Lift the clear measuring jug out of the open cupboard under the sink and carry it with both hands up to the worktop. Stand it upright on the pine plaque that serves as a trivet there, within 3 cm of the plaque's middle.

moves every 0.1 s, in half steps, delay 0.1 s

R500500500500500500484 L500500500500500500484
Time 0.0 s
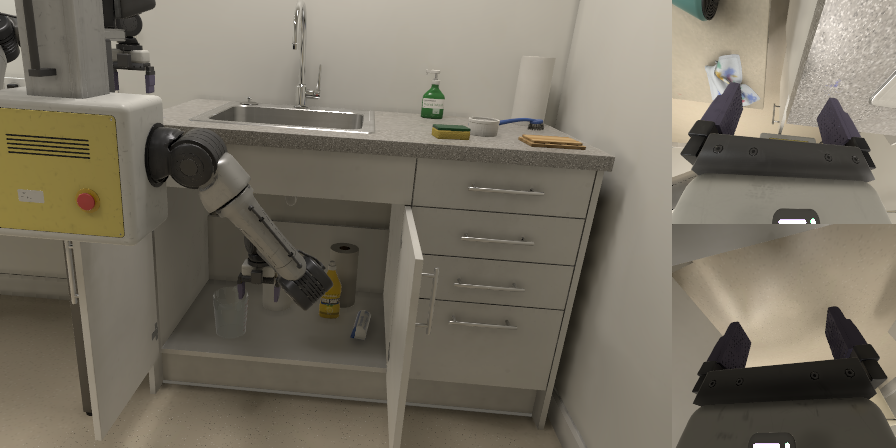C519 R452683599500600500600500493094e489632527 L355541636500600500600500493094e284509596

R502500500502500502500 L498502498500500498500
R504498501505498505469 L495504495499500494469
R507500503510498511500 L492506485498502488500
R509502505517496518465 L486510476497502480461
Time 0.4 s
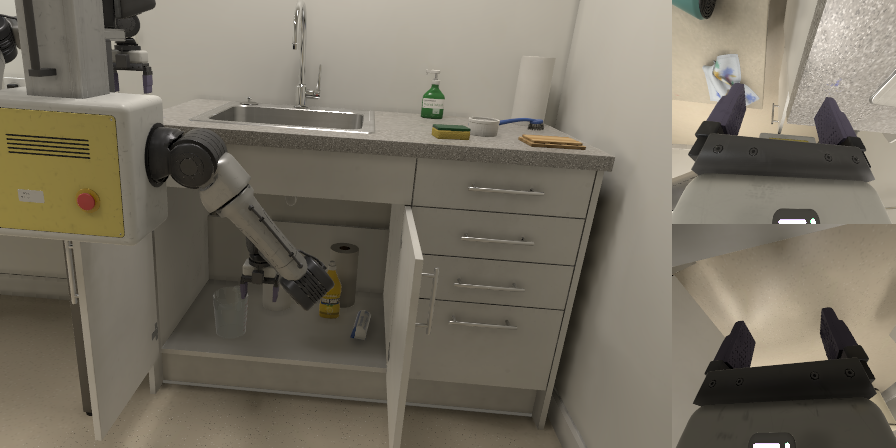C519 R453682600497600503600503494077e490632526 L354542635503600499600497493082e283510596

R507506503522496521500 L479514469496504476500
R498508502526498522500 L472516462496504474500
R485514504530500522500 L467516455496506472500
R472520504532502521500 L464514449493508471500
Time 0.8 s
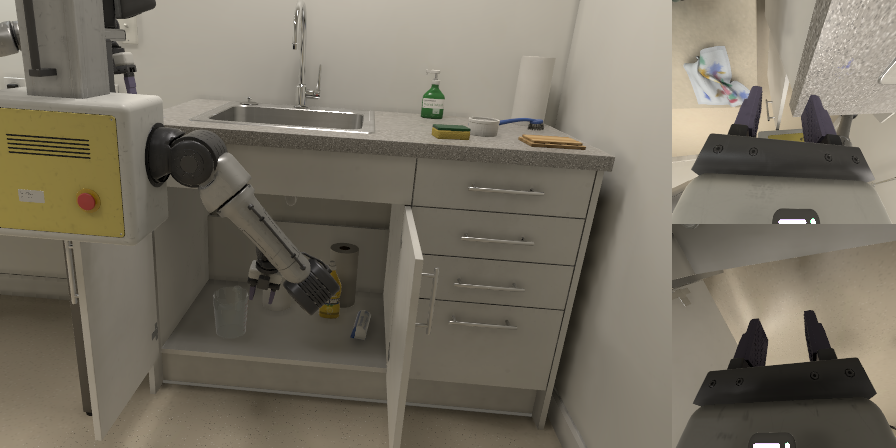C519 R454684601482596519598519498047e493630518 L349545628521598497597479491047e270516593

R456526501533506517500 L461514443494510473500e421540460
R441528501532510513500 L460514438496512474500
R423530500534512509500 L461518431496514474500
R411528500533516503500 L462522429498514474500
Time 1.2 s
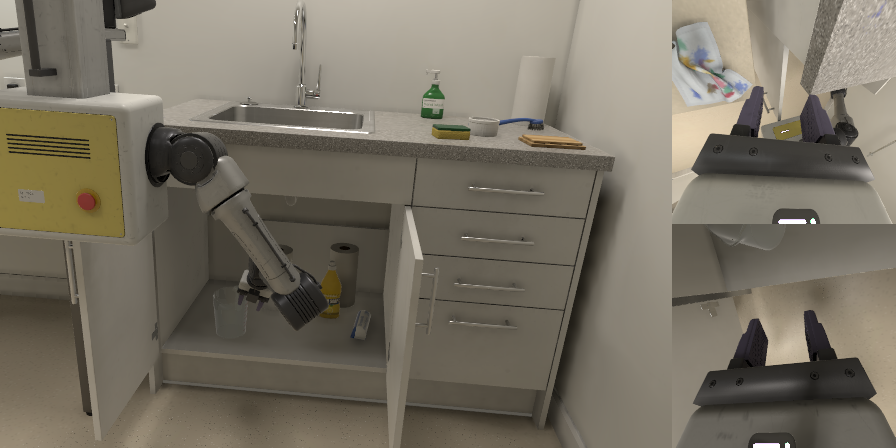C519 R443689601473586543595531499047e487635508 L341548615540591491590459484047e253525585

R401520499532518497500 L468526428500514474500
R397512502529520493500 L474530427502514475500
R401504503527520490500 L483530434504514477500
R412496504522518486500 L491530443507512479500e459534448
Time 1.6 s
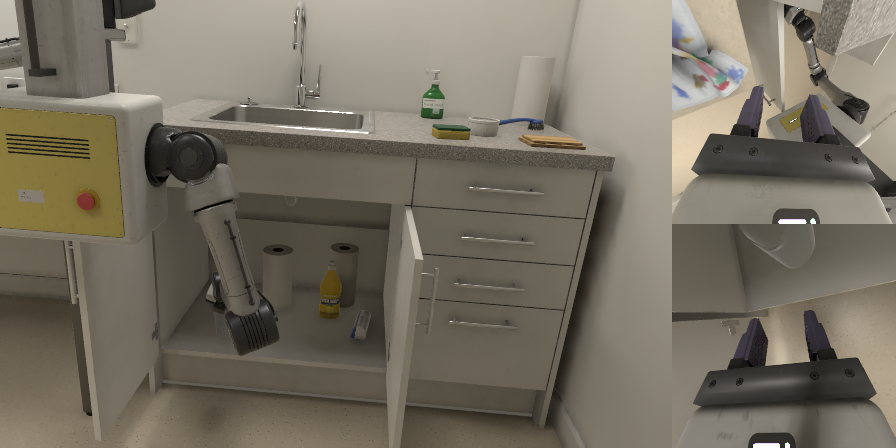C519 R422693602482574564595529493047e463646497 L335554599555582487578443474047e239537573

R432490505518514487500 L495526456505508481500
R454490505513510490500 L499518470504506487500
R478494503507506493500 L502510486501504494500
hold
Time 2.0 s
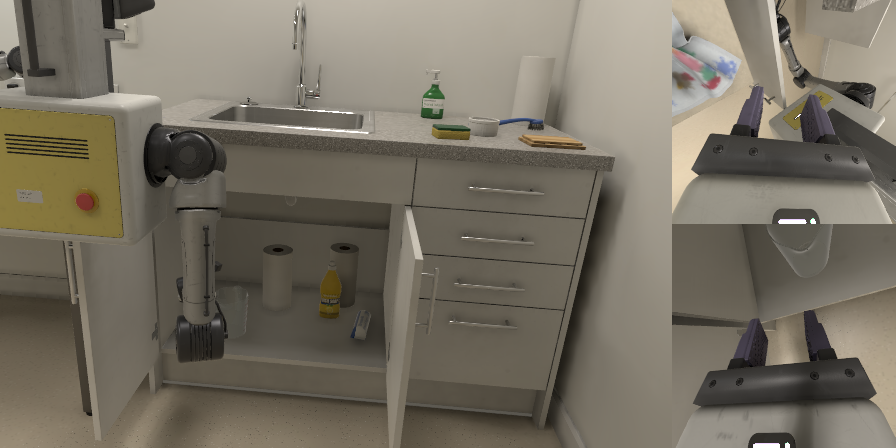C519 R408692602494567574597523487047e437650491 L333559590564576487569436468047e232543564

R502500502
hold
hold
hold
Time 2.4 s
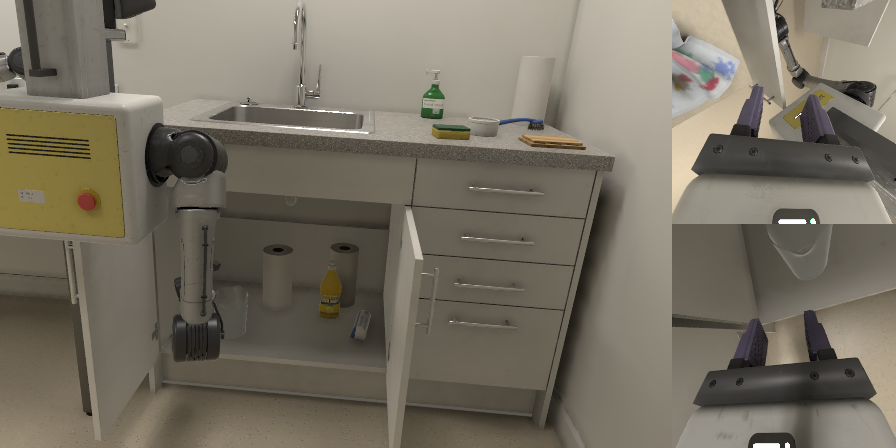C519 R408692602495567574597522487047e434650490 L334559590564575486569435468047e232544564

hold
R500500500
hold
hold
hold
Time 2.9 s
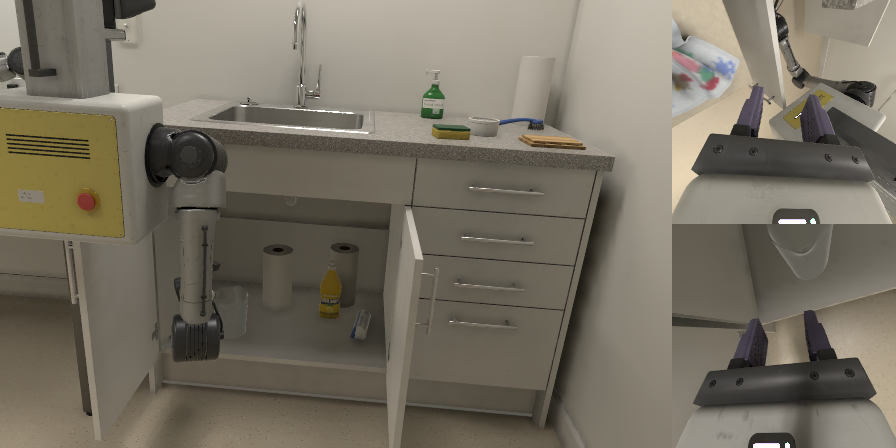C519 R408692602495567574597522487047e434650490 L334559590564575486569435468047e232544564

R500498500 L500498500
R500490500e498488500 L500490500e500490498
R500480500e498476500 L500478500e500478498
R500470500e498466500 L500468500e500468498
R500462500e500462500 L500462500e500462500
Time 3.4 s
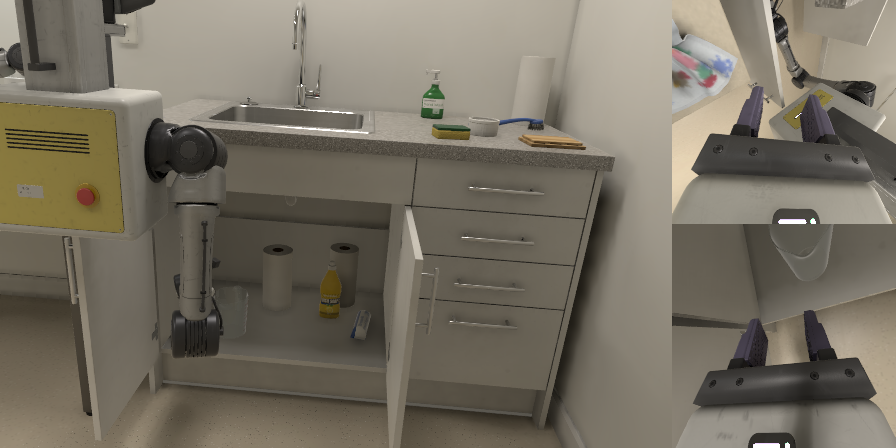C519 R408688602495567574597522487047e434648490 L334556590564575486569435468047e232541564

R500452500e500458500 L500452500e500456500
R500448500e500458500 L500448500e500454500
R500452500e500458500 L500454500e500458500
R500454500e500458500 L500456500e500458500
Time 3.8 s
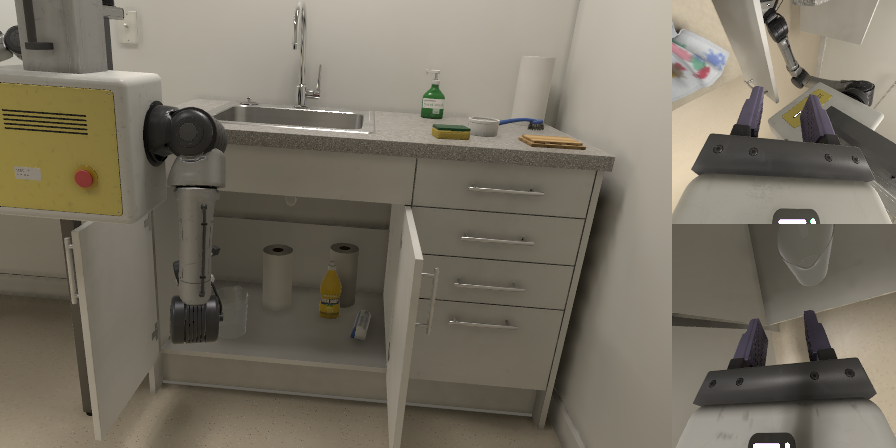C519 R408678602495567574597522487047e434639490 L334545590564575486569435468047e232532564

R500458500e500458500 L500458500e500458500
R500462500e500458500 L500460500e500460500
R500460500e500458500 L500460500e500460500
R500458500e500458500 L500458500e500458500
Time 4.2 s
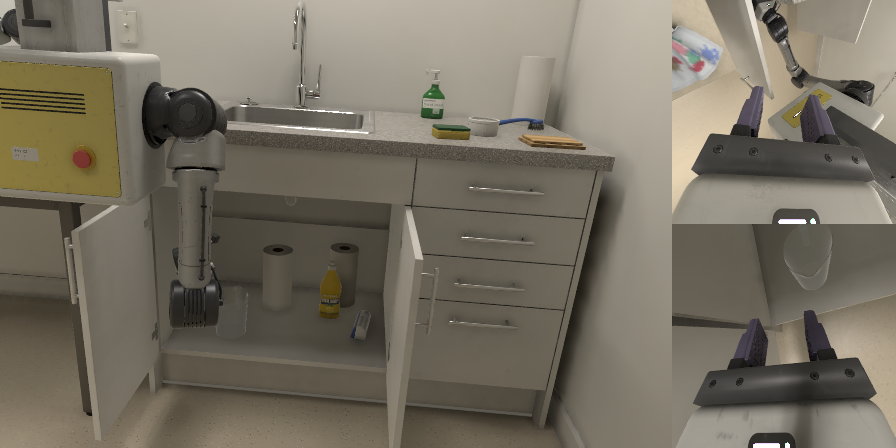C519 R408669602495567574597522487047e434630490 L334536590564575486569435468047e232523564

R500456500e500458500 L500456500e500458500
R500460500e500458500 L500460500e500458500
R500460500e500458500 L500460500e500458498
R500458500e500458500 L500458500e500458498
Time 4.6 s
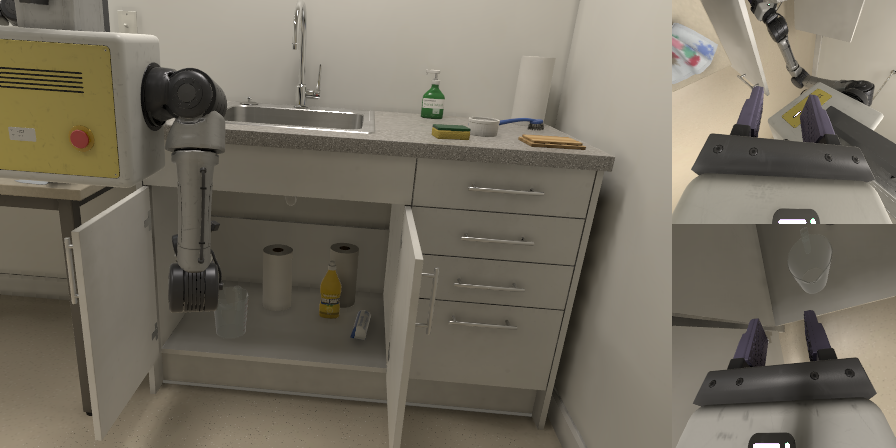C519 R408660602495567574597522487047e434621490 L334527590564575486569435468047e232514564

R500458500e500458500 L500458500e500458500
R500460500e500458500 L500460500e500460500
R500458500e500458500 L500458500e500458500
R500458500e500458500 L500458500e500458500
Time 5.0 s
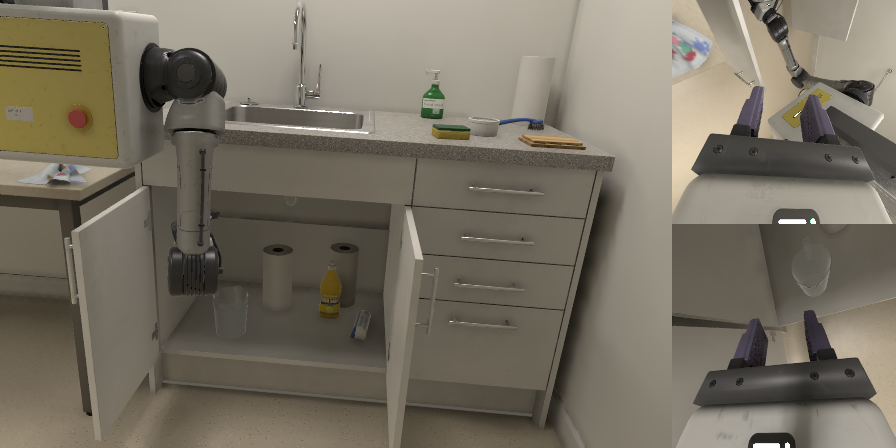C519 R408650602495567574597522487047e434611490 L334518590564575486569435468047e232505564

R500458500e500458500 L500458500e500458500
R500460500e500458500 L500460500e500460500
R500460500e500458500 L500462500e500460500
R500466500e500458502 L500466500e500460498
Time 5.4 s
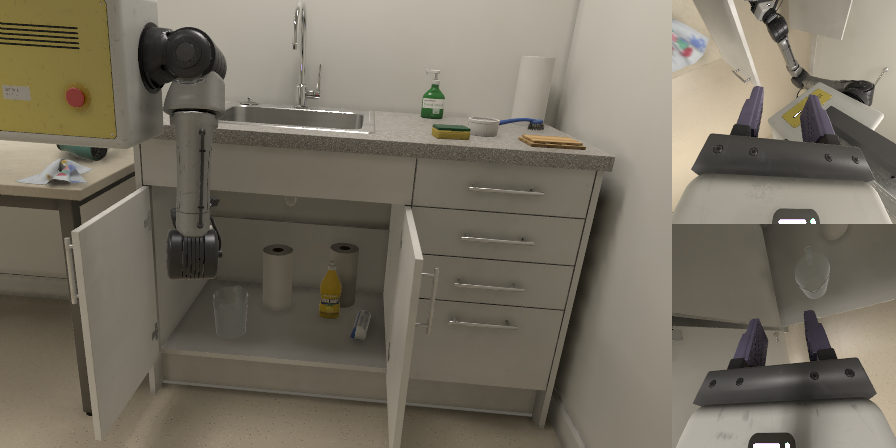C519 R408641602495567574597522487047e434602490 L334509590564575486569435468047e232495564

R500474500e498464502 L500474500e498466498
R500484500e498478500 L500484500e500480498
hold
hold
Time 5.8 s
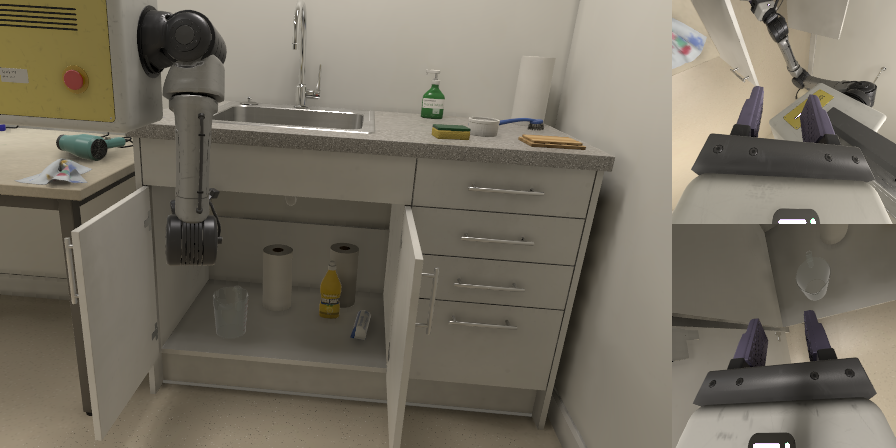C519 R408637602495567574597522487047e434595490 L334504590564575486569435468047e232489564

hold
B500496502
B500488507
B500476513
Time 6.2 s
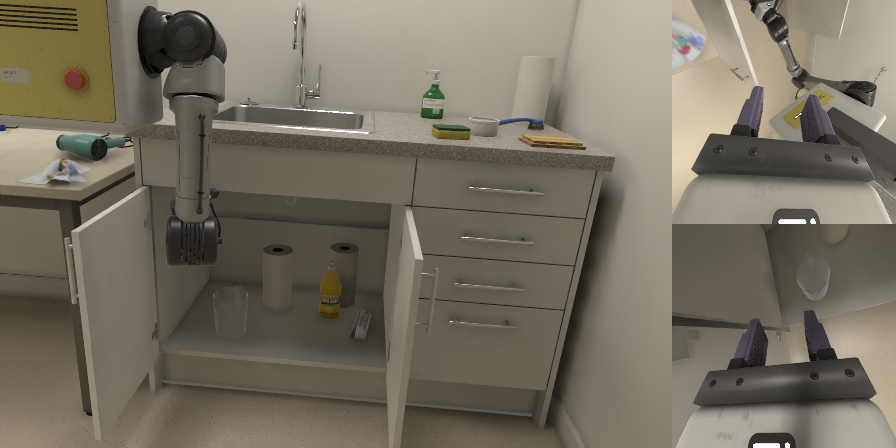C519 R408637602495567574597522487047e434595490 L334504590564575487569435468047e232489563

B500465518
B500455523
B499447528
B497441532
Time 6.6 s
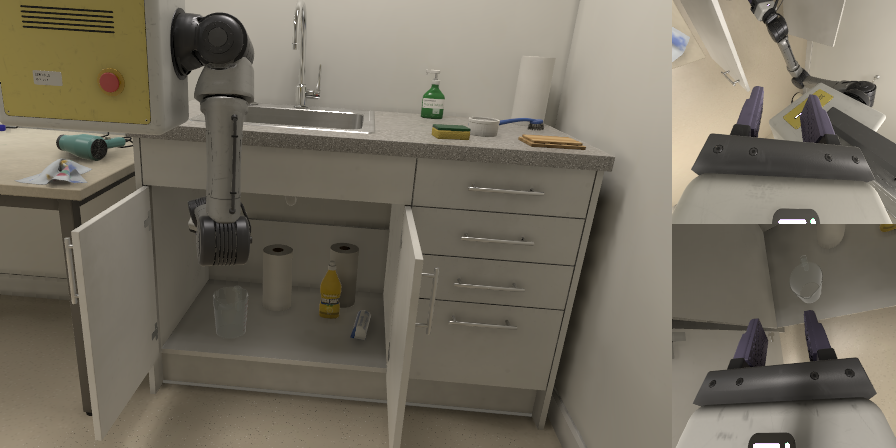C519 R419637603490567574597522493047e449595493 L346504586565575490571435472047e243489555

B495437534
B494434535
B492434535
B491437534
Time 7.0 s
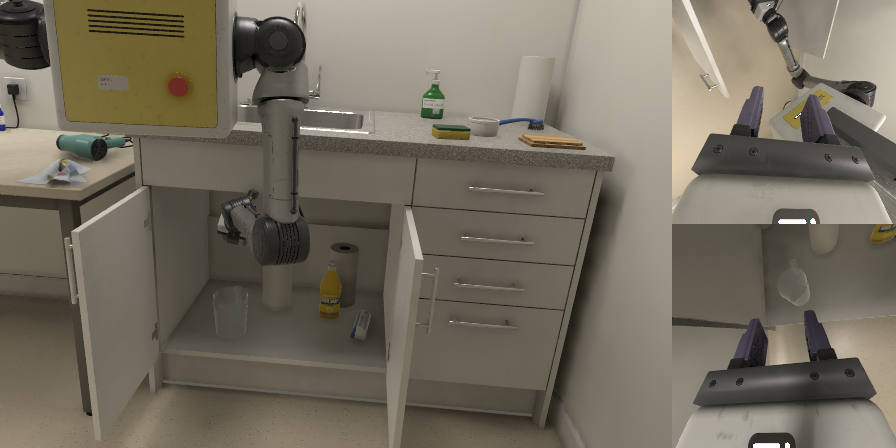C519 R437637604483567573598522503047e477595497 L366504580566575497573435480047e266489539

B490442532
B489448528
B490455524
B491464520
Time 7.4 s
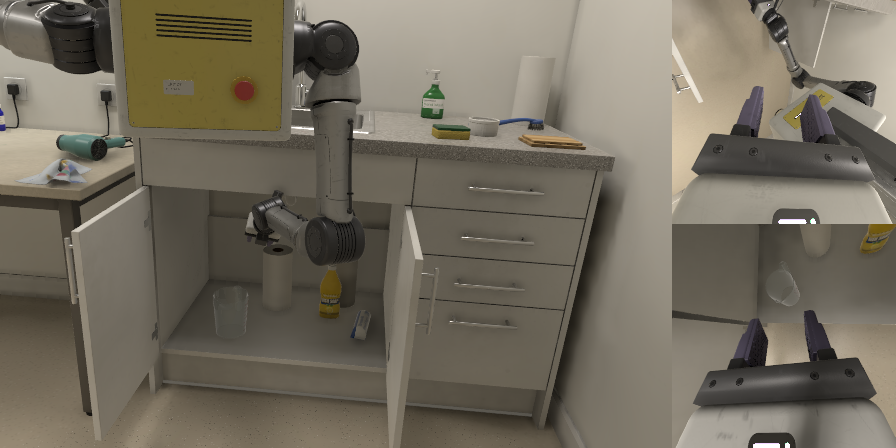C519 R453637604476567571597522512047e504595502 L384504573566575503575435487047e290489523

B493475514
B496486508
hold
hold
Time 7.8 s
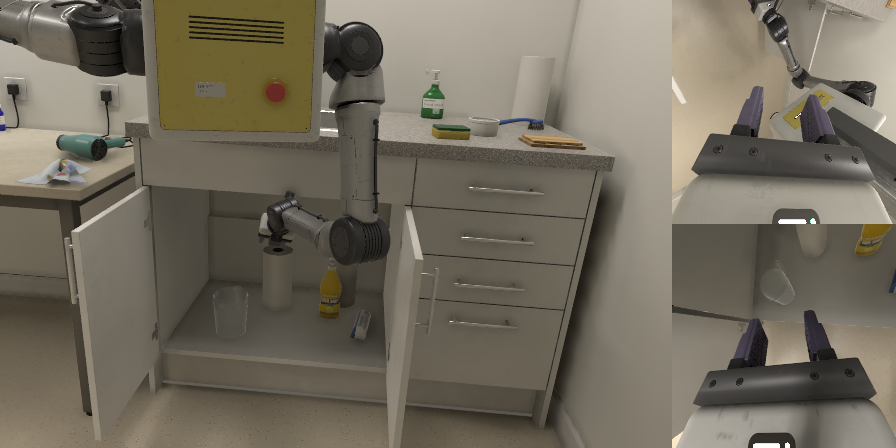C519 R460637603474567570596522516047e516595504 L392504570566575506575435489047e302489515

hold
hold
hold
L502500500
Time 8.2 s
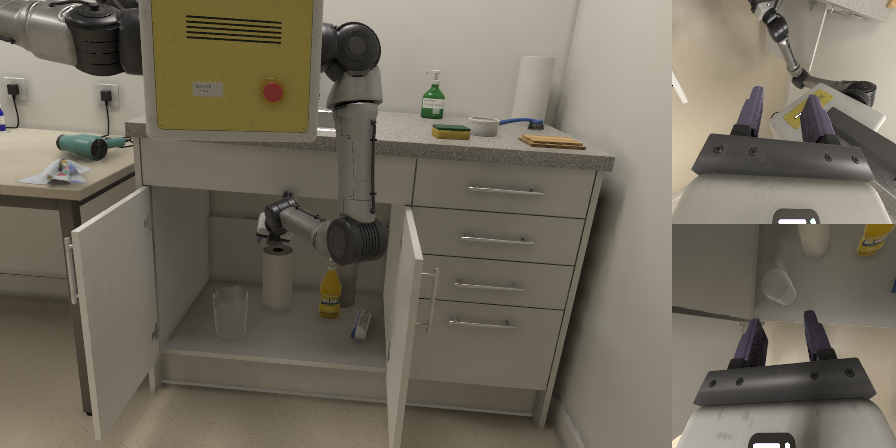C519 R459637604474567570596522516047e516595504 L391504570565575506575435489047e301489515

hold
R498500500
hold
hold
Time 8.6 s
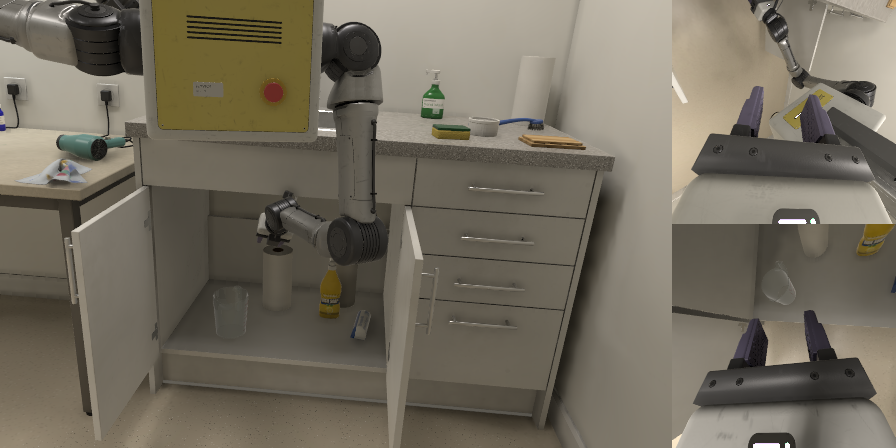C519 R459637604474567570596522516047e516595504 L391504570565575506575435489047e301489515

hold
hold
L500504502
L503506504500502500500
L505510505502504500500
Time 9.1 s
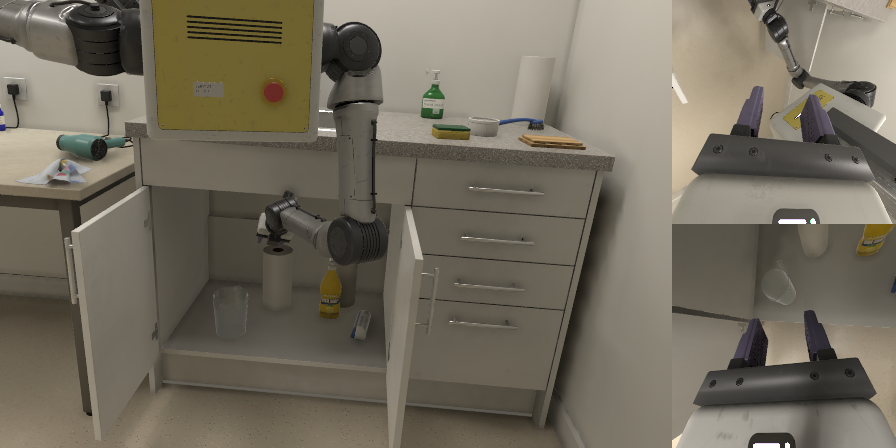C519 R459637604474567570596522516047e516595504 L391505570566575506575435489047e301489515

L507512507
L507514509502504502500e501512518
L507518509502506502500e503512522
L510522511502506500500e501514518
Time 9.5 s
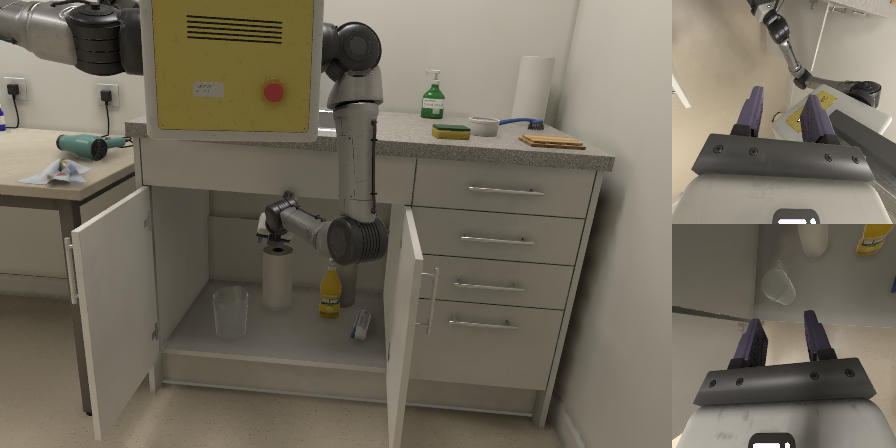C519 R459637604474567570596522516047e516595504 L393507572565576505575436486047e302490518

L514524510504506499500e503516522
L516524512504506499500e504518526
L516528514504508499500e504520528
L516530514504508499500e504526528
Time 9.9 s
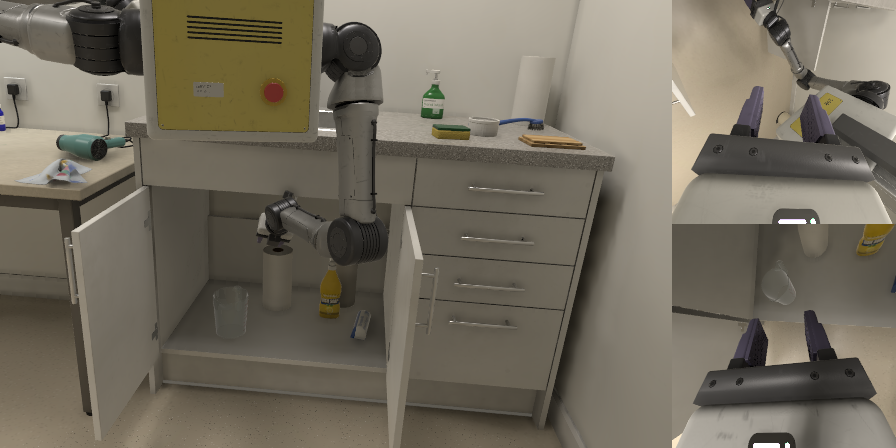C519 R459637604474567570596522516047e516595504 L396513574566575503574436481047e302493523

L520532511506508497500e506530527
L522534511506510497500e507532529
L524538512506510497500e509536533
L526540512505510495500e509542531
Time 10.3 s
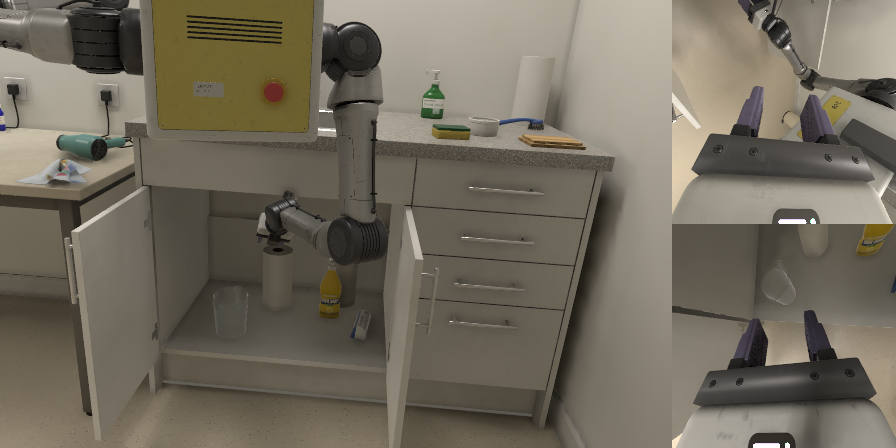C519 R459637604474567570596522516047e516595504 L400520577567574501572436473047e304499529

L530540509507510493500e510548527
L532540507509510491500e512552524
L533540507509510491500e514558524
L535542507509510491500e518564525
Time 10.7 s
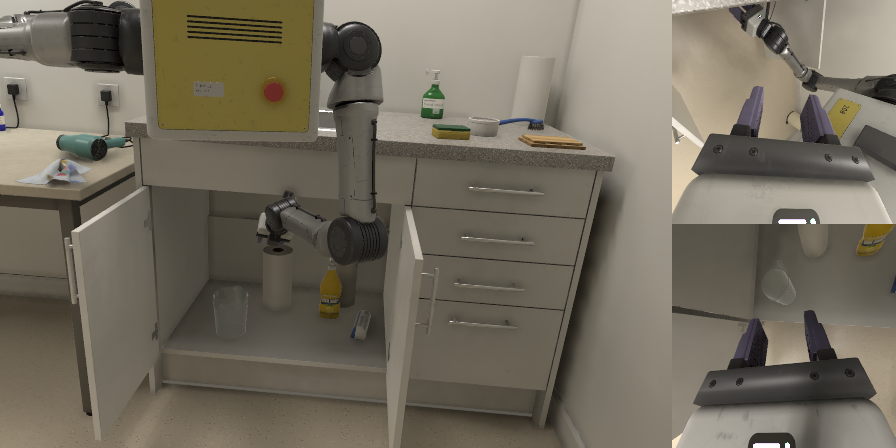C519 R459637604474567570596522516047e516595504 L407529579571570500565433464047e306509535

L537542504508508489500e519568519
L537540502508508487500e520572513
L539540502508506485500e521576507
L539540502509504482500e527580502
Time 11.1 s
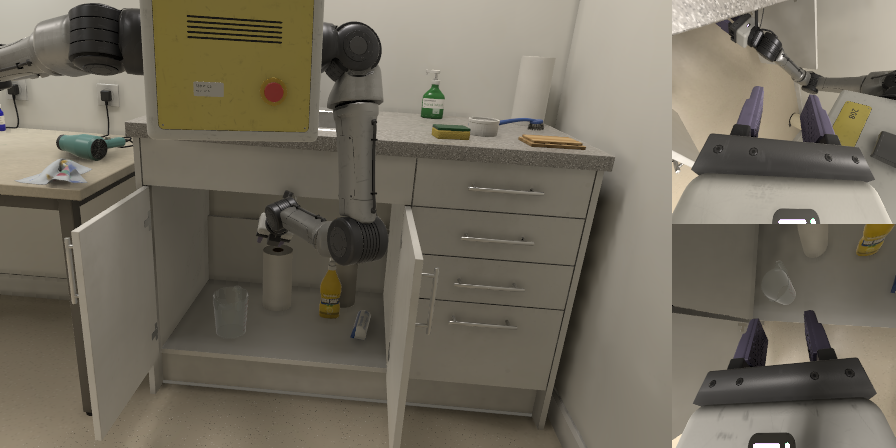C519 R459637604474567570596522516047e516595504 L415538580577563499556430456047e310524540

L538538500509502482500e528582496
L538536498509502482500e529582489
L538534496509500482500e534582483
L536534496509496482500e536584474
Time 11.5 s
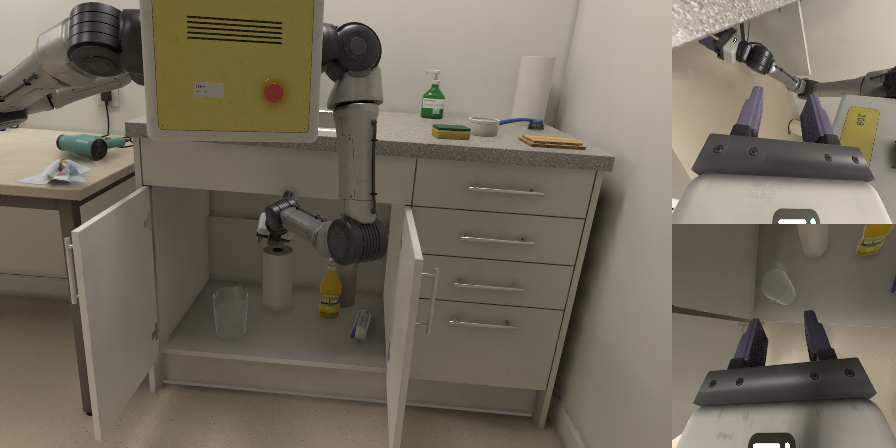C519 R459637604474567570596522516047e516595504 L423546580585552501546427450047e316542539

L534532497509494480500e537584466
L530530497509492480500e540582459
L528530496509490480500e543580451
L524530496507488483500e546576444
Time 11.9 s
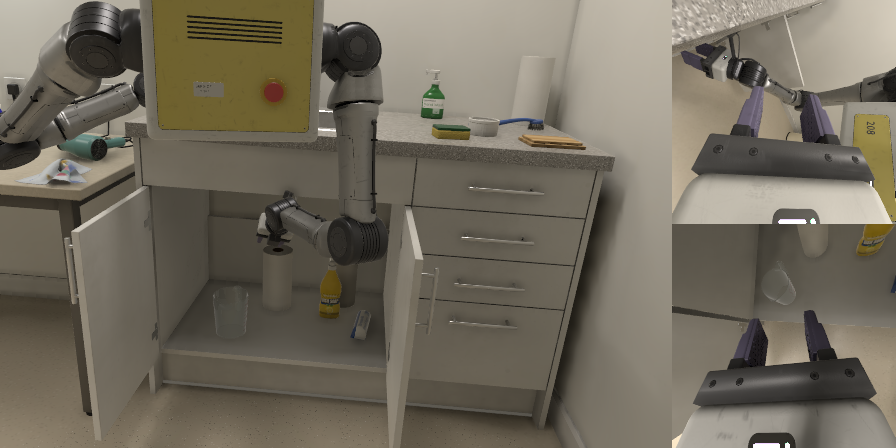C519 R459637604474567570596522516047e516595504 L430553580592539509538424447047e324560532

L520532497506484485500e547570438
L516532498506482485500e548564432
L512532496506482485500e549558427
L508532497504480487500e553552423
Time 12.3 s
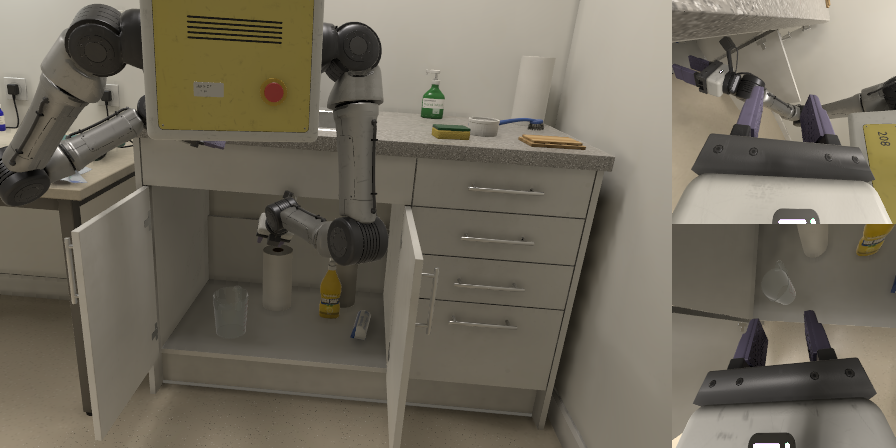C519 R459637604474567570596522516047e516595504 L435560579594527521534422447047e334575519

L503534495503478491500e554546419
L499536494501476494500e553538415
L495538493501476494500e551532413
L492540489499476496500e551524413
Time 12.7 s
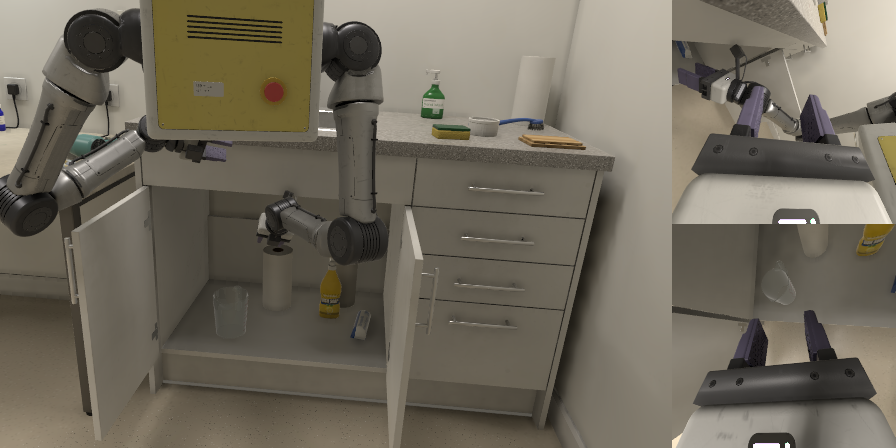C519 R459637604474567570596522516047e516595504 L435567578591520537537421452047e346585501

L488542488498476498500e551518413
L486542486498476500500e551510415
L483544482496476503500e551504415
L481544481494476503500e550498417
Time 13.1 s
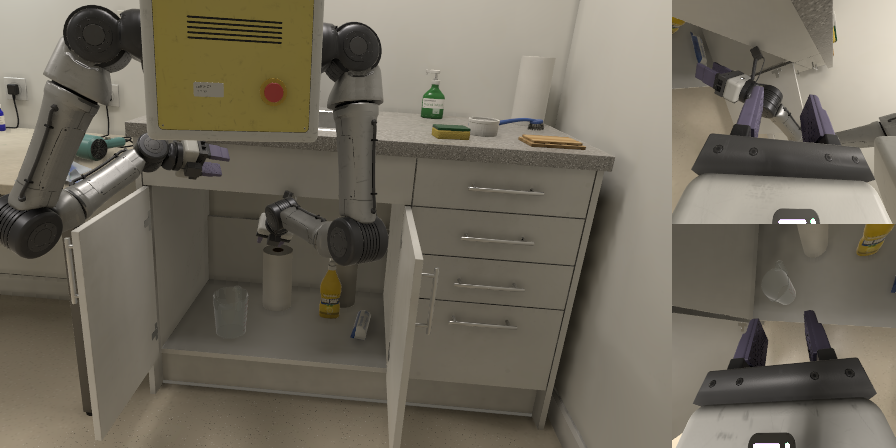C519 R459637604474567570596522516047e516595504 L432576575583520553545420460047e357589483

L480544477495478505500e546492422
L480544475493478507500e545486426
L478542473493480509500e544484430
L477542471493482509500e542480435
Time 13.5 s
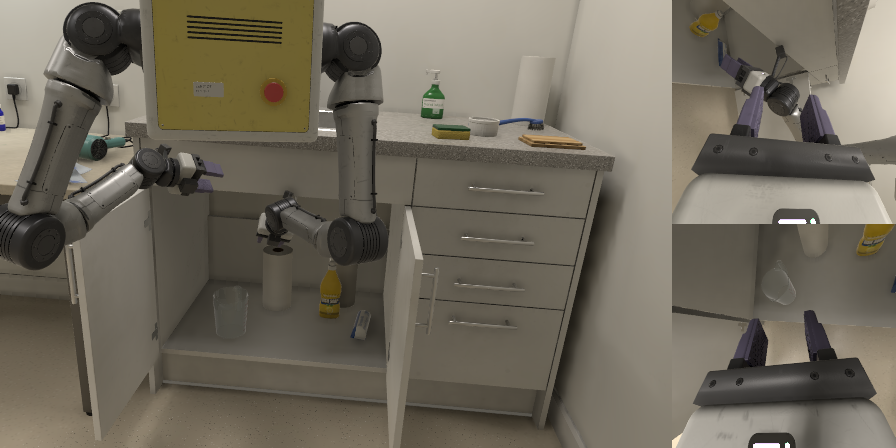C519 R459637604474567570596522516047e516595504 L428586570572526565554420472047e367588466

L479540471493484509500e539478439
L481536469491484509500e536478444
L481534469491486507500e534478448
L481532471493488507500e531476455
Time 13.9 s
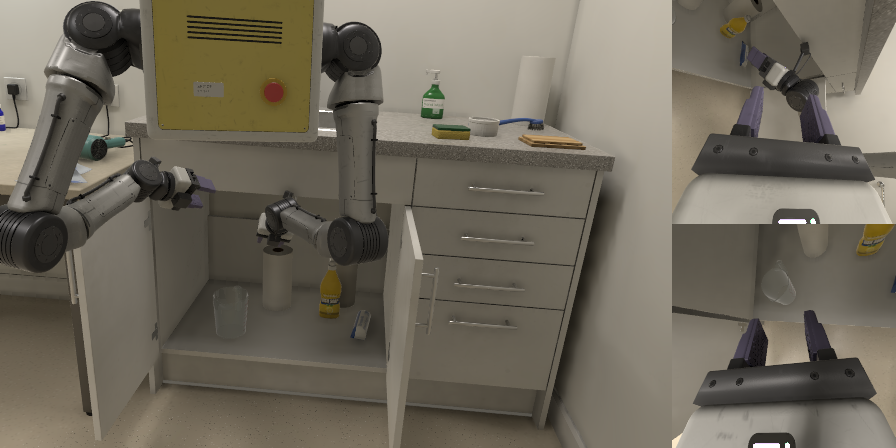C519 R459637604474567570596522516047e516595504 L423594563562534571562423483047e375583452

L481528473493488509500
L484524474493490509500
L486520476493492507500
L488518478495494507500e520482475
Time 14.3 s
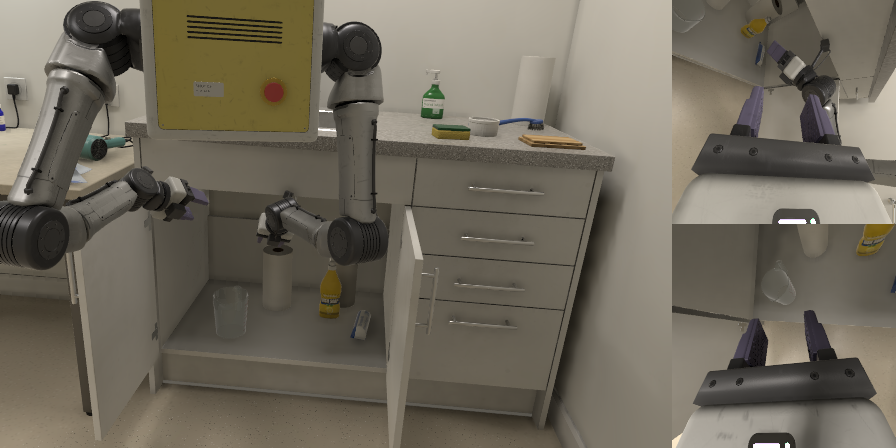C519 R459637604474567570596522516047e516595504 L419600557554541574567427492047e381578443

L491516481495494505500
L494512485497496505500
L494508489499498504500
L495506493498498502500
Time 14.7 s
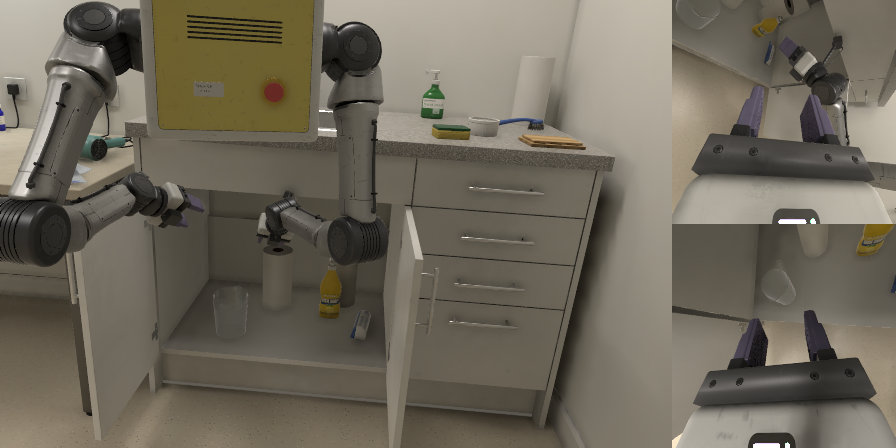C519 R459637604474567570596522516047e516595504 L417603553549545574570429497047e384575438

hold
hold
hold
R500502500 L500502500
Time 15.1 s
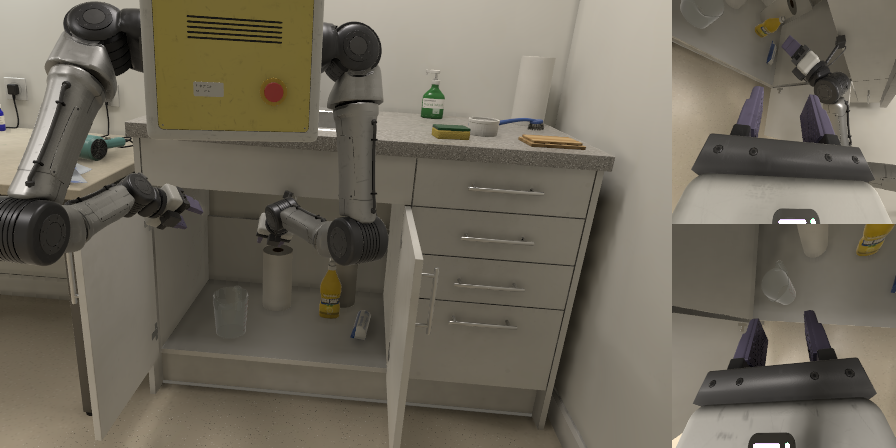C519 R459637604474567570596522516047e516595504 L417604552548546574571429498047e384574437

R500510500e500510500 L500508500e502510500
R500518500e500520500 L500518500e504520499
R500528500e500530500 L500528500e502530500
R500534500e500536500 L500534500e500536500
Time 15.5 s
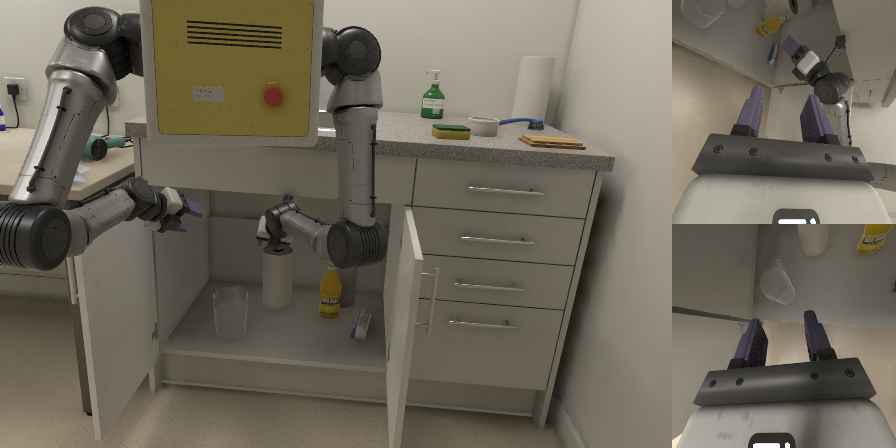C519 R459640604474567570596522516047e516597504 L417607552548546574571429498047e385576437

R500544500e500540500 L500542500e498542500
R500550500e498542500 L500550500e496542503
R500548500e498542500 L500550500e498542502
R500544500e500542500 L500546500e498542500
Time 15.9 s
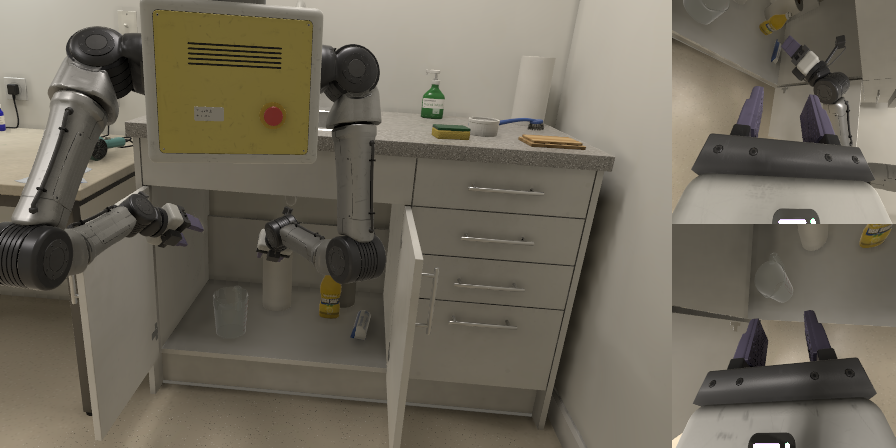C519 R459650604474567570596522516047e516605504 L417617552548546574571429498047e384584438

R500542500e500542500 L500542500e500542500
R500542500e500542500 L500540500e500542500
R500542500e500542500 L500540500e500542500
R500542500e500542500 L500542500e500542500
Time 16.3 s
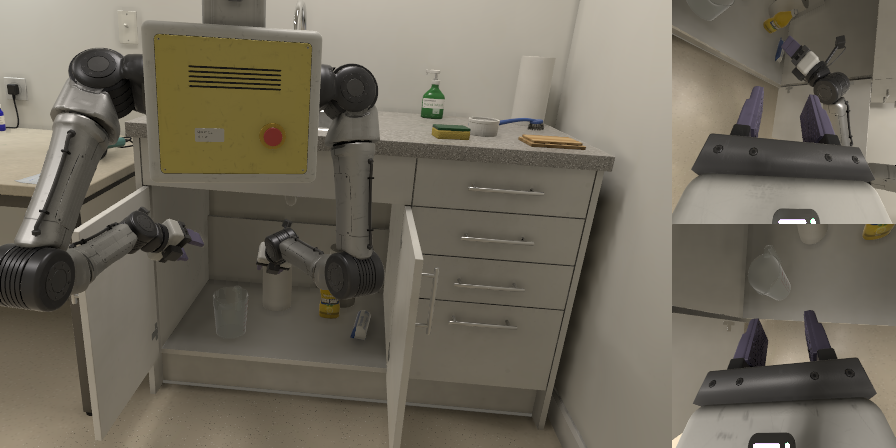C519 R459659604474567570596522516047e516615504 L417626552548546574571429498047e384593438

R500540500e500542500 L500540500e500542500
R500542500e500542500 L500542500e500542500
R500540500e500542500 L500540500e502542500
R500540500e500542500 L500542500e500542500
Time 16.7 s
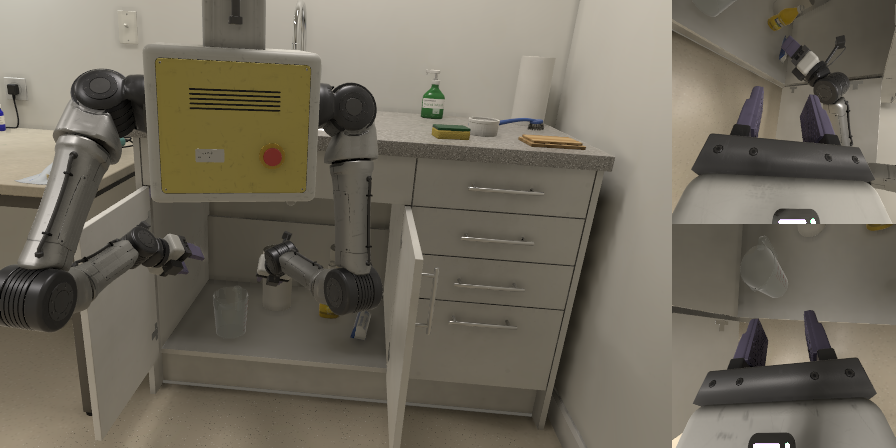C519 R459668604474567570596522516047e516624504 L417635552548546574571429498047e384603438

R500540500e500542500 L500540500e500542500
R500542500e500542500 L500542500e500542500
R500542500e500542500 L500542500e500542500
R500544500e500542500 L500544500e500542500
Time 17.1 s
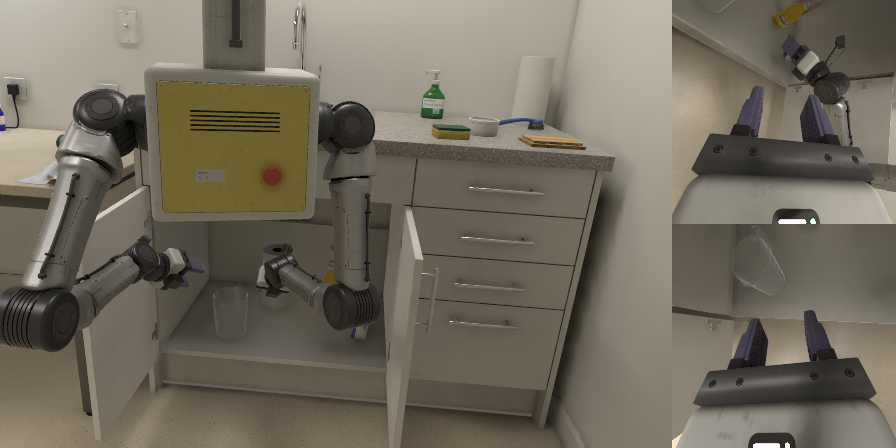C519 R459677604474567570596522516047e516633504 L417644552548546574571429498047e384612438

R500542500e500542500 L500542500e500542500
R500540500e500542500 L500540500e502542500
R500542500e500542500 L500542500e500542500
R500542500e500542500 L500542500e500542500
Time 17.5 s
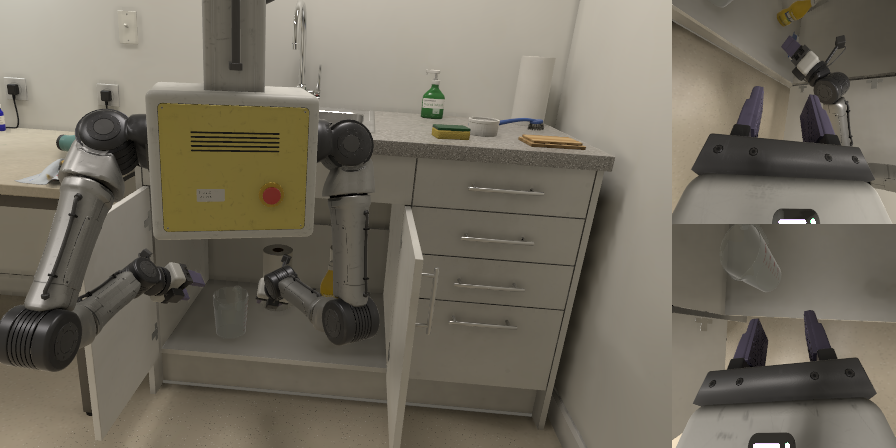C519 R459686604474567570596522516047e516642504 L417653552548546574571429498047e384621438

R500540500e500542500 L500540500e500542500
R500540500e500542500 L500540500e500542500
R500542500e500542500 L500542500e500542500
R500538500e502542500 L500538500e502542500
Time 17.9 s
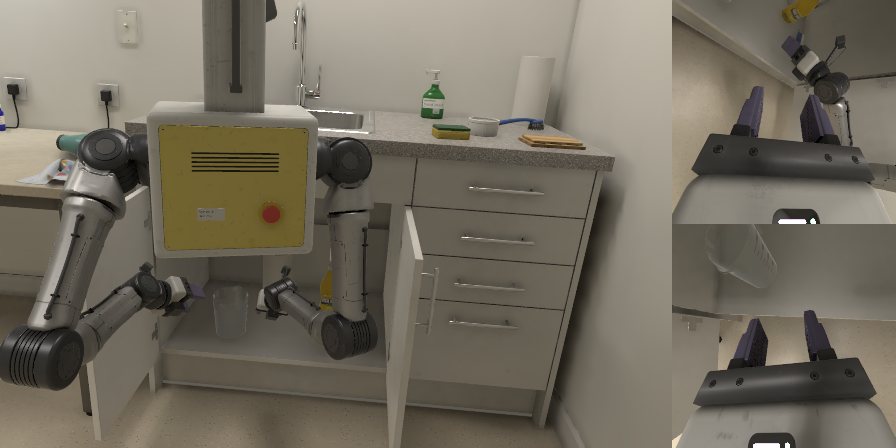C519 R459695604474567570596522516047e516651504 L417663552548546574571429498047e384630438

R500530500e502542500 L500530500e506540497
R500520500e502530500 L500520500e506530497
R500512500e502516500 L500512500e502516500
hold
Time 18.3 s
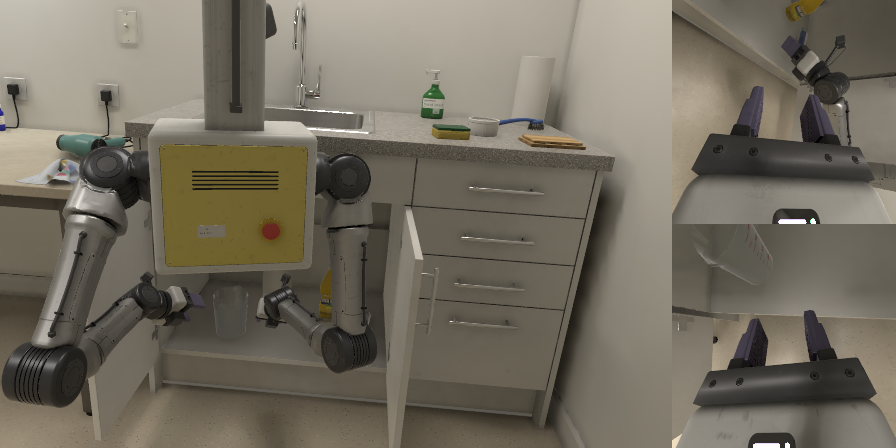C519 R459701604474567570596522516047e516660504 L417668552549546574571429498047e385638437

R500502500
hold
hold
R497498507500500498500 L498506512499500504500
R492494513499500494500 L496510529497502509500
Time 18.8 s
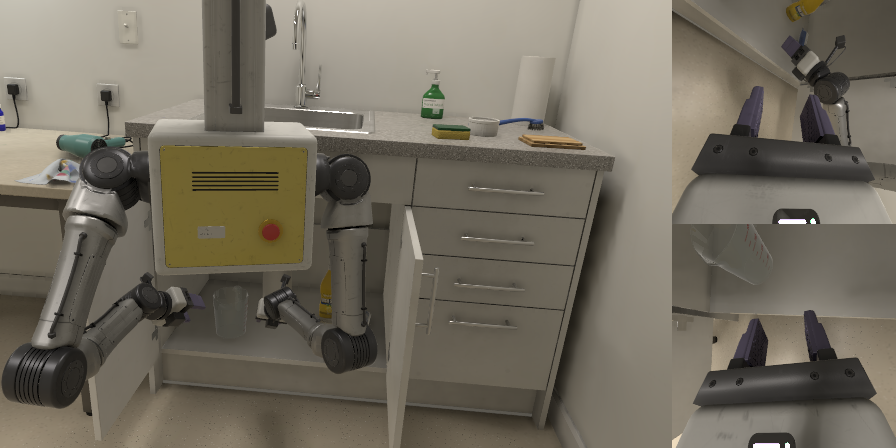C519 R459701604474567570596522516047e516660504 L417669553548546574571430498047e385639437

R486488528496500490500 L495518556494502513500
R480484540494500489500 L492526576493502519500
R475480548494496487500 L490530593492502524500
R474480553492494485500 L491534597492504524500
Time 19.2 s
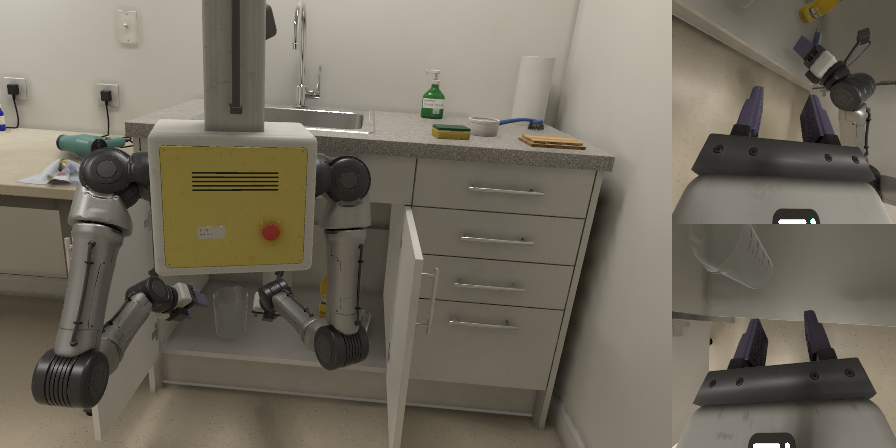C519 R455699610478571568598515515047e512662510 L416673565544555571579438499047e390648448

R474484553490492485500 L491534599492504524500
R474488551488490488500 L491534597490504524500e522542612
R476492552488488490500 L491534597490502524500
R478496554491486493500 L491532597492502524500
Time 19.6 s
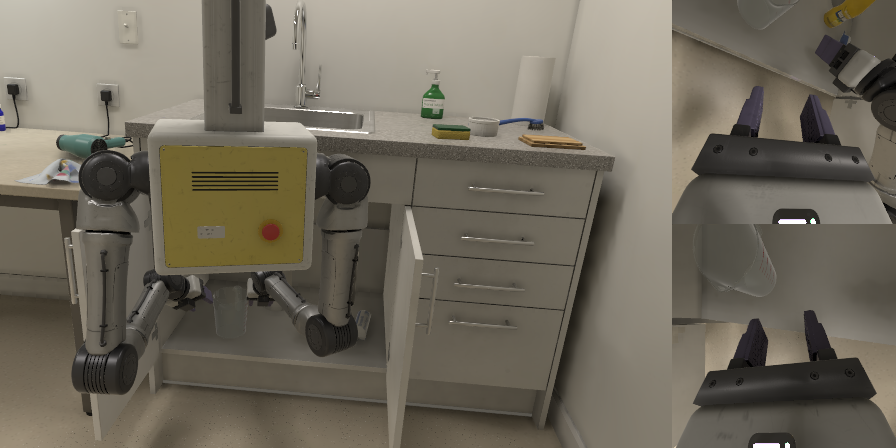C519 R450695621481577560597507521047e506663525 L413681587535567566588453501047e394659472

R478498556491486495500 L491532599492502524500
R478502556491488497500 L489530599491502522500
R478504556493488497500 L487528597491504522500
R478506556494488499500 L485528598493504521500
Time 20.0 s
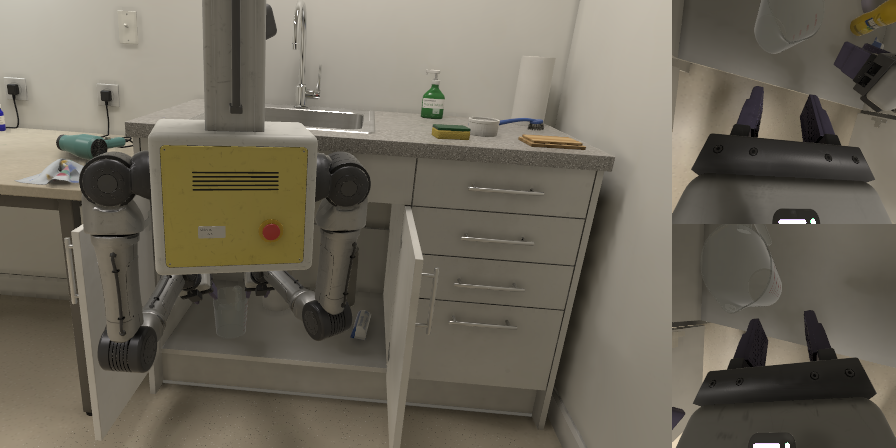C519 R445695633479582553595505530047e503662541 L412688608524576561595469502047e395663496

R478508556494490501500 L487528597493502519500
R478510556494492501500 L489528597493502517500
R476512554496492501500 L489528597493502517500
R476514552498492500500 L489530597495502517500
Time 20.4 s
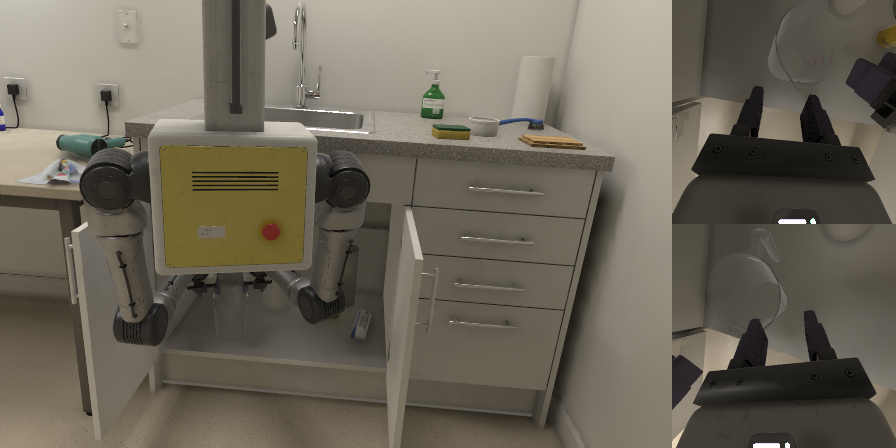C519 R440697646475584548593506537047e499659555 L409694630514582556599483501047e394661520

R477518546498494500500 L492530588496502513500
R478518538 L498530575495500509500
R482516525 L500526553497500507500
R488512514 L505520532
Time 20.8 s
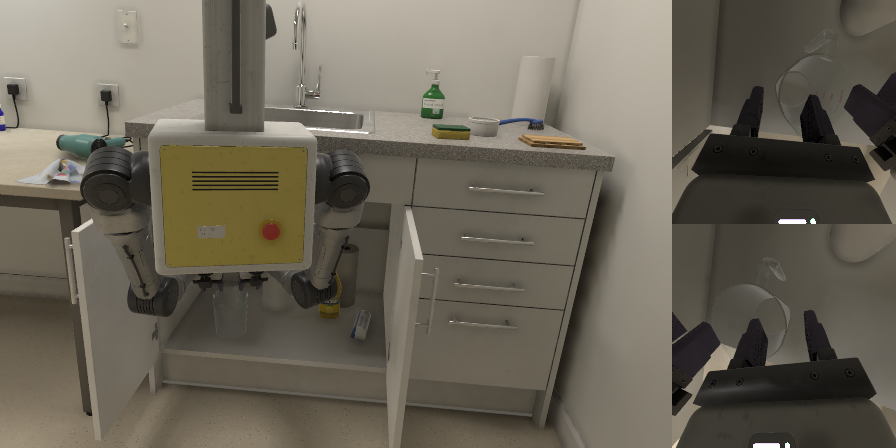C519 R435701655473584546591507540047e494654565 L407700648506585553600492500047e395654541

R497508505 L504512512
hold
hold
hold
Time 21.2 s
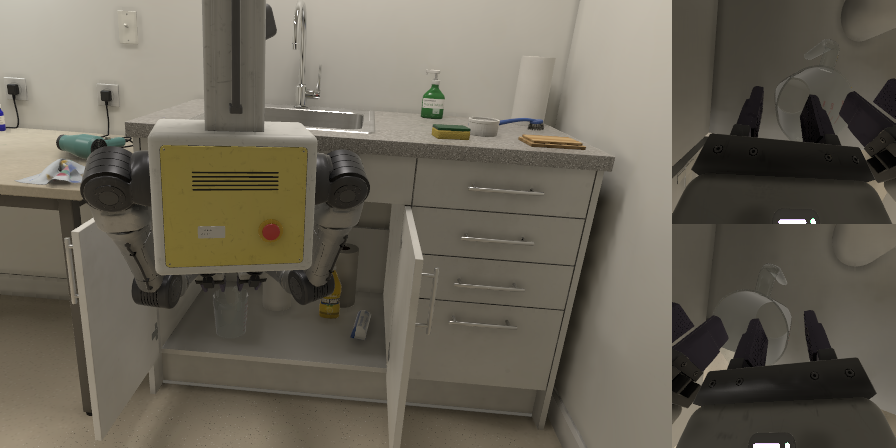C519 R434702657473584546591507540047e491652568 L408702651506585553600493500047e396651547

hold
hold
hold
R500500502
hold
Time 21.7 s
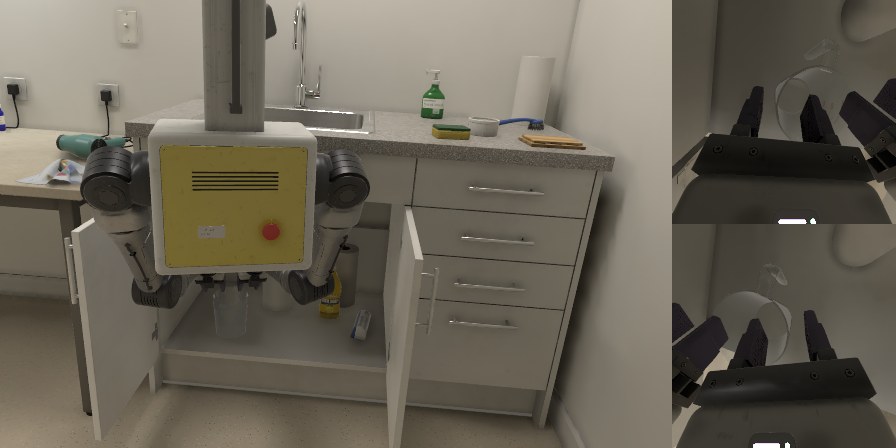C519 R434702657473584546591507540047e492652568 L408702651506585553600493500047e396651546

hold
hold
R500502498 L500502500
R498506498498498500500 L498508500
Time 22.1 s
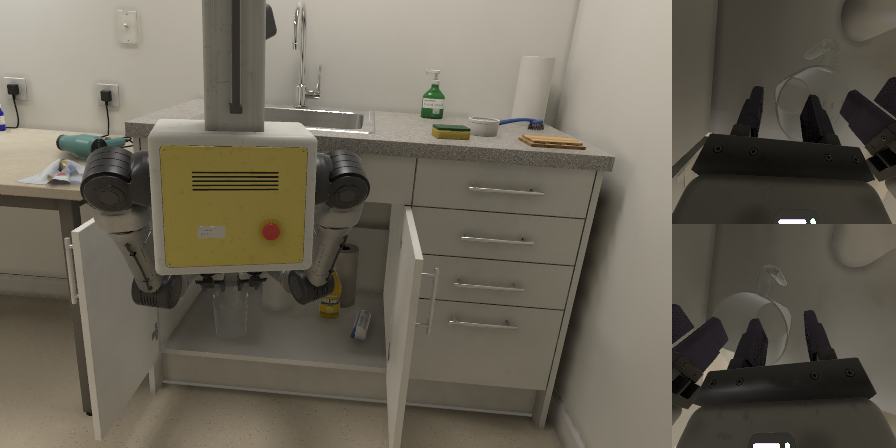C519 R434702657473584546591507540047e491652568 L408702651506585553600493500047e396651546

R498510498 L498510500
R496510501 L498510502
R496512501 L498510502
R496510501 L498510502
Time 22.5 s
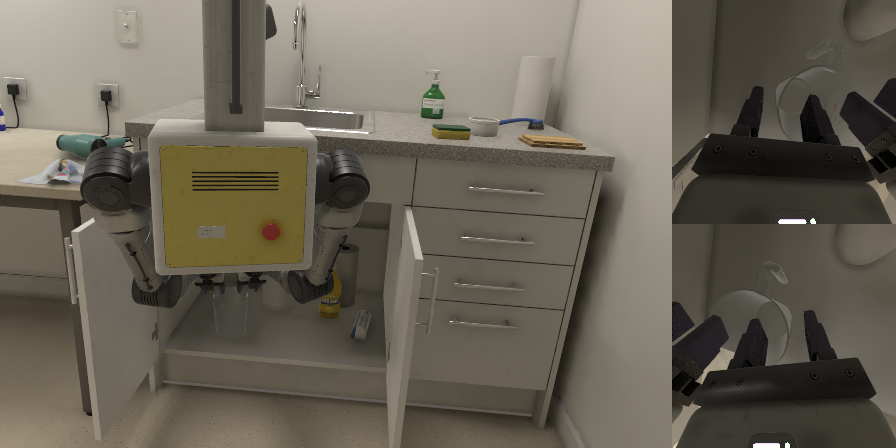C519 R434704657473585545591507541047e491652569 L408704651506585553600493500047e396651547

R498512500 L500510502
R500512502 L500512502
R500510502 L500512502
R500510502 L501510504
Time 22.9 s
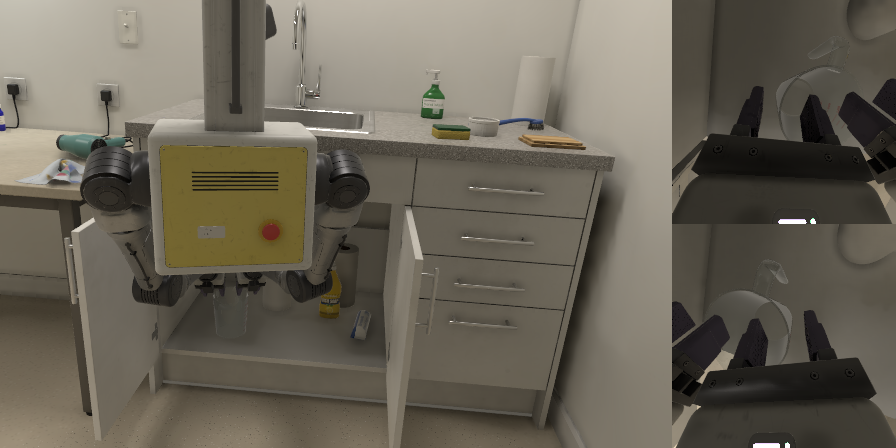C519 R433707657473585545591507541047e490651569 L407707652506585553600493500047e396650548

R498510502 L500510502
R498510502 L500512502
R498512502 L500512500
R500512500 L500510502
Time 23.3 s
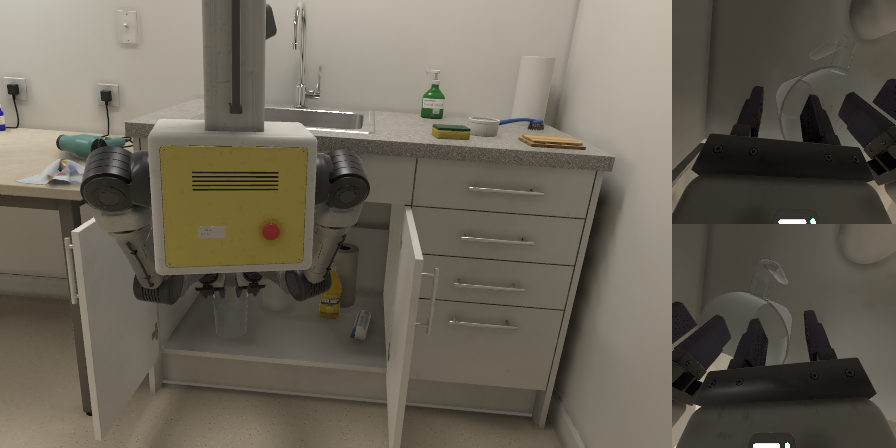C519 R433709658473585546591507541047e489651570 L407709652506585553600493500047e396649549

R500512500 L500512502
R500512502 L502512502
R498510502 L500510502
hold
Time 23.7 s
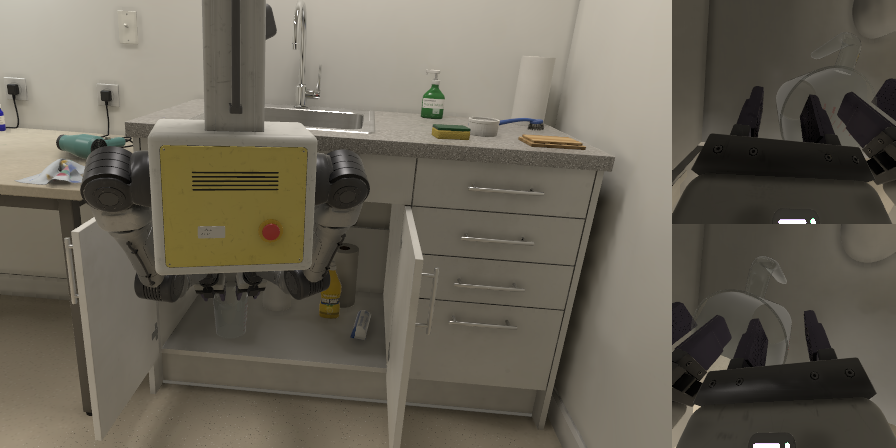C519 R433712658473585545591507541047e488650571 L408712653506585553600493500047e396648550

L500502500
R500500500
hold
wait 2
R500500500500500500493 L498500500500500500493
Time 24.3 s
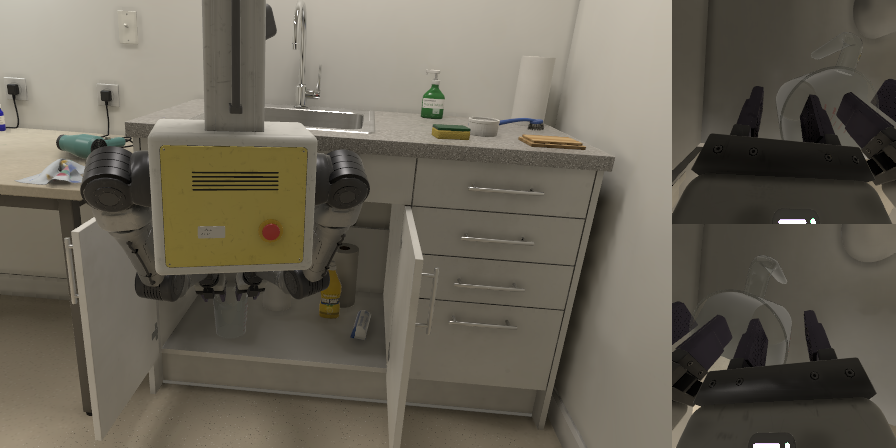C519 R433712658473585545591507541047e488650571 L408712653506585553600493500047e396648551

hold
hold
hold
hold
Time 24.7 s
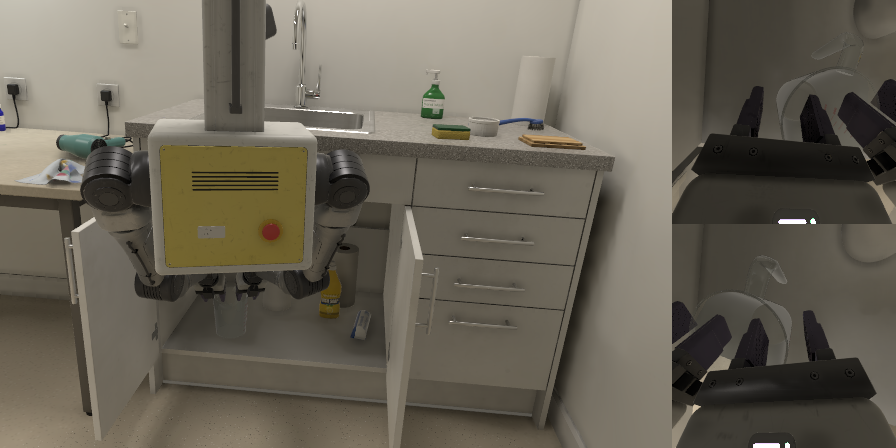C519 R433712658473585545591507541040e488650571 L408712653506585553600493500044e396648551

R500500500500500500493 L500500500500500500493
hold
R500500500500500500493 L500500500500500500493
hold
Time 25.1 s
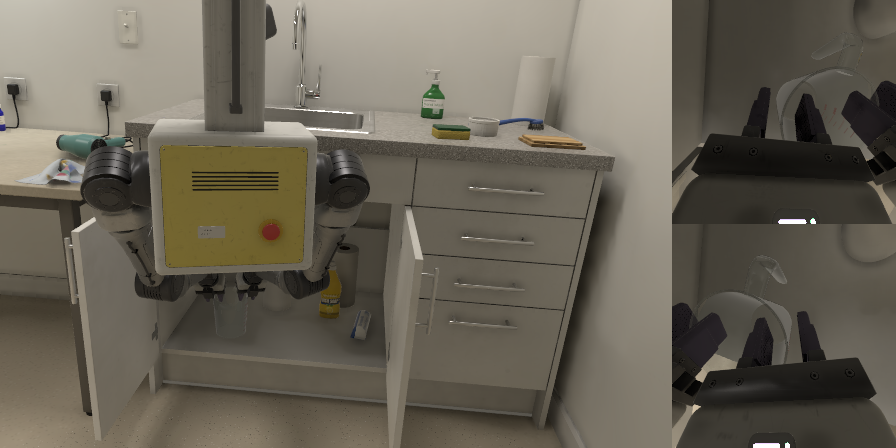C519 R433712658473585545591507541029e488650571 L408712653506585553600493500029e396648551

R500500500500500500493 L502500500500500500493
hold
R500500502500500500493 L500500500500500500493
hold
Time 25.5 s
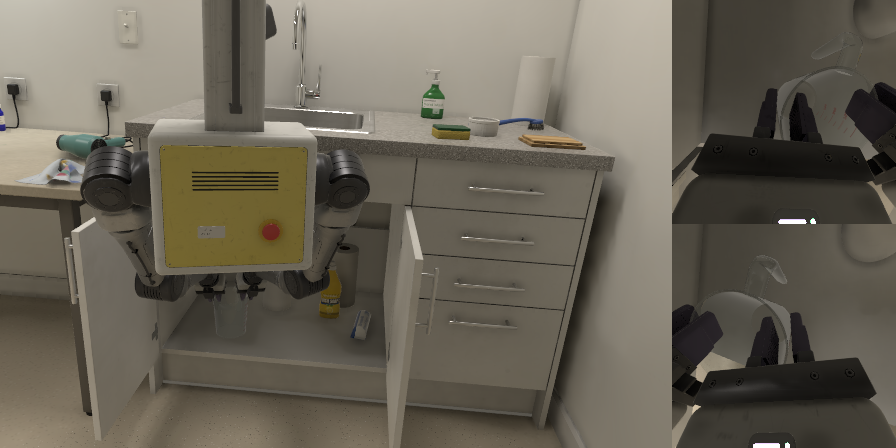C519 R433712658473585545591507541015e488650571 L408712653506585553600493500015e396648551

R500500500500500500496 L498500500500500500495
hold
R502500502500500500497
hold
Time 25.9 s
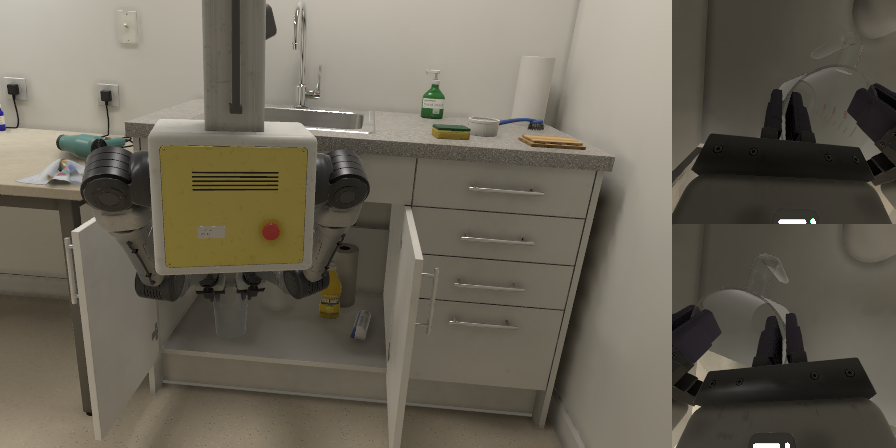C519 R432712658472585545591507542009e488650571 L408712653506585553600493500009e396648551

R502500502500502500497 L498500498500500500497
R502494500 L500494498
R504482497 L499482494500498500497
R506470485 L501470482500500500500
R511460464500504500500 L506460463
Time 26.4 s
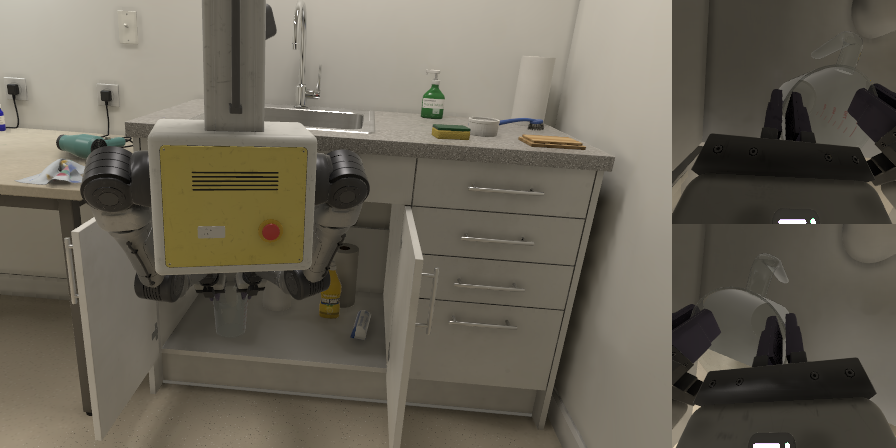C519 R432710657472585545591507542008e489650570 L408710652506585553600493500009e396649550

R517456439500506500500 L513456439500502500500
R519456416500506500500 L516456419500504500500
R521460404500508500500 L518460406500504500500
R521464402500508500500e535530415 L518464406500504500500
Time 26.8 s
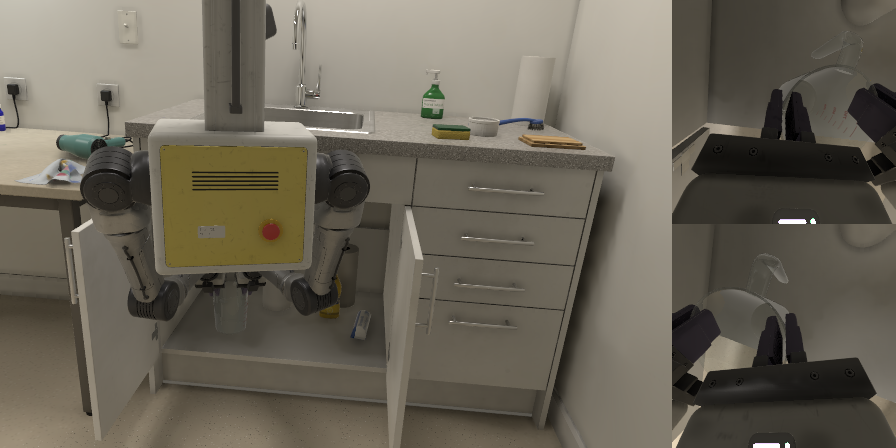C519 R435701646473585546591507540008e495657558 L410701641507585553600493498009e396656536

R522464405500508500500 L518466408500506500500
R522464407500508500500 L519466412502506500500
R524464405500510500500 L518464410502506500500
R521466404498510500500 L518466408500506500500
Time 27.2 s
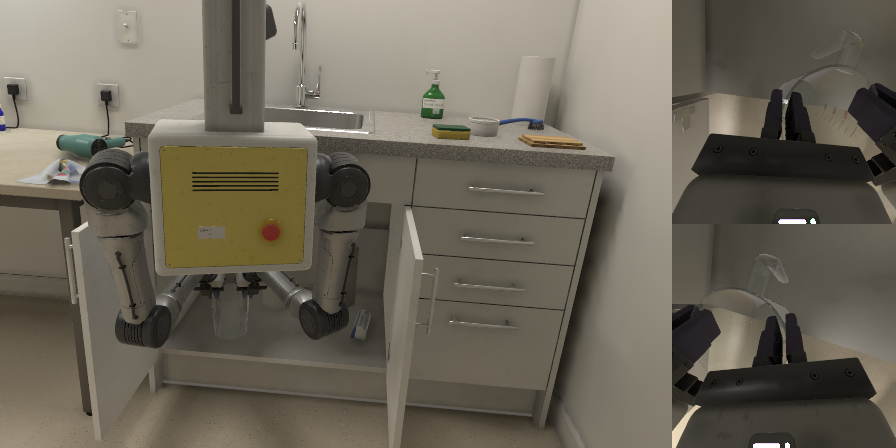C519 R439693624476585547593507536008e502662539 L414693621509585553600494493009e396662516

R523464403498510500500 L518464408500508500500
R522462405500510500500 L519462412500508500500
R522460407500512500500 L519460414500508500500
R522456409500512500500 L519458416500508498500
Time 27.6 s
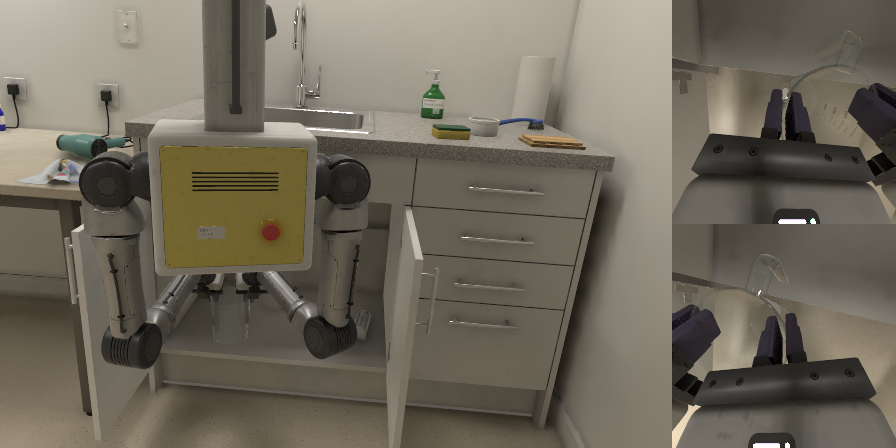C519 R444685603478585548595507531008e506663521 L418685601512585552599494488009e396663500

R520452410500512500500 L517454416500508498497
R520450410500512500500 L517450418500510500500
R519450418500512500500 L517450426500510500500
R518452432500512500500e504480437 L515452439500508498500
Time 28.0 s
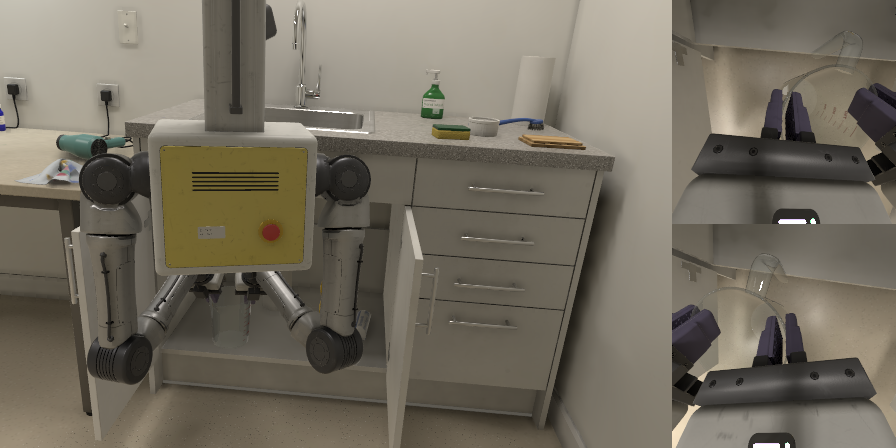C519 R448675583482585550597507524008e508660502 L423675583515585551598494481009e395662485

R514460449500510502500e503482453 L511460456500506498500
R509472468500508500500e501486467 L506472473500506500500
R506482485500506500500 L502484488
R503492495 L499492496
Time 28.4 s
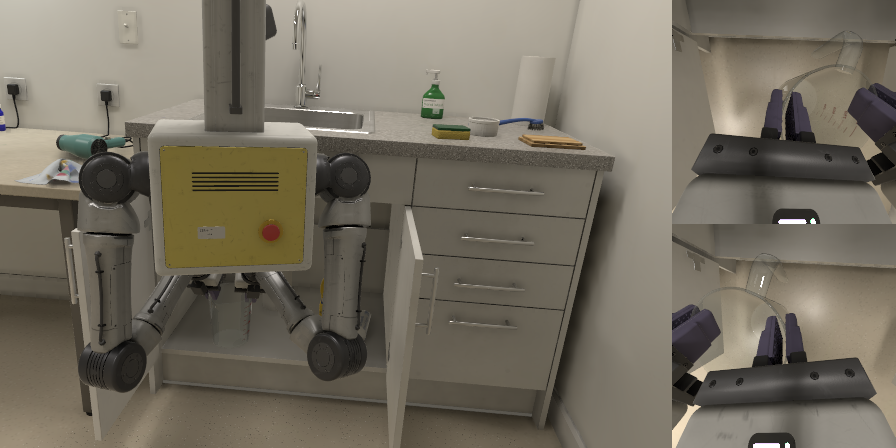C519 R450667571484585551598507519008e509657492 L425667572518585550597493476009e395661478

hold
hold
hold
R502496502 L498498502
R502490502e496492499 L498492502e502492498
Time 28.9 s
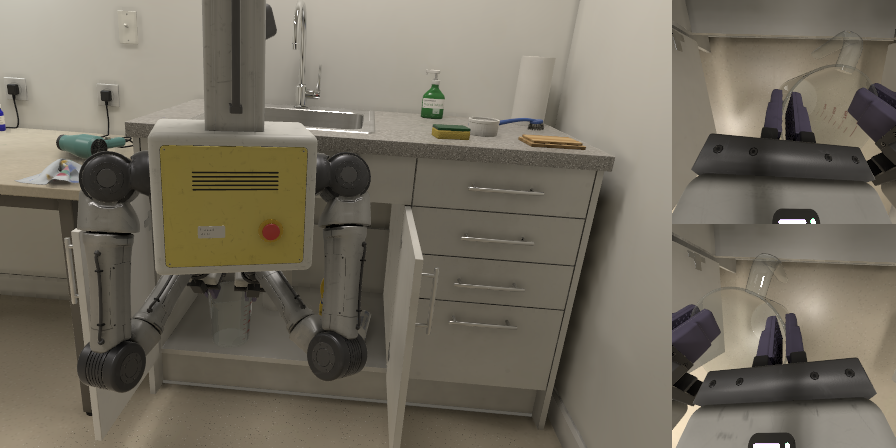C519 R451666570484585551598507519008e509656491 L425666571519585550597494475009e395660478

R503484504e498482498 L498484502e502482498
R502478502e498474498 L498478502e500474498
R502472502e498470498 L498472502e498470498
R502466502e498464500 L498466502e498464498
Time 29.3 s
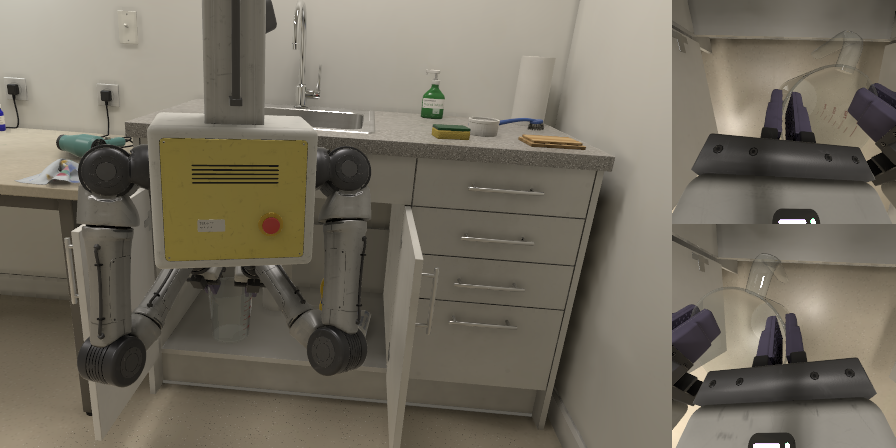C519 R451661570484585551598507519008e509653490 L425661571519585550597493475009e395657478

R502460502e498460500 L498460502e498460498
R502454502e496458501 L498454502e500458500
R503448504e492458501 L498448502e501458504
R503448504e492458501 L498450502e501458504
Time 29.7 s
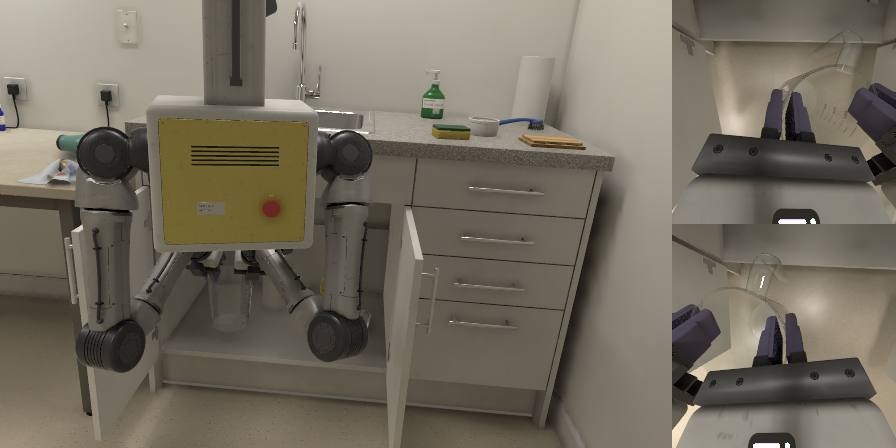C519 R451652570484585551598507519008e509644491 L425652571519585550597494475009e395649478

R502452502500504500500e494458501 L498454502e500458500
R502458502e498458498 L498460502e500458498
R502458502e496458499 L498458502e500458500
R502460502e498458498 L498460500e500458498
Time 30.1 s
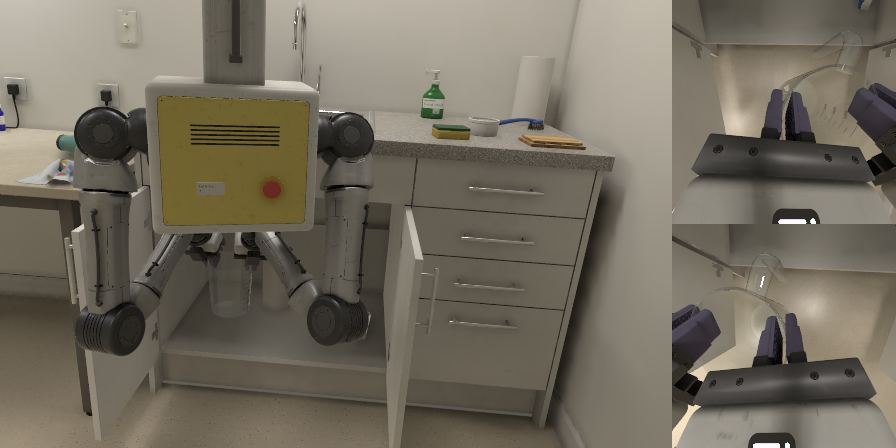C519 R451642570484585551598507518008e508635491 L425642571519585550597494475009e395640478

R502460502e498458498 L498460502e498458498
R503458504e498458500 L498458502e498458498
R503456504e496458501 L498456502e500458500
R502458502e498458498 L498460502e500458498
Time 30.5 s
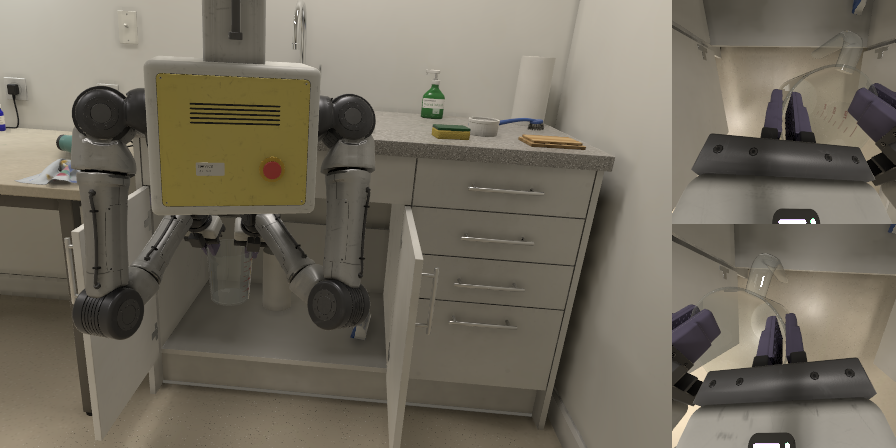C519 R450633570484585551598507518008e508626491 L425633571518585550597494475009e395630478

R502458502e498458498 L498458502e500458498
R502458502e498458498 L498460500e498458498
R502456502e496458499 L498456502e500458500
R503458504e498458498 L498458502e500458498
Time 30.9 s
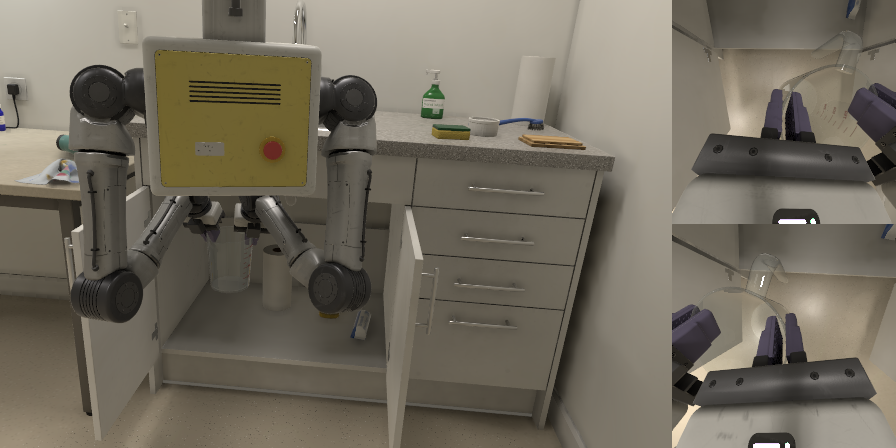C519 R450623570484585551598507518008e508617491 L425623571519585550597494475009e395621478

R503460504e498458498 L498460502e500458498
R502460502e500458498 L500462502e498458498
R502458502e498458498 L500458500e498458498
R502458502e498458498 L498458500e500458498
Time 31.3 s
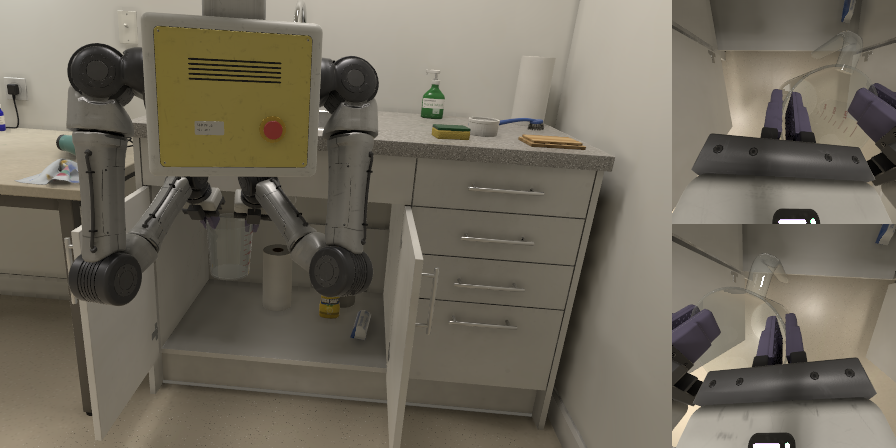C519 R451614570484585551598507518008e508608491 L425614571519585550597494475009e395612478

R502460502e498458498 L498460502e500458498
R503458504e496458501 L498458502e500458500
R503458504e498458498 L498458502e500458498
R502456502e496458499 L498458502e500458500
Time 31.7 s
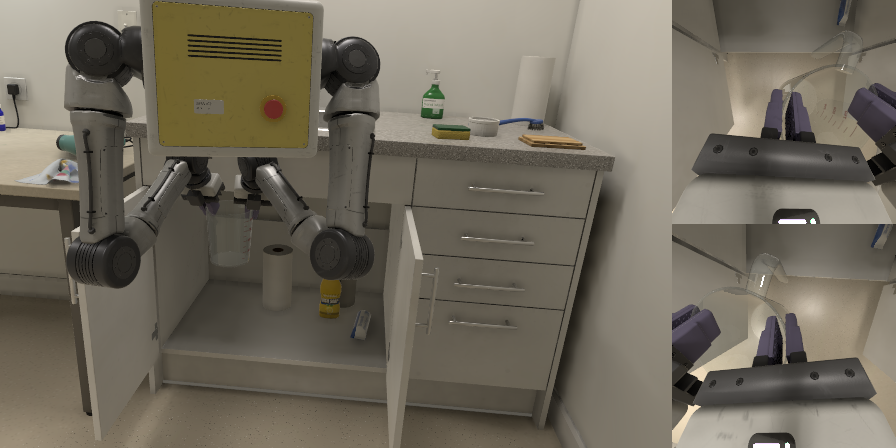C519 R450605570484585551598507518008e508598491 L425605571518585550597494475009e395603478

R502458502e498458498 L500460500e498458498
R502458502e498458498 L498458500e498458498
R502458502e498458498 L498458502e500458500
R503458504e496458499 L498458502e500458500
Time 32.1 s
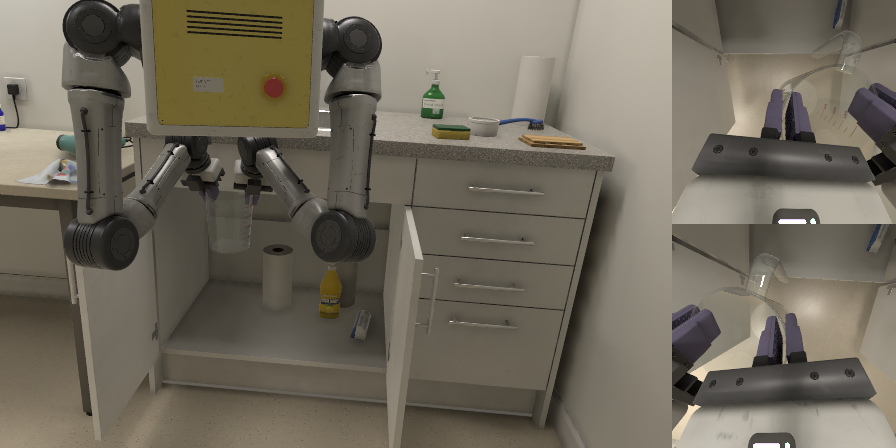C519 R450596570484585551598507518008e508589491 L425596571519585550597494475009e395594478

R503458504e498458498 L498458502e500458498
R502456502e498458500 L498458502e500458500
R502458502e498458500 L500458500e500458498
R502458502e498458498 L500460502e498458498
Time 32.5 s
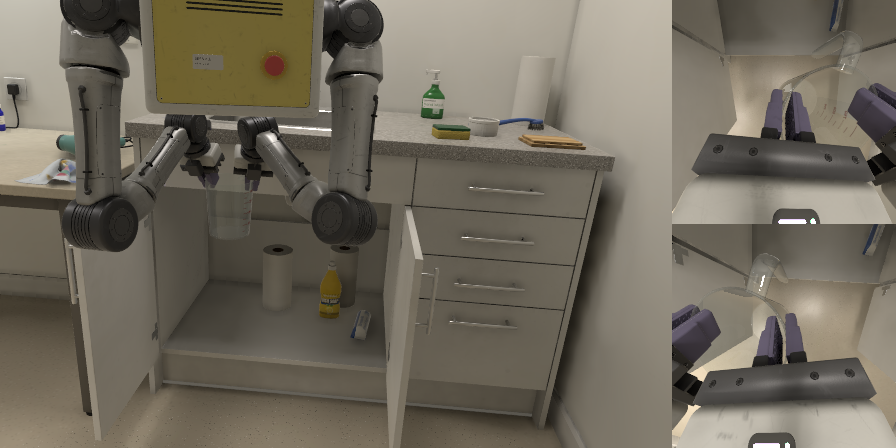C519 R450587570484585551598507518008e508580491 L425587571519585550597494475009e395584478

R502460502e498458498 L498460502e498458498
R502458502e496458499 L498458502e500458498
R502456502e496458499 L498458502e500458500
R502458502e498458498 L498458502e500458498
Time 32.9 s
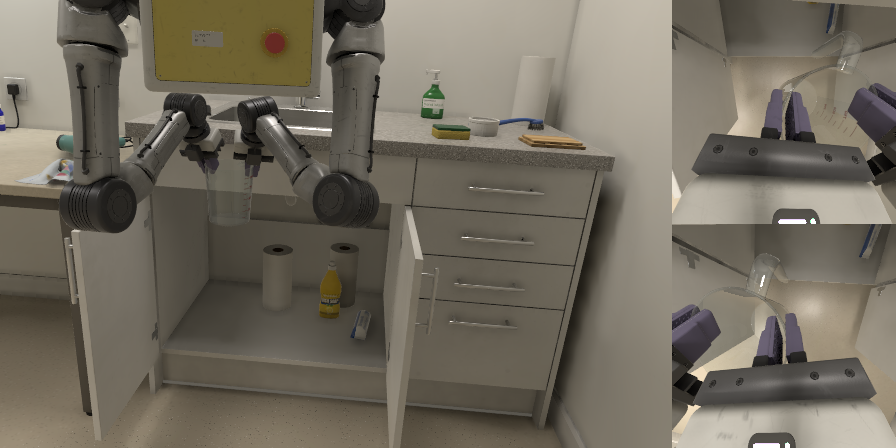C519 R450578570484585551598507518008e508571491 L425577571519585550597494475009e395575478

R502460502e498458498 L498460502e500458498
R502464502e500458498 L498464500e497458496
R502470502e504458497 L498470500e497458492
R502476502e502466500 L500478502e497466494
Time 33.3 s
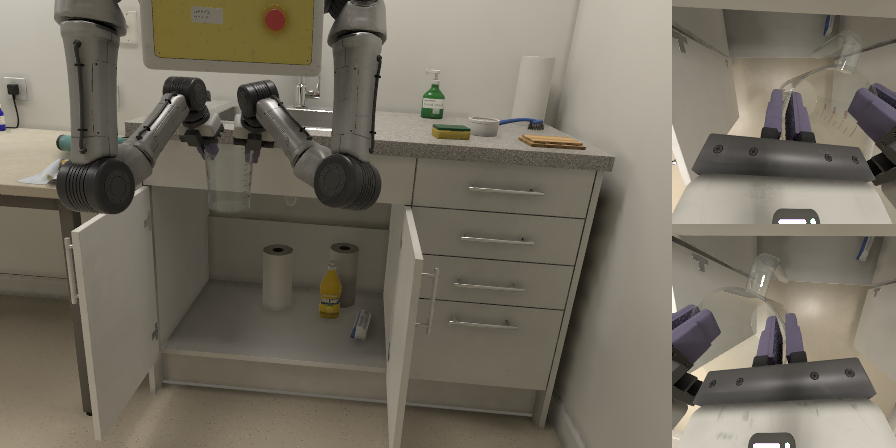C519 R450569570484585551598507518008e509562491 L425569571519585550597494475009e395566478

R503482504e500480500 L500484502e498478498
R503488504e496490499 L498490502e500490500
hold
R502498502
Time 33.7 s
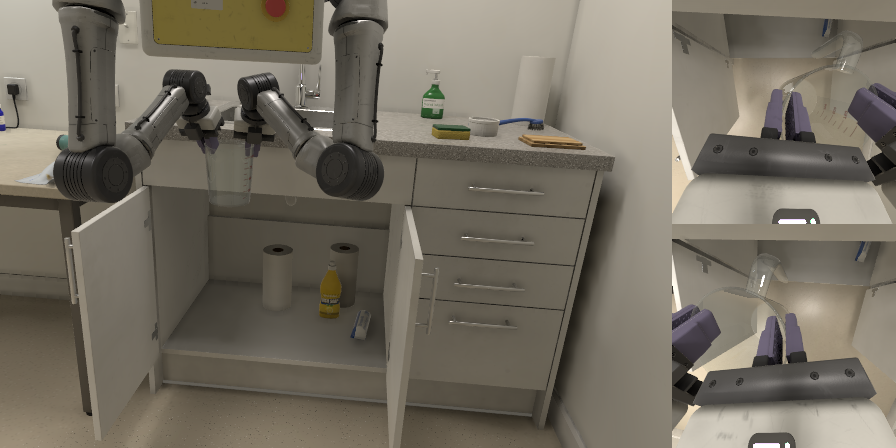C519 R451566570484585551598507518008e509556491 L425566572519585550597493475009e395561477

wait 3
B500499495
B499497487
B498495478
B498492470
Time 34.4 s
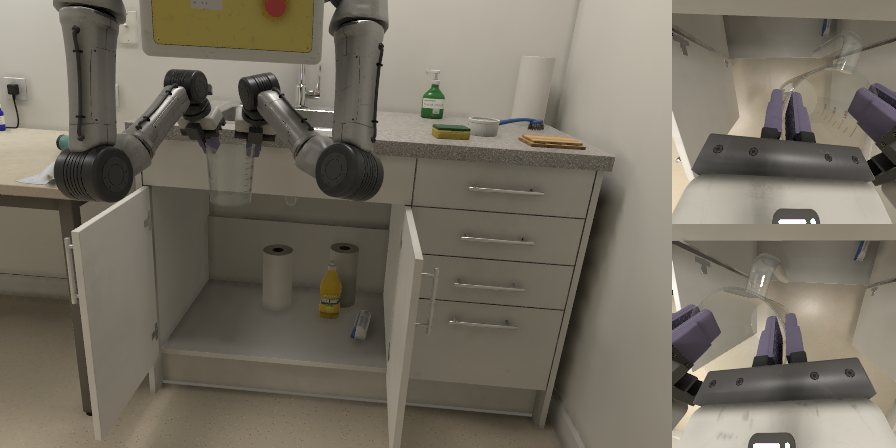C519 R452566570485585551598507517008e510556489 L427566572519585549596494473009e395561478

B498490462
B497488454
B497486447
B498483441
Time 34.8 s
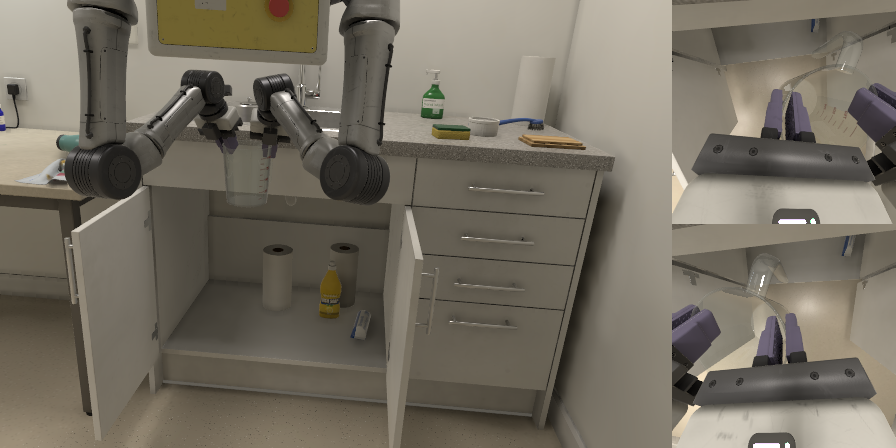C519 R464566570491585552600507506008e512556483 L439566574525585547593494463009e397561485

L500500502 B498481435
B498479430
B499478425
B501477422
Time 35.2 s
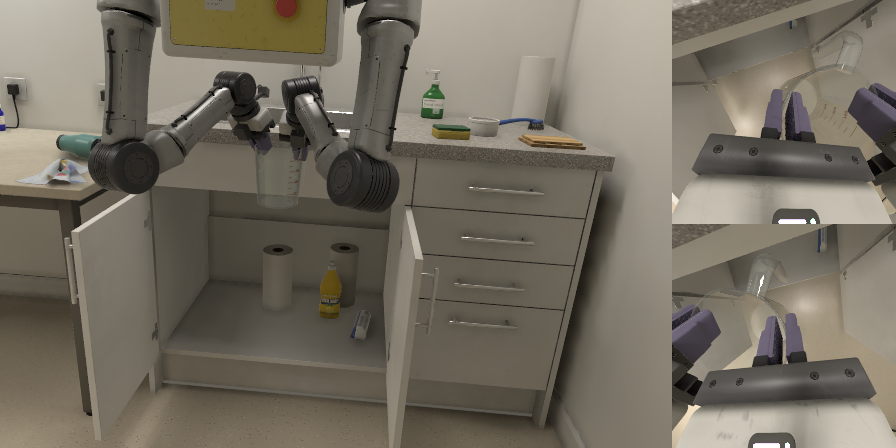C519 R485566567501585553599507486008e515556472 L461566576533585541584494446009e402561496

B503476420
B504476418
B505476418
B506476418
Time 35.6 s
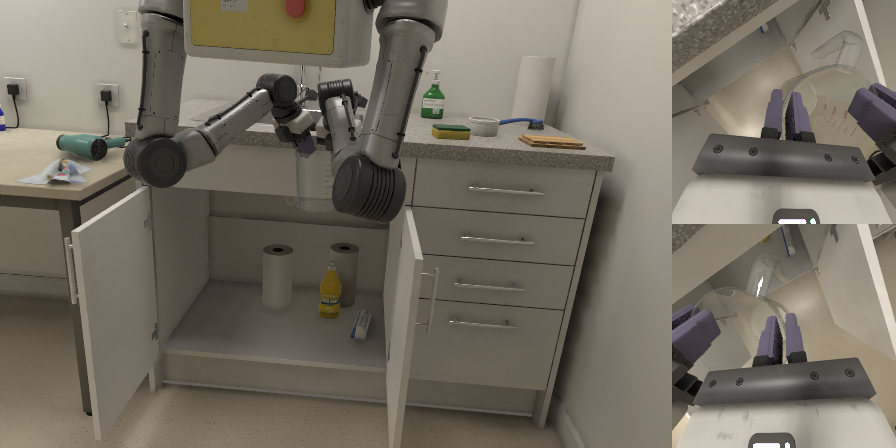C519 R510566560514585551593507463008e517556461 L489566574542585532568494427009e413561511

B508477420
B510478421
B510480424
B510482428
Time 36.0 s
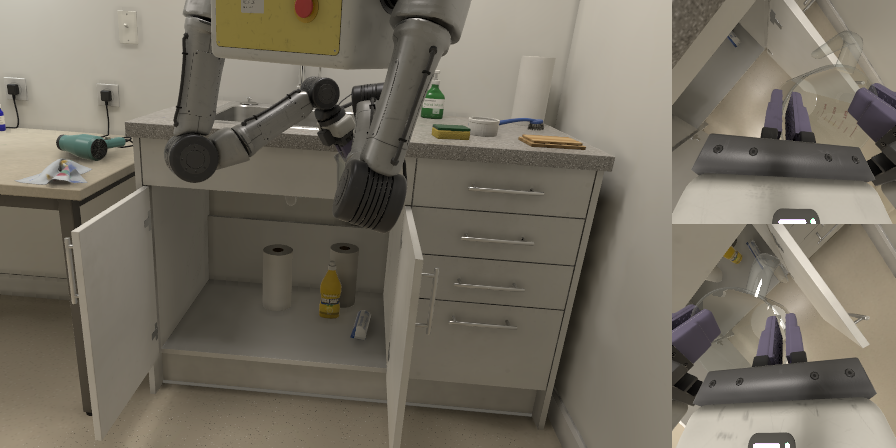C519 R533566549526585546581507442008e516556451 L517566568549585521548494413009e428561525

B510484433
B510486438
B510488445
B509490451
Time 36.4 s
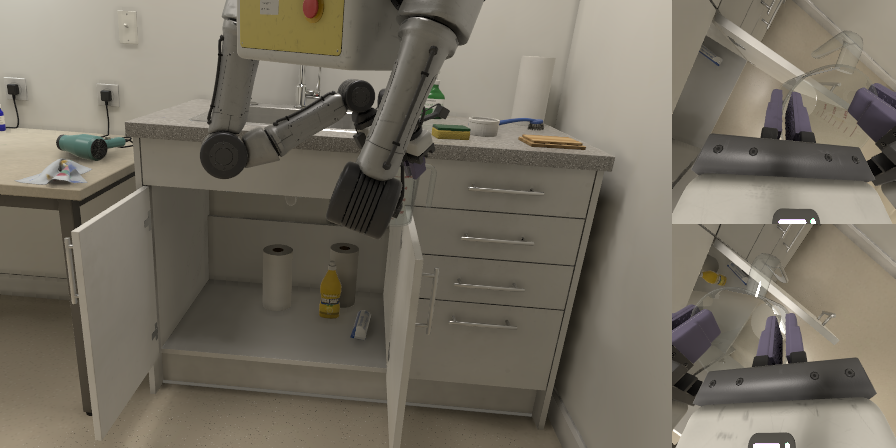C519 R550566537535585540567507426008e513556446 L538566559552585510529494405009e442561536

B508492459
B506494467
B504496475
B503498483
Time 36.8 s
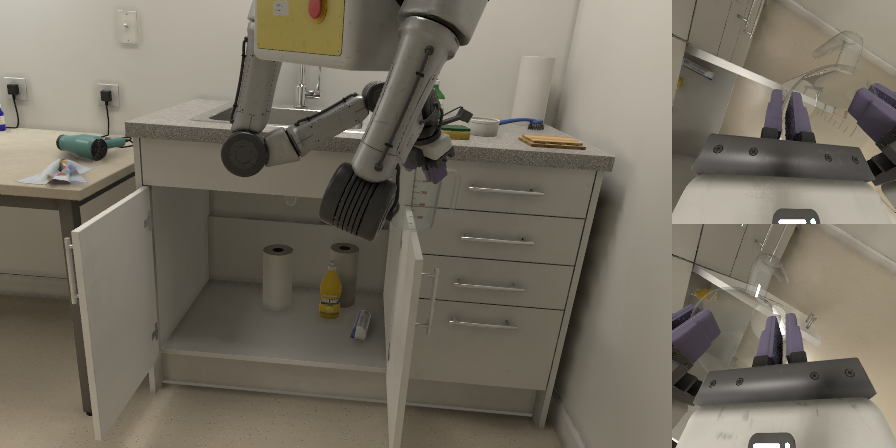C519 R560566530540585535557507418008e511556443 L551566553553585504517494402009e452561542

B502499492
hold
hold
R511498502500500500500 L511498502500500500500
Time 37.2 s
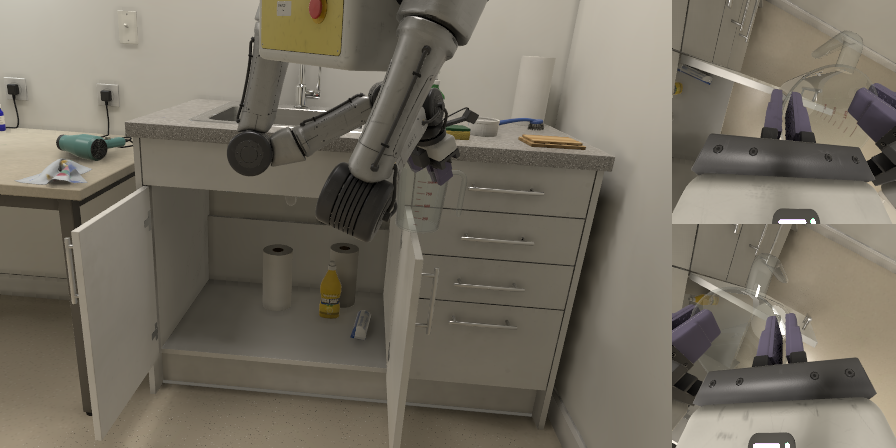C519 R562566528541585534554507416008e510556443 L553566552553585502514494401009e455561544

R526494508500502500500 L528494508500502500500
R551488514500504500497 L553488516
R568482522500504500500 L572482521500504500500
R585476525500506500500 L587476527
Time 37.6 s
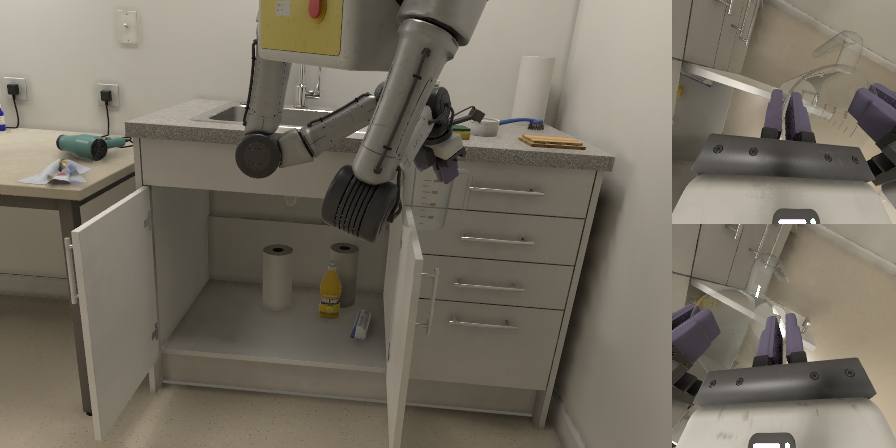C519 R567565529541585534554507416008e514558447 L558565553553585501513494401009e461562545

R593470526500506500500 L597470527500504500500
R597464527500506500500 L602464528500504500500
R597460525500506500500e584510572 L599460527500504500500
R595454525 L597454527
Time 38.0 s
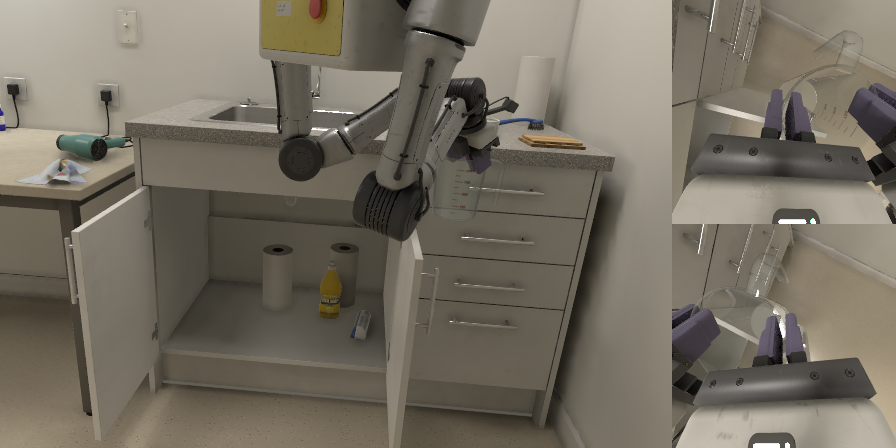C519 R586559535541585532552507415008e528562462 L578559559553585500510494401009e485563550

R593452526500504498500 L595452527500502498500
R591448528 L593448528500502498500e602466545
R590444528500504500500 L591444528500502500500e598458559
R588442531 L590440532
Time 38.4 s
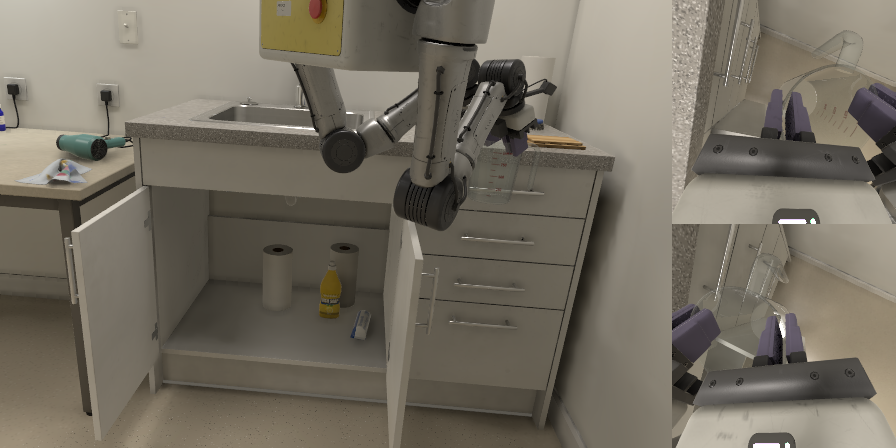C519 R606549540542585531550507414008e547562477 L599549564553585498508493401009e509557558

R586440533 L588438533
R582438534 L582438534e581440554
R579438538 L579436538e574436559
R577438549502500500500 L574436547500498498500e570432548
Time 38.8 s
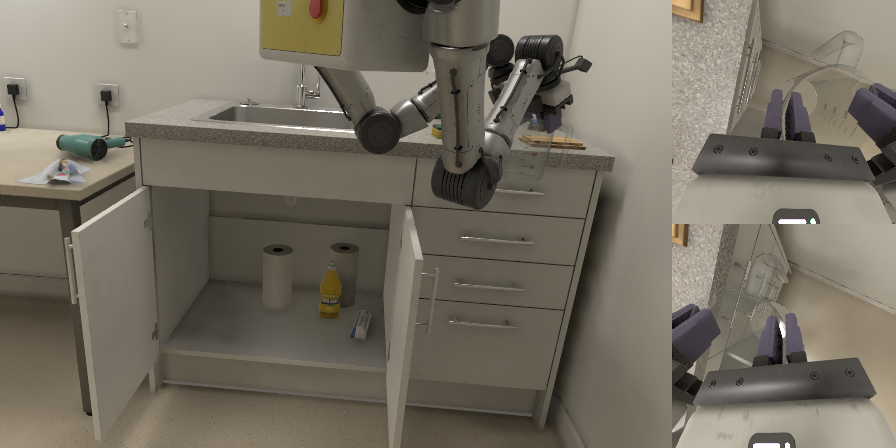C519 R625536547542585531550507413008e566555492 L618536571553585498507493400009e528545568

R575438553502498500500 L571436552500496498500e561428555
R572440558500496498500 L568440556500494500500e555424554
R567444566500496500500 L563444565500494500500
R561452575502494500500 L554450574500492498500
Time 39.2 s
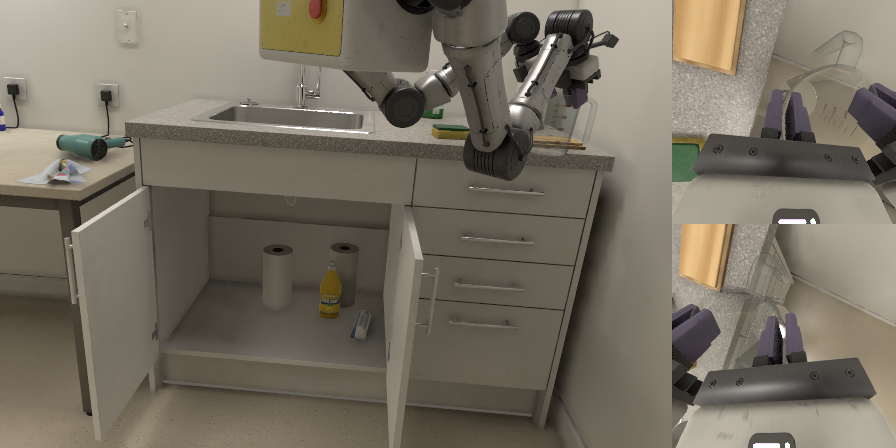C519 R641522558541585532552507415008e582542504 L634522582553585500510493401009e542530580

R556458582502492498500 L549458581500492498500
R551470591500492498500 L542468588500490500500
R546478598500490500500 L537478595500490500500
R538492601502490500500 L530492599502488500500
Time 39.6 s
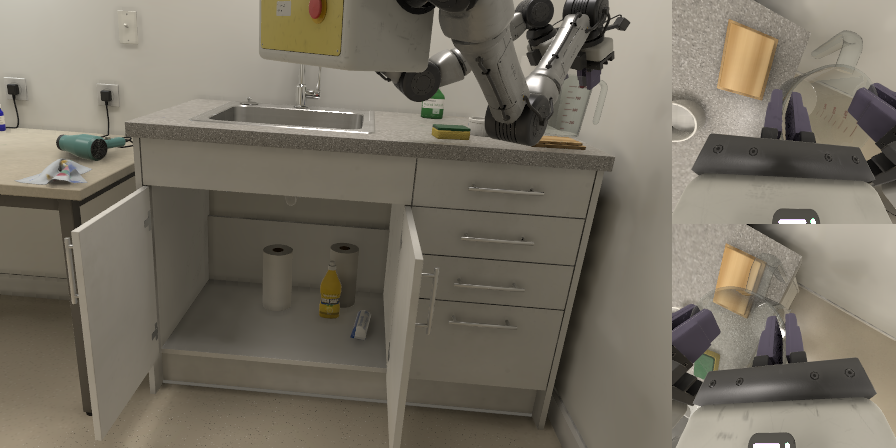C519 R654514576540585534557507418008e592527515 L645514600553585503516493402009e550515587

R530504601502490500500 L522504598502488498500
R521518592502492500500 L514518589500490498500
R514524577500494500500 L508524574500492500500
R508524549500496500500 L504526548
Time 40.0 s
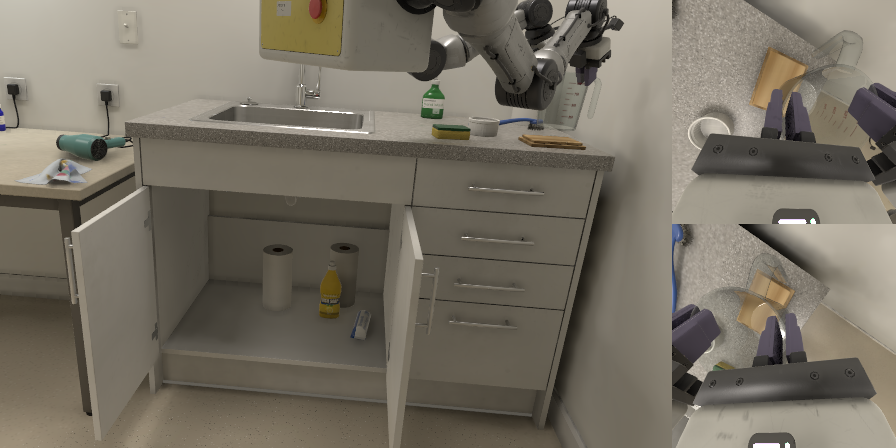C519 R661514598537585538563507423008e597511524 L650514620552585507524493403009e553503594

R502522526 L500522526
R500514510 L500516510500498498500
R500506502
hold
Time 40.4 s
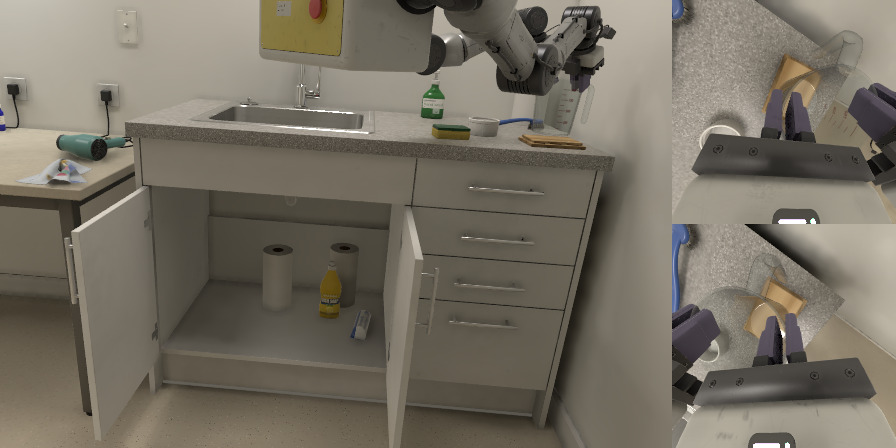C519 R662518605536585539565507424008e597506527 L650518627552585508526493404009e552501597

hold
L500500500500500500500
hold
R502500498
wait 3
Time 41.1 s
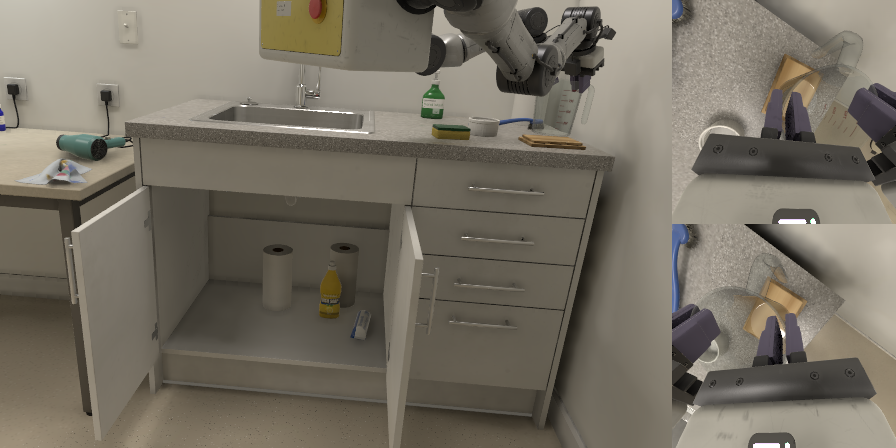C519 R662518605536585539565507424008e597506527 L650518627552585508526493404009e552501596

R502502500 L498502502
R502506502 L501506504
R501510504 L501508506
R501510504 L499510508
R501510506 L499508508
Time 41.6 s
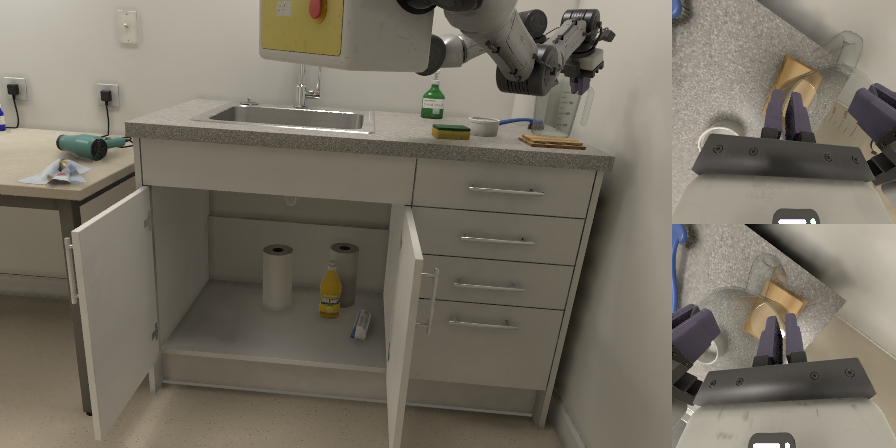C519 R662520605536585539565507424008e597506527 L651520628552585508526493404009e552501596

R503510506 L499510508
R503510504 L501508506
R502510502 L501510504
R502510500 L501510504
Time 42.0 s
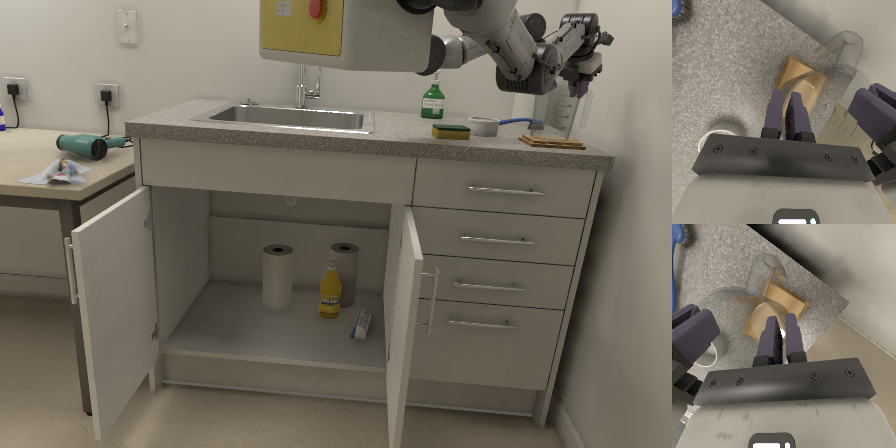C519 R662522607536585539565507424008e597505527 L651522629552585508526493404009e552501597

R500514500 L498512502
R500500498 L500500500
hold
hold
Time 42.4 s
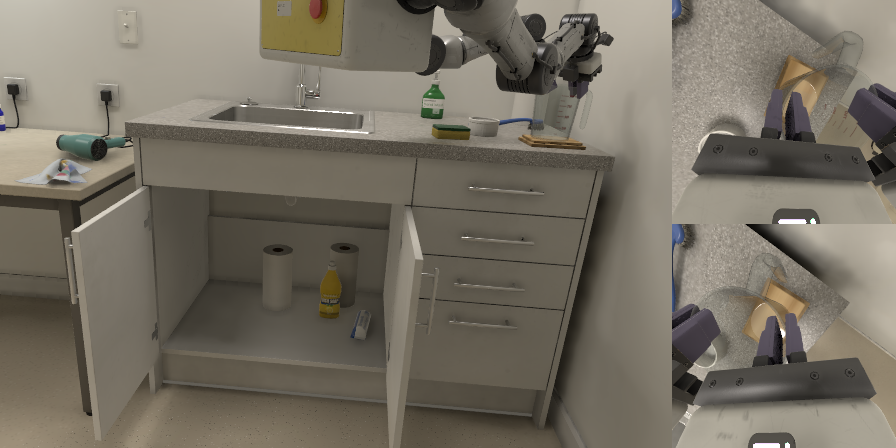C519 R662522607536585538565507424008e597505527 L651522629552585508526493404009e552501597

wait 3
R502500500500500500531 L500500500500498500531
hold
L500500502
hold
hold
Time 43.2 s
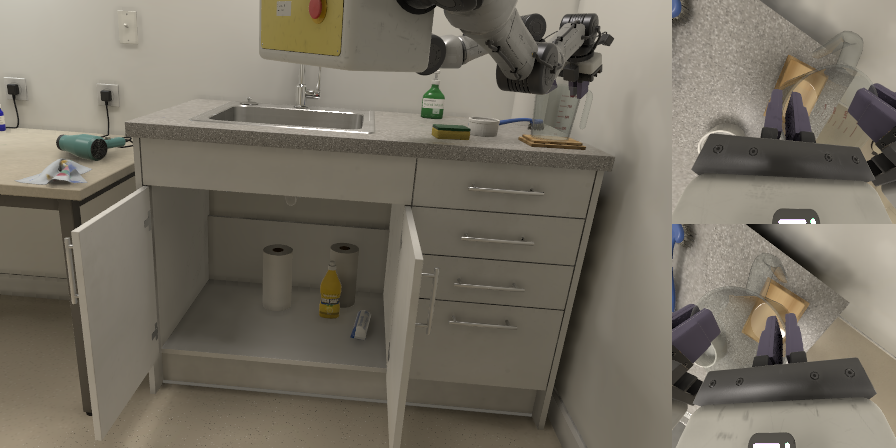C519 R662522607536585538565507424010e597505527 L651522629552585508526493404012e552501597

hold
hold
hold
R500498500 L500498498
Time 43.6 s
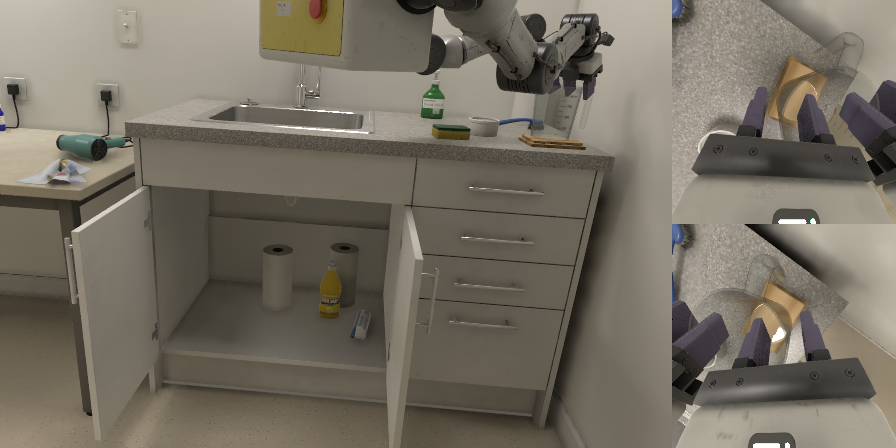C519 R662522606536585538565507424039e597505527 L651522629552585509527493404040e552501597

R498492498 L498492498
R497484496 L496484499
R495474497 L494474501
R493462493502500500500 L492464499
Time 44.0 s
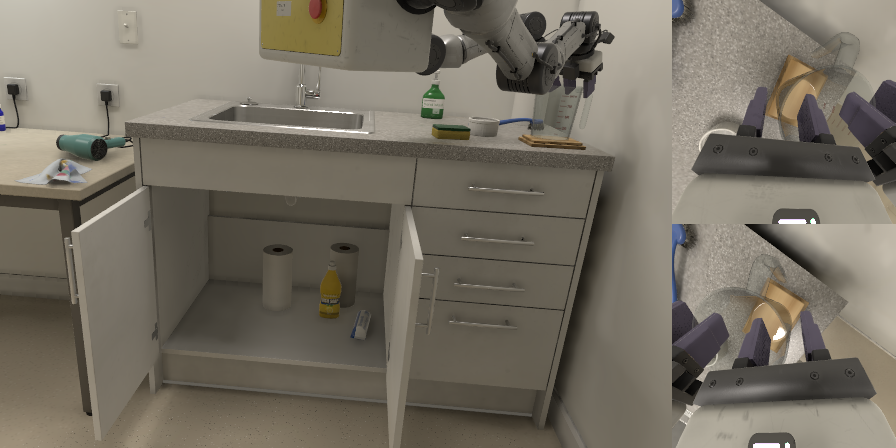C519 R662520606536585538565507424039e597505527 L650520629552585509527493404040e552501597

R486454486502500498500 L483454493502500498500
R476454477503500495500e505524483 L471452484501500496500
R463458469505500493500e500542476 L457460474503500491500
R451466459507500493500e486556476 L446464466502500488500
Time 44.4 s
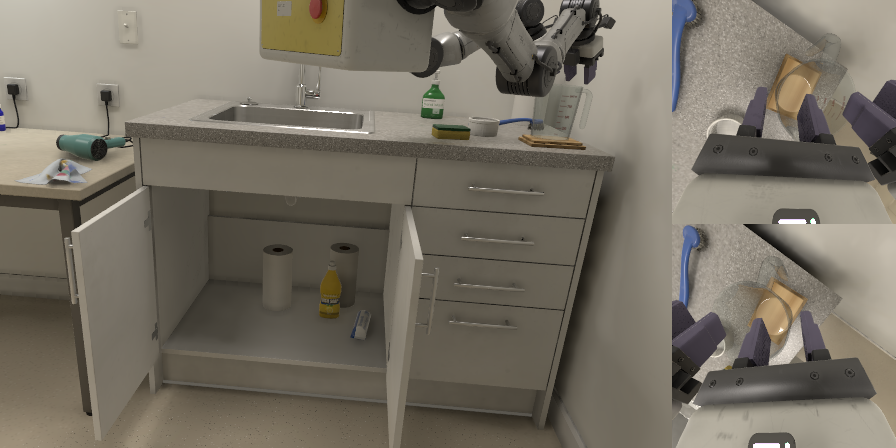C519 R659511603538584540565507424039e597507526 L647511627554584509526494404040e550504598

R438472451509502491500 L432472456504500485500
R435478446510502488500 L428476453504498485500
R439482449510502488500 L434482456504498487500
R451486457509500491500 L448486464502500488500
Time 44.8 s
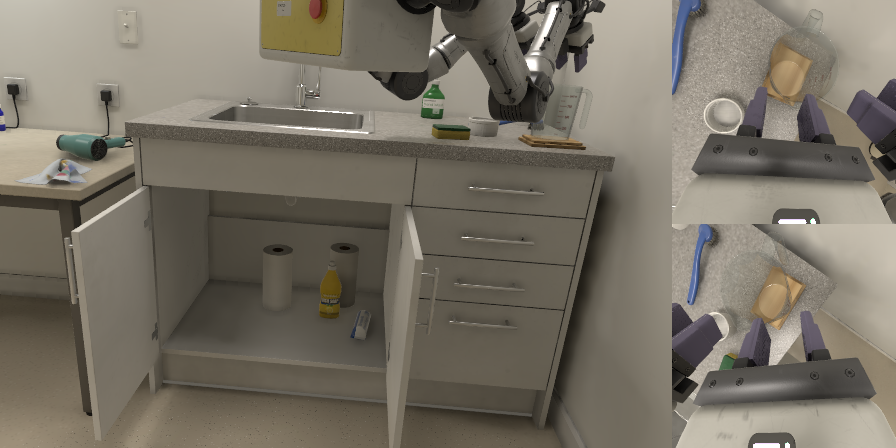C519 R646504593544578545565507424039e592521520 L633504619562577512527494404040e542519597

R467488471505500493500 L464490475501500492500
R481494483503500495500 L477494485501500496500
R491496493 L491496493
R498500498
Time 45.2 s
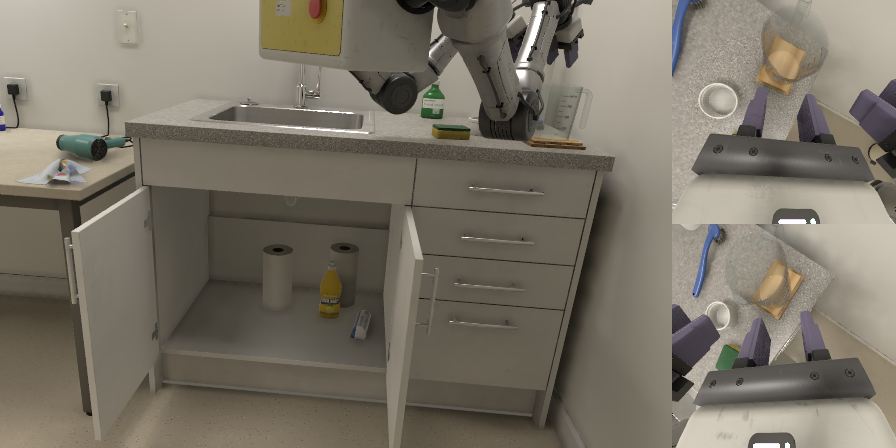C519 R638501586549573549565507424039e588528516 L624502613567573514526494404040e537526595

R500500500 L500500500
hold
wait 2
R500500502
hold
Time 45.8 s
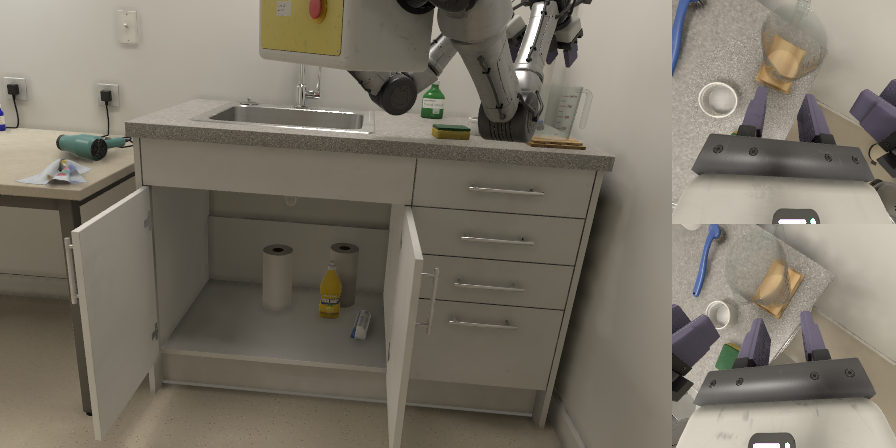C519 R638501586549573549565507424039e588529516 L624502613567573514526494404040e537527595

R498498502
hold
hold
hold
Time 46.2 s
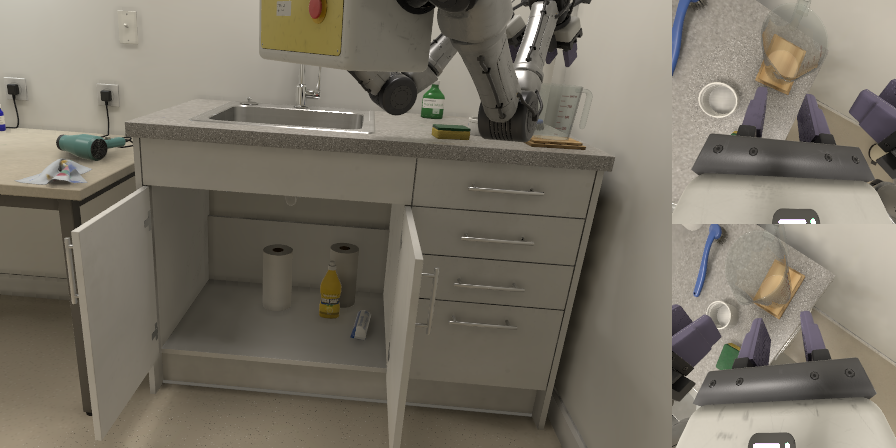C519 R638501586549573549565507424039e588528517 L624502613567573514526494404040e537527595

hold
hold
hold
hold
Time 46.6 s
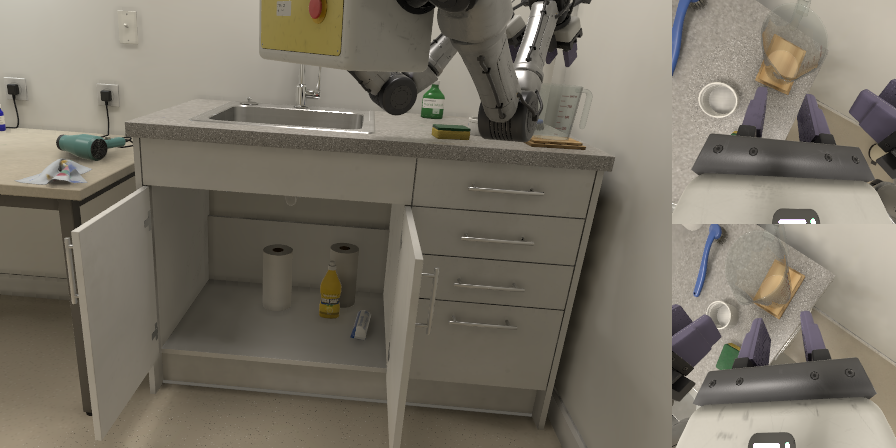C519 R638501586549573549565507424039e588528517 L624502613567573514526494404040e537527595

hold
hold
hold
hold
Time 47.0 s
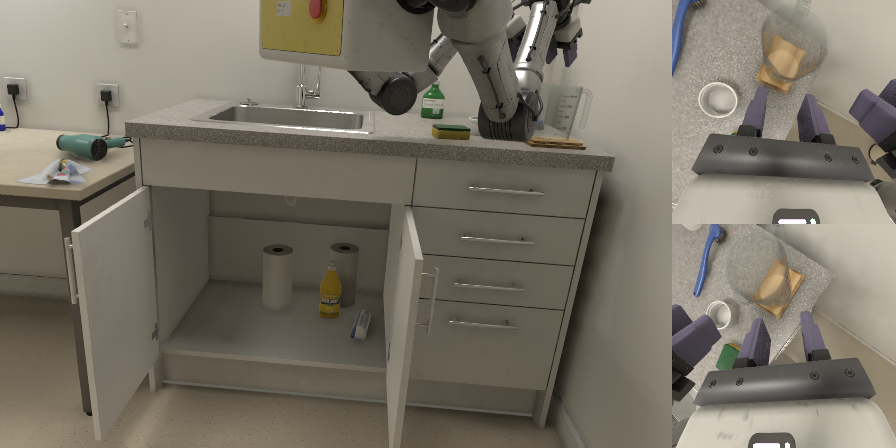C519 R638501586549573549565507424039e588528517 L624502613567573514526494404040e537527595

done
